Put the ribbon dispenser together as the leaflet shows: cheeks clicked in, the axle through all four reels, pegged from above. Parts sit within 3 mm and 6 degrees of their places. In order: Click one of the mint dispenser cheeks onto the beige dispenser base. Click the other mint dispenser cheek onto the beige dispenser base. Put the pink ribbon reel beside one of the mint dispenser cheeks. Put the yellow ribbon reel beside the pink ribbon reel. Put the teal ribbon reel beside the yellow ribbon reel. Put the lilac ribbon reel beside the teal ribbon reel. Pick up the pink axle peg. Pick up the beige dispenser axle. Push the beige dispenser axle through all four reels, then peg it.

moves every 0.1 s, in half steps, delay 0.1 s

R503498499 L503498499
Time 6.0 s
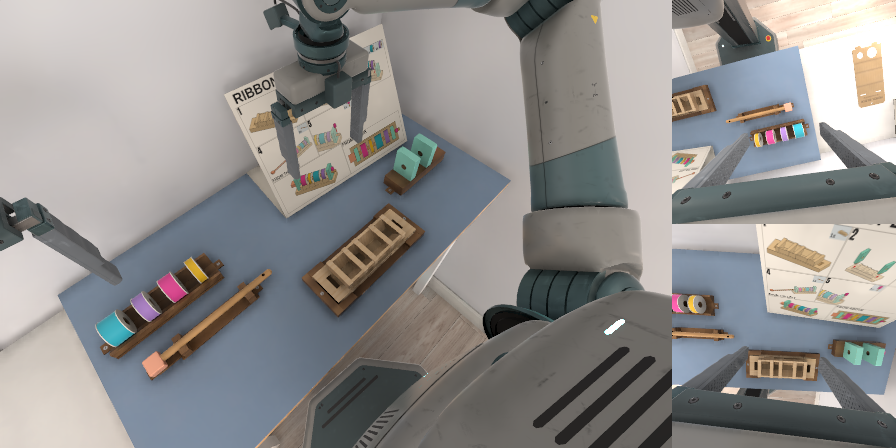C558 R497603352500600500579500561128e577549375 L419589278500600500421500438128e393536198

B496500498
B484500493
B469500485
B457500479
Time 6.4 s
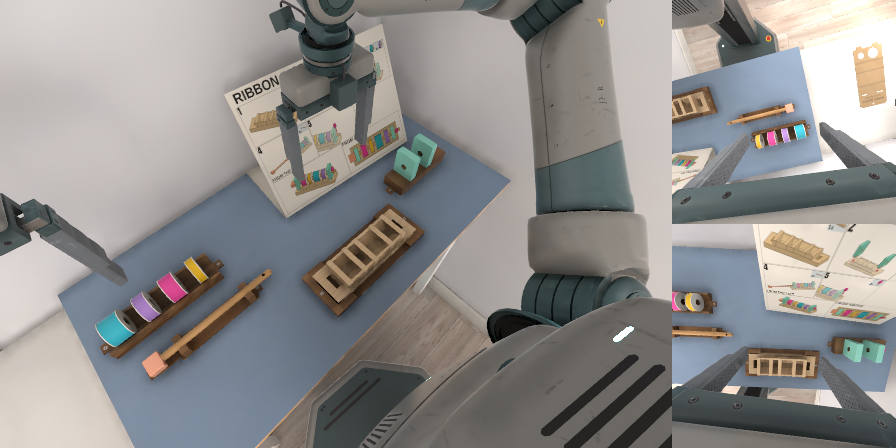C558 R500604350501600499580500560128e580548373 L422589278501600499420500440128e395536198

L510492490 B448500475
B443501474
B444501474
B450501476
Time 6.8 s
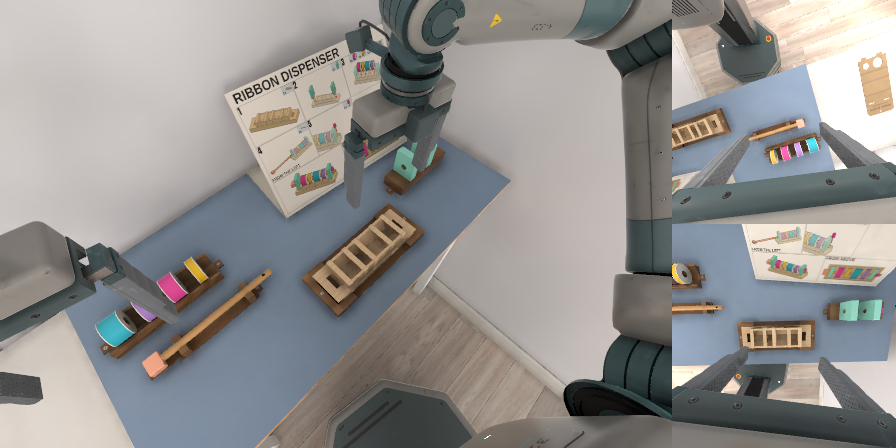C558 R525603332500600500584500554128e604548352 L441588266500600500416500446128e406536190

B460500480
R497502503 B472500486
B487500493
hold
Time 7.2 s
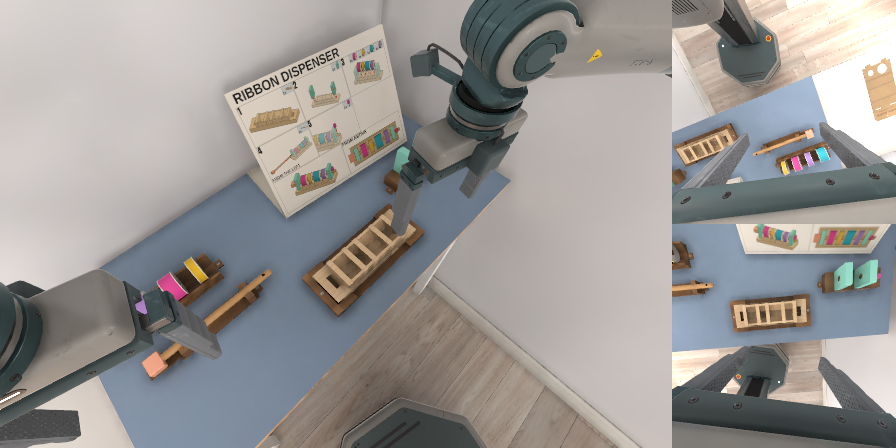C558 R540603320500600500587500549128e621549334 L452588259500600500413500450128e415536185

hold
hold
hold
hold
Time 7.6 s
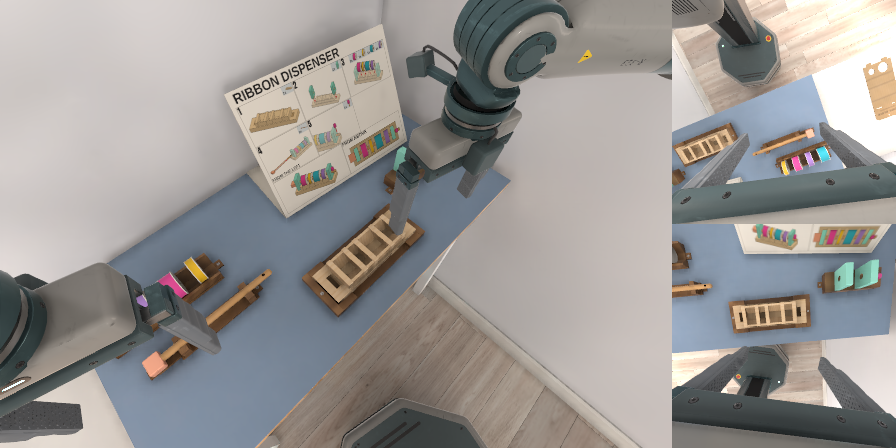C558 R539603322500600499587500549128e622549333 L451589260500600500413500450128e415536185

hold
hold
hold
hold
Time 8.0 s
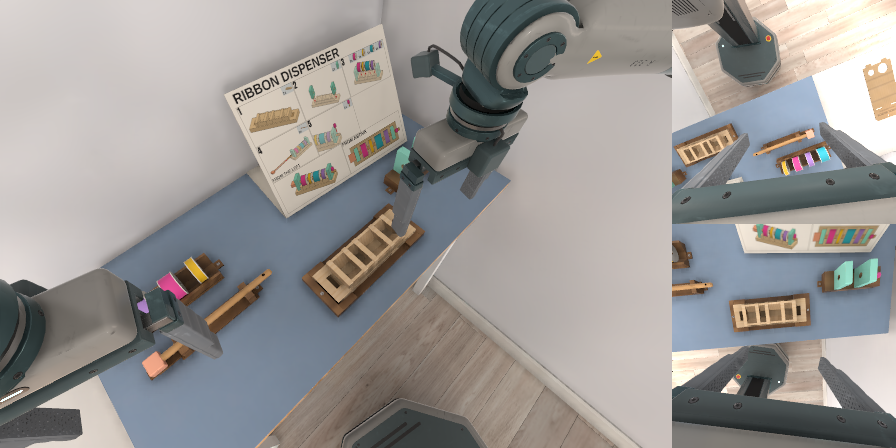C558 R539603321500600500587500549128e622549333 L452589259500600500413500450128e415536184

hold
hold
R502498501500506500500 L501498498500492500500
R502500505500516500500 L499500502500484500500
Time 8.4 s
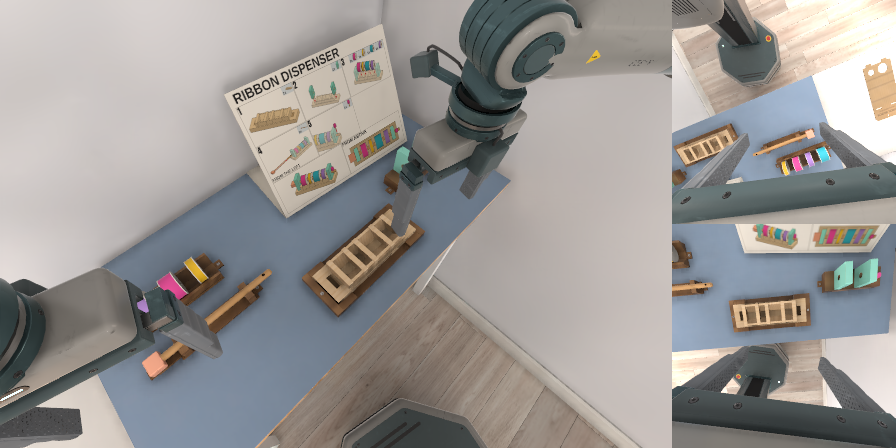C558 R539603321500600500587500549128e622549333 L452589259500600500413500450128e415536184

R503506514500528500500 L495506507500472500500
R504510527500538500500 L493512512500462500500
R506518545500544500500 L488520521500456500500
R507524560500546500490 L482526530500454500500e504496517
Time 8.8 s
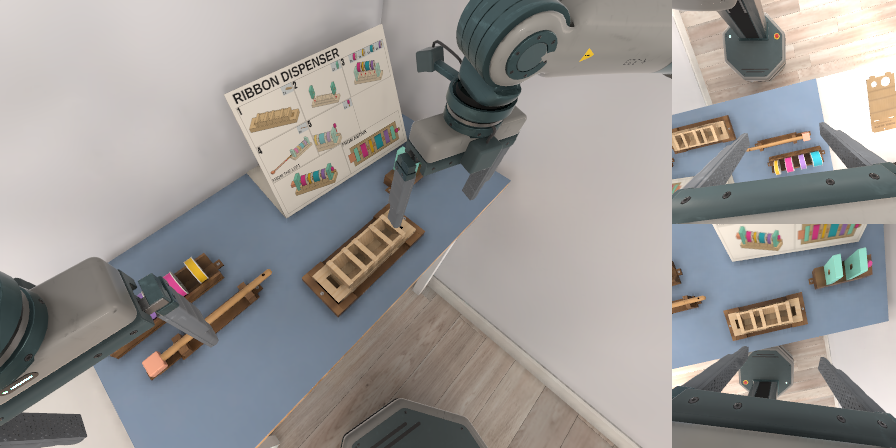C558 R540604324500600500594500534128e623549333 L451590261500600500423500436128e415536185

R509530576502546501500 L475536537500452500500
R511536588502546501490e510520508 L470540544502452501490
R511540599502546501500e507524509 L466548549502452501500
R511542605502548501490e502526511 L462552554501452503492
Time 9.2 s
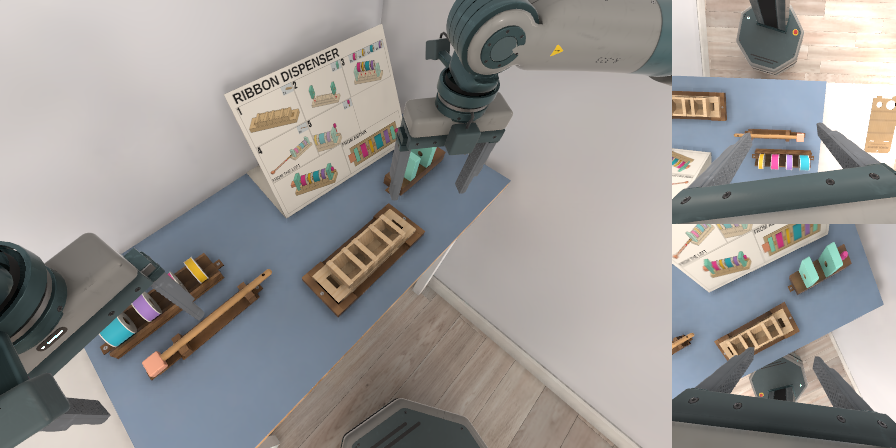C558 R541610337500600499600500507107e625552334 L446596268501600500444500417118e415536188

R511546611502548501500e497532514 L459556557499452502500
R512548614502548501490e490532515 L457560563500452500492
R512550612502546501500e485532516 L456564564502452501500
R513550610502546501497 L453566566502452501492
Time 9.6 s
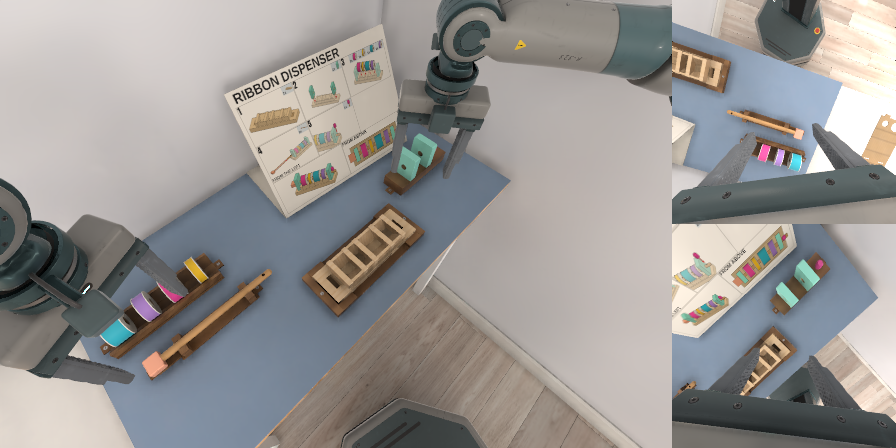C558 R542618356500600499598500479088e625557336 L439606278501600499469499405103e415538195

R512548603502546501500 L453566566502452501500
R510546596503548499500 L453566566502452501492
R508544585503548499500 L453566566501452503500e496542565
R507540571503546499500 L454566564501452503497e494548564
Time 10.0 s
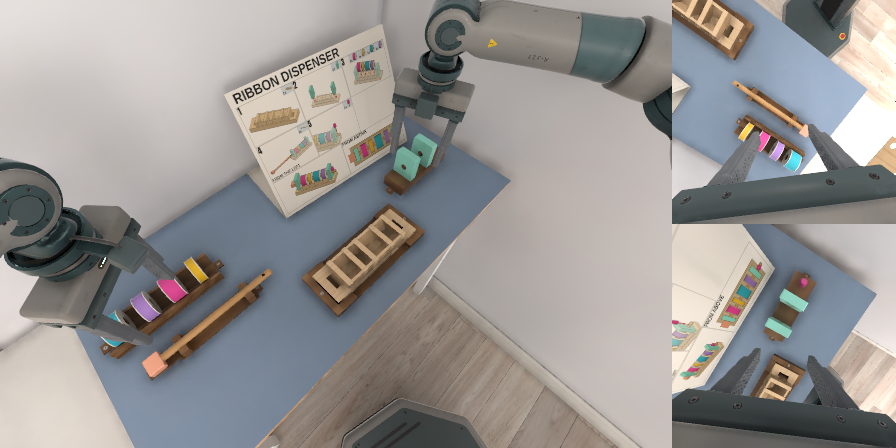C558 R544626374500600499588499453085e622562338 L431618289501600499497499400087e415542205

R507536554502544501500 L457564561501452503500
R505528538502540501500 L461562558502452501500
R502520522502532501500 L465558551502452501500
R501512509502524501500 L467554547502452501500e502542550
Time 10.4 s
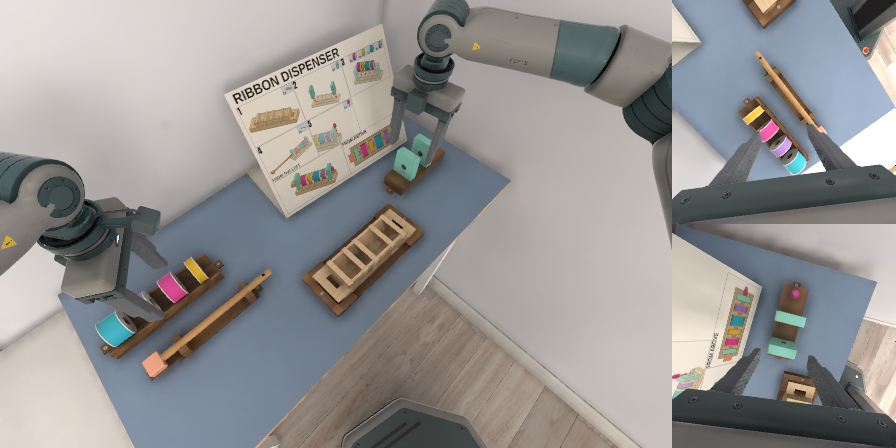C558 R545632383500600499574499432085e618566340 L424629300500600499526499403084e415549215

L471550540502452501500e498546544
R501500498 L476544534501452503500e499542540
L482536525501454503500e502532533
L486528518501458503500e505520526
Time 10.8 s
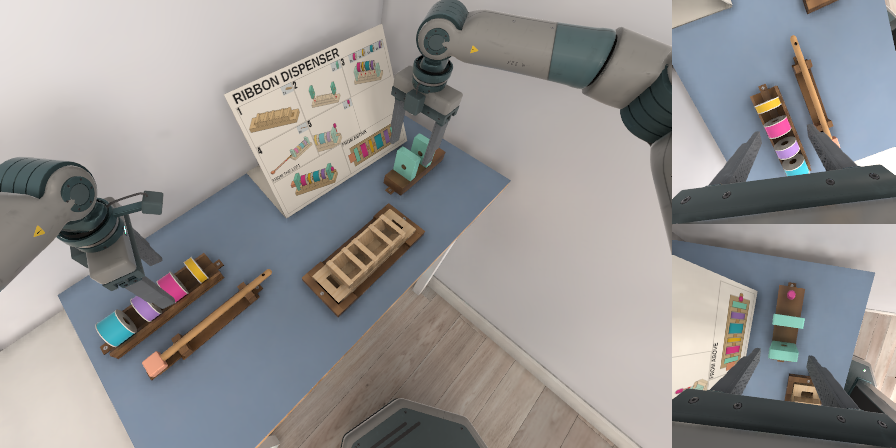C558 R545634384500600500568500427085e618566340 L419638307500600499552499415084e415555222

L492520510502466501500e504512517
L497512503502476501500
R501498498 L498504499502486501500
L501500498
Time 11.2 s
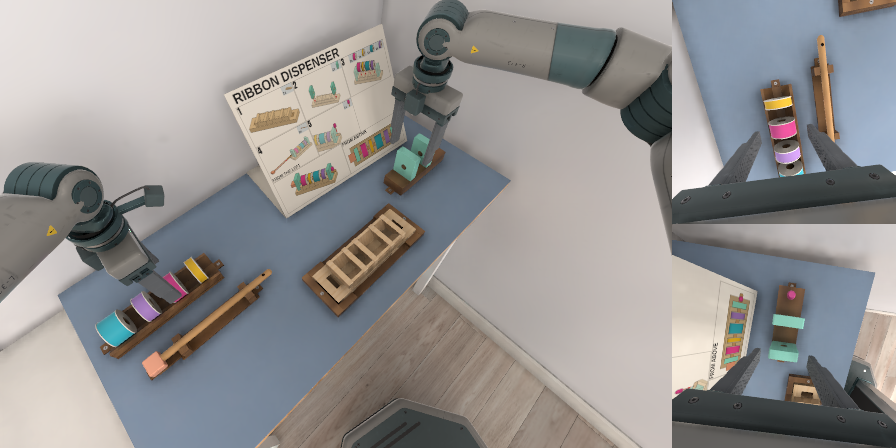C558 R545634384500600500568500427085e618566340 L417641309500600499567500426084e415557225

hold
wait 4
R501496496 L501496496
R502496494
hold
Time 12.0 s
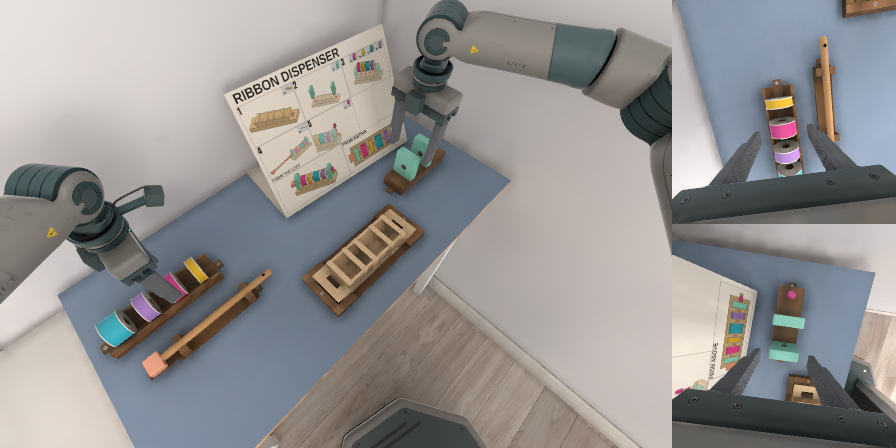C558 R545634384500600500568500427085e618566340 L417641309500600500568500427084e415557225

hold
hold
R500514500
R499532502
R499552502
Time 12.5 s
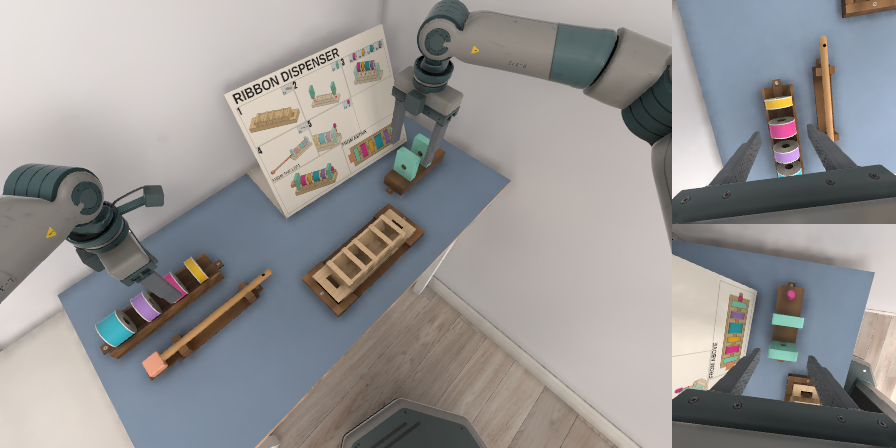C558 R545634384500600500568500427085e618566340 L417641309500600500568500427084e415557224

R499560502e491524507
R500552500e493522506
R501536498502500501500
R501518496
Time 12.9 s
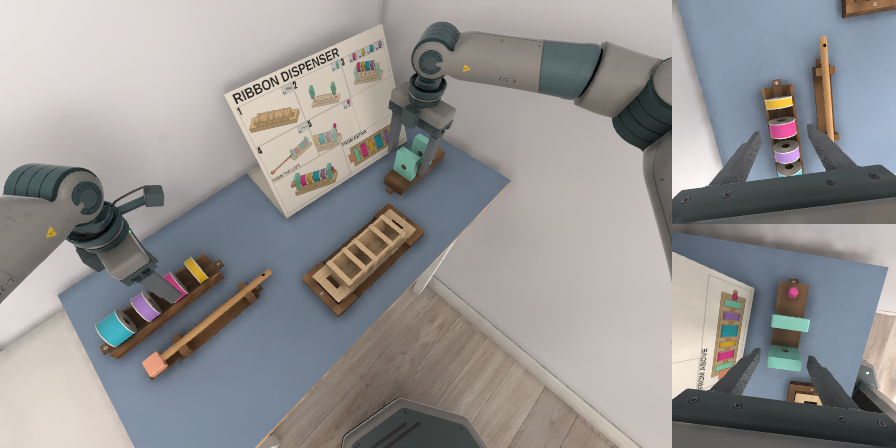C558 R545643385500600500568500427085e618570341 L417641309500600500568500427084e415557224

R501508496
hold
R501500498500500500460
R501498498500500500460
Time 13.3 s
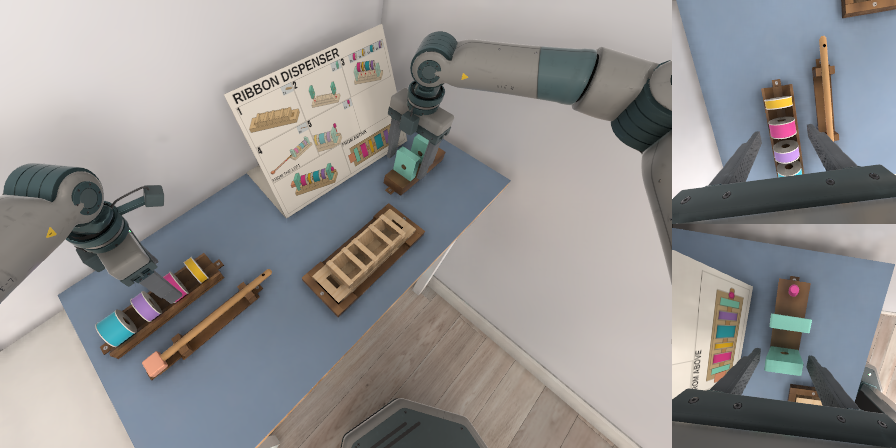C558 R545646384500600500568500427085e619571341 L417641309500600500568500427084e415557224

R501498498500500500460
R501498498500500500460
R501494498500500500490
R501478498500500500490
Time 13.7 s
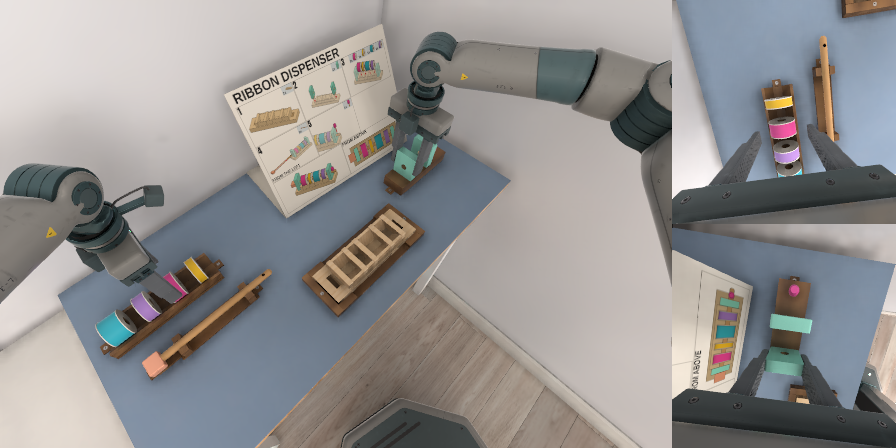C558 R545646384500600500568500427056e619571342 L417641309500600500568500427084e415557224

R501460498500500500490
R500444494
R495440485
R477448459
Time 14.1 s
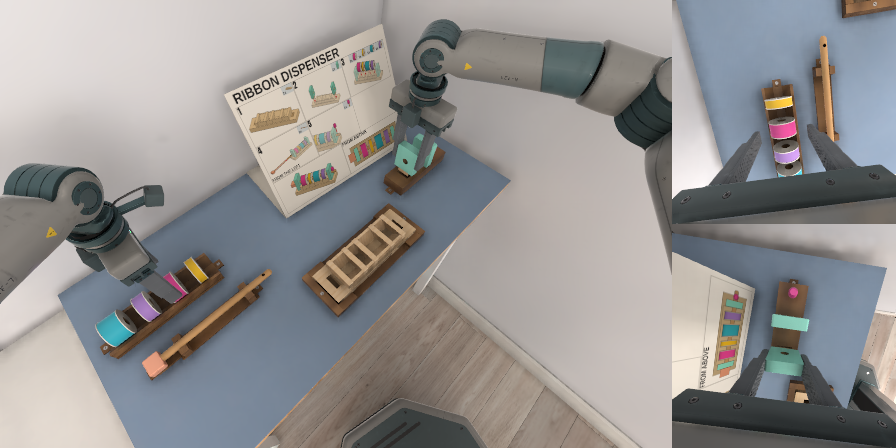C558 R545640384500600500568500427056e618569341 L417641309500600500568500427084e415557224

R456462430
R439474403
R431482390e464470493 L501498498
R428488382
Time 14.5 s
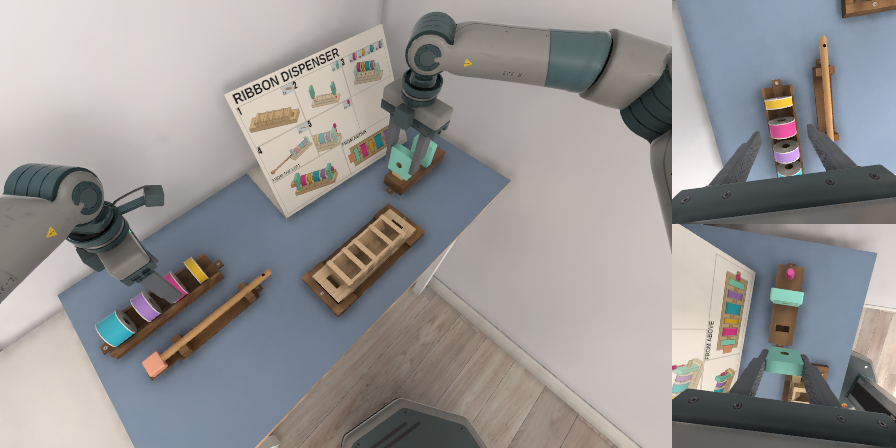C558 R537634373500600501568500427056e617565340 L417641309500600500568500427084e415557224

R428492382
R428496380
R428498382
R428500382
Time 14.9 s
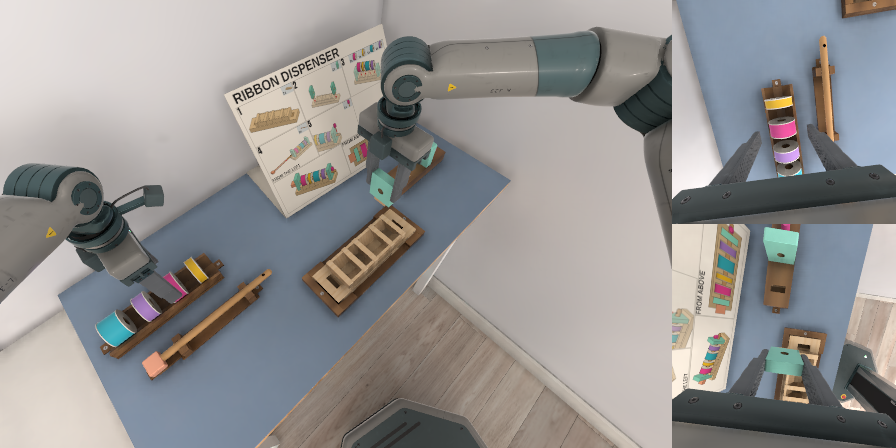C558 R525633353500600501568500427056e610560339 L417641309500600500568500427084e415557224

R427500379e425480488
R427502379
R428504382
R430510383
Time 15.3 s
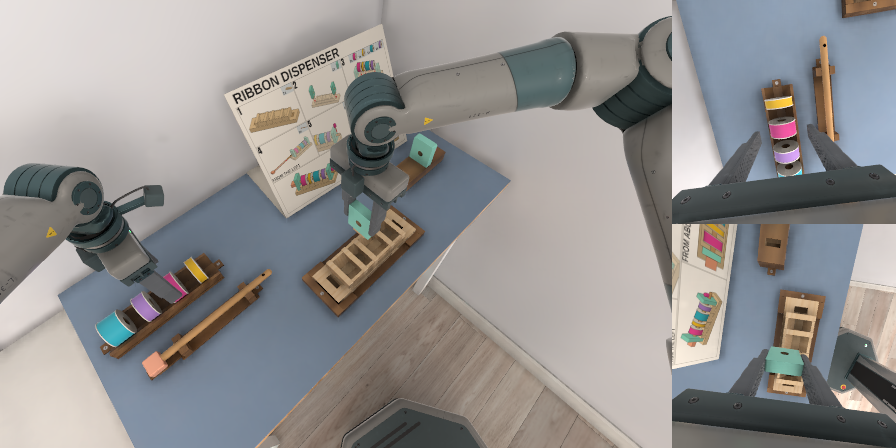C558 R512633333500600501568500427056e598556337 L417641309500600500568500427084e415557225

R434516389
R444522406e423498483
R458526430
R477530459
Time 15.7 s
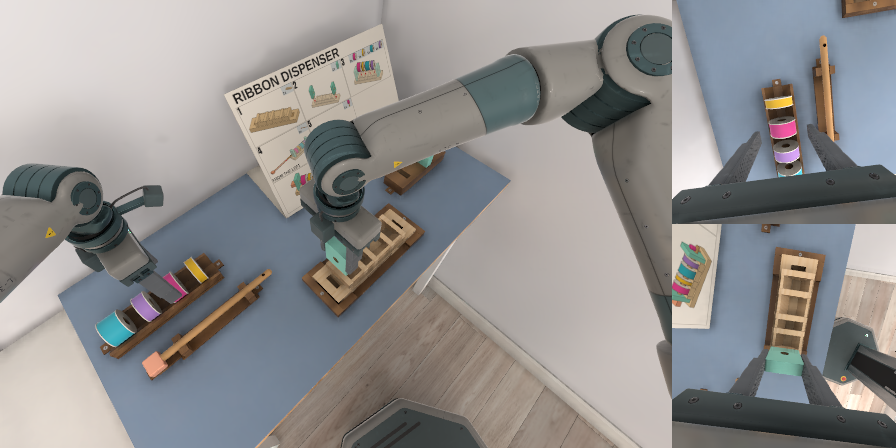C558 R501636316501600501568500427056e584554334 L417641309500600500568500427084e415557225

R491532479
R500524494
R503512499
hold
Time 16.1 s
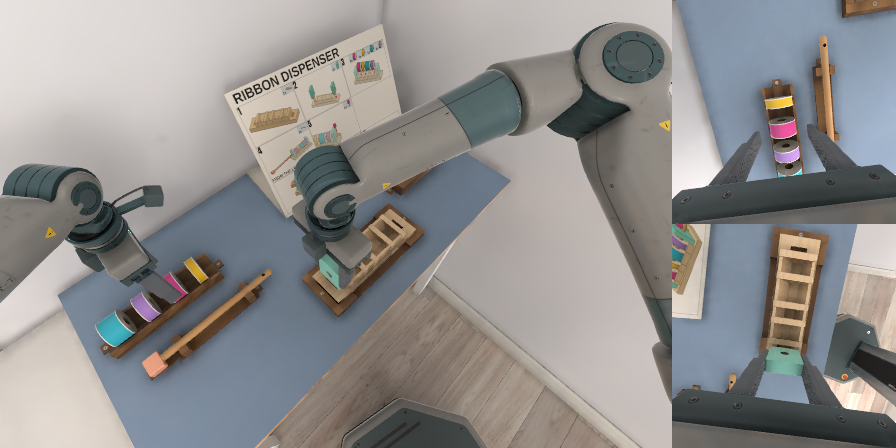C558 R499641312500600500568500427056e579556333 L417641309500600500568500427084e415557225

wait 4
R504498500
hold
hold
hold
R502498501
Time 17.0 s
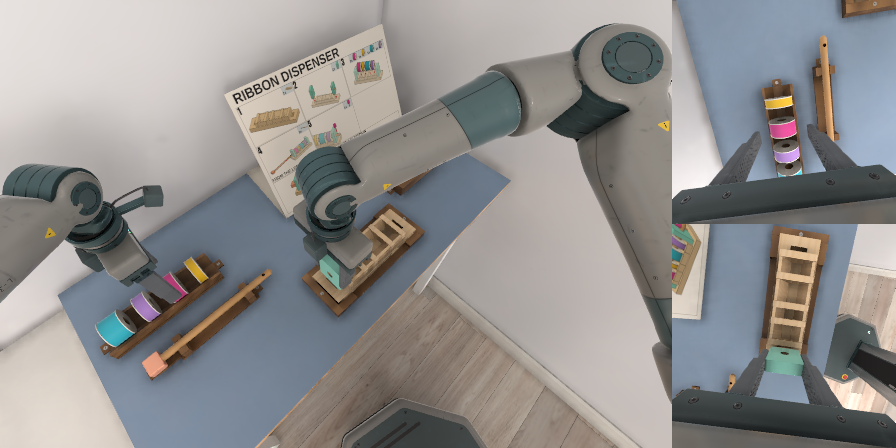C558 R499642312500600500568500427056e579556333 L417641309500600500568500427084e415557224

R504502501
R504504501
R504508501
R502510501
R503512499
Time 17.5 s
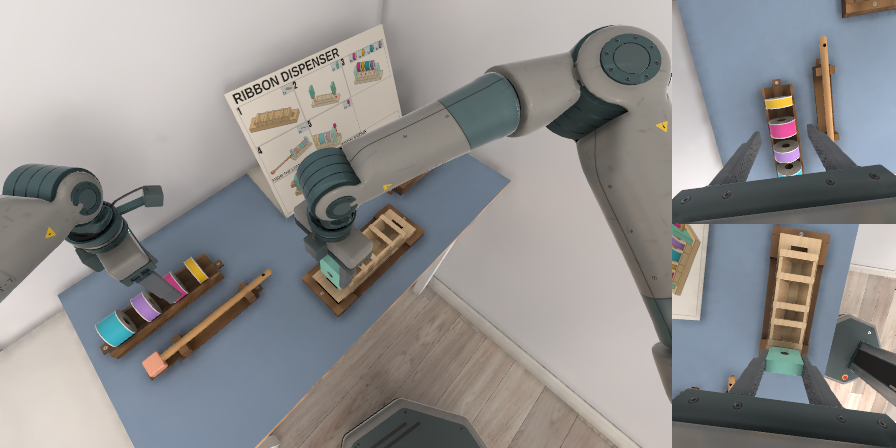C558 R499643313500600500568500427056e579557333 L417641309500600500568500427084e415557225

R503512499
R503512499
R503512499
R503514499
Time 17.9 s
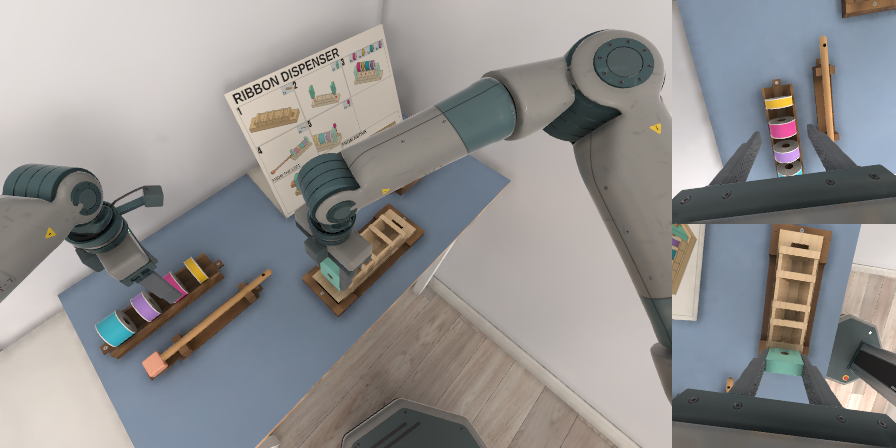C558 R499645313500600500568500427056e579558334 L417641309500600500568500427084e415557225

R503514499
R503514499
R503512499
R503512499
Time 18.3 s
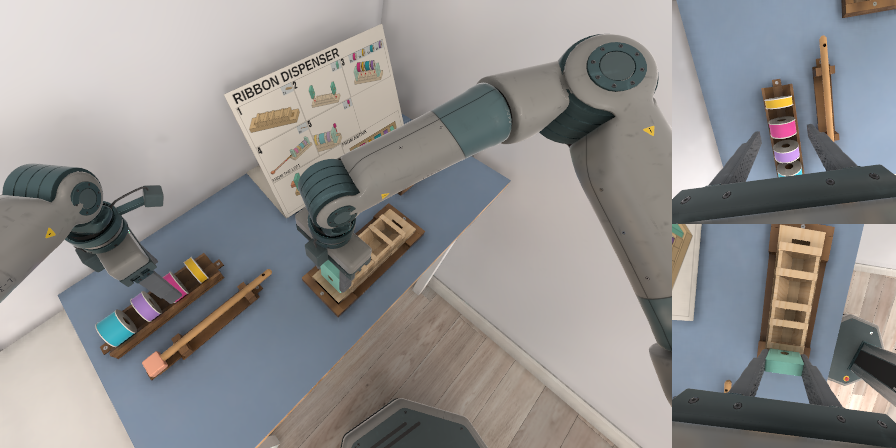C558 R499647313500600500568500427056e579560334 L417641309500600500568500427084e415557225

R503518499 L503498499
R503522499
R503526499
hold
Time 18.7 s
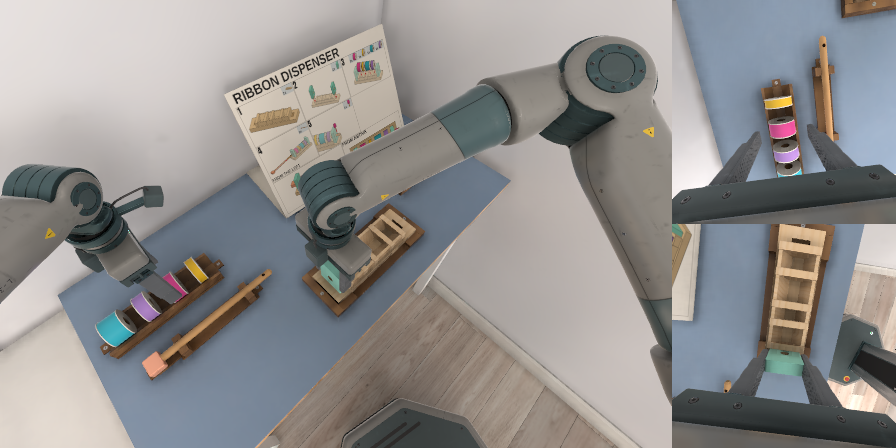C558 R499648313500600500568500427056e579560335 L417641308500600500568500427084e415557225

R502498501
hold
hold
hold
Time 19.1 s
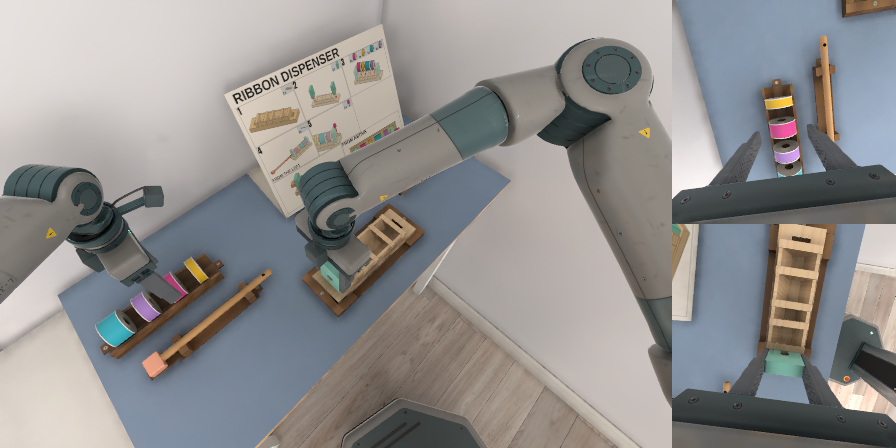C558 R499649313500600500568500427056e578561335 L417641309500600500568500427084e415557225

hold
R503494499
R503496499503500499518
hold
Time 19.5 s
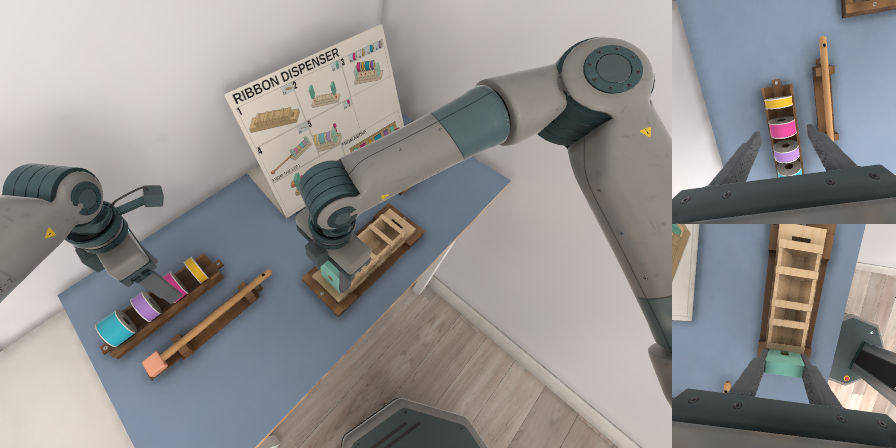C558 R499648313500600500568500427056e579561335 L417641309500600500568500427084e415557224

hold
hold
R504496500
R504478500
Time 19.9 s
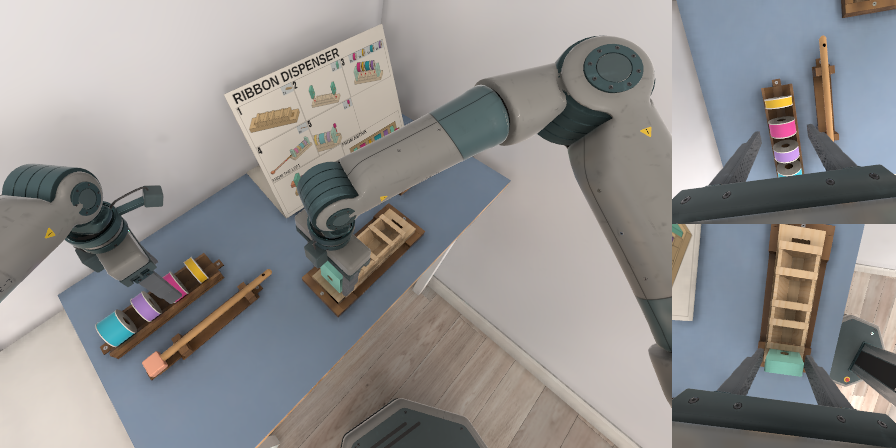C558 R499648313500600501568500427074e578560334 L417641308500600500568500427084e415557224

R503456499
R503432499
R504418501
R514424514
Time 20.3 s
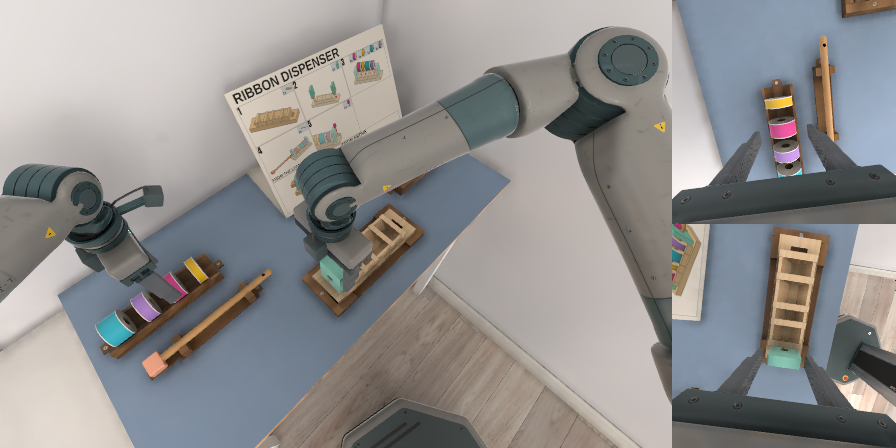C558 R499641313500600501568500427074e579557334 L417641309500600500568500427084e415557224

R526442532 L503498499
R548462564e558494512
R566474590500500500503e574504518
R578482608e586512521
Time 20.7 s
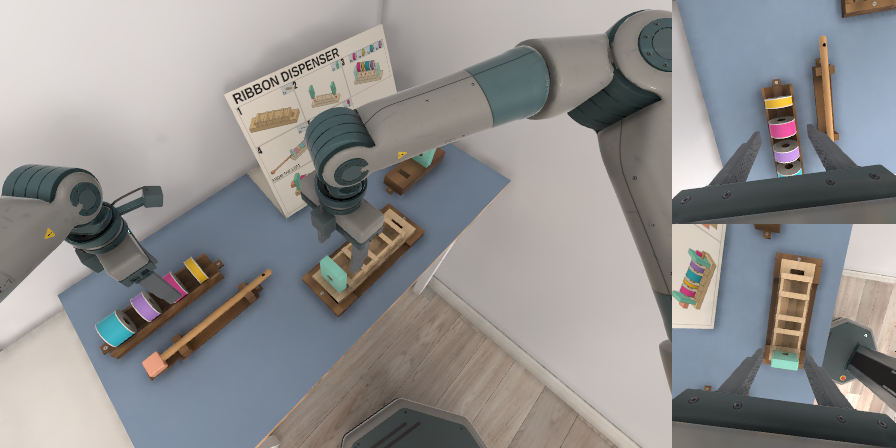C558 R504631320500600501568500427075e585553333 L417641308500600500568500427084e415557224

R581486611e585518520
R583490613e582522517
R583492613500500500503e576524514
R583496613e568524511
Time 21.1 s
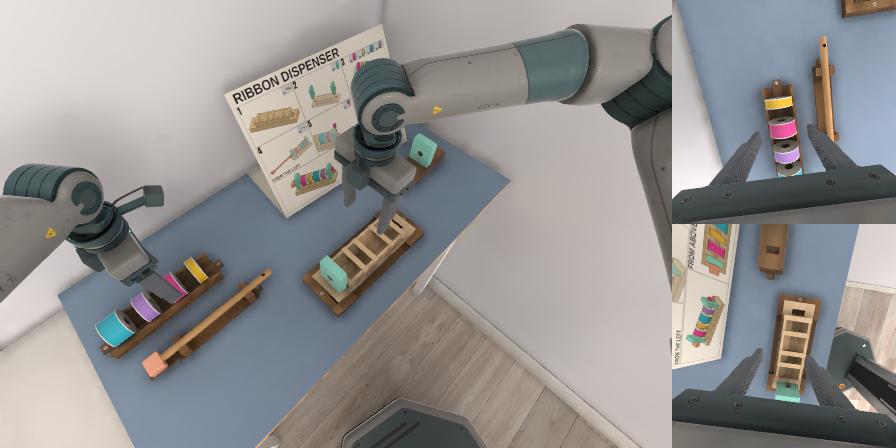C558 R517629339500600501568500427080e600555337 L417641309500600500568500427084e415557224

R583496613
R583498613
R583500613503500499504
R581502613
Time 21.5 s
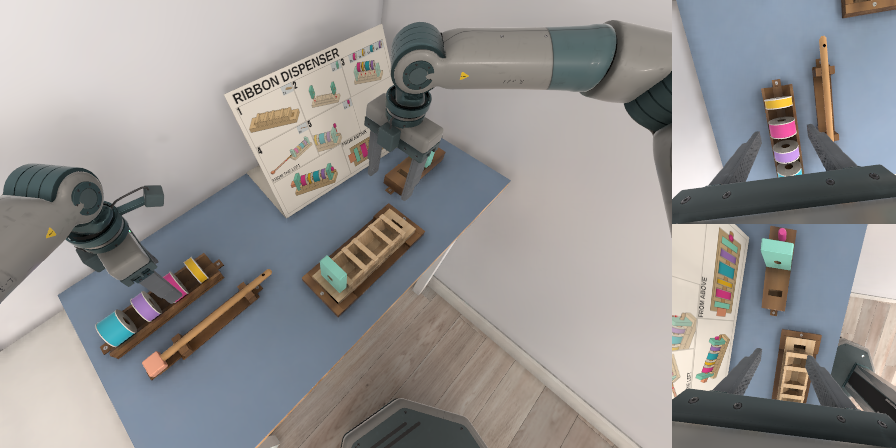C558 R531629358500600500568500427085e613559338 L417641309500600500568500427084e415557224

R581502613
R581504613e526522504
R581506611e518520505
R579510606e510522506
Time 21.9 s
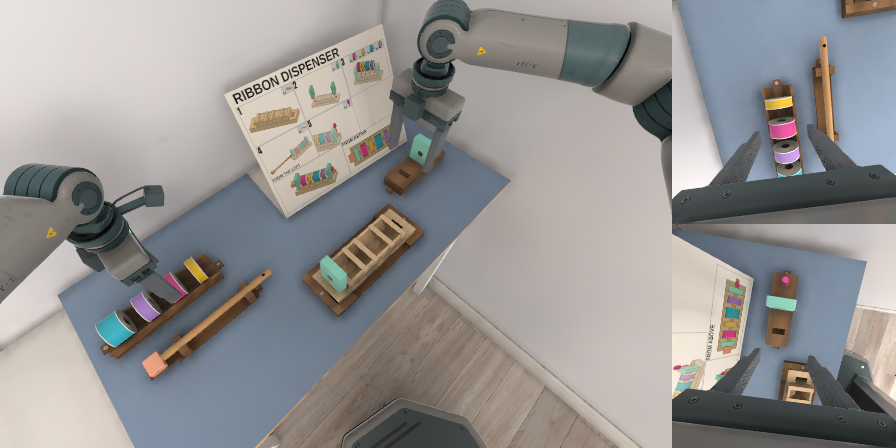C558 R544630378500600500569500427084e620563339 L417641309500600500568500427084e415557224

R572512596e503526508
R555516575e497524507
R536516550e493518506
R518512524
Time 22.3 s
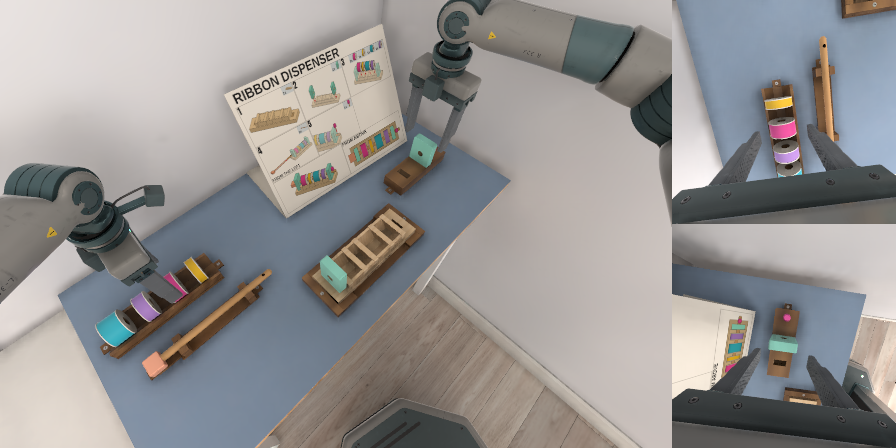C558 R555632393500600500568500427084e622567340 L417641309500600500568500427084e415557224

R507504509
hold
hold
hold
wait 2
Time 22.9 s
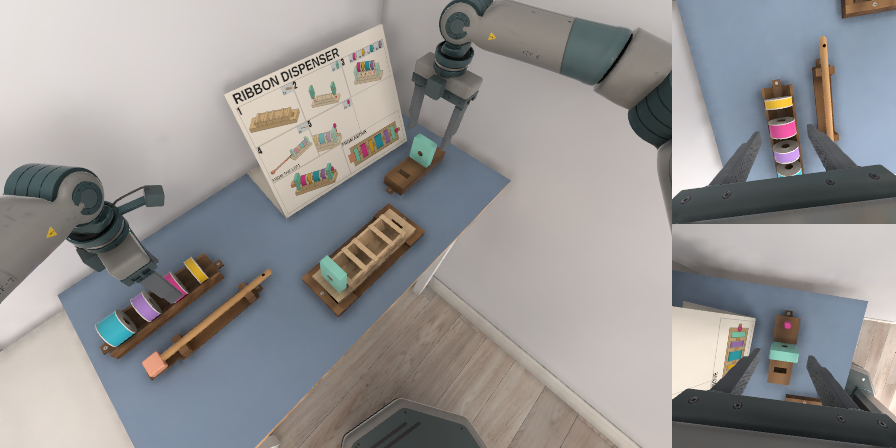C558 R557633396500600501568500427084e622568340 L417641309500600500568500427084e415557224

R500496496
hold
hold
R499498497
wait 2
R501514498
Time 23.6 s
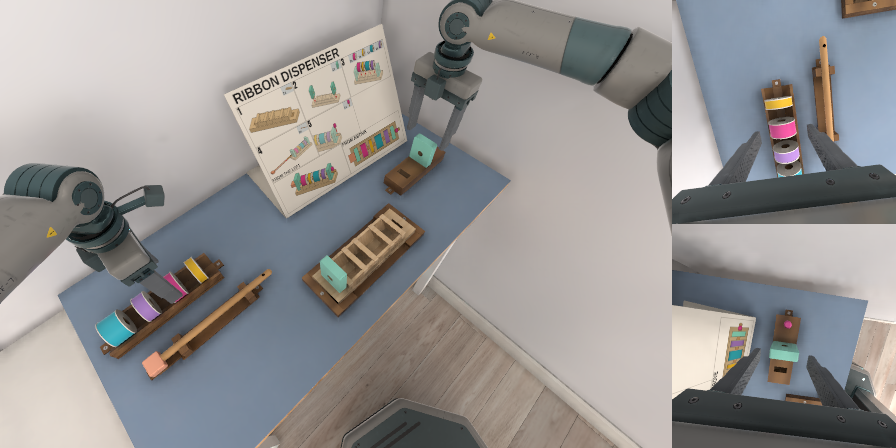C558 R556633395500600501568501427084e622568340 L417641309500600500568500427084e415557224

R501532498497500501500
R501552498
R501562498
R501554498
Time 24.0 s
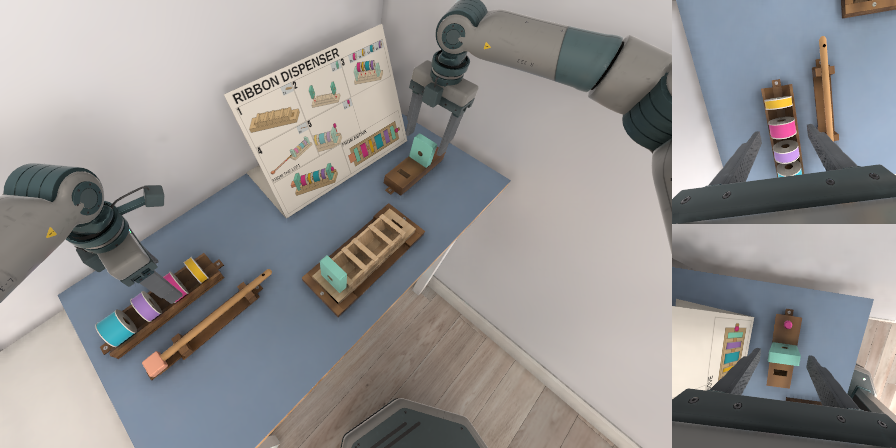C558 R556639396500600500568500427084e622570341 L417641309500600500568500427084e415557224

R501540496
R501520496
hold
hold
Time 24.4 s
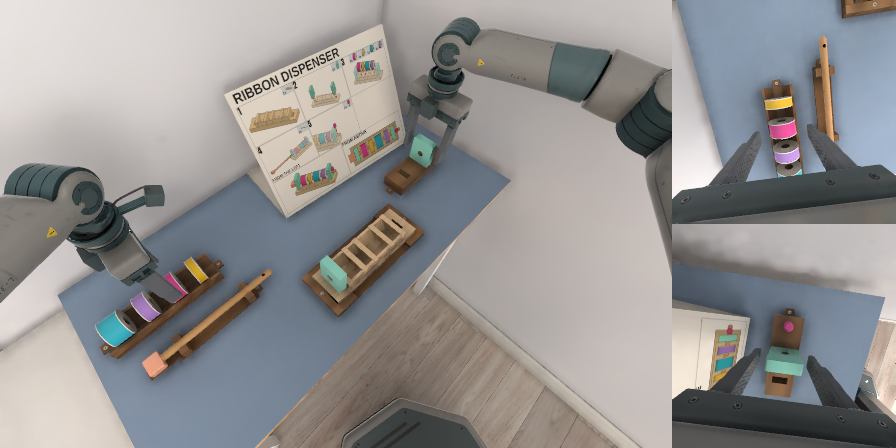C558 R556646396500600500568500427084e623574342 L417641309500600500568500427084e415557224

R501498498500500500460
R501498498500500500460
R499498497500500500460
R499498497500500500490
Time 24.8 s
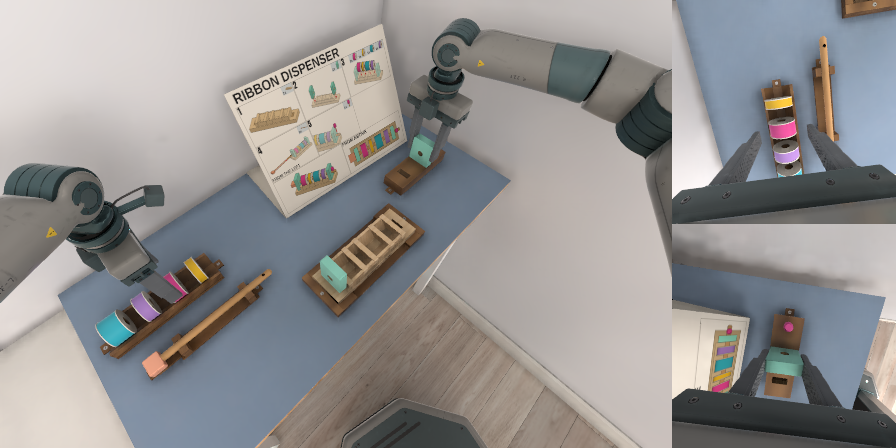C558 R557646396500600500568500427056e623574342 L417641309500600500568500427084e415557224

R499494497500500500490
R501480498500500500490
R501462496
R500446496
R496440488
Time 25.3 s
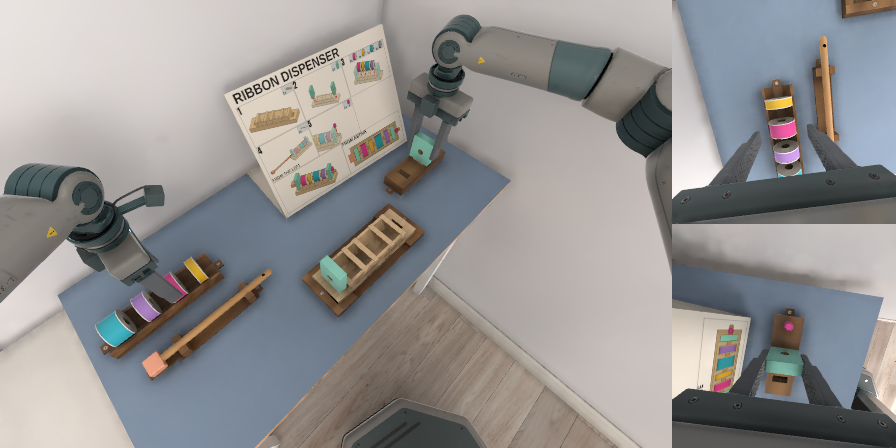C558 R556644396500600500568500427056e623573342 L417641309500600500568500427084e415557224

R487448463e497470492
R474462434
R463478406
R455488388
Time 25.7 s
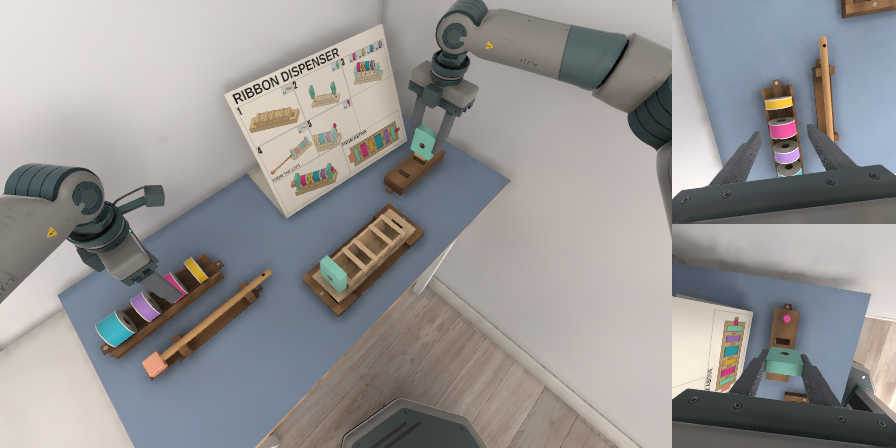C558 R554635391500600500568500427056e624568340 L417641309500600500568500427084e415557224

R452498381
R451506378
R451512378e485486499
R450516380
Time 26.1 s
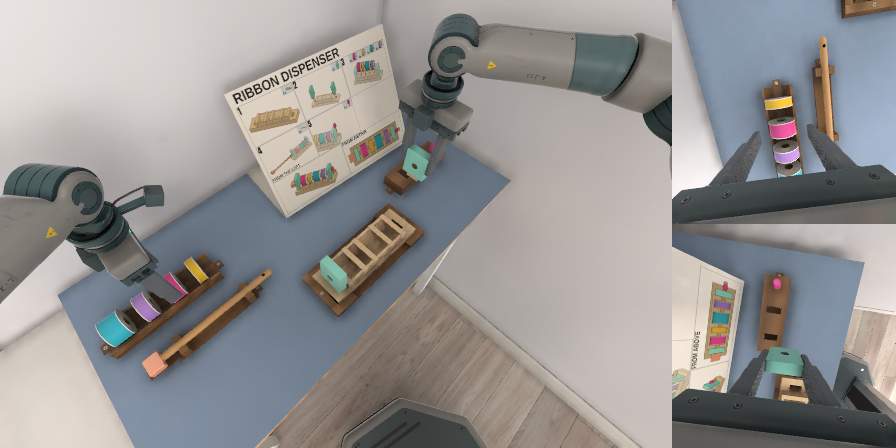C558 R546635372500600501568500427056e625566339 L417641309500600500568500427084e415557224

R452520387
R458524398
R469526424
R483524450
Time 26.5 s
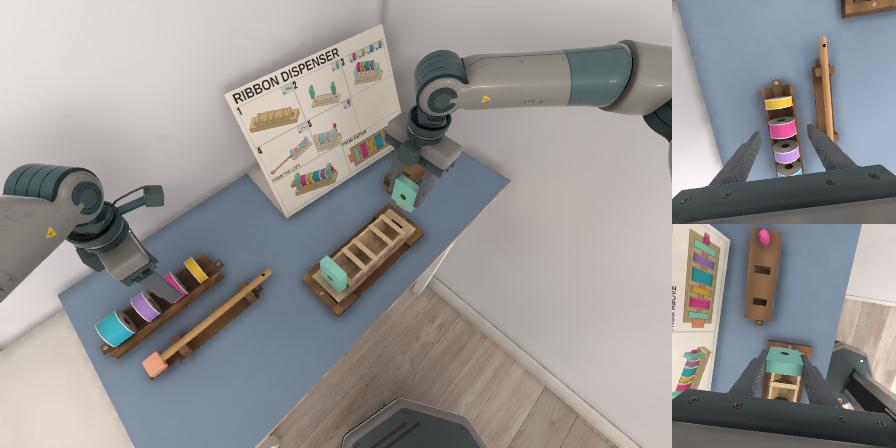C558 R538638353500600501568500427056e622563339 L417641309500600500568500427084e415557225

R492516476
R498508489
hold
hold
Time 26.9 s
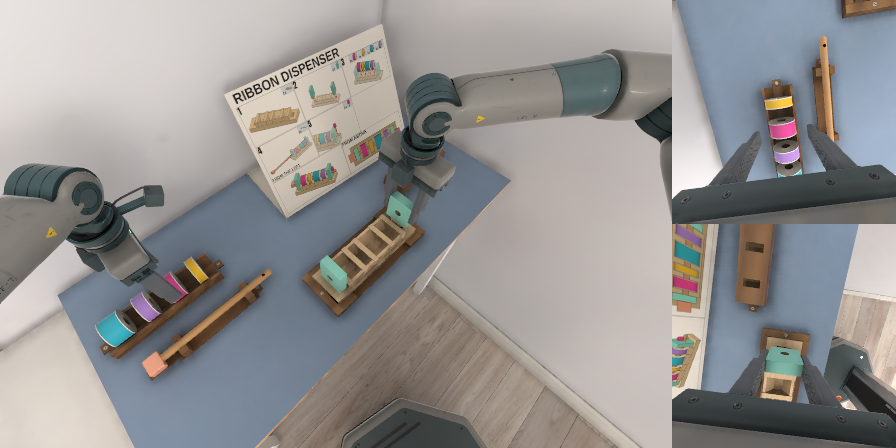C558 R536641347500600500568500427056e620564339 L417641309500600500568500427084e415557225

hold
R501498498
R499502497
R499506497503500499500
R499510497
R499512497
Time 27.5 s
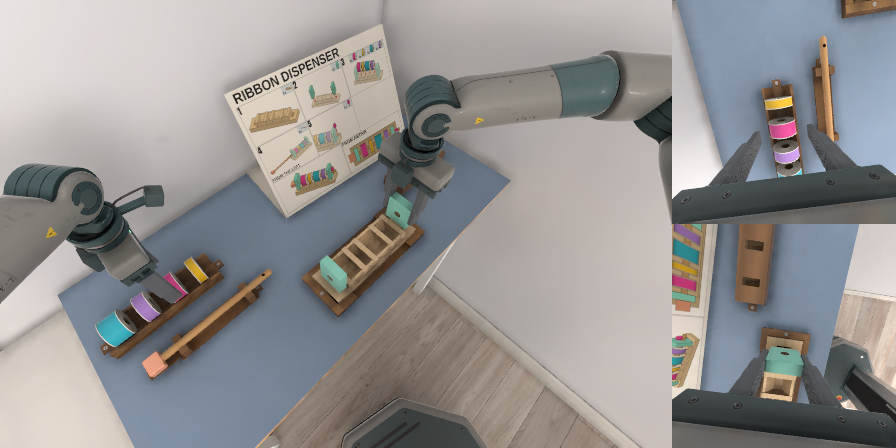C558 R536642347500600500568500427056e620565340 L417641309500600500568500427084e415557224

R501512498
R501512498
R501512498
R501514498
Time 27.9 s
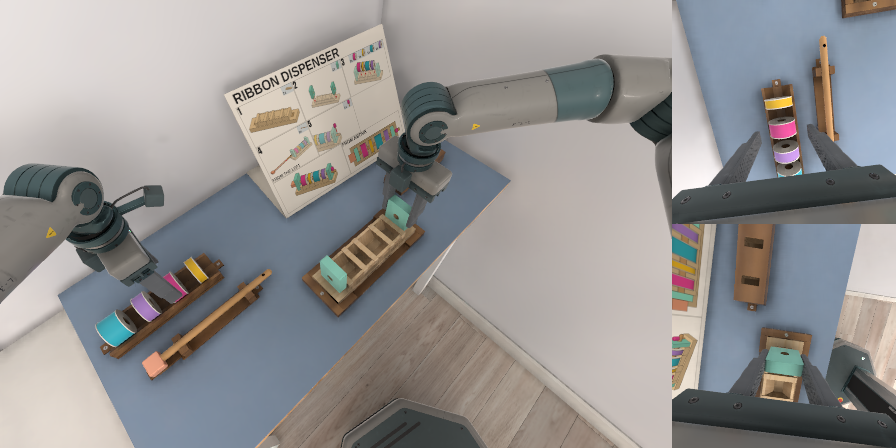C558 R535644347501600501568500427056e619566340 L417641309500600500568500427084e415557224

R501514498
R503512499
R501512498
R501512498
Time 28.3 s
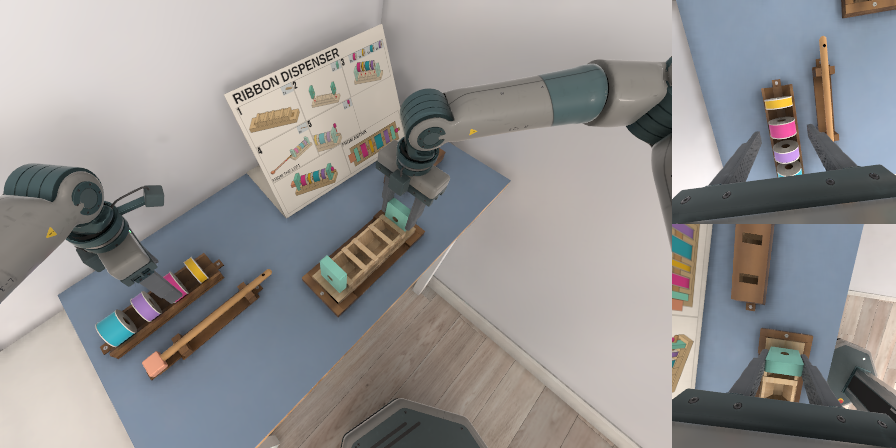C558 R535647347501600501568500427056e619567340 L417641309500600500568500427084e415557224

R501516498
R501520498
R503524499
R501524498
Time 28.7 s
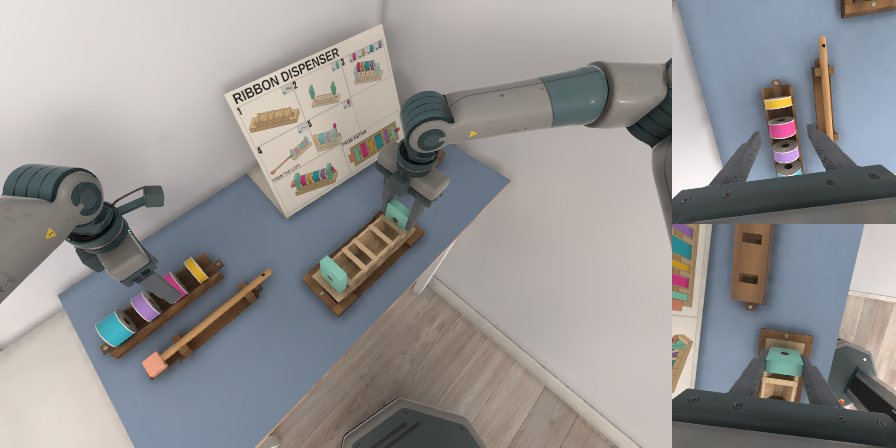C558 R535648347500600501568500427056e619568341 L417641308500600500568500427084e415557225

hold
R500498500500500500500
hold
hold
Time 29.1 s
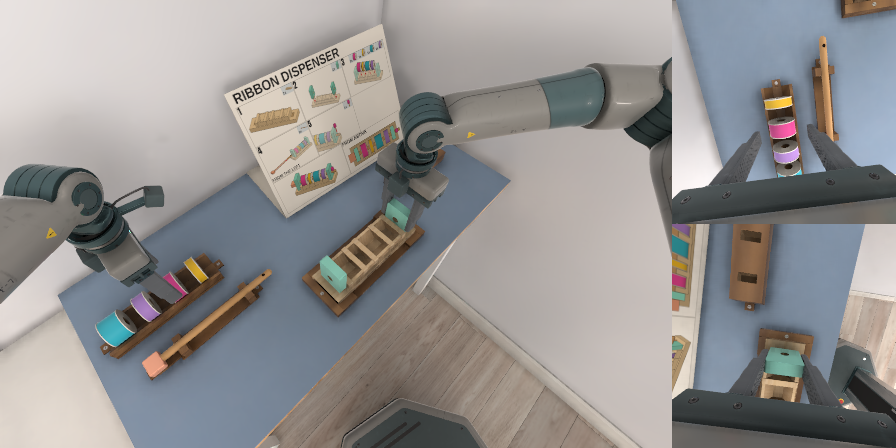C558 R535648347501600500568500427057e619568341 L417641308500600500568500427084e415557225

R501496498
hold
hold
L500514500
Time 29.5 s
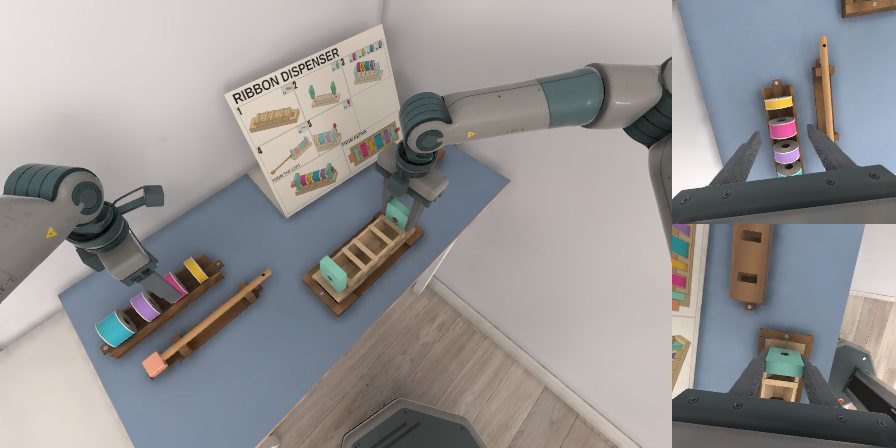C558 R535648347501600500568500427056e619568341 L417641309500600500568500427084e415557225

L497532501
L497552501
L499562502
L500554500
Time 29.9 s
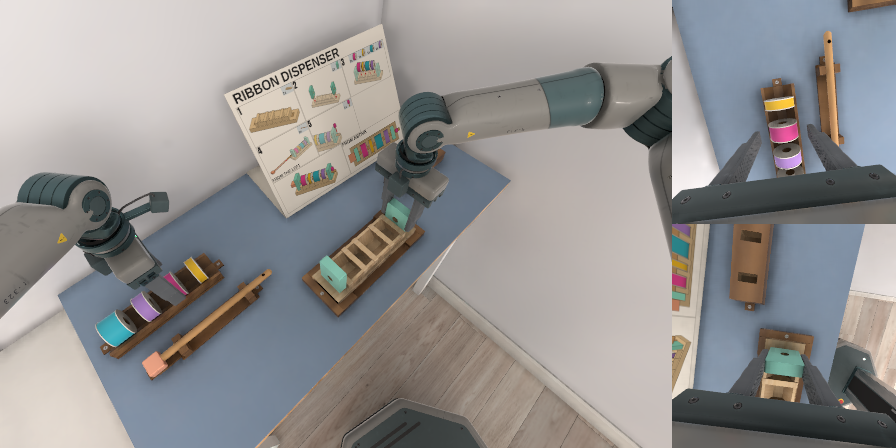C558 R535648347501600500568500427056e619568341 L417647309500600500568500427084e414559225

L501540498
L501520498
hold
hold
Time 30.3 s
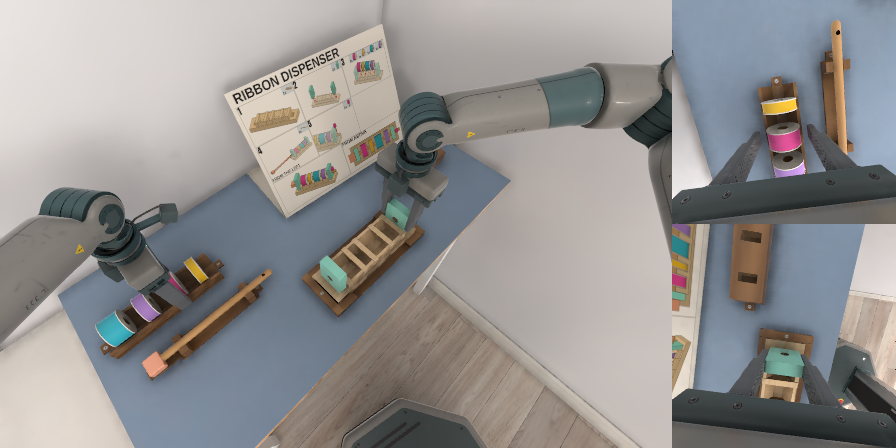C558 R535648347501600500568500427056e619568341 L417654309500600500568500427084e414563227

R501498498500500500518 L501498498500500500460
L501498498500500500460
L501498498500500500460
L501500498500500500490
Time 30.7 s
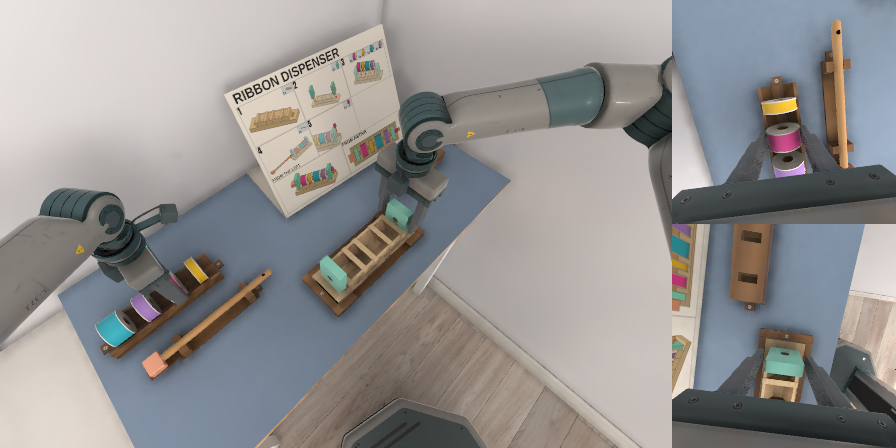C558 R535648347501600500568500427074e619568341 L417654309500600500568500427057e414563227

R501496498 L503496499500500500490
R501478498 L503480499500500500490
R501454498 L501458498
R503428499 L501430498e511468498
R504416500 L505414498
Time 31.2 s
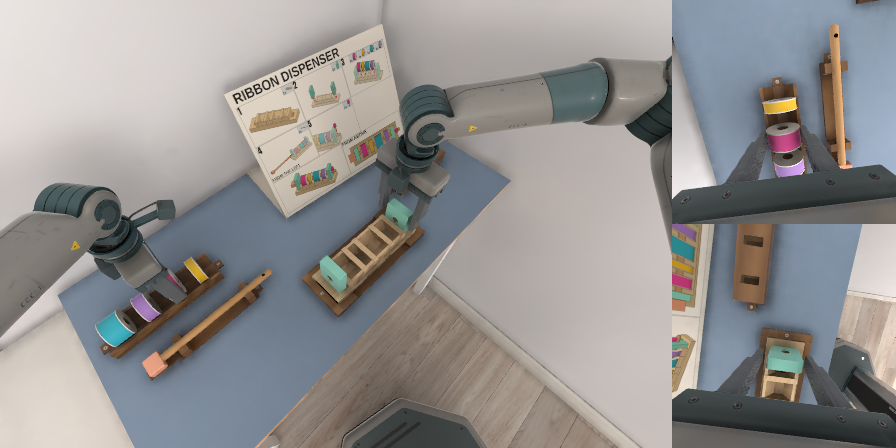C558 R535644347501600500568500427074e619567340 L417650309500600500568500427057e414562226

R512426518 L520418499
R525448542499500502494 L542434501
R542474574 L574450507
R557492601500500500487e532514500 L603458510
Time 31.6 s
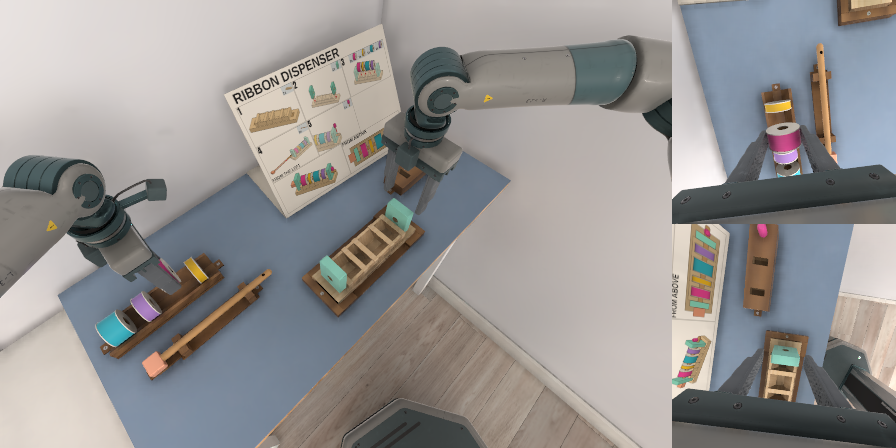C558 R537633351500600500568500427068e621562339 L421638310500600500568500427057e416556225

R566506618e527520502 L624462512
R571512622502500501491e525524503 L632466513
R571518622e517530506 L635470511
R570522624502500501492e508532507 L635476511
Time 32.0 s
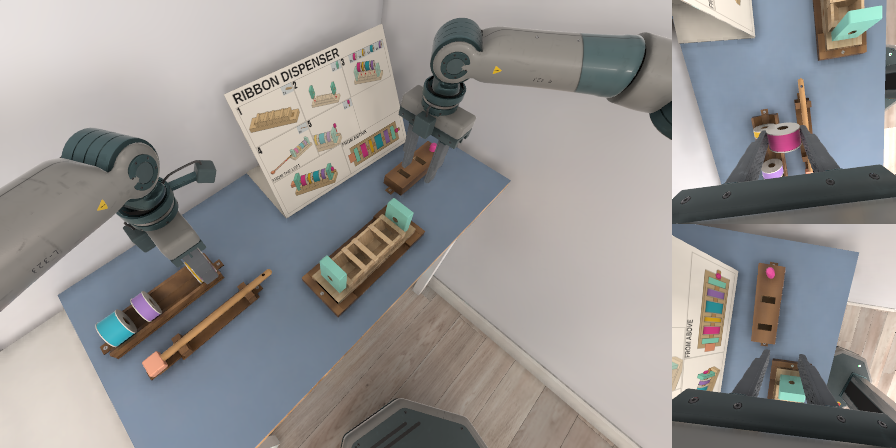C558 R548634371500600500568500427051e627565339 L441632312499600500568500427057e422549229

R568526623e496532509 L635478511e557468548
R567528620 L635480511e560470551
R565532615 L635482511e563472552
R558534606 L635484511e565476553
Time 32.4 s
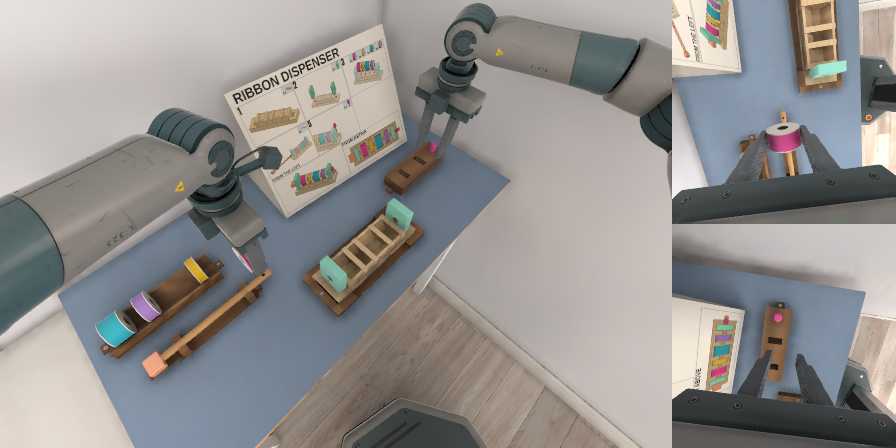C558 R560638392499600499568500427043e628570340 L464628315499600500568500427057e431543237

R544534579 L637488512e571482555
R527530551 L637490512e573486556
R513518527 L633496511e576490557
L629504509e577494556
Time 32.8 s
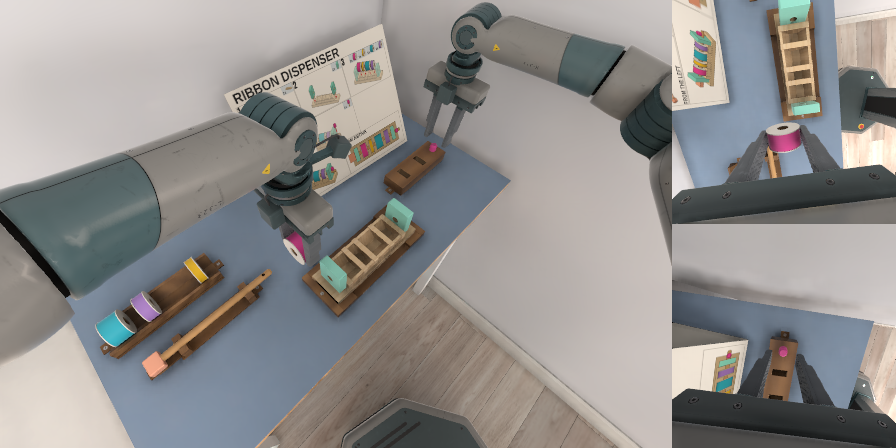C558 R567644405499600499568500427043e625575341 L487626317499600500568500427057e443538245

L609520508
R499498497 L581536506
L546560503
L522578500
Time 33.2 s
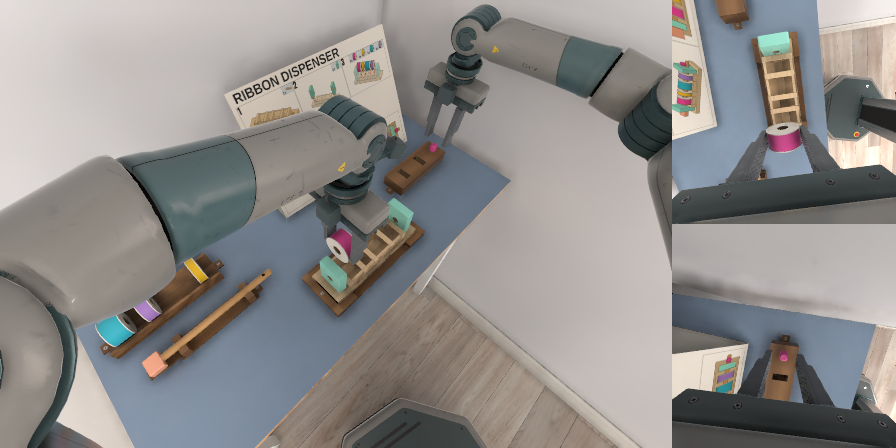C558 R567645406499600500568500427043e624576342 L505630319499600500568500427057e454537254

L505576498
L501558496
L501532496
hold
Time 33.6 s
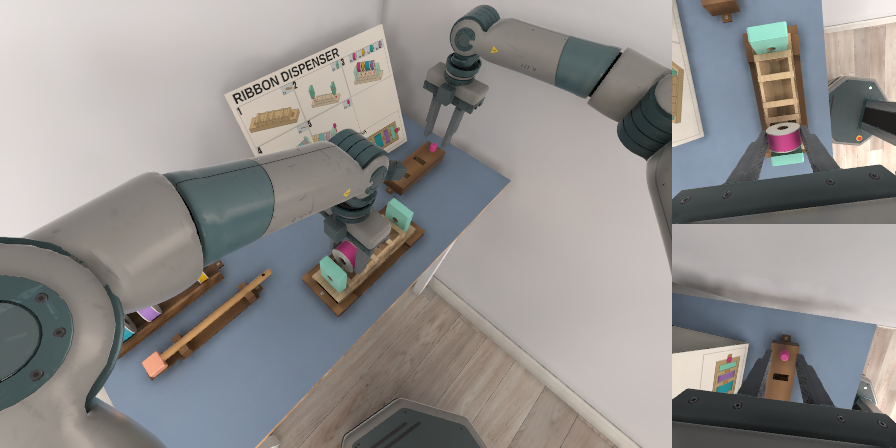C558 R567645406500600500569500427043e624576342 L506642319500600499568500427057e455543258

L499502497
hold
hold
hold
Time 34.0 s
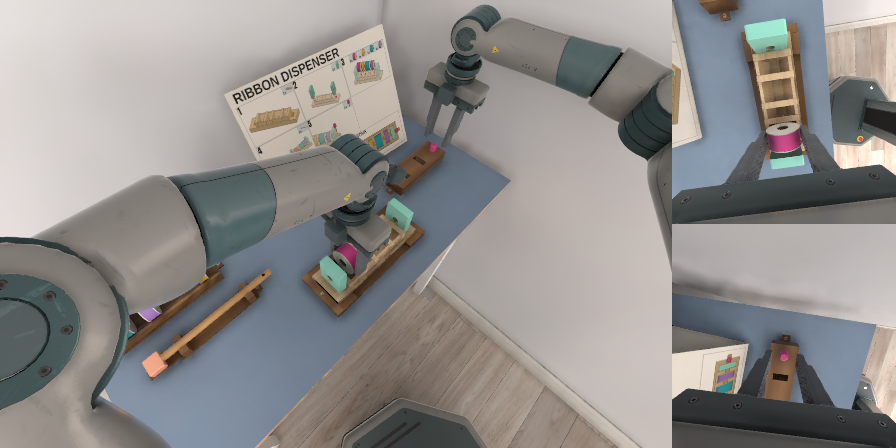C558 R567645406500600500568500427043e625575342 L506643319500600500568500427057e455544259

hold
L500498496
hold
L497498497
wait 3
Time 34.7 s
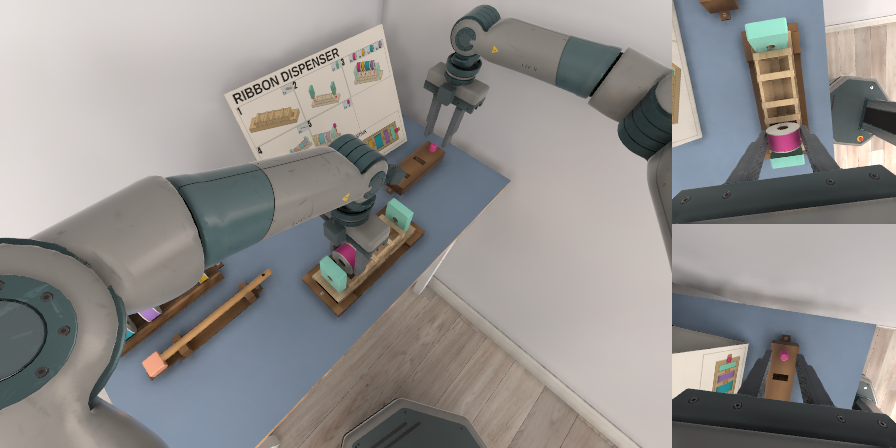C558 R567645406500600500568500427043e625576342 L506643319500600500568500427057e455544259

hold
L500500496
L500504496
L500508496
L499512497
L499512497
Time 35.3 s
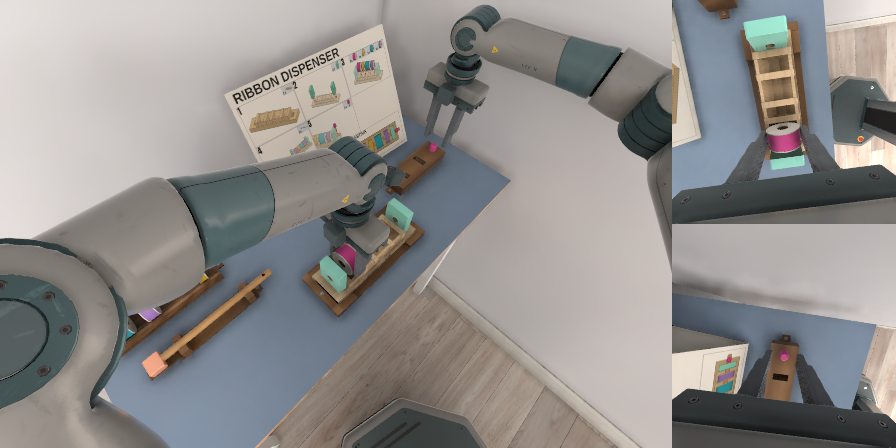C558 R567645406500600500568500427043e625576342 L506644319500600500568500427057e455544259

L499512497
L499512497e504506506
L499512497
L499512497
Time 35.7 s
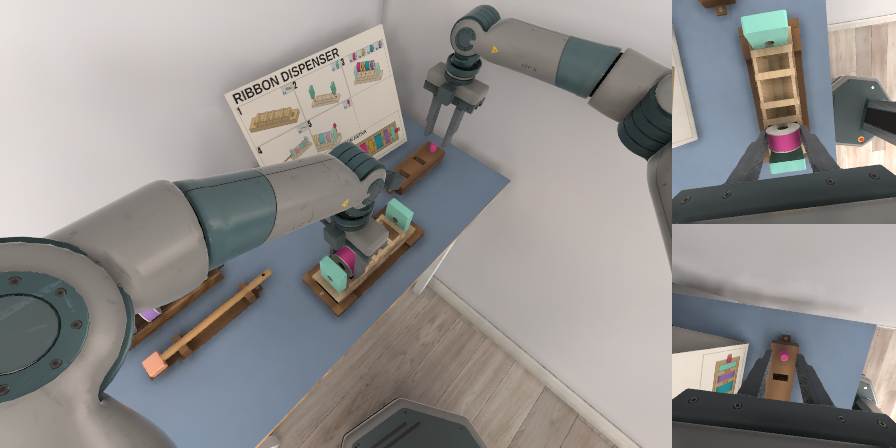C558 R567645406500600500568500427043e625576342 L506647319500600500568500427057e455545260

L501512498
hold
hold
hold
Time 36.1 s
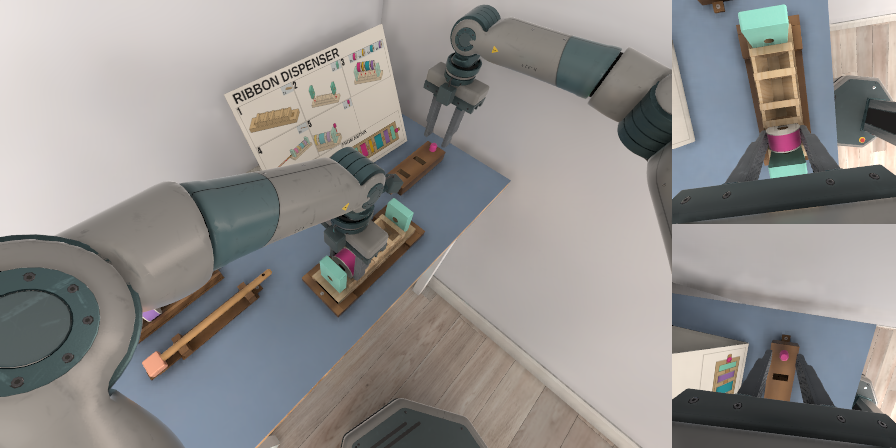C558 R567645406500600500568500427043e625576342 L506649319500600500568500427057e455546260

L500500496500500500515
hold
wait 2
L499496497
L499478497
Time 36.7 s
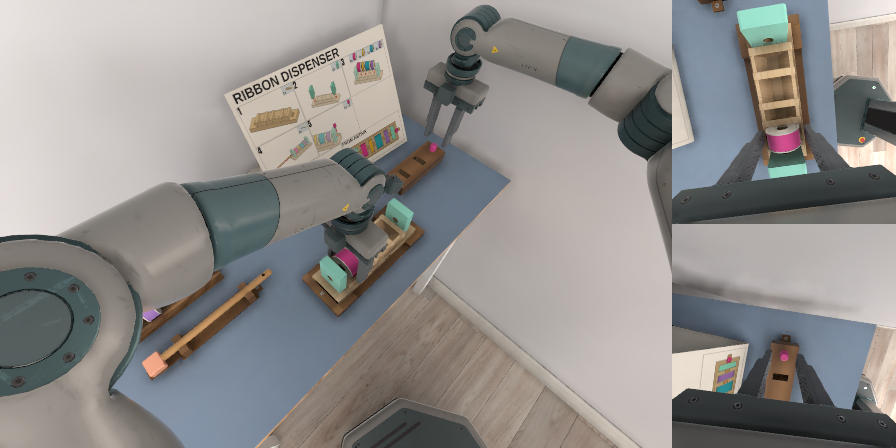C558 R567645406500600500568500427043e625576342 L506649319500600500568500427072e455546260

L499456497
L499432497
L497416497
L480424497
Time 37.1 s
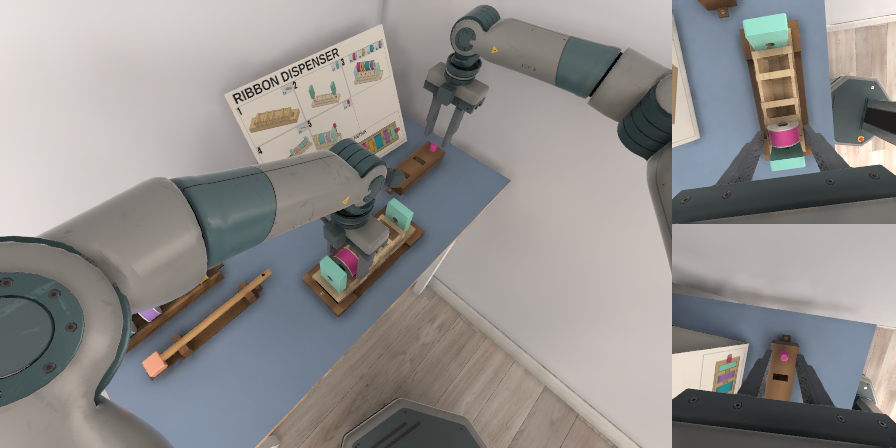C558 R567645406500600500568500427043e625576342 L506644319500600500568500427072e455544258

L456442498
L417468498e455498467
L386482496500500500504
L365494495
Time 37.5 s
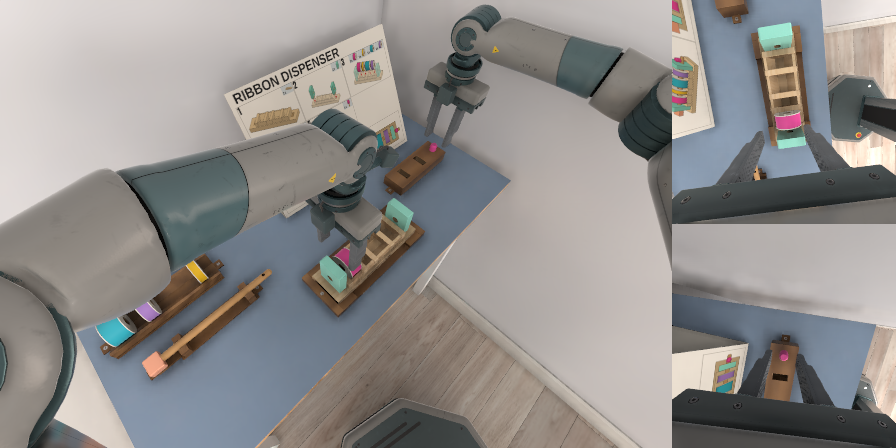C558 R567645406500600500568501427043e625576342 L500633319500600500568500427072e451540253

L358500495
L358504496502500501503
L358508496502498501506e436530460
L356510496e442530462
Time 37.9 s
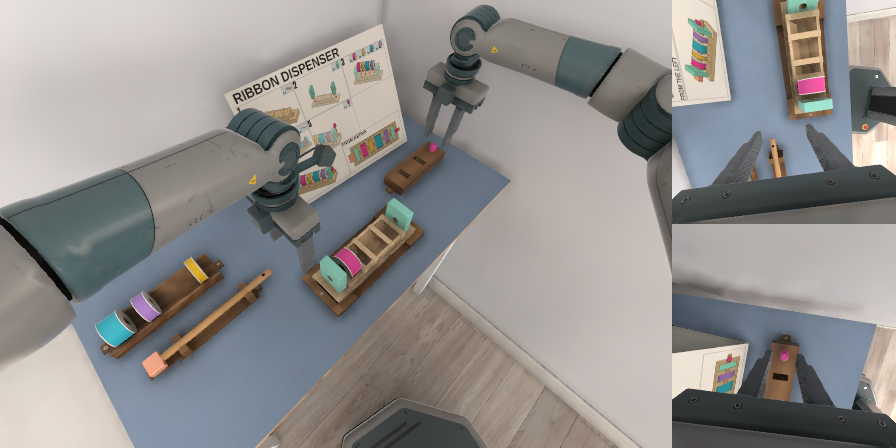C558 R567645406500600500568500427043e625576342 L476633319500600500568500427079e438543245

L356512496e447534466
L357516494e449540472
L358518495e454542476
L364522497e460544482
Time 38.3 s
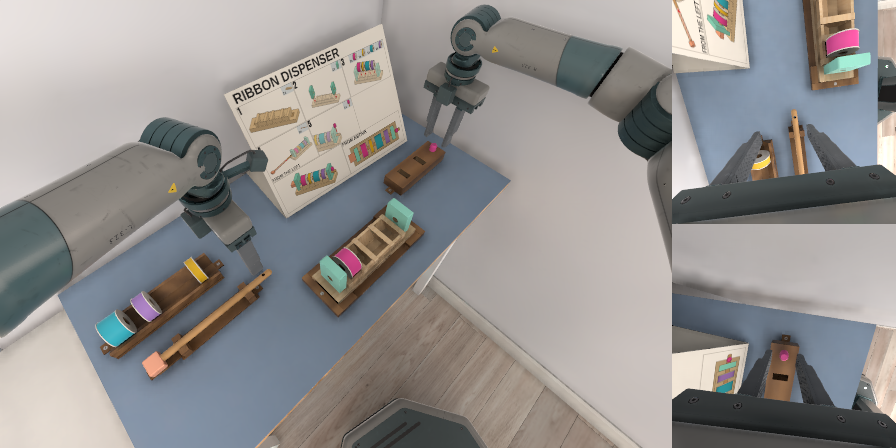C558 R567645406500600500568500427043e625576342 L452635319500600501569500427082e428548238

L375524497e466544487
L403528495e476538495
L433524496
L465516497
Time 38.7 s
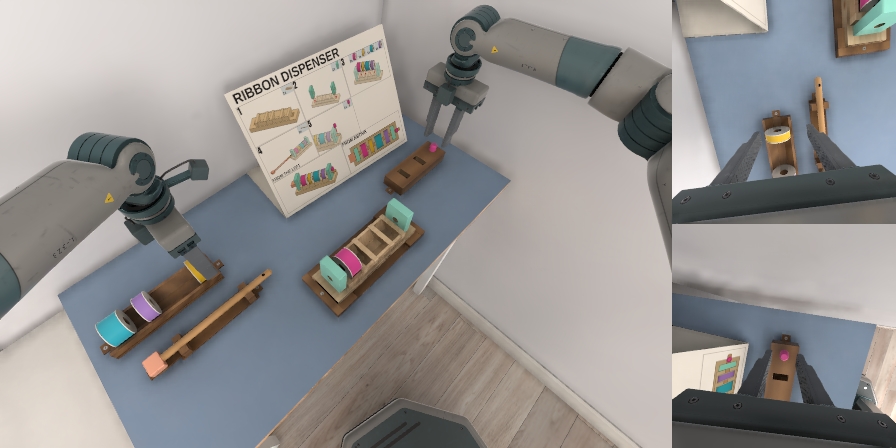C558 R567645406500600500568500427043e625576342 L431639318501600500569500427082e422555234

hold
hold
hold
hold
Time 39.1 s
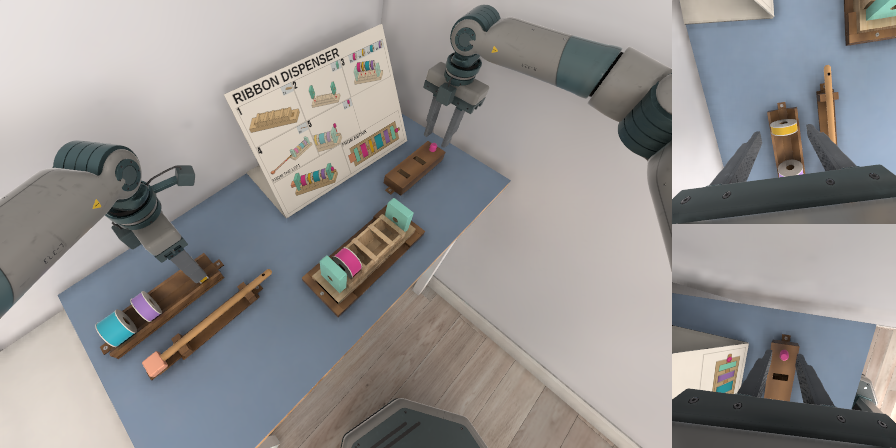C558 R567645406500600500568500427043e625575342 L426641318500600501569501427082e421557234

hold
hold
L503498499
hold
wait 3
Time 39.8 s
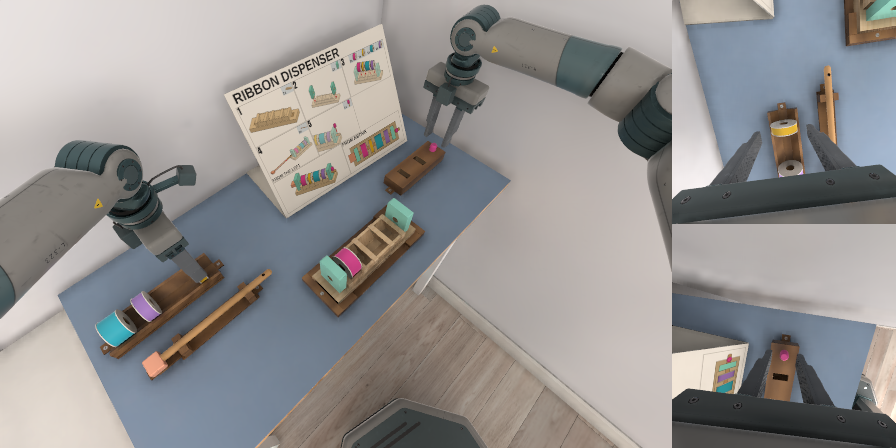C558 R567645406500600500568500427043e625575342 L427641319500600501569501427082e421557234

L499514497
L499532497498502499500
L499552497
L499560497
L501552498
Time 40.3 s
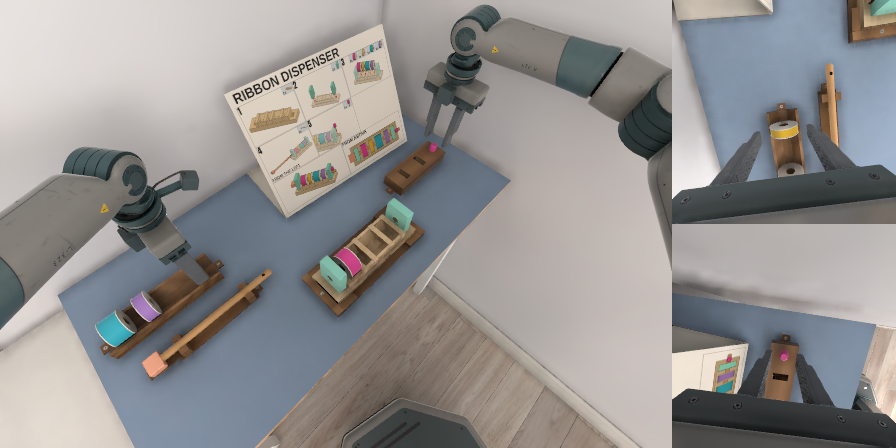C558 R567645406500600500568500427043e625575342 L427646319500600500568500427082e420559235

L501538496
L501520496
hold
hold
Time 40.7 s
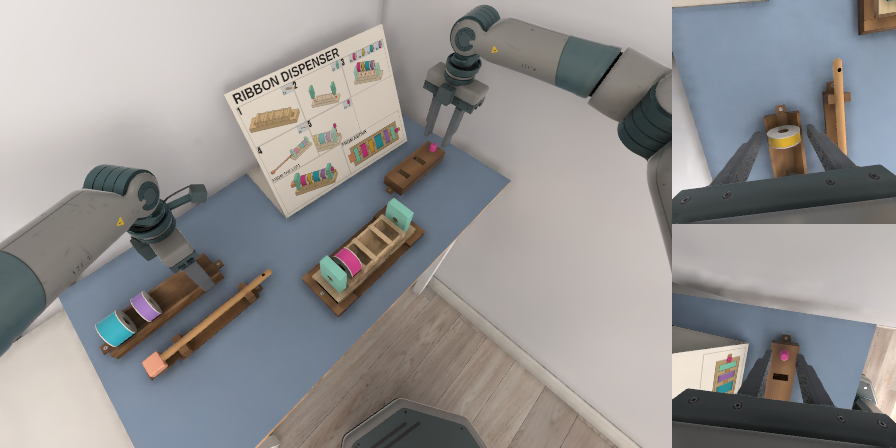C558 R567645406500600500568500427043e625575342 L427654319500600499568500427082e419563236

L499500497500500500460
L499498497500500500460
L499498497500500500460
L501498498500500500460
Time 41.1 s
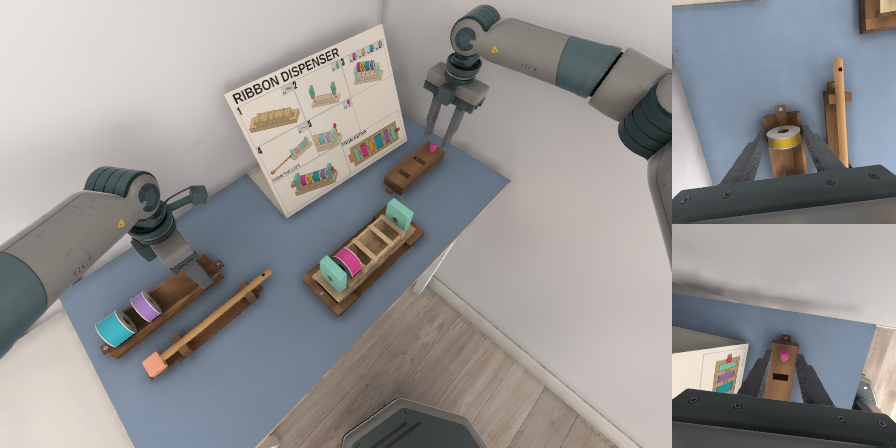C558 R567645406500600500568500427043e625575342 L427654318500600499568500427058e419563236

L501494498500500500490
L501480498500500500490
L501458498500500500490
L501430498
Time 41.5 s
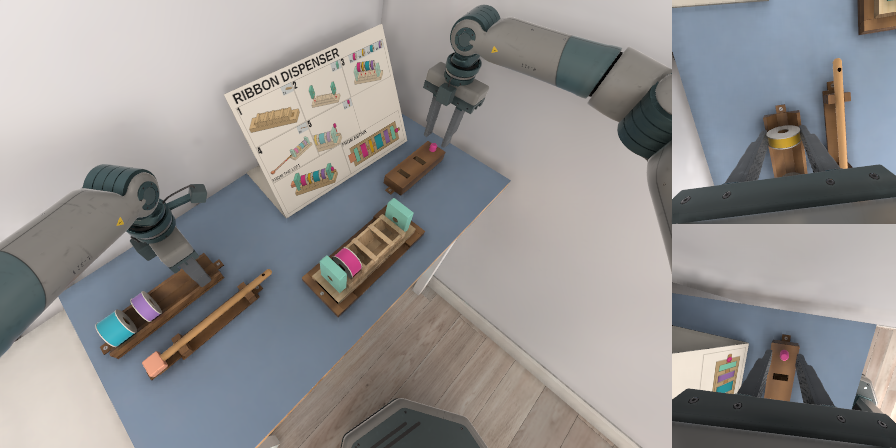C558 R567645406500600500568500427043e625575342 L427652319500600499568499427057e419563236

L503410497e515460495
L522410498e522456500
L549422502e529456509
L582440504500500500500
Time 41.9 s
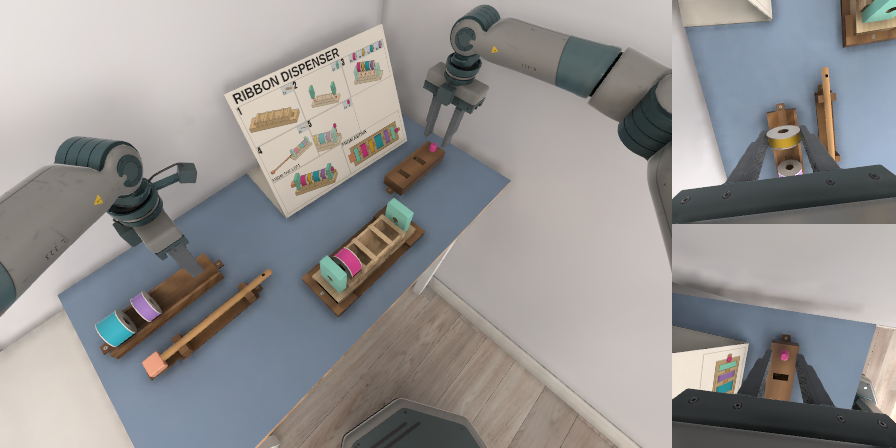C558 R567645406500600500568500427043e625575342 L428639319500600500568500427057e421556235

L607454507
L624464507
L630472507
L632478508e553472540
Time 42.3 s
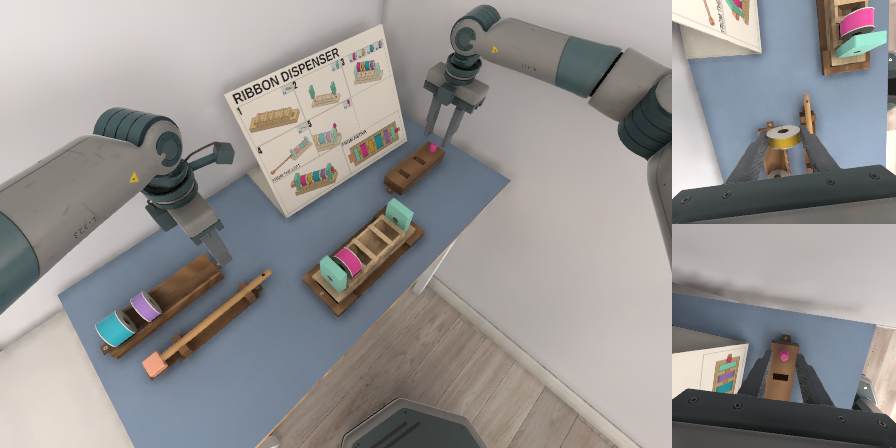C558 R567645406500600500568500427043e625575342 L446631320500600500568500427057e427549237

L632482508e558474544
L632486508e562476545
L632488508
L633490506
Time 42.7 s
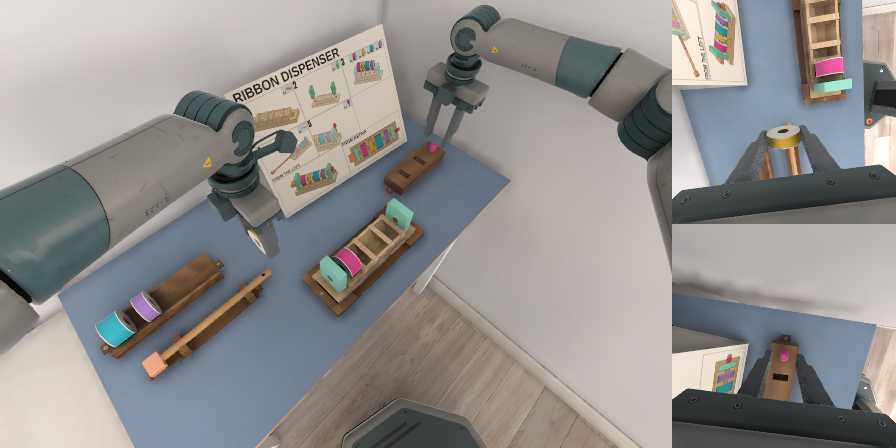C558 R567645406500600500568500427043e625576342 L468628322500600500568500427057e436544244

L633492506
L633496506
L632498508e577490549
L628502507e580492548
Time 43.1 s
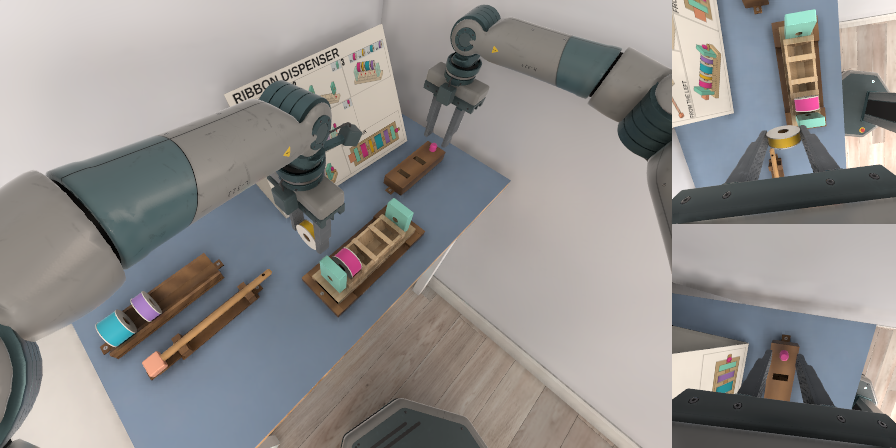C558 R567645406500600500568500427043e625576342 L491628324500600499568500427057e448541251

L617508507
L593518504
L563530503
L532552500
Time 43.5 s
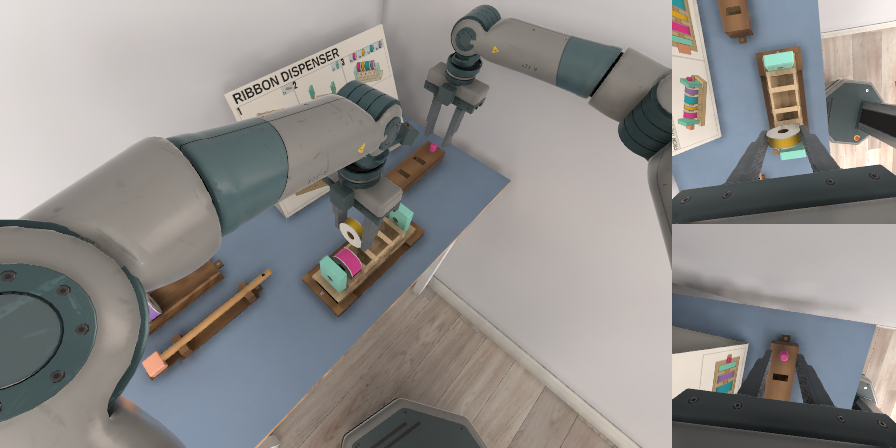C558 R567645406500600500568500427043e625575342 L510630326500600499568500427057e460539259

L513570499
L503570497
L501554496
L500530496
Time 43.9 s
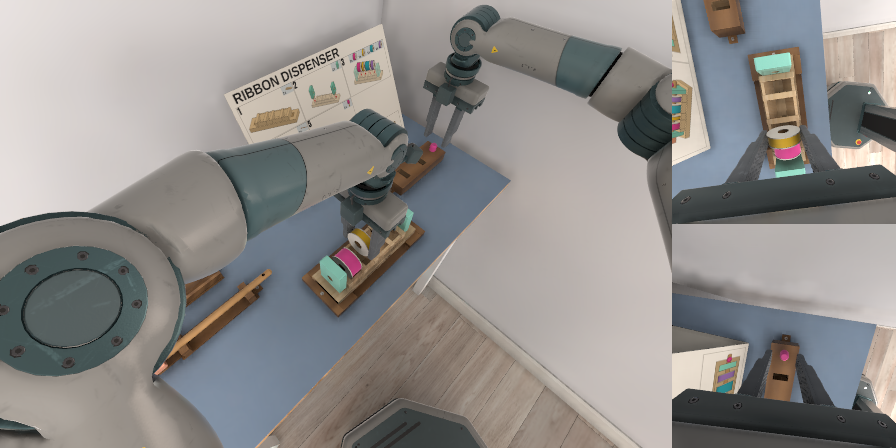C558 R567645406500600500568500427043e624575342 L513641326500600499568499427057e462544263

hold
L499502497
hold
hold
hold
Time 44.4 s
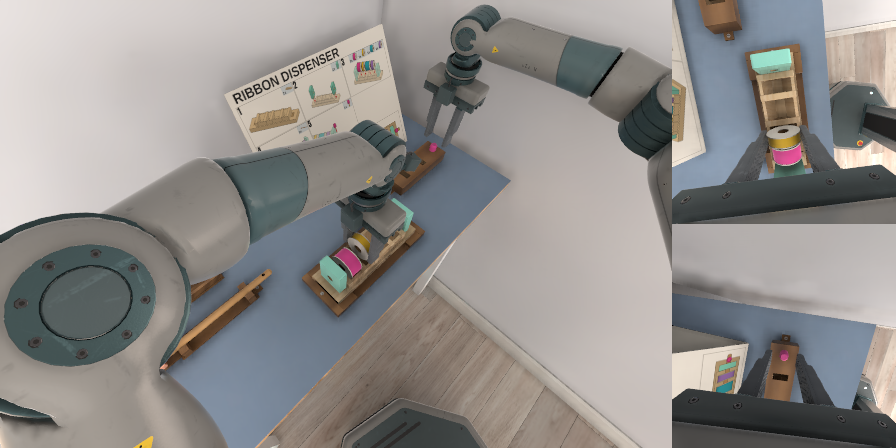C558 R567645406500600500568500427043e625575342 L513644326500600500568500427057e462546264

L499498497
L499502497
L497506497
L497510497
L499512497
L499512497
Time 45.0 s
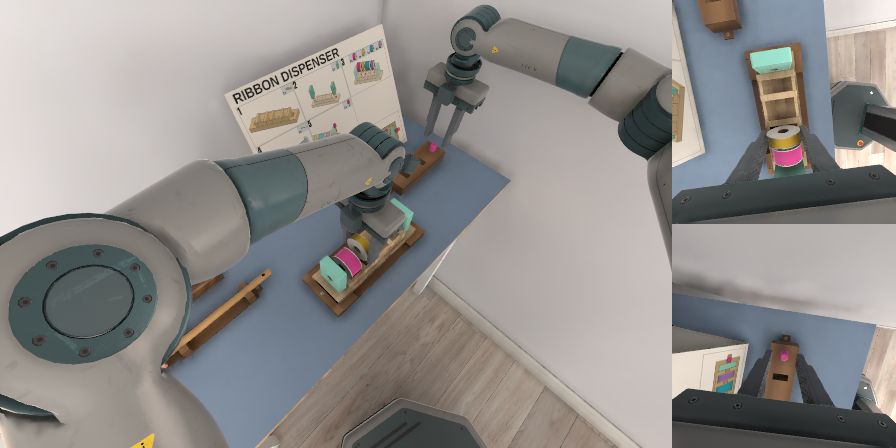C558 R567645406500600500568500427043e625575342 L513645326500600500568500427057e462547264

L501512496
L500512496e506506507
L499512497
L499512497
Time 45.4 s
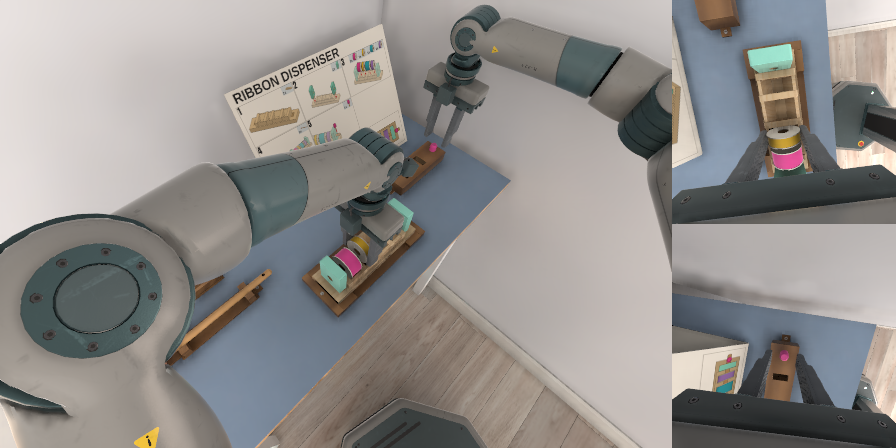C558 R567645406500600500568500427043e625575342 L513647326500600499568500427057e462548265

L499510497
hold
L501502498
hold
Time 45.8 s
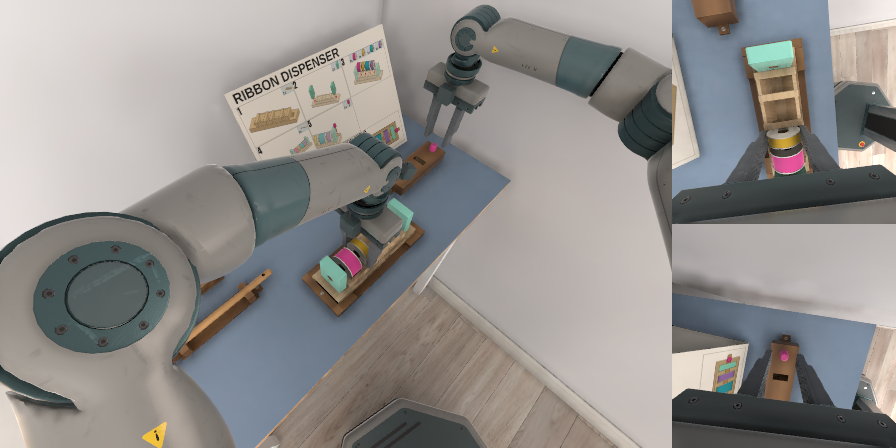C558 R567645406500600500568500427043e625575342 L512649326500600499568500427057e462548265

hold
hold
L499500497502500501515
hold
hold
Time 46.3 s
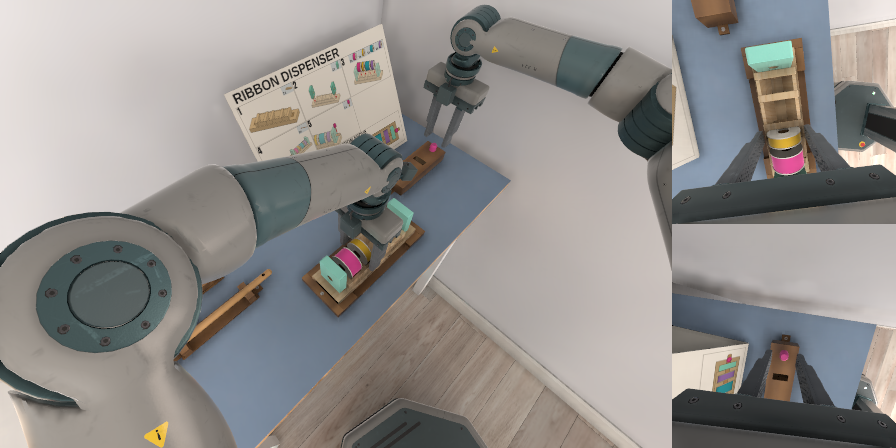C558 R567645406500600500568500427043e625575342 L513649326500600500568500427072e463548265

hold
L499488497
L499468497
L497442497
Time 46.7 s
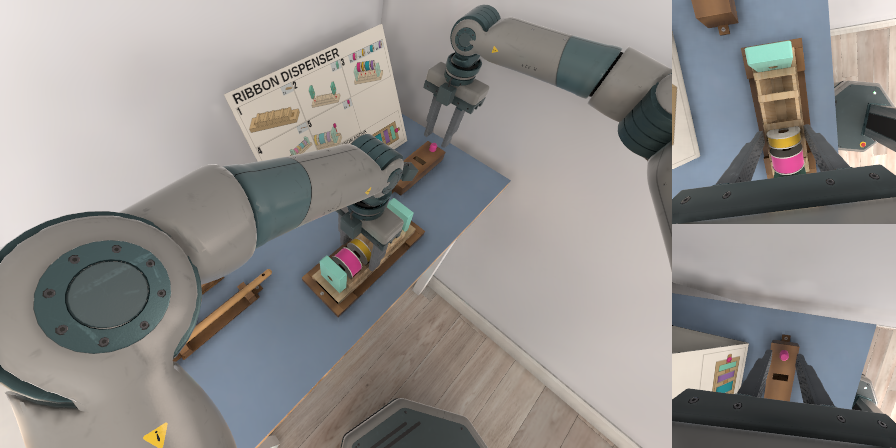C558 R567645406500600500568500427043e625575342 L513649326500600500568500427072e463548265

L493418495
L473412487
L436422477
L400442465e432476444
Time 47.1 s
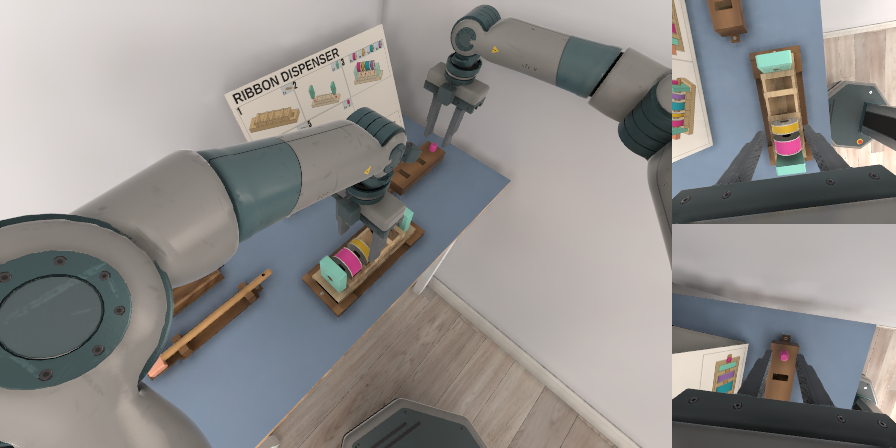C558 R567645406500600500568500427043e625575342 L510636325500600501568501427072e461543261

L377464459e418486436
L365478454498498499503
L364488454
L363494456500500500503
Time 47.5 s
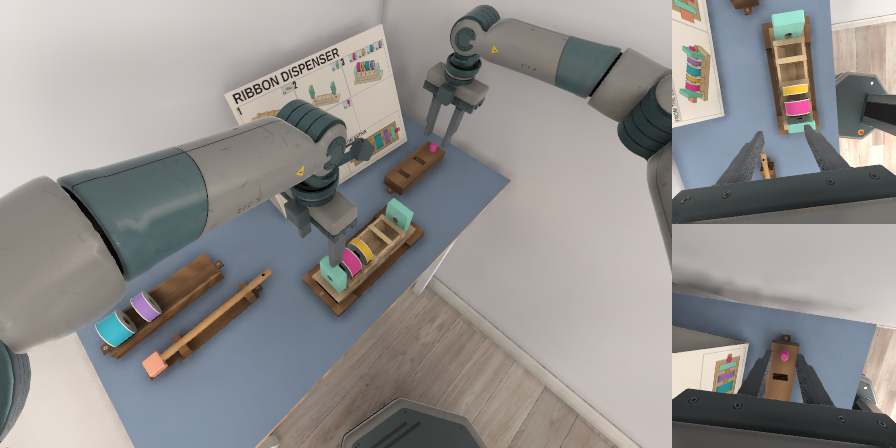C558 R567645406500600500568500427043e624576342 L490630319500600500569500427076e448539250

L363498456e419514432
L361502455499500502500
L362504453
L362508453499500502504
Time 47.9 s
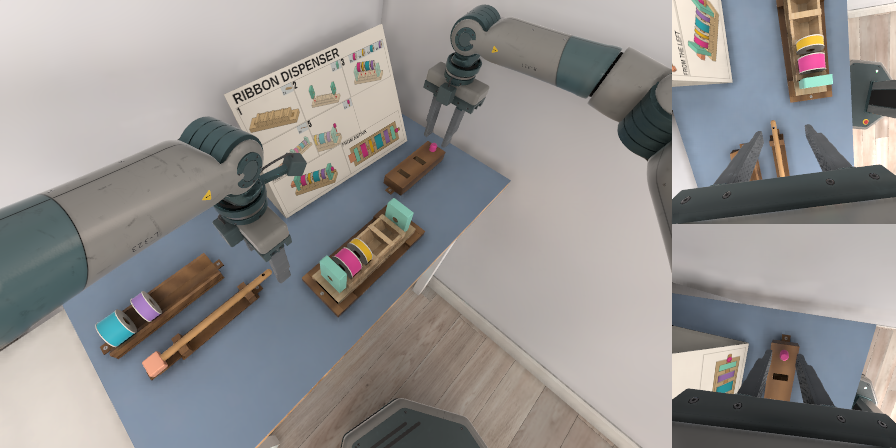C558 R567645406500600500568500427043e625575342 L467630312500600500568500427076e433540238

L364510454e436528432
L364512454e442530435
L364512454e447530439
L363512456500498500504
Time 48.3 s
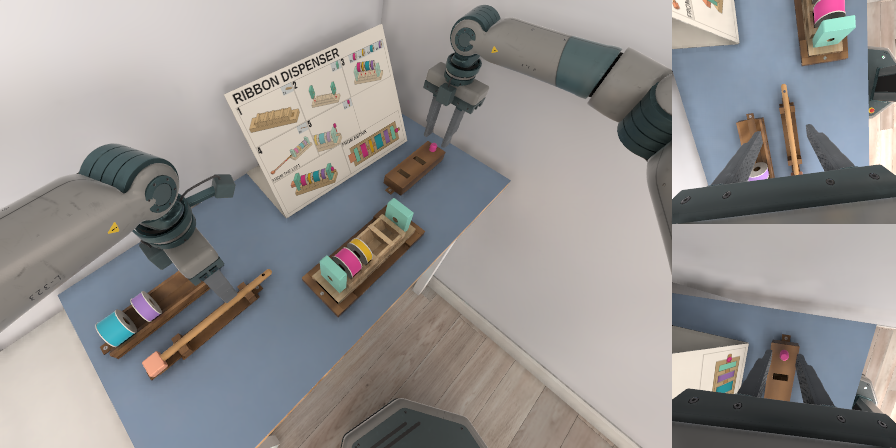C558 R567645406500600500568500427043e625576342 L443632304500600500568500427080e422545225

L363516456e443556442
L363518456e447562447
L364522454e455556450
L367524455
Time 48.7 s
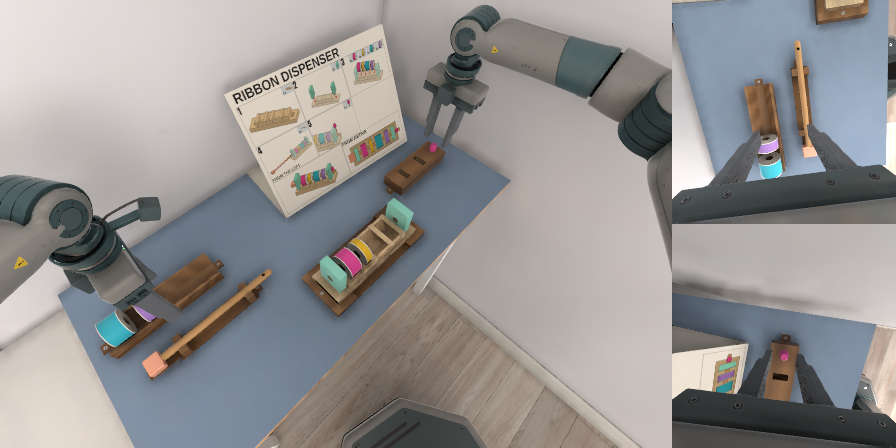C558 R567645406500600500568500427043e625576342 L420635297501600500569500427084e412553214

L375526458
L394526463
L420524473
L451518483
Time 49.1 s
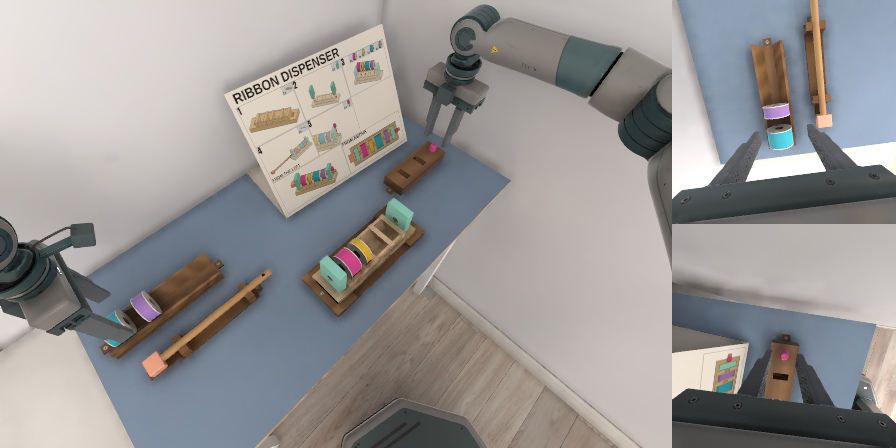C558 R567645406500600500568500427043e625575342 L400639290501600500569500428084e406560206

hold
L493504495
hold
hold
L501514498499500502500
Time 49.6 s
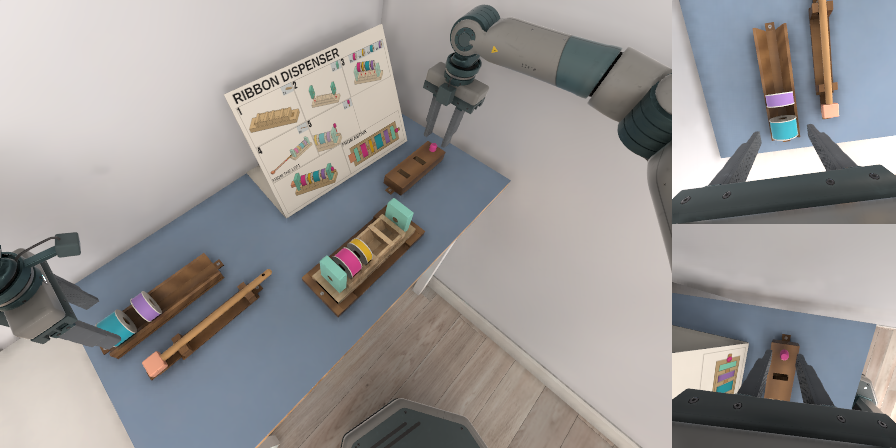C558 R567645406500600500568500427043e625575342 L395641289500600500569500428084e405562204

L502530501
L503550499
L503560499
L501554496e492536510
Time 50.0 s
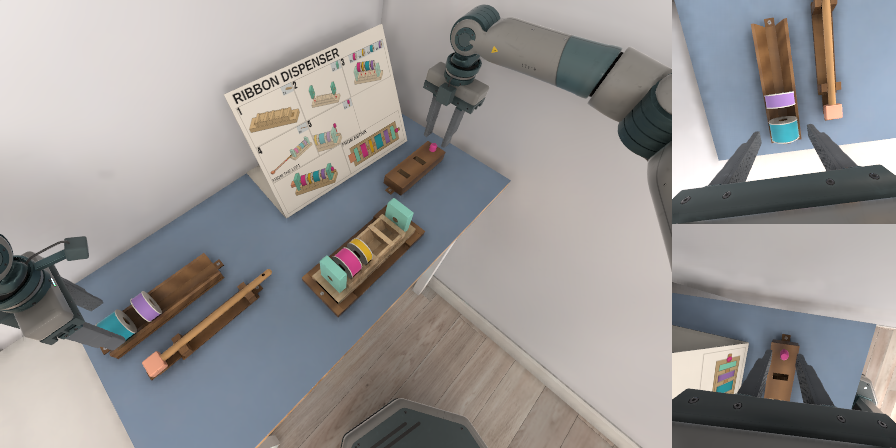C558 R567645406500600500568500427043e625575342 L395646289499600500569500428084e405564205

L501538498e493532506
L501520498e496524505
Le498516506
hold
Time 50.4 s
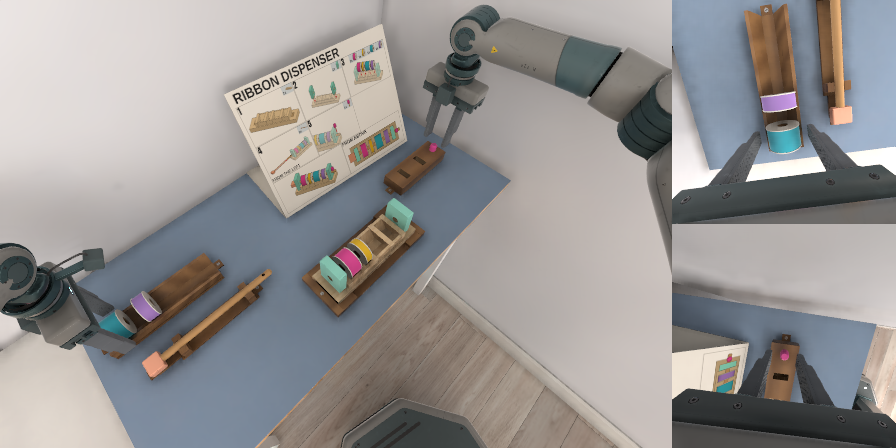C558 R567645406500600500568500427043e625576342 L395654289500600500569500428084e403569205

L501498498500500500460
L501498498500500500460
L503498499502500501460
L503498499502500501490
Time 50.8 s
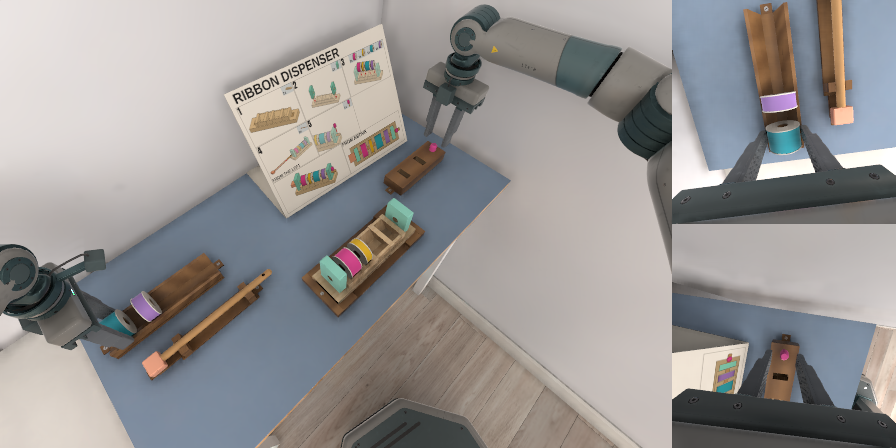C558 R567645406500600500568500427043e625576342 L395654289500600500569500427058e403570205

L501494498500500500490
L501476498500500500490
L501454498
L503426499
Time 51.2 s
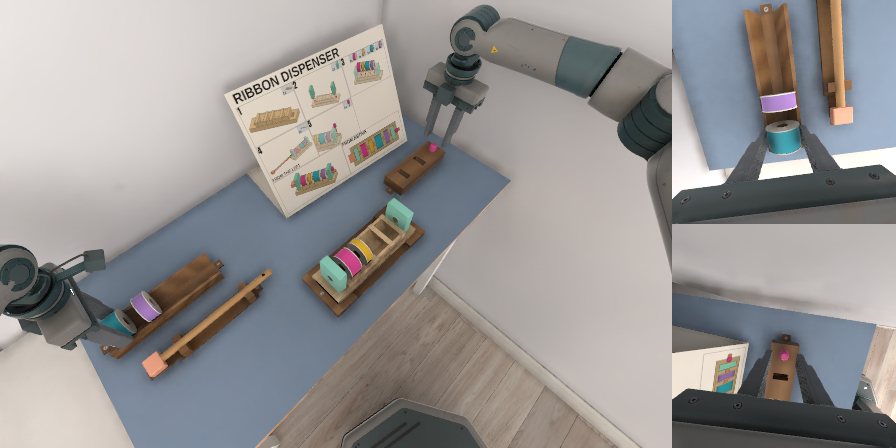C558 R567645406500600500568500427043e625576342 L395653289499600500569500427058e403570205

L506410500
L529412507
L559428519e520460525
L594448530e525458540
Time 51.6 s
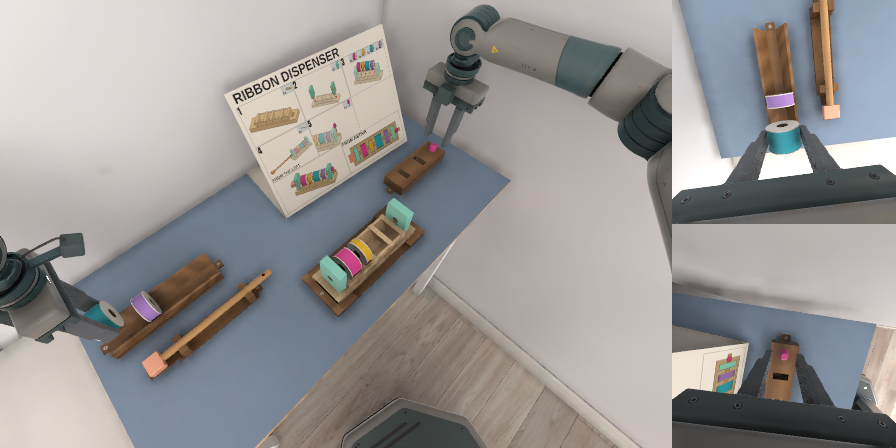C558 R567645406500600500568500427043e625575342 L396640290499600501569501428058e404564204

L616460538e530462550
L630470542e533466558
L633476543e536470563
L633480543e540472569
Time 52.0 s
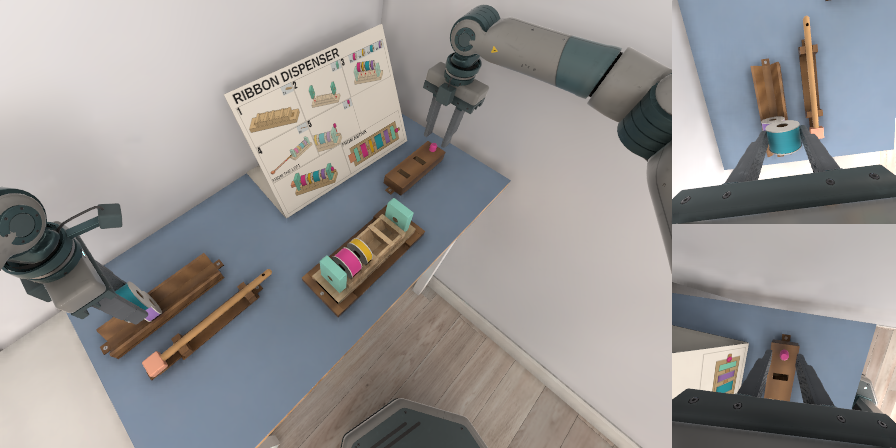C558 R567645406500600500568500427043e625576342 L414633296499600500569501428058e409557210

L635482544e543474572
L635486544e548476576
L637486544e551478578
L635488544e557480580
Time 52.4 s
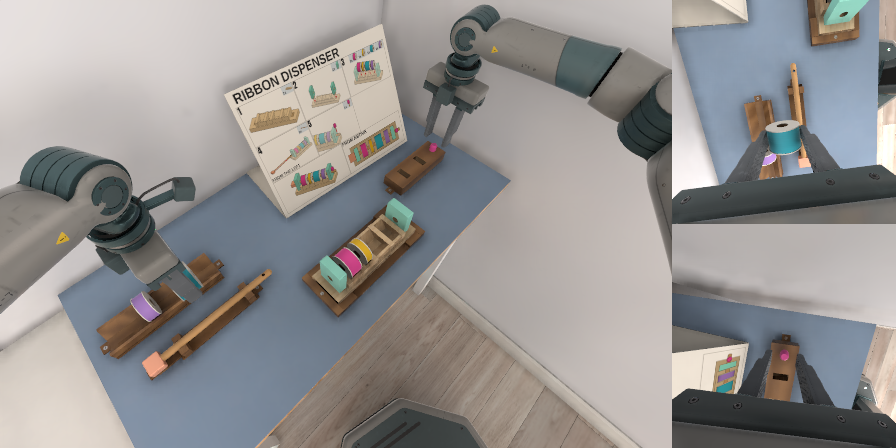C558 R567645406500600500568500427043e625576342 L436630304499600500569501428058e416552221

L635490544e563482582
L635492544e566484584
L635492544e571486583
L635494544e575490583
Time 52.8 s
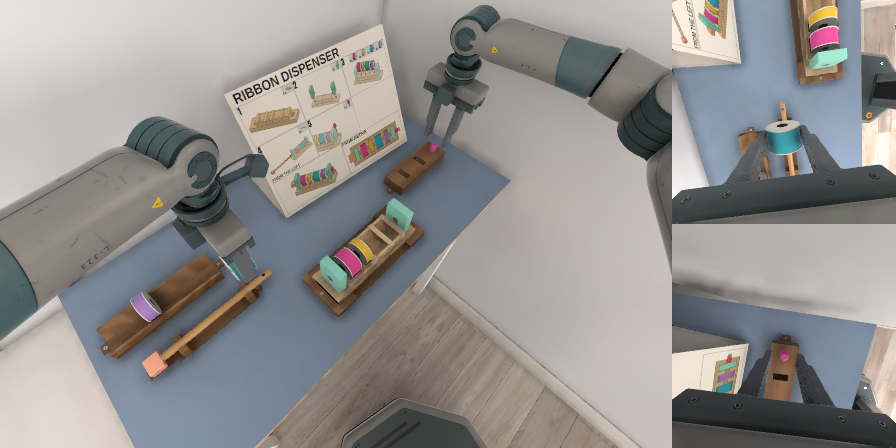C558 R567645406500600500568500427043e625576342 L459628312499600500569501428058e426548234

L635494544e582492581
L635496544e587496581
L633496543e592498578
L633498543e595502575
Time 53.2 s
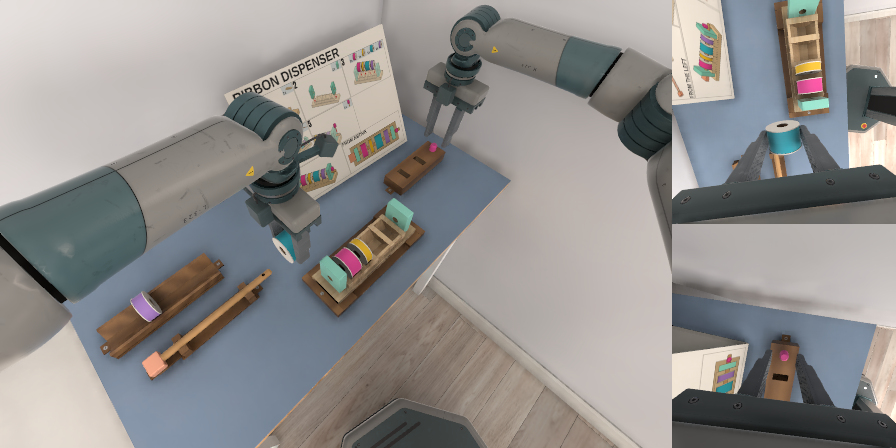C558 R567645406500600500568500427043e625576342 L482628320499600500569501428058e439545248

L633500543e600504573
L632504542
L626508540
L603514533
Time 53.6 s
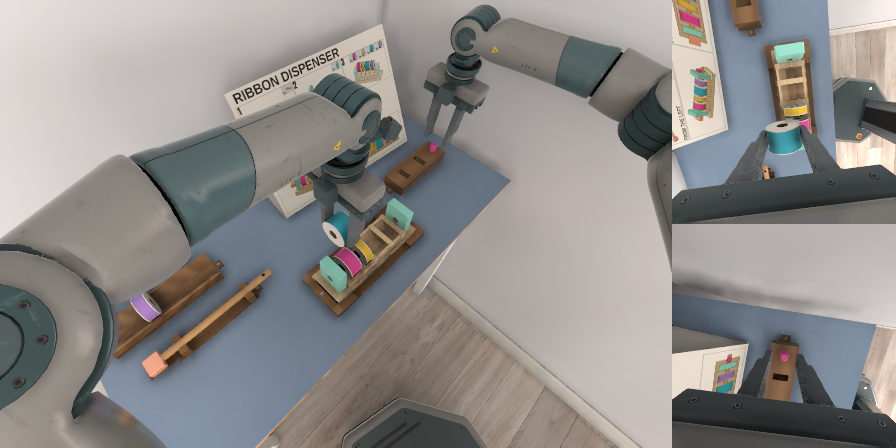C558 R567645406500600500568500427043e625575342 L505628328499600500569501428058e456545260

L575524523
L542548512
L518570505
L504572500
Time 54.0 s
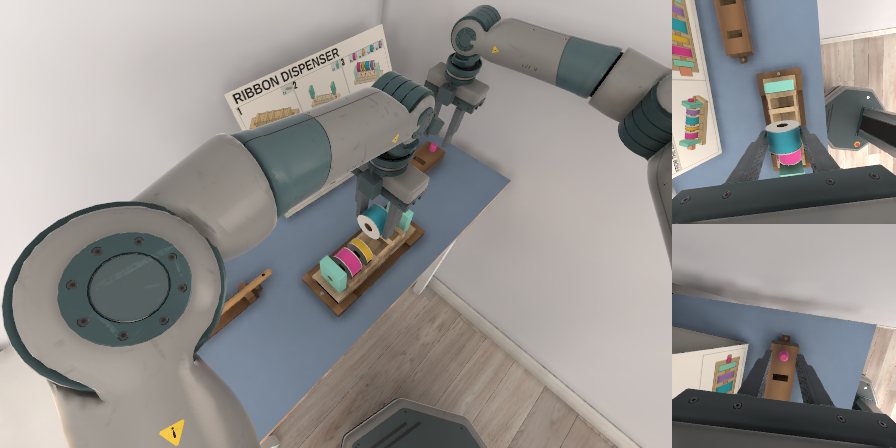C558 R567645406500600500568500427043e625575342 L520632333499600500569501427058e467548268

L501558498500502500500
L501532496
hold
L500502496
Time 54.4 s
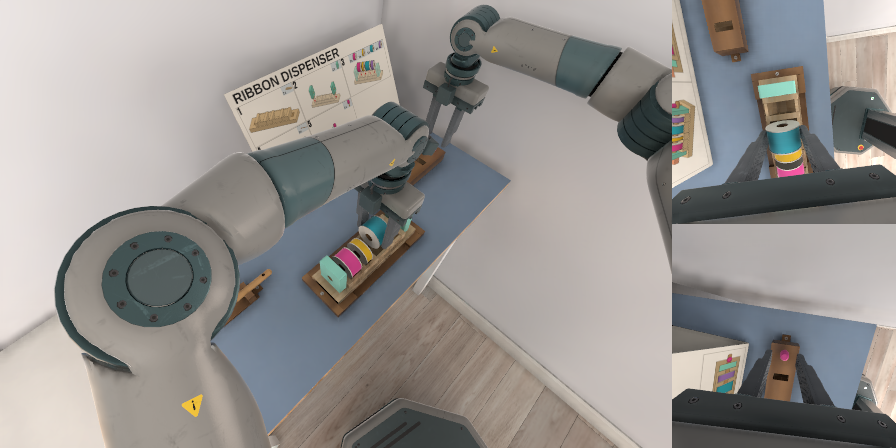C558 R567645406500600500568500427043e625575342 L520643333499600500568501427058e467554270

hold
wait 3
L497498497
hold
hold
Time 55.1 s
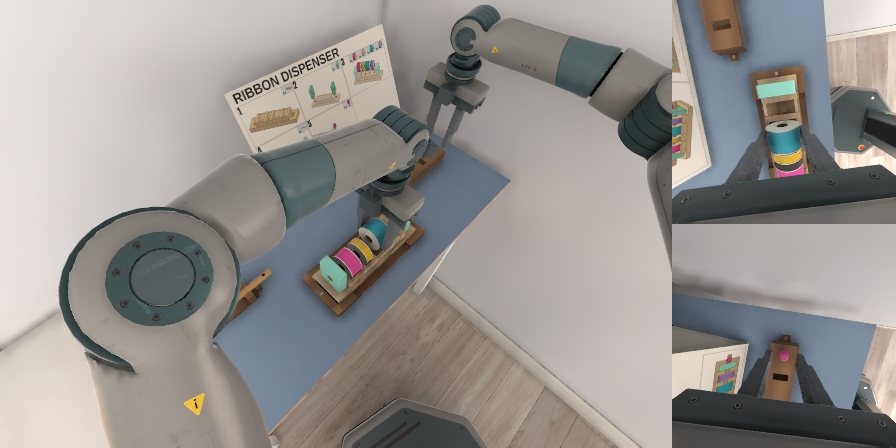C558 R567645406500600500568500427043e625575342 L520643333499600500568501427058e467554270

hold
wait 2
L499502497501498498500
L499506497
L499510497
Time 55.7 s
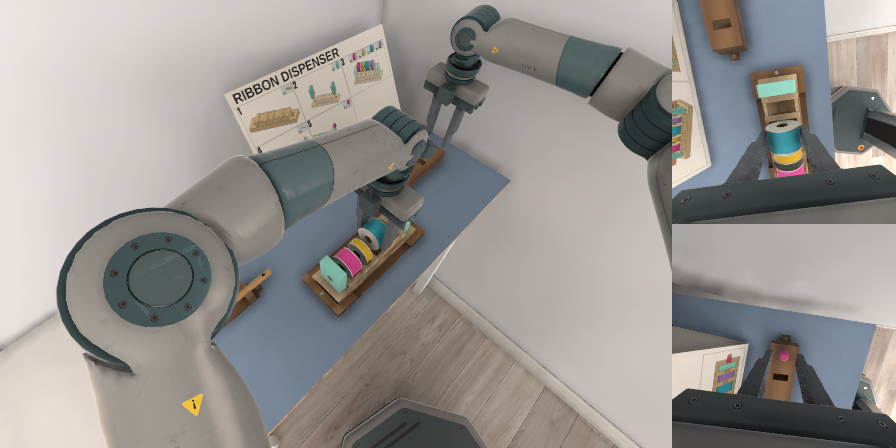C558 R567645406500600500568500427043e625575342 L520644333499600500569501427058e467554270

L500510496501500498500
L500512496
L500512496
L499512497
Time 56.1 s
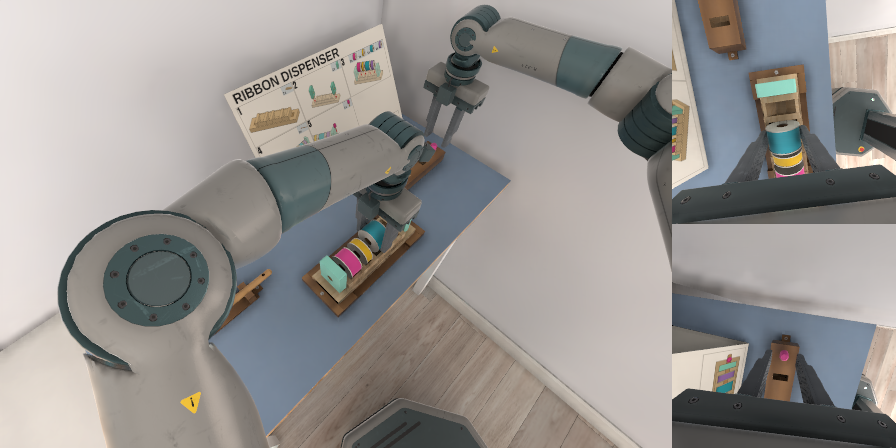C558 R567645406500600500568500427043e625575342 L520646333500600500569500427058e466555270

L499512497
L499514497
L499510497
hold
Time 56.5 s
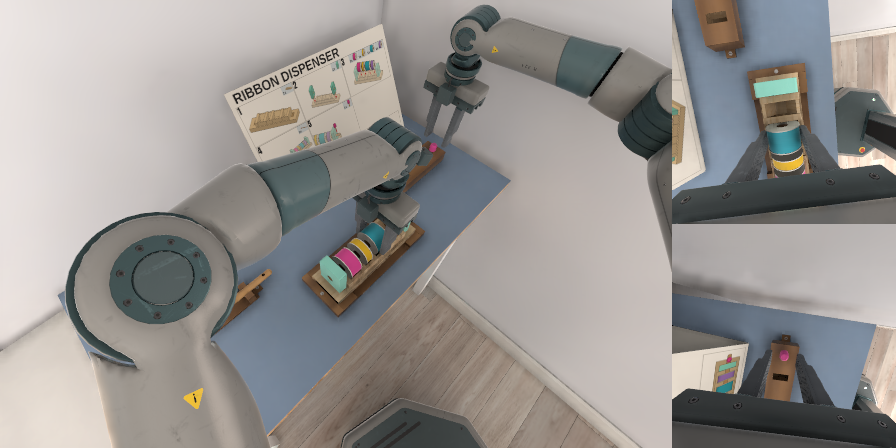C558 R567645406500600500568500427043e625575342 L520649333500600500569500427058e466557271

L501500496
hold
hold
hold
L499498497500500500514
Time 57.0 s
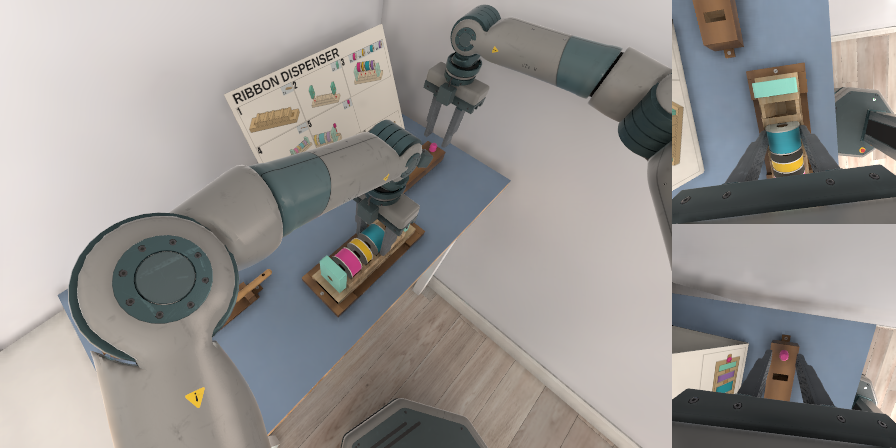C558 R567645406500600500568500427043e625575342 L520649333500600500569500427058e466557271

hold
hold
hold
L499494497
L499478497e507490498
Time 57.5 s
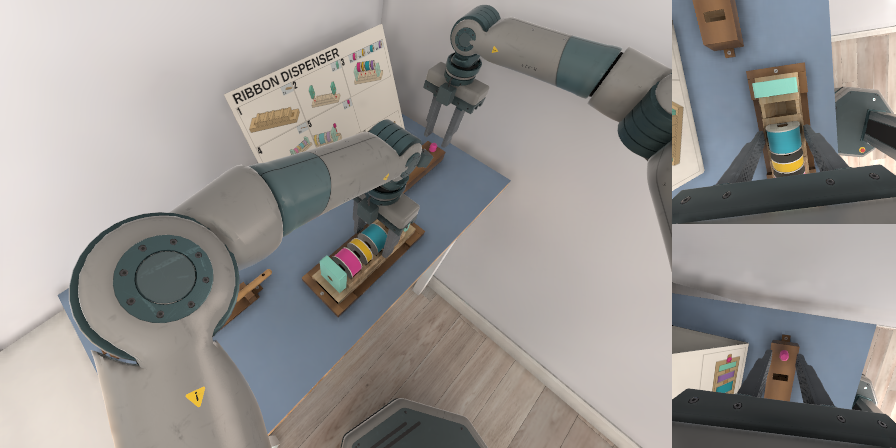C558 R567645406500600500568500427043e625575342 L520649333500600500569500427072e466557271

L499456497
L497434497
L490422494
L458428486
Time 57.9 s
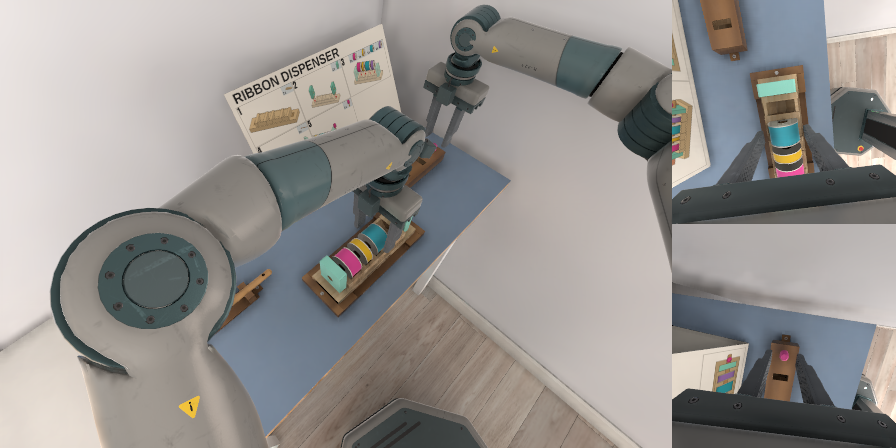C558 R567645406500600500568500427043e625575342 L520642333500600500569500427072e467554270

L422444474
L391460466
L374474460500500500503e410488444
L366482459e410494439
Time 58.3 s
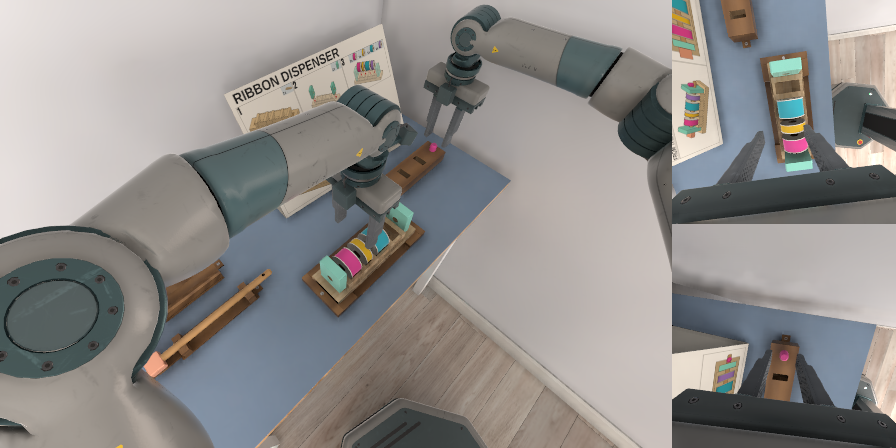C558 R567645406500600500568500427043e624575342 L507633329500600500569500427072e458549263

L365488456e411500438
L365492456e413506436
L365496456498500499504e417512438
L364498458
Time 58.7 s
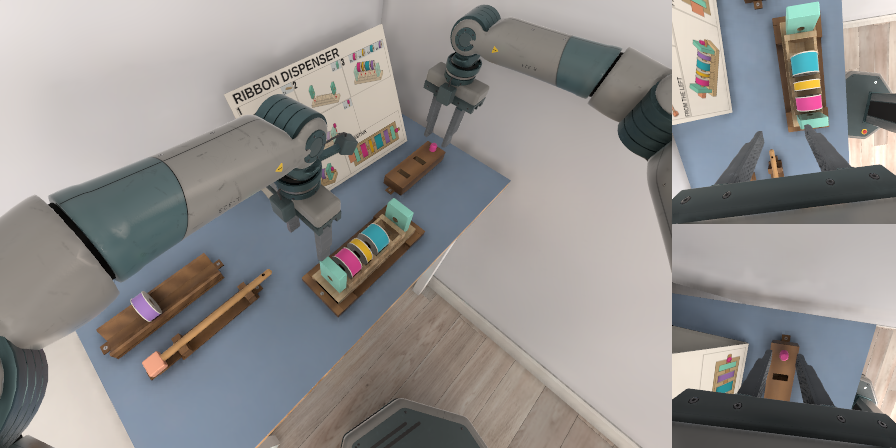C558 R567645406500600500568500427043e625576342 L484631323500600501569500427079e442547252

L362500457
L362502457499500502500
L363502456499500502504
L365504456e443520437
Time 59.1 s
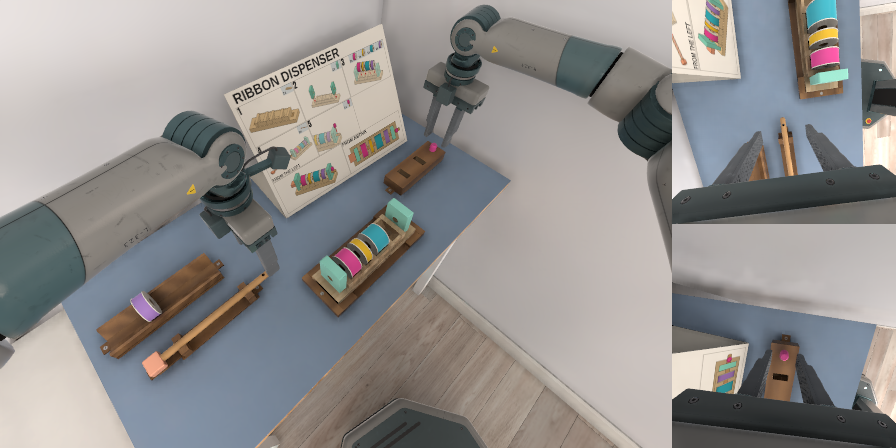C558 R567645406500600500568500427043e625575342 L461631316501600500569500427083e428550240

L365506456
L364510458
L364512458
L364516458
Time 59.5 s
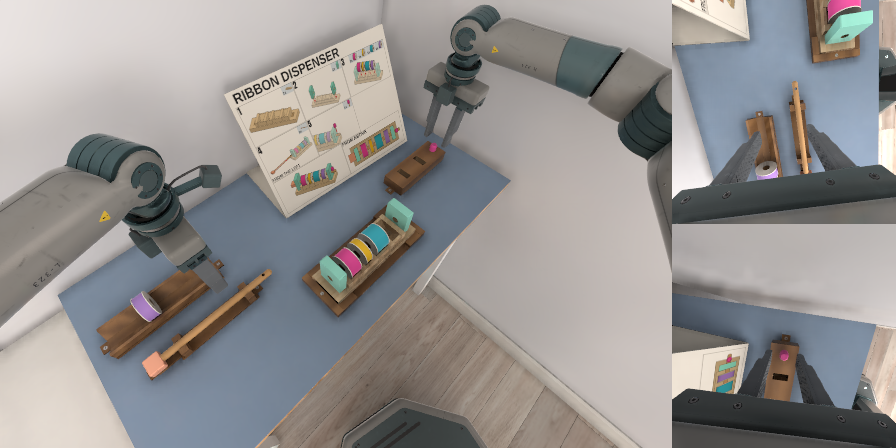C558 R567645406500600500568500427043e625576342 L438633309501600500569500427083e418553228

L367518457e463530451
L372526459e468530460
L386530462
L414532473
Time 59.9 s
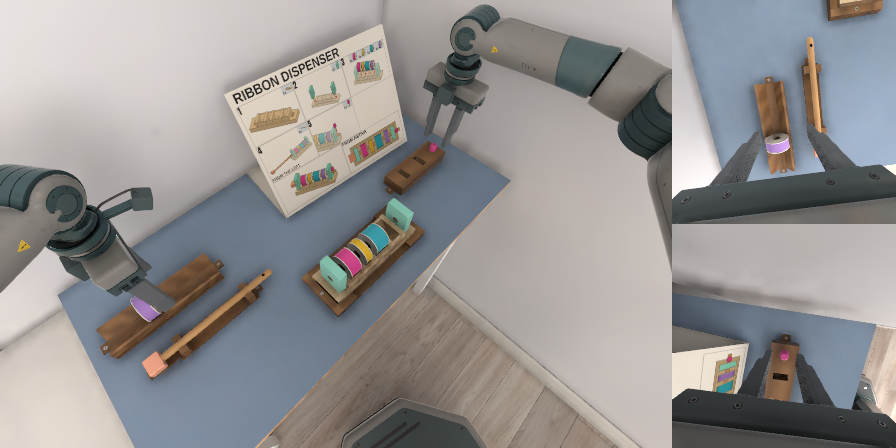C558 R567645406500600500568500427043e625575342 L416636302501600500569499427083e411559218

L445530481
L474520490
hold
hold
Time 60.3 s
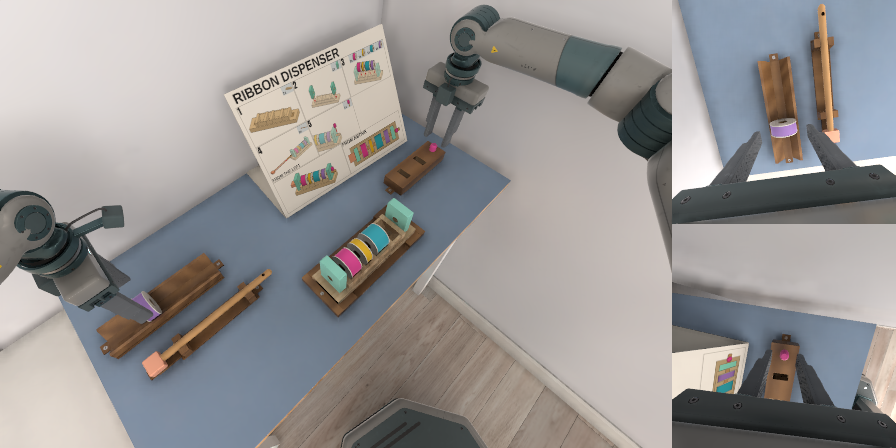C558 R567645406500600500568500427043e625575342 L406641299501600500569500427083e408563214

L501498498
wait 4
L503498499
hold
L503498499
hold
hold
R501508496 L503514499
R503518497 L503532499
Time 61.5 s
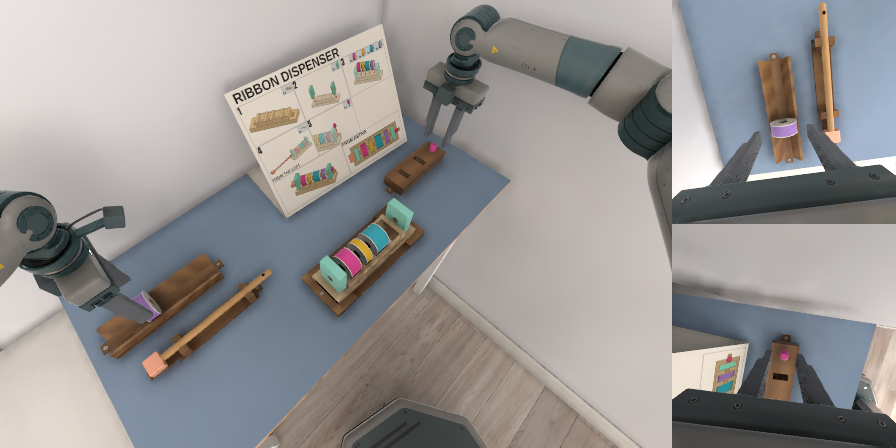C558 R567645406500600500568500427043e625575342 L406641300500600500569500427083e408563214

R503530497 L501550498
R501536498 L501558498
R501532498 L501552498
R501522496 L501538498
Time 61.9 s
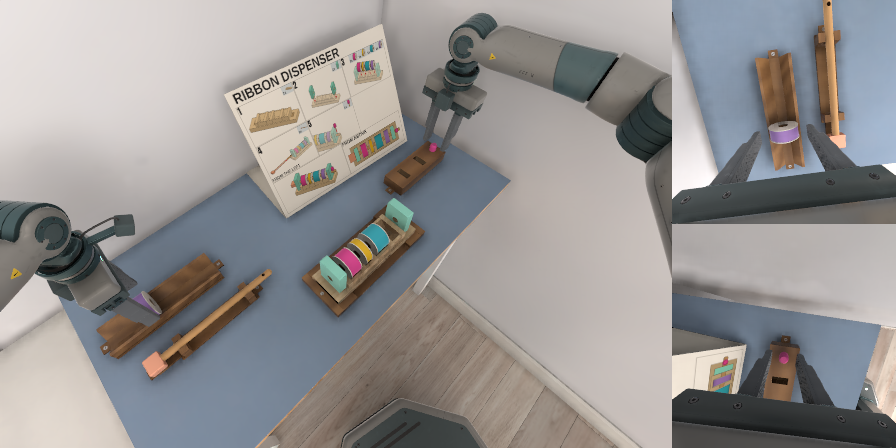C558 R567649406500600500568500427043e625577342 L407648300500600500569500427083e407566215

R501510496 L501520498
hold
hold
R501498498500500500460 L501498498500500500460
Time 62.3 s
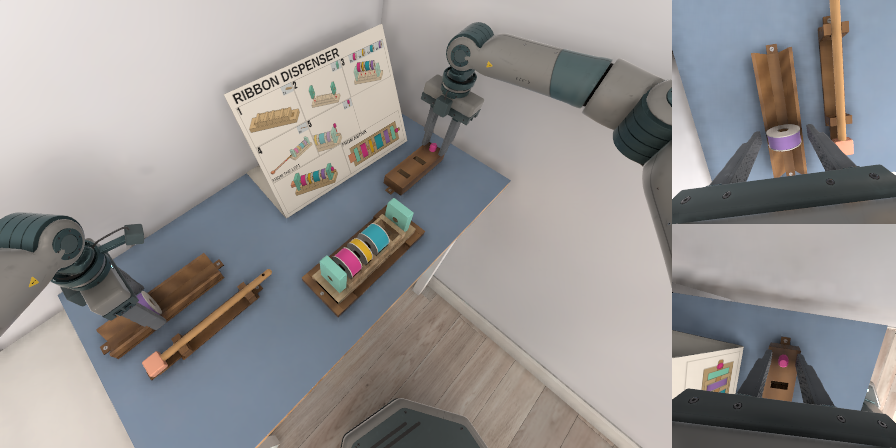C558 R567652405500600500568500427043e626579342 L407654300500600500569500427083e407569216

R501498498500500500460 L501498498500500500460
R501498498500500500460 L501498498500500500460
R501498498500500500483 L501498498500500500490
R501496498 L501494498500500500490
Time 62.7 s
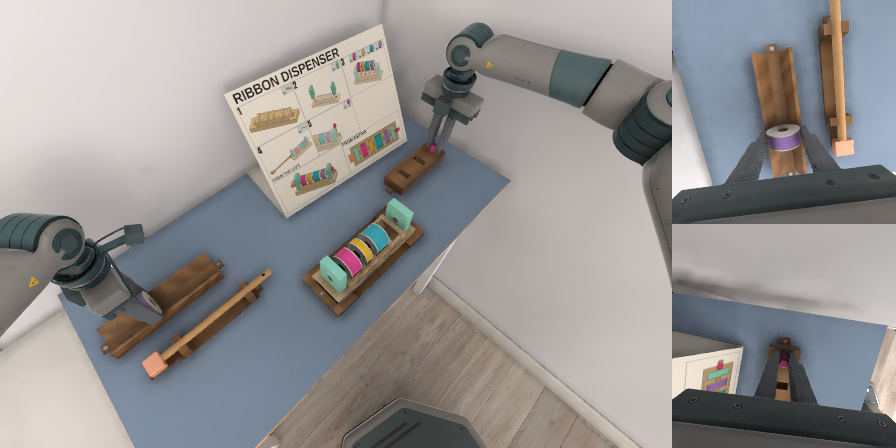C558 R567652406500600500568500427017e625579342 L407654300500600500569500427057e407569216

R499486497 L501478498500500500490
R499472497 L503458499e508478501
R501452498 L503434497
R501440496 L511422500
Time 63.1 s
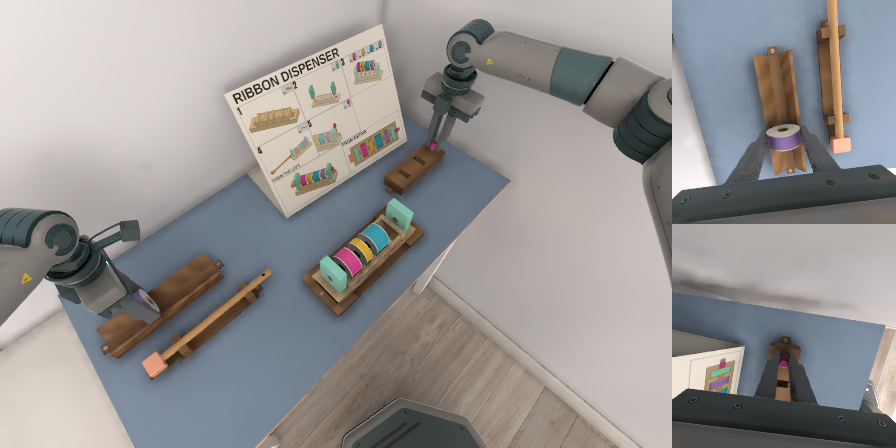C558 R567650406500600500568500427017e625578342 L407650300500600500569500427057e407568215

R501446496 L537424510
R501460496 L571438521
R503476499 L599452532
L619464537e539466554
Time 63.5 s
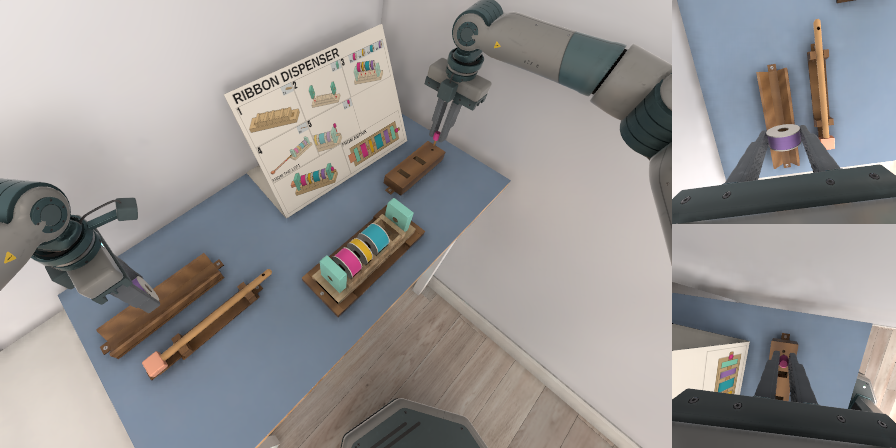C558 R567642405500600500568500427017e625575342 L414638302500600500569500427057e409561216

L626470540
L630474540
L630478540
L632480540
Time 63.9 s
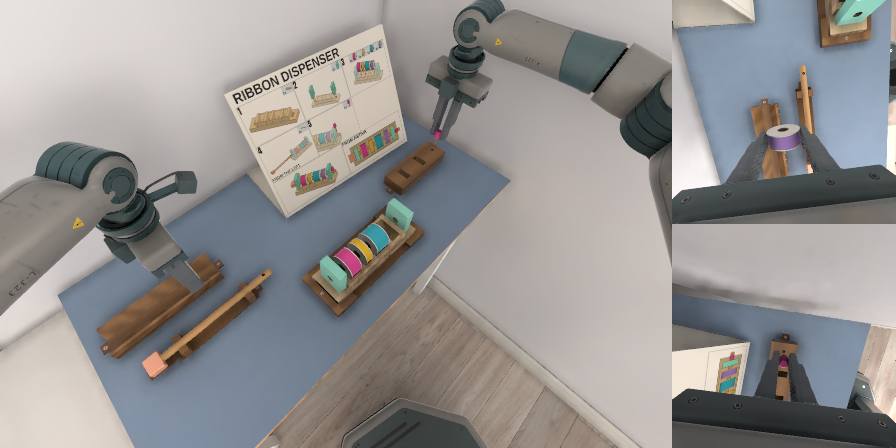C558 R567641406500600500568500427017e625574341 L435633309500600499569500427057e416555225

L630482542e560476572
L632484542
L632486540
L630488540
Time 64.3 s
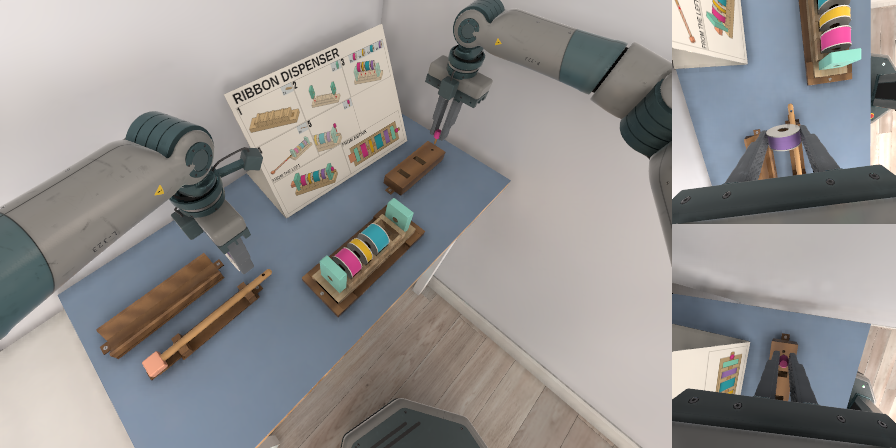C558 R567641406500600500568500427017e625574341 L457630317500600499569500427057e425551236

L630488540
L630490540e581490572
L630492542
L630492542
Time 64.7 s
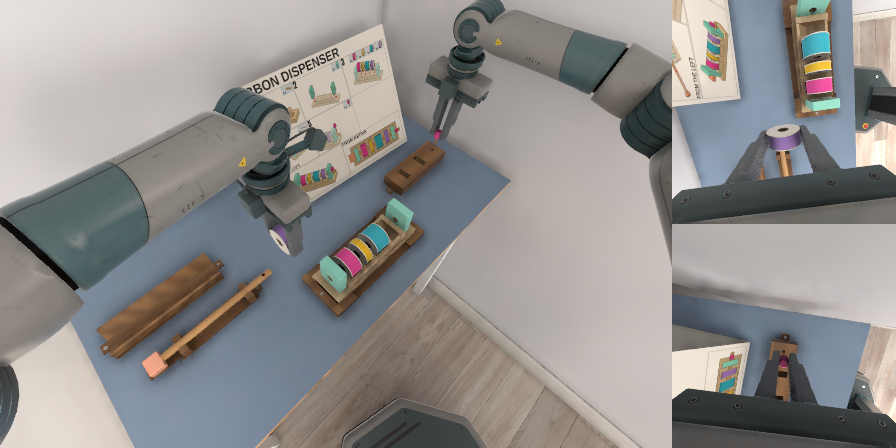C558 R567641406500600500568500427017e625574341 L479629324500600499569500427057e438548248

L630492540
L630494540
L630496540
L630498540e607510561
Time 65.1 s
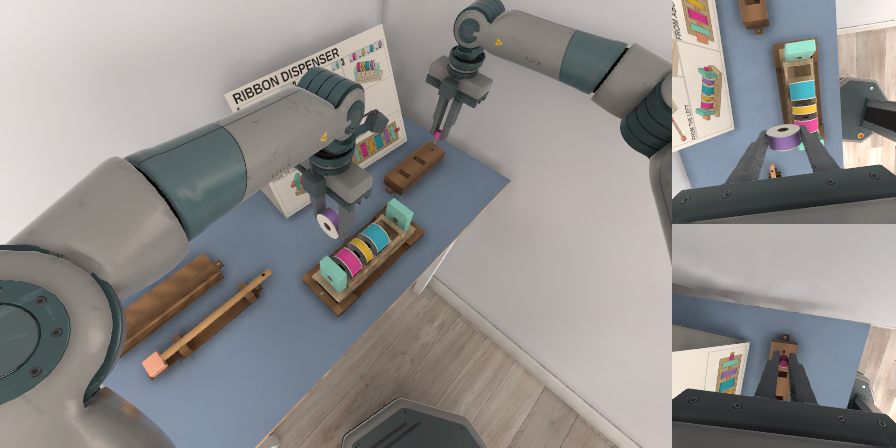C558 R568641406500600500568500427017e625574341 L501628332500600499569499427057e453548260

L626500540
L619504537
L596514529
L567526520
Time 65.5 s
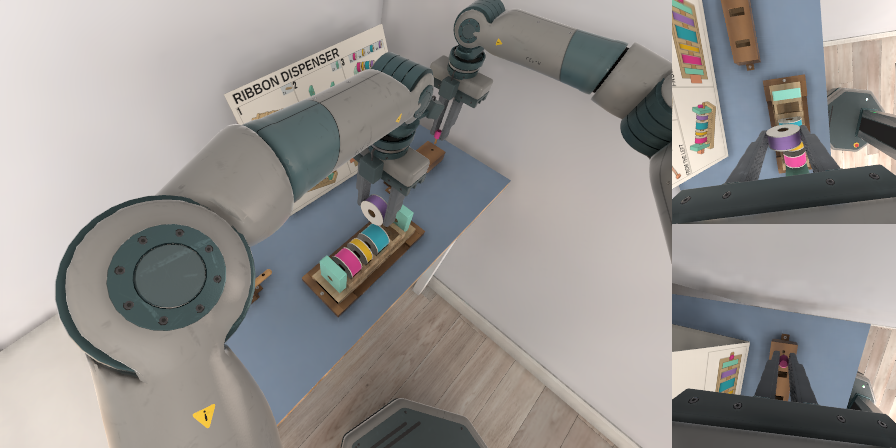C558 R568641406500600500568500427017e625574341 L522629339500600499569499427057e471549269

L537550510
L514568503
L503570497
L500556496
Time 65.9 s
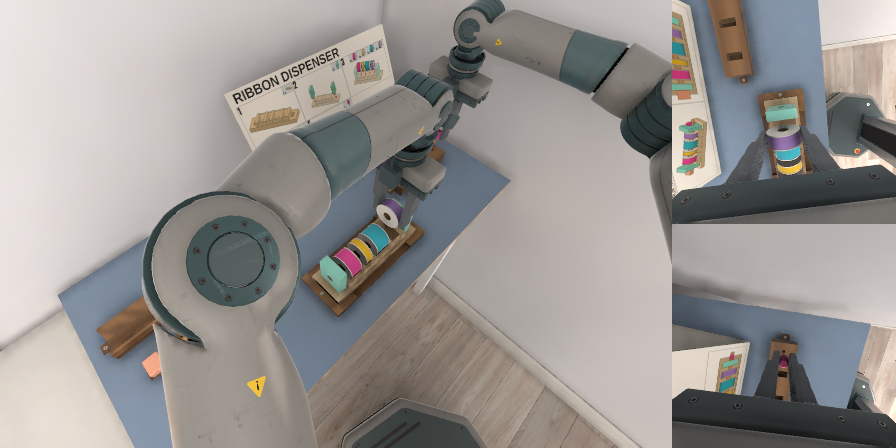C558 R567641406500600500568500427017e624574341 L529637341500600499569499427057e478554274

L499532497
hold
hold
hold
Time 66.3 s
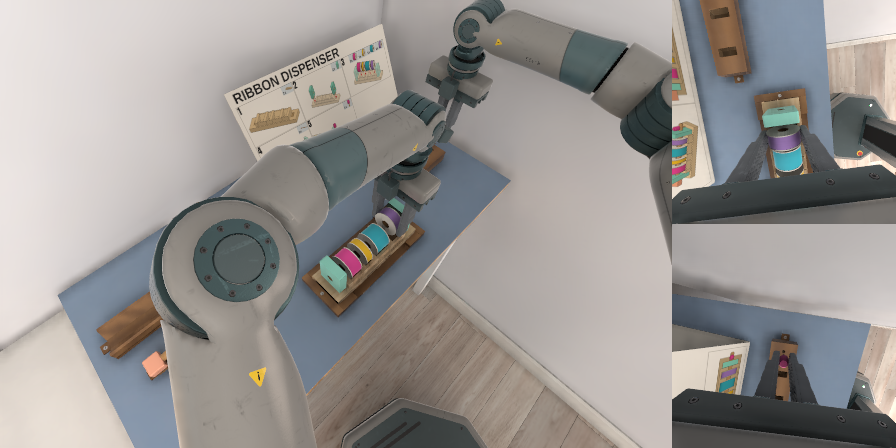C558 R568641406500600500568500427017e625574341 L529643341500600500569500427057e477558275

hold
hold
L498496495
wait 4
L499500497
L499502497502502501500
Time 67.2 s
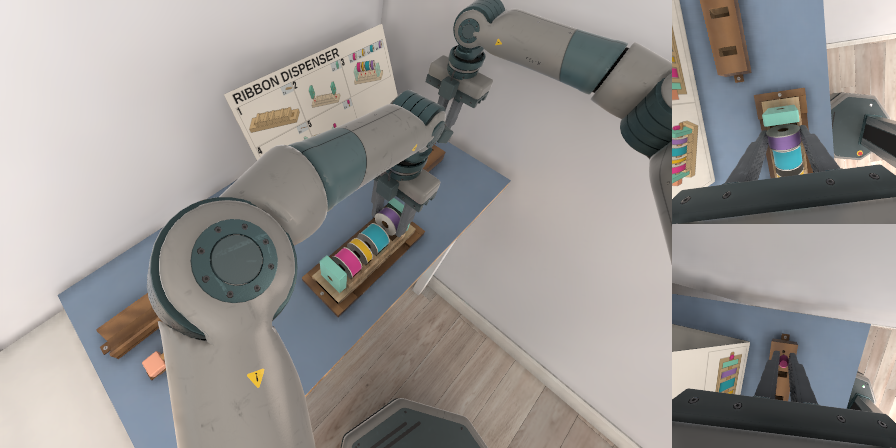C558 R567641406500600500568500427017e624574341 L529643341500600500569500427057e477558275

L500506496
L500510496
L499512497
L499512497
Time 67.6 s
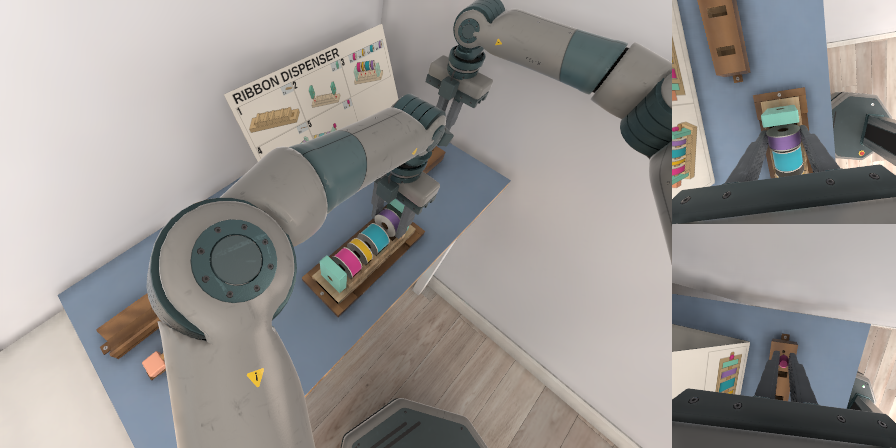C558 R567641406500600500568500427017e624574341 L529645341500600500568500427057e477558275

L499512497
L500512496
L500512496
L499512497
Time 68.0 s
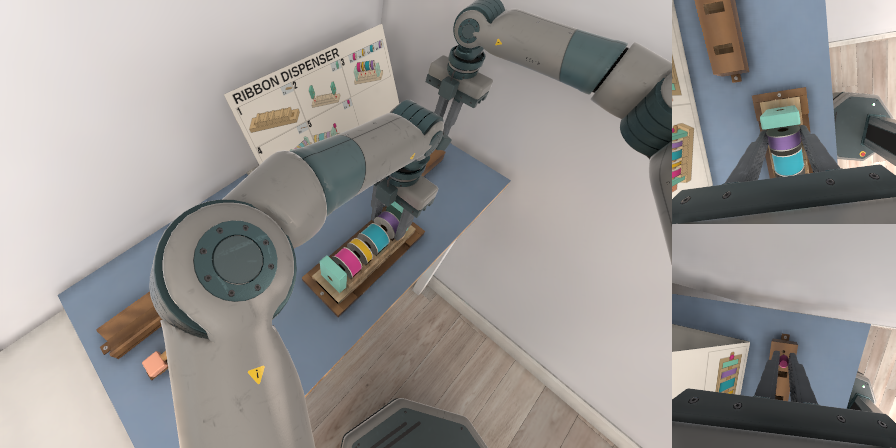C558 R567641406500600500568500427017e624574341 L529647341500600500568500427057e477559276

L499512497
hold
hold
hold
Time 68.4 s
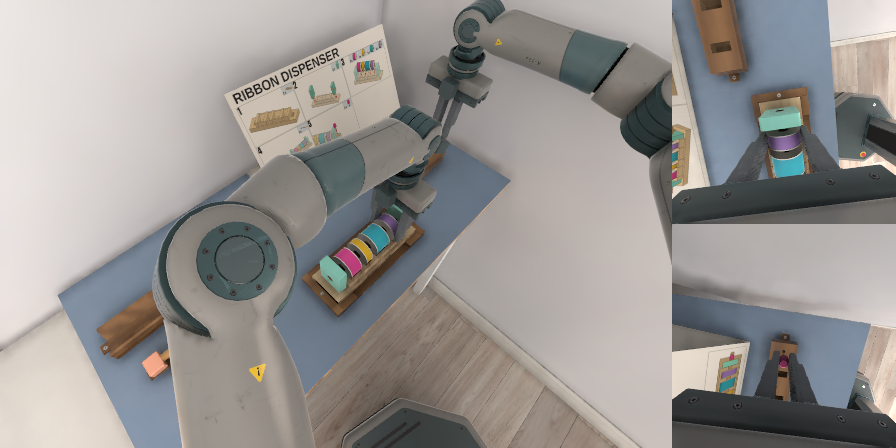C558 R567641406500600500568500427017e624574341 L529649341500600500568500427057e476560276

L499500497500500500515
hold
hold
hold
L500490496
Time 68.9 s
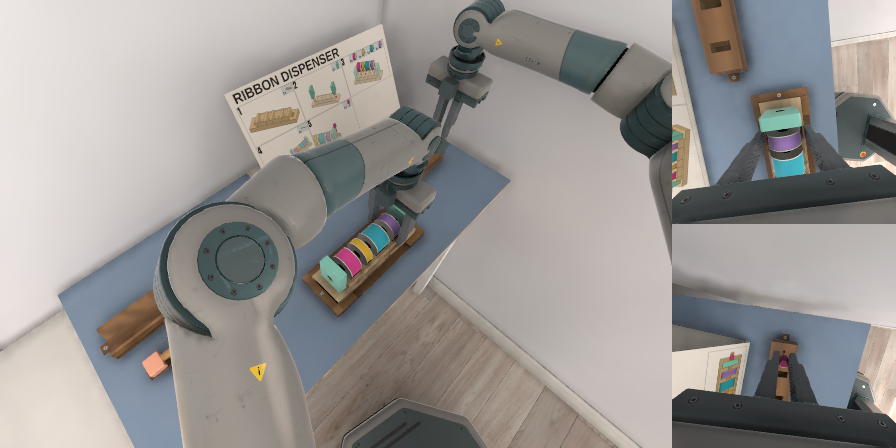C558 R567641406500600500568500427017e624574341 L529649341500600500568500427072e477561276

L500470496
L499448497e509474493
L497430497e509466488
L484424487
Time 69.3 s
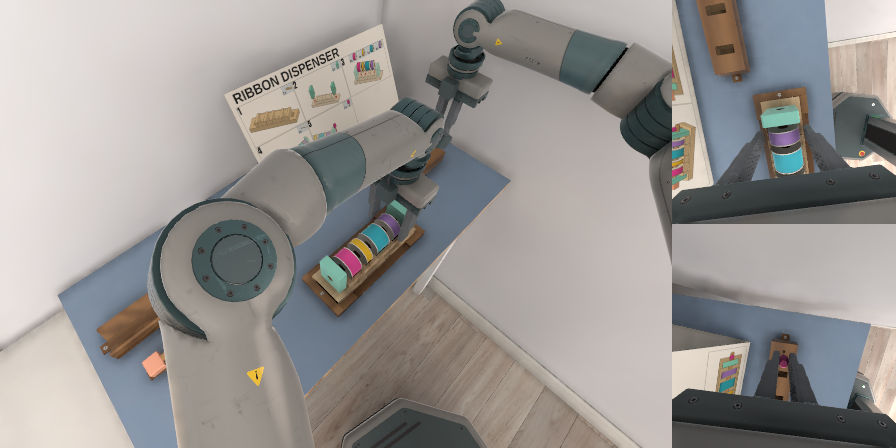C558 R567641406500600500568500427017e624574341 L528644341500600500568500427072e477558275

L454436469
L421452450
L396472436
R495492492 L384482427500500500497
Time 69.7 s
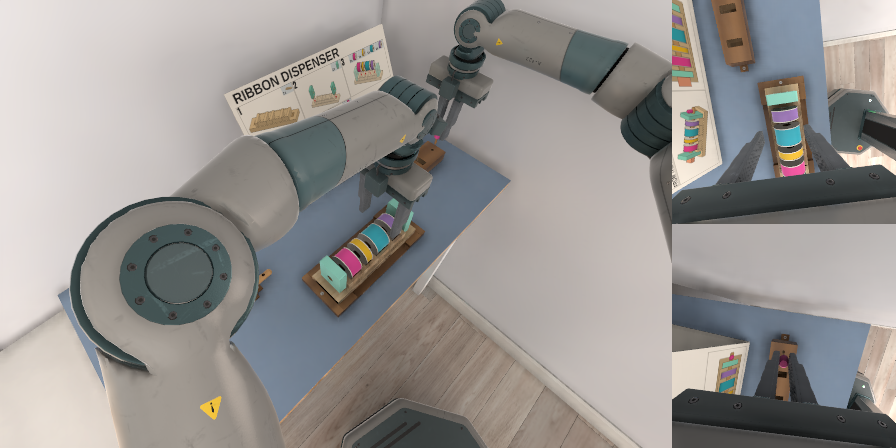C558 R568641406500600500568500427017e624574341 L520634336500600501568501427072e471551270

R489480483 L380492423
R479466466 L380496423497500501496e396486430
R462456438 L379498425e400490427
R443454414 L380502423e403496424
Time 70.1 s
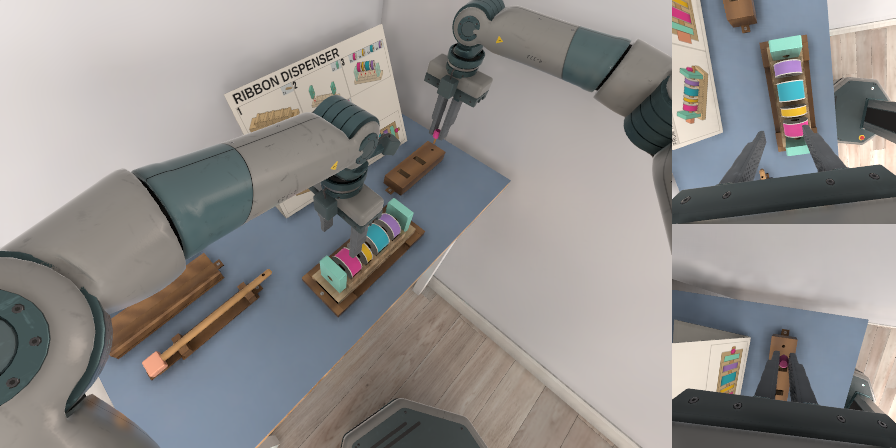C558 R565638403500600500568500427017e625573341 L500633324500600501568501427068e452547258

R431460396 L378504423e404504420
R425466389 L378506423498498499497e408508415
R424472385 L377508425
R424474385e475474497 L379510425
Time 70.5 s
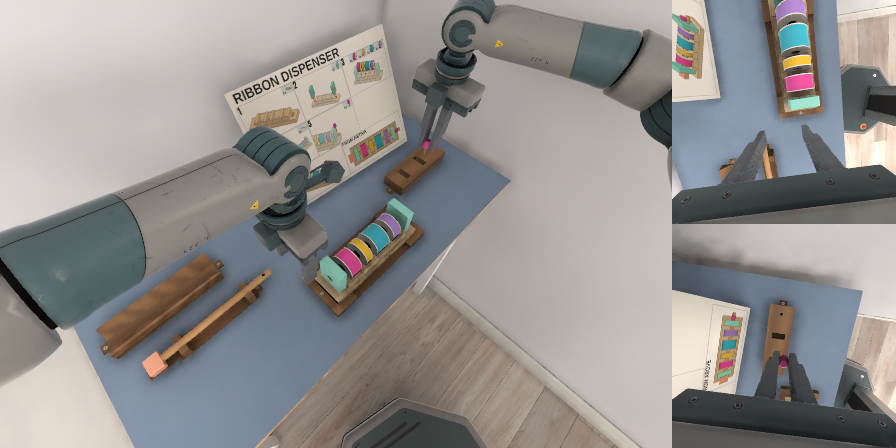C558 R554632386500600501568501427017e626568340 L479634311500600500569500427065e435546244

R424478385e469472497 L380512423
R423480384e460472497 L378512423499500502497
R423482384e454474497 L380514423
R424484385e449476498 L379516425
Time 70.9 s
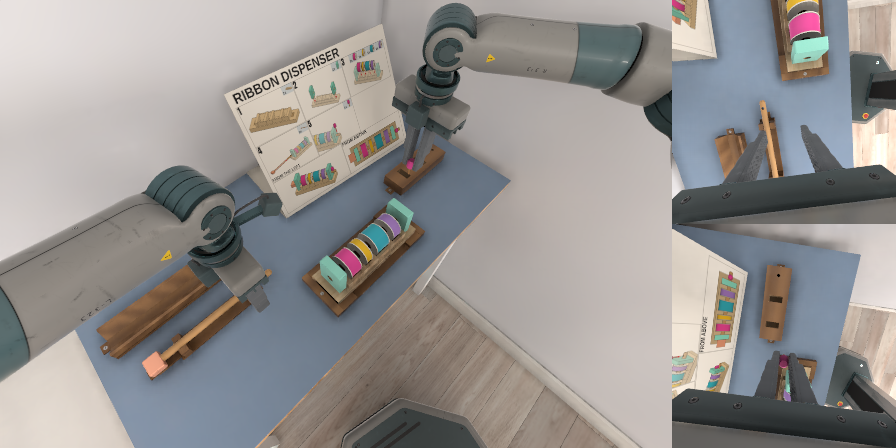C558 R541628367500600501568501427017e623563339 L459636299500600500569500427062e421548228

R424486385e441476497 L381518426
R424490385e437478497 L381520426
R424492385e431478495 L381522426
R426496386e427480493 L384526427
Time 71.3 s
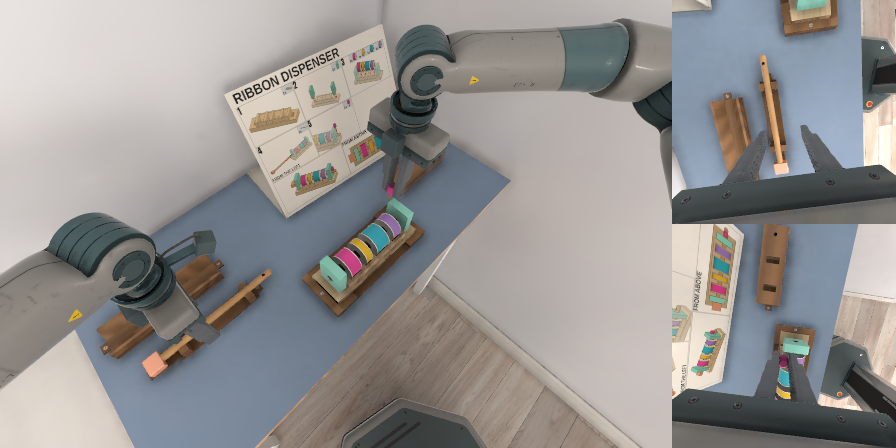C558 R528626348500600501568500427017e614558338 L438639286500600500569500427062e410554210

R430500393e426482493 L391532432
R440506406e432488493 L407536441
R458510432 L433536457
R474512456497500501500 L461528474
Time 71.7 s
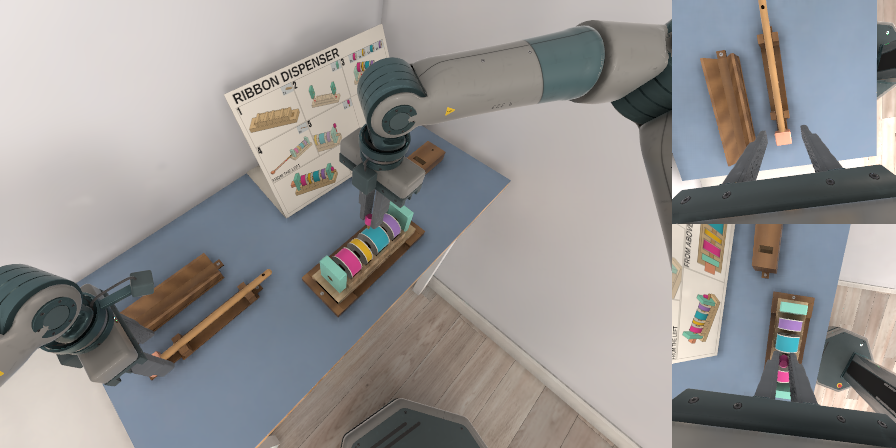C558 R516627331500600501568500427017e602554336 L420645275500600500569500427062e404560195

L484516487
hold
hold
hold
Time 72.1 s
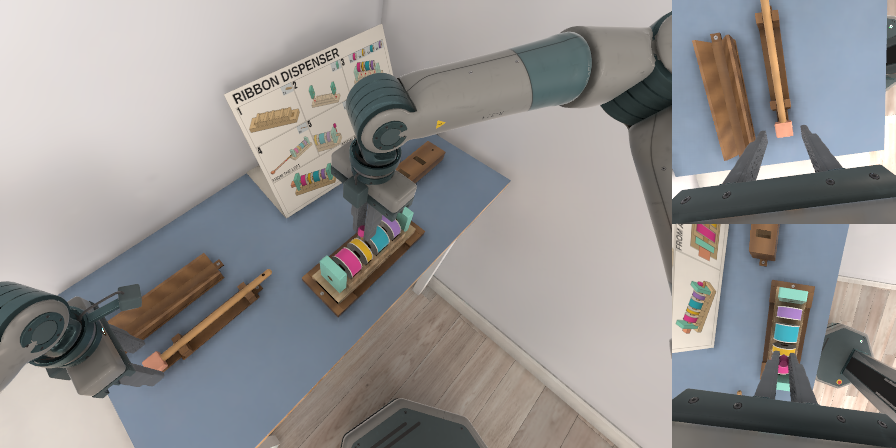C558 R514628327500600500568500427017e598554336 L417648273500600500569500427062e402564191

hold
hold
R504500500 L506496502
hold
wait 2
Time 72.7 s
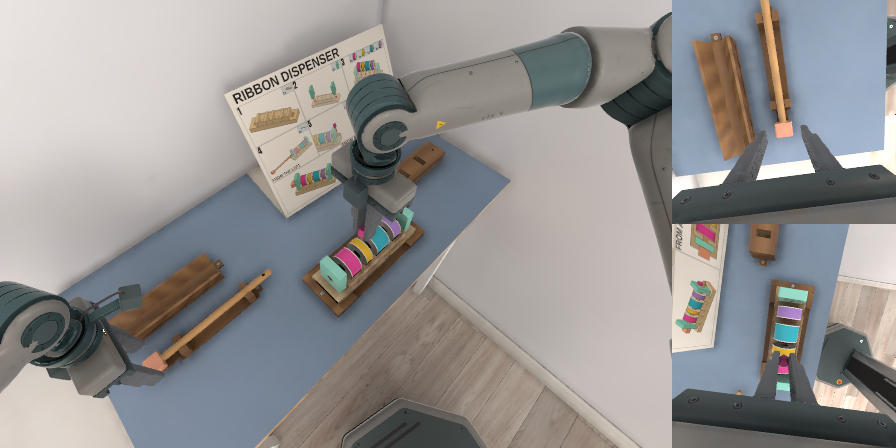C558 R514628327500600500568500427017e599554336 L417648273500600500569500427062e402563191

hold
L503510499
L504522500
L504538500e494526510
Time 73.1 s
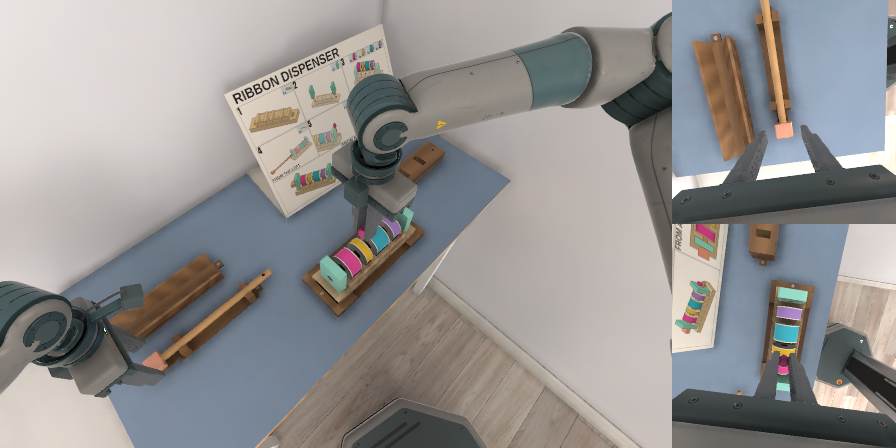C558 R514628327500600500568500427017e599554336 L417649273500600500569500427062e402564191

R502498501 L504544500e490540509
L503538499e491538507
L503528499
hold
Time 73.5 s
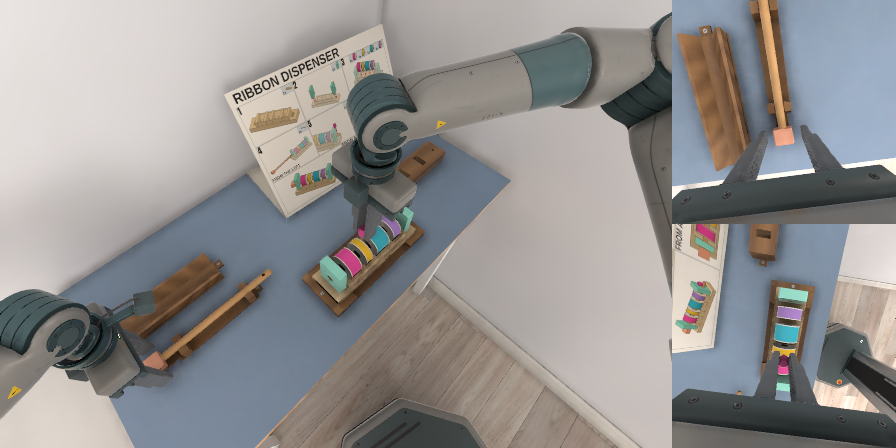C558 R514628327500600500568500427017e599554336 L417656273500600500569500427062e401569192

hold
hold
L503498499500500500460
L503498499500500500460
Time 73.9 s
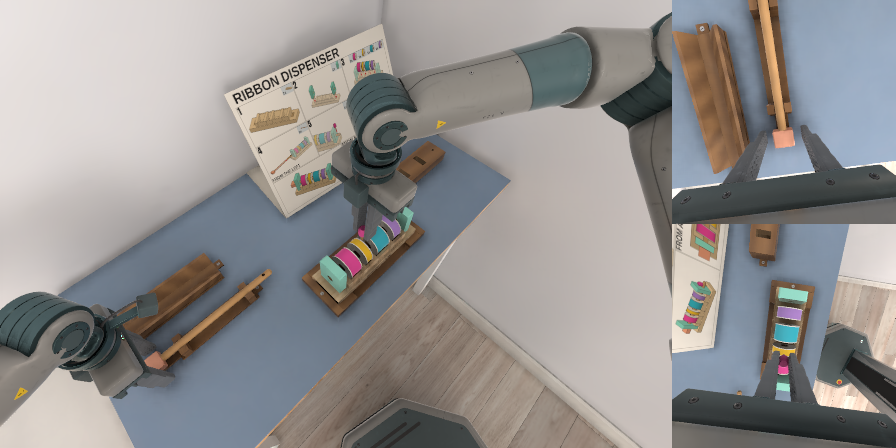C558 R514628327500600500568500427017e599554336 L417657274500600500569500427062e400570192

L503498499500500500460
L503498499500500500490
L503494499500500500490
L503480499500500500490
L503462499
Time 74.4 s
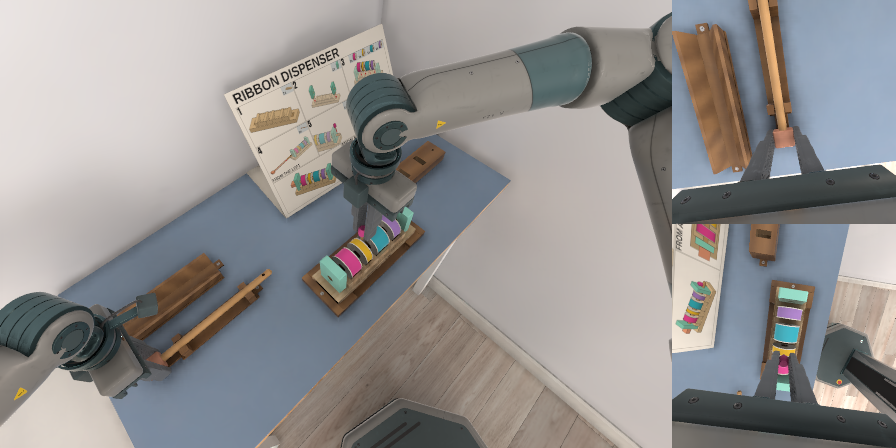C558 R514628327500600500568500427017e599554336 L417657273500600500569500427033e400570192

L504444500
L512436496
L541442488498500499500
L575456478497500497500e509472505
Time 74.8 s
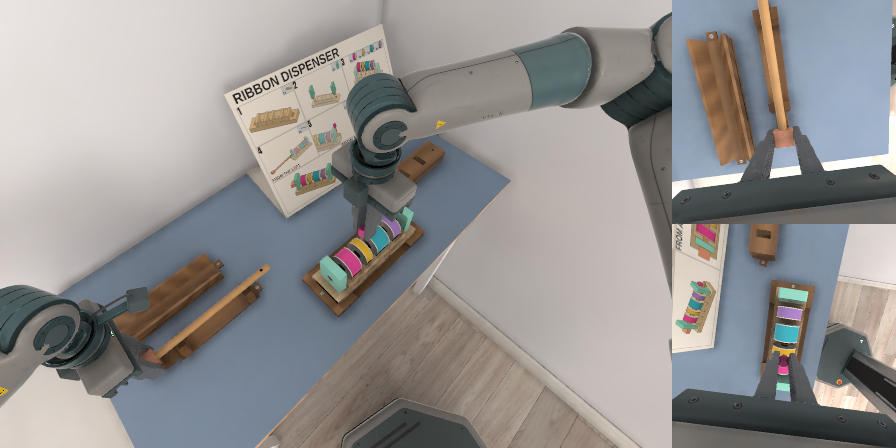C558 R514628327500600500568500427017e599554336 L418650273500600500569500427033e401567191

L604476469e509474510
L619492464495500496500e508478518
L617510464e508488524
L605520468496500494500e506494528
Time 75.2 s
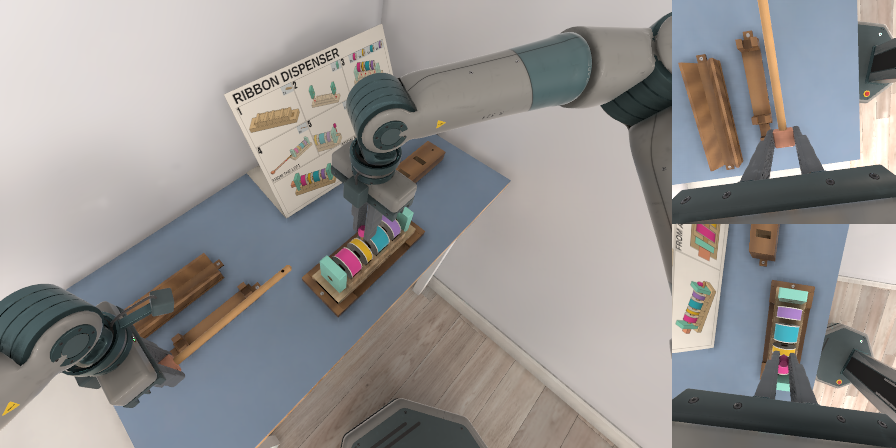C558 R514628327500600500568500427017e599554336 L432645269501600499569499427033e402563192

L578526476
L549526485
L525518490499502497500
hold
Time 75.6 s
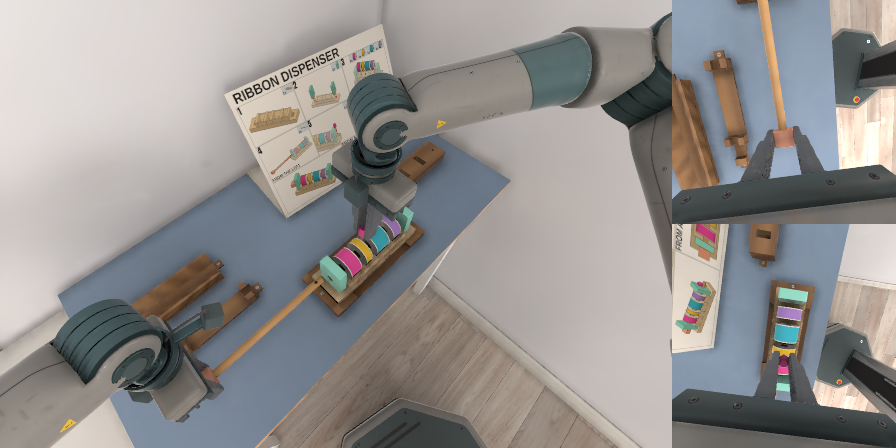C558 R514628327500600500568500427017e599554336 L446649265503600497569496427033e403562195

hold
hold
hold
L504498501
L505498504
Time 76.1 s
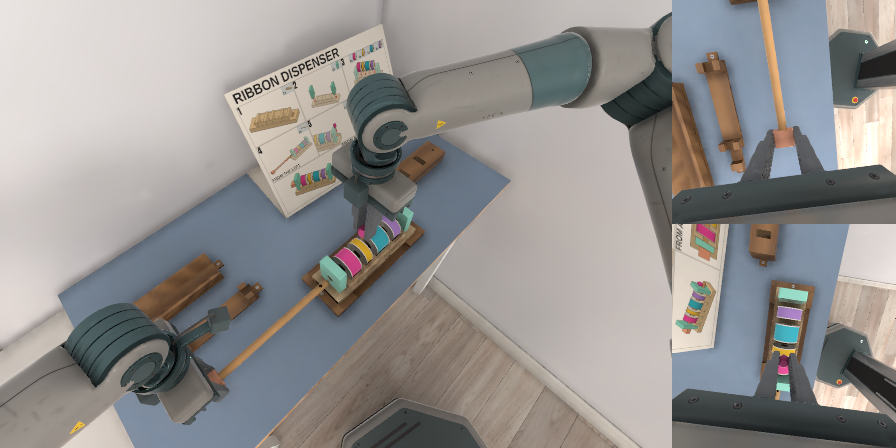C558 R514628327500600500568500427017e599554336 L448650264503600496568495427033e403563196

L508498507
L510498508
L512498509
L512496509
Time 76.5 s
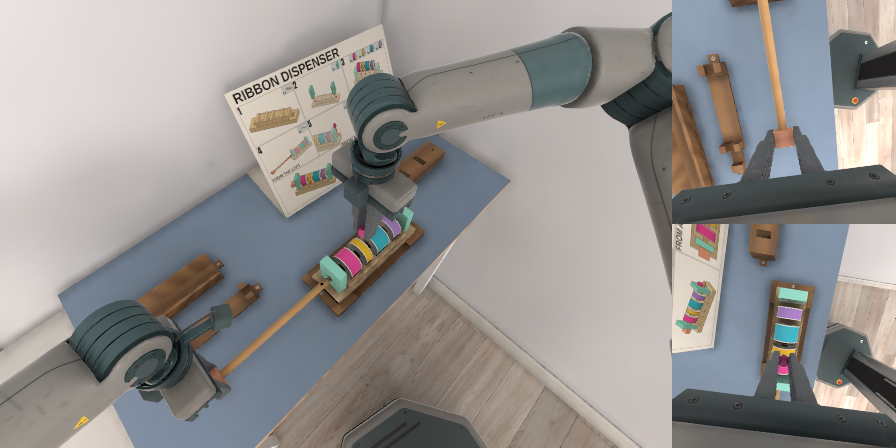C558 R514628327500600500568500427017e599554336 L448650266503600496568495427033e403563197

L512496507
hold
hold
hold
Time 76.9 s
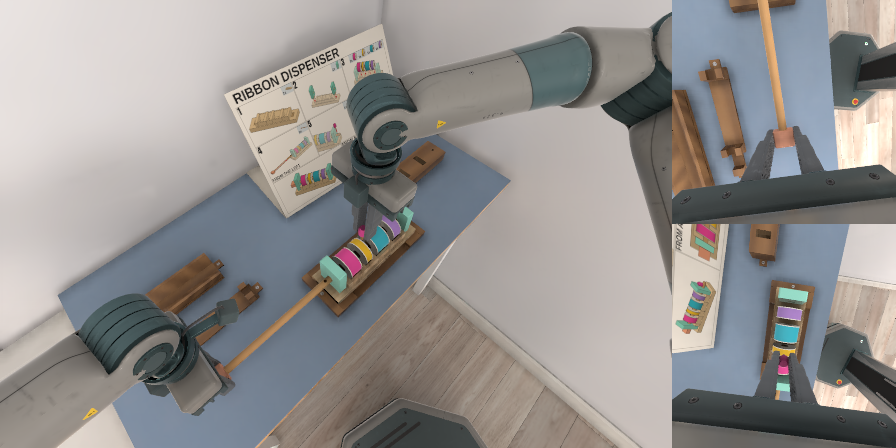C558 R514628327500600500568500427017e599554336 L450650267503600496568495427033e404562199

R517496511 L510498508
R533492526502500501500 L523498519
R560486551 L542498536
R581484572503500503500 L560498551e529484580
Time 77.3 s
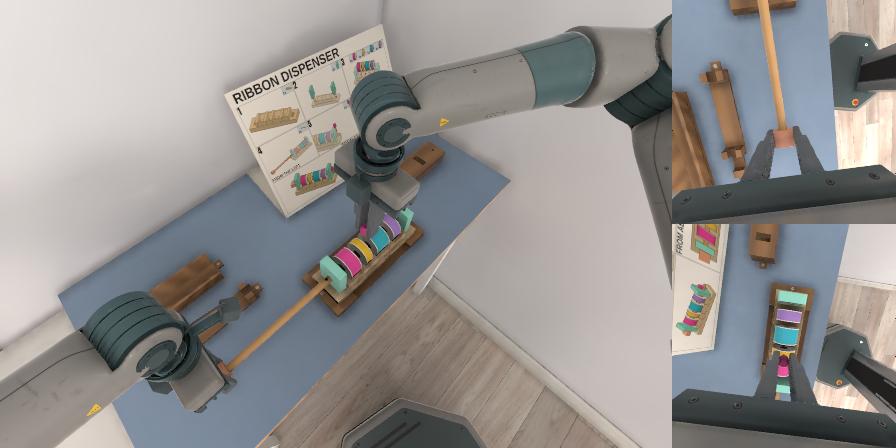C558 R516628329500600500568500427017e601554336 L451650268503600496568495427033e405562201

R595486586503500503500 L572498562e539482594
R599490588504500501500e596516501 L578498569e543484600
R591500580504500501500e584518498 L578498569e547490600
R577512568504500501500 L578498571e550492599
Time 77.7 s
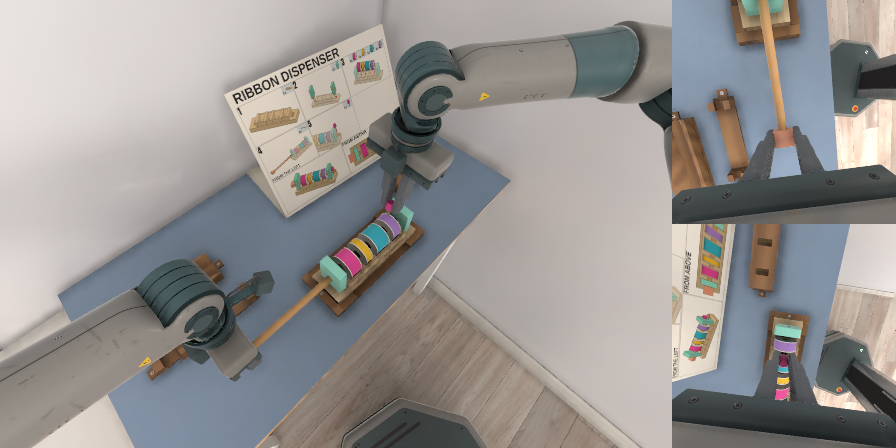C558 R530626342498600501568502427017e616557337 L462650278503600496568495427033e410559216

R550536543 L578500569e553496596
R526554523 L578498571e556498593
R510558506503500499500 L578500571e560500590
R502548501 L577500568
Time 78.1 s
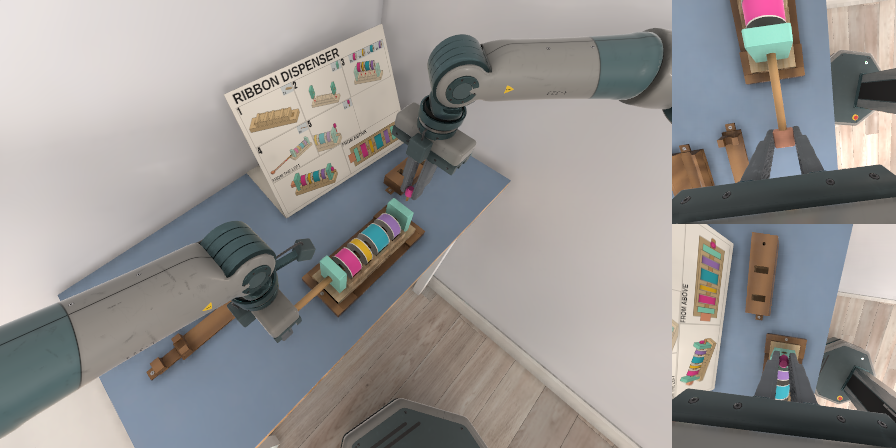C558 R540631351497600502568504427017e626561337 L475650290503600496568495427033e419557232

R501528496 L574498565
R499512497 L569498561
L559498553
L548498542
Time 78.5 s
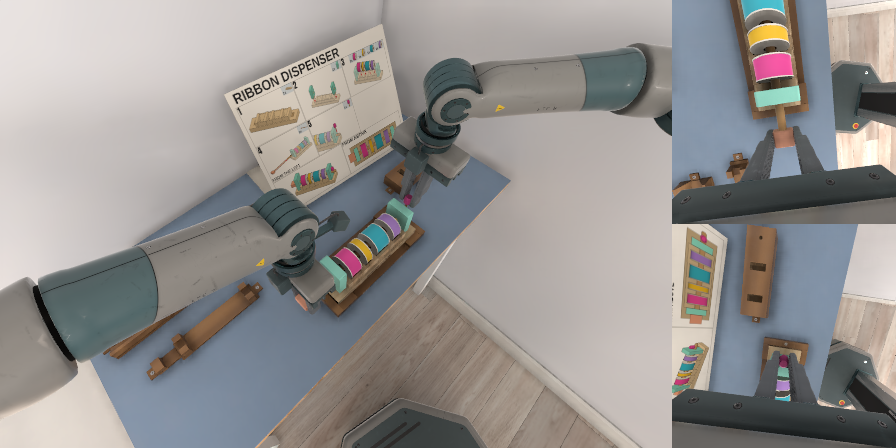C558 R540637352498600503568504427017e626564338 L487650302503600496568495427033e429557246

L534498528
L523498518
L512498509
hold
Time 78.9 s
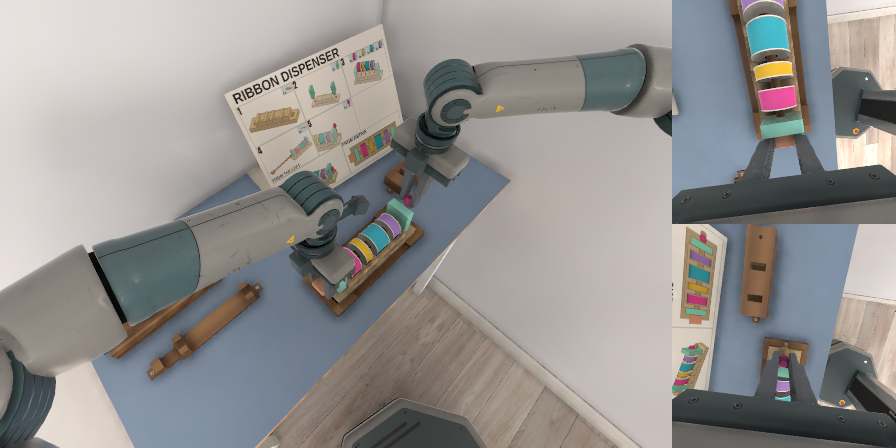C558 R540638352497600503568504427017e626564338 L494650308503600496568495427033e435558252

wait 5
R500498496
hold
hold
hold
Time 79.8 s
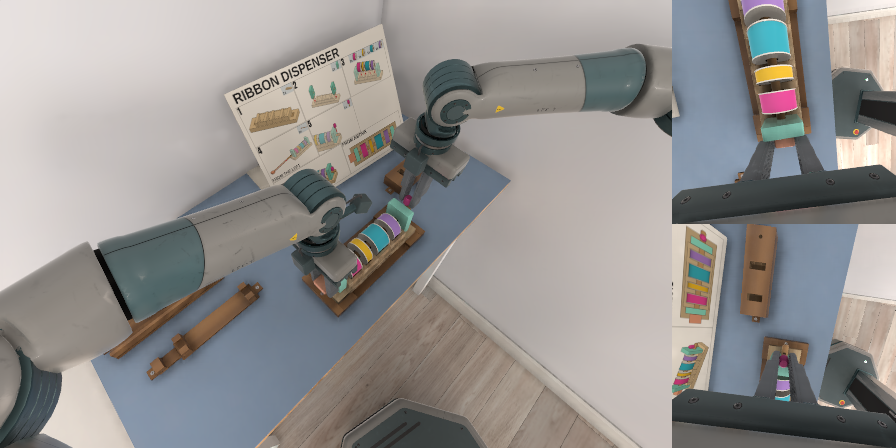C558 R540638351497600503568504427017e626564338 L495650309503600496568495427033e436558253

hold
R501500498
R500504500
R501508498
R501510498499500502500
R501512498
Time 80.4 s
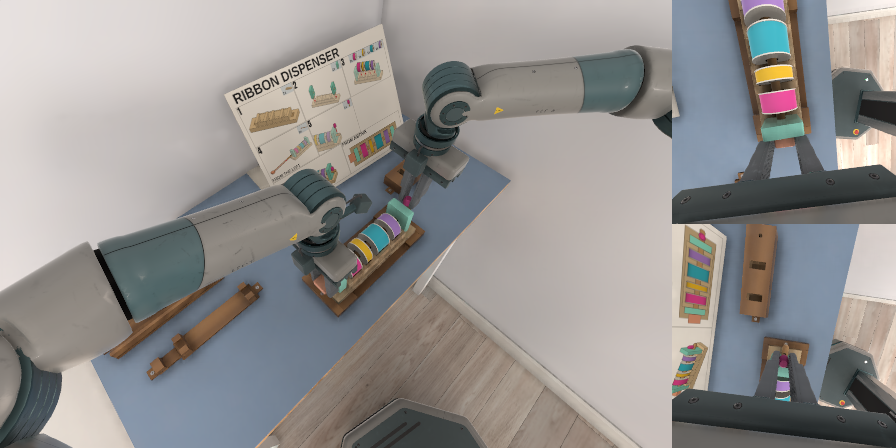C558 R540638351497600503568504427017e626564339 L495650309503600496568495427033e436558253

R501512498
R501512498
R501512498
R501514498
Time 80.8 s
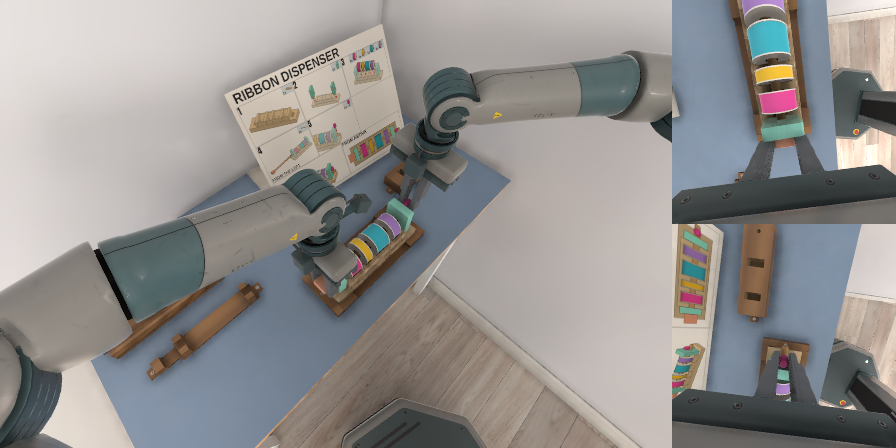C558 R540641351497600503568504427017e627566339 L495650309503600496568495427033e436558253

R501514498
R501514498
R499512497
R499510497
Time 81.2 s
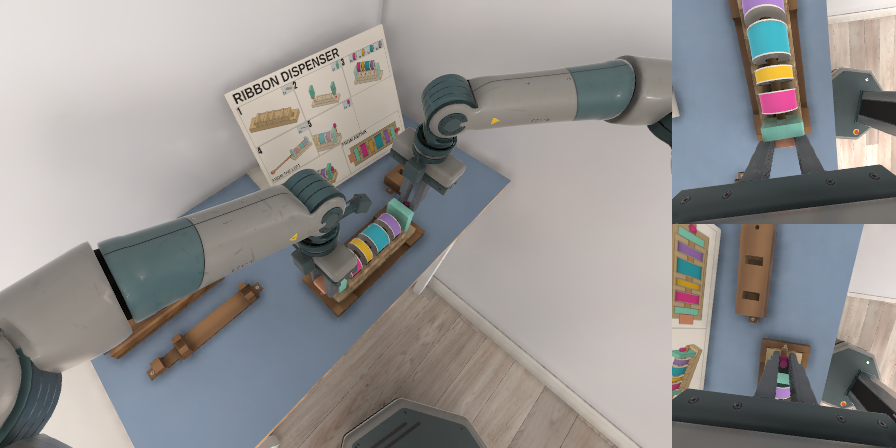C558 R540643351497600503568505427017e627567339 L495650309503600496568495427033e436558253

hold
hold
R501498498
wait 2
R501498498500500500517
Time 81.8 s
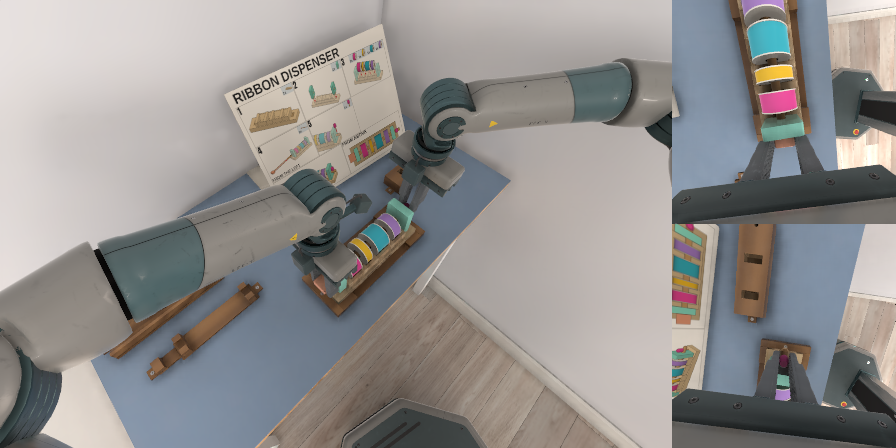C558 R540645351497600503568504427017e627568340 L495650309503600496568495427033e436558253

hold
hold
hold
R501494498
R502482501
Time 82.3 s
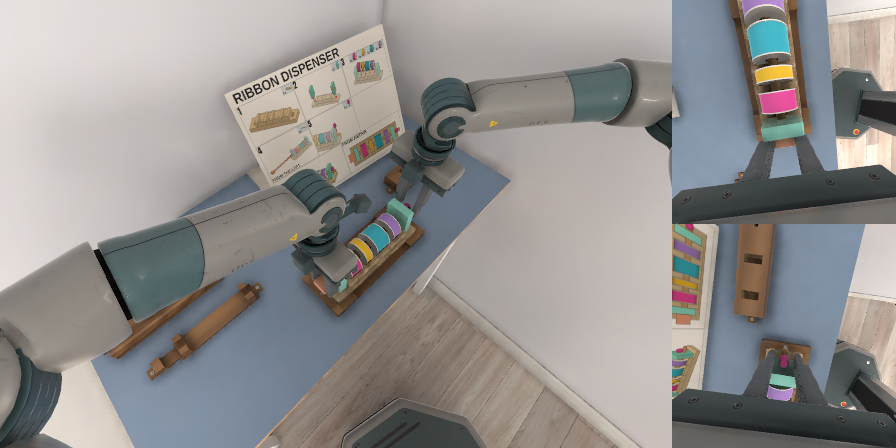C558 R540645351497600503568504427034e627568340 L495650309503600496568495427033e436558253

R504464501
R507436505 L500500500500502500500
R510414508 L497502501
R512404509e501458485 L497502503500504500500
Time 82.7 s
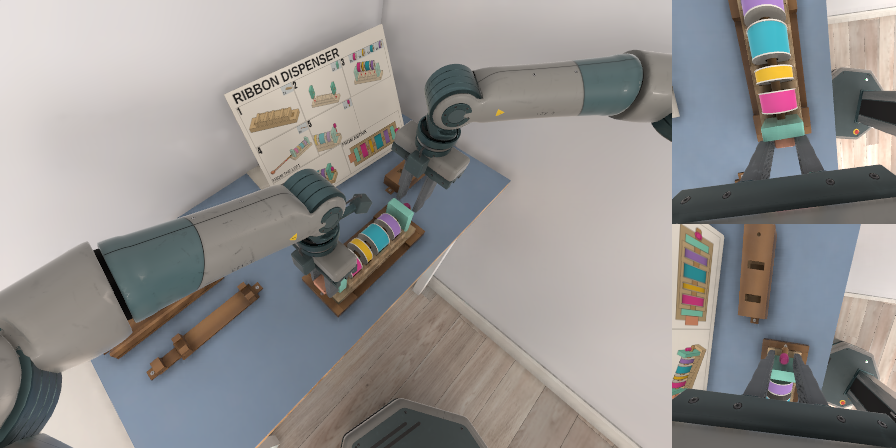C558 R541638352496600503568504427034e627566339 L494650309503600496568495427033e436558253

R510412506 L497502501499502502517
R507432505
R505454504501500498500 L497502501
R502474501 L498500499500502500500
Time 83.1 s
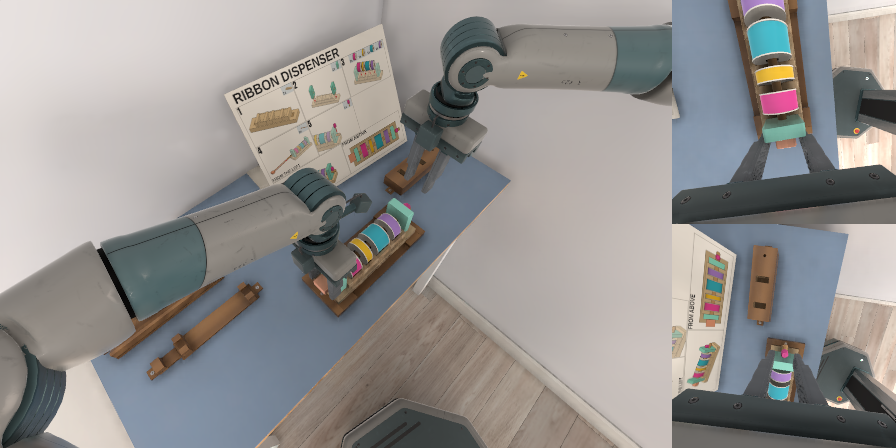C558 R543624354496600503568505427034e629559336 L494651309503600495567495426050e436559253

hold
hold
L500494496
L496478494e500486494
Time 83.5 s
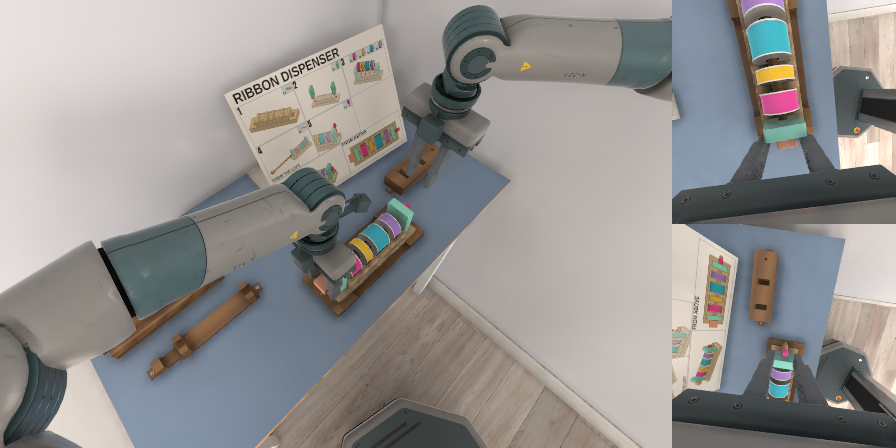C558 R543622354497600503568504427034e629558336 L494651309503600496567495426050e436559253

L493456491
L488424487
L484398481
L482386480
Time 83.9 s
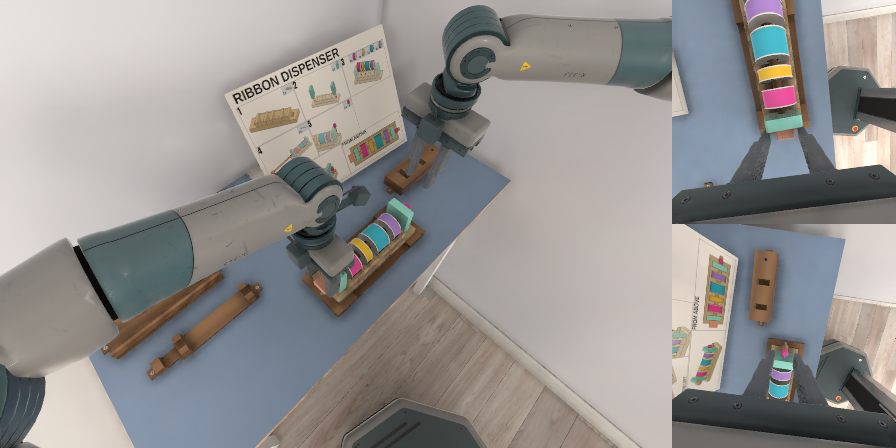C558 R543622354497600503568504427034e629558336 L493643308503600496567495426050e436555251

L482392480
L485414483e498462471
L490442487e501474481
R501498498 L495468492
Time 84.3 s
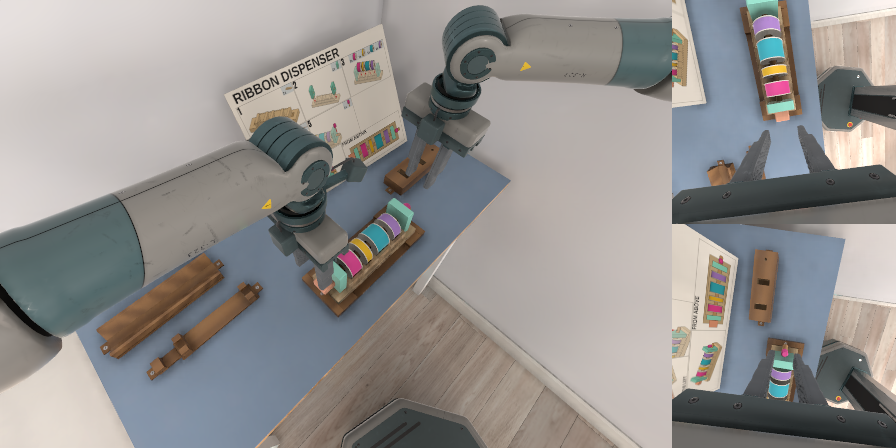C558 R543622354497600503568504427034e629558336 L490626305503600496567495426050e434547244

hold
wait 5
L497500497
hold
L498500495
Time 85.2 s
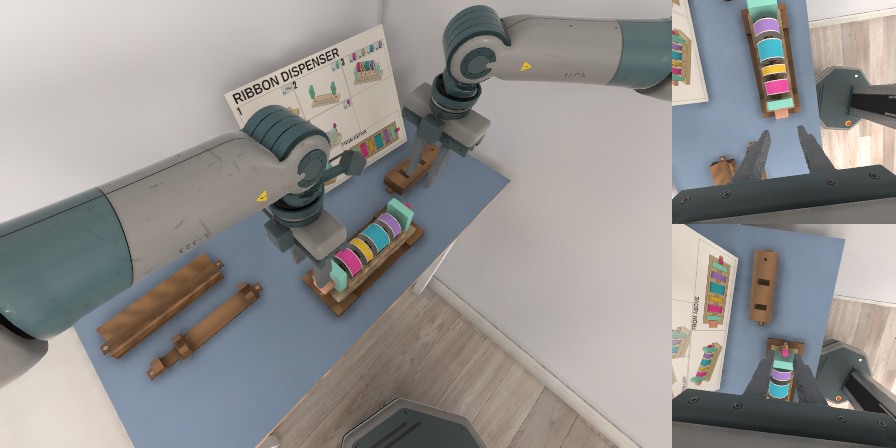C558 R543622354497600503568504427034e629558336 L490623305503600496567495426050e434545242

hold
hold
hold
hold
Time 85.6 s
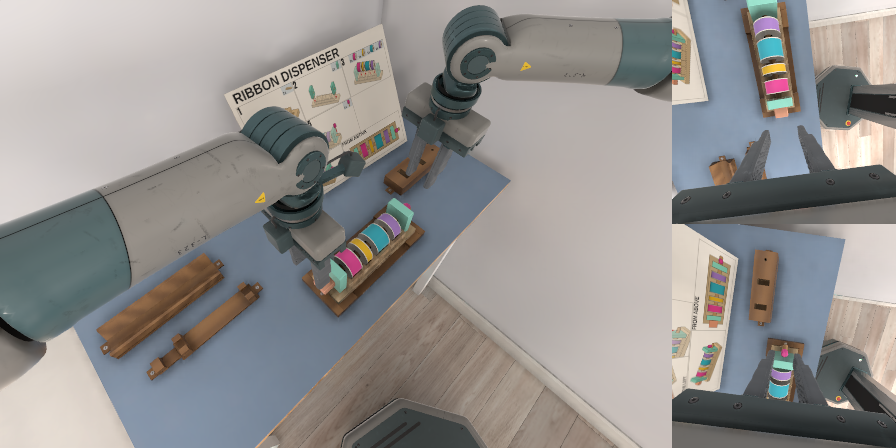C558 R543622354497600503568504427034e629558336 L489624305503600496567495426050e434545242

hold
hold
hold
hold
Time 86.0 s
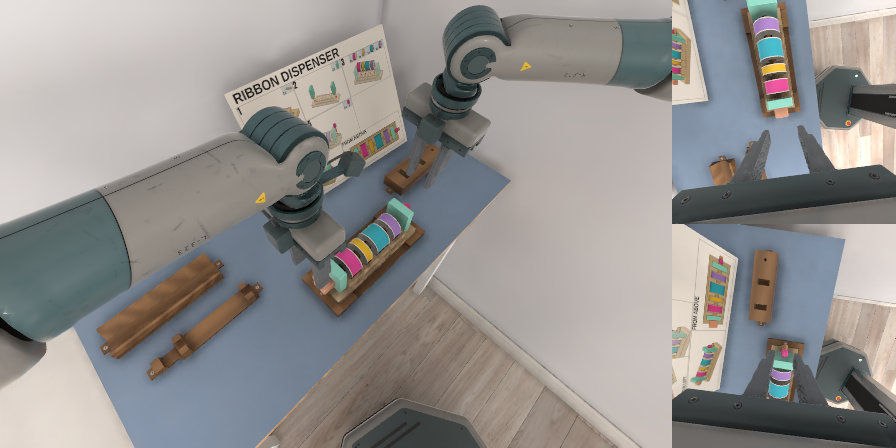C558 R543622354497600503568504427034e629558336 L489624305503600496567495426050e434545242

hold
hold
hold
hold
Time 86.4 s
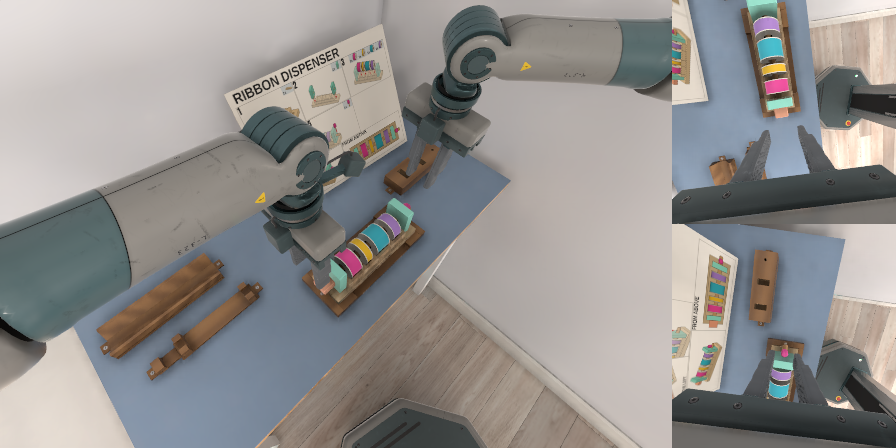C558 R543622354497600503568504427034e629558336 L489624305503600496567495426050e434545242

done
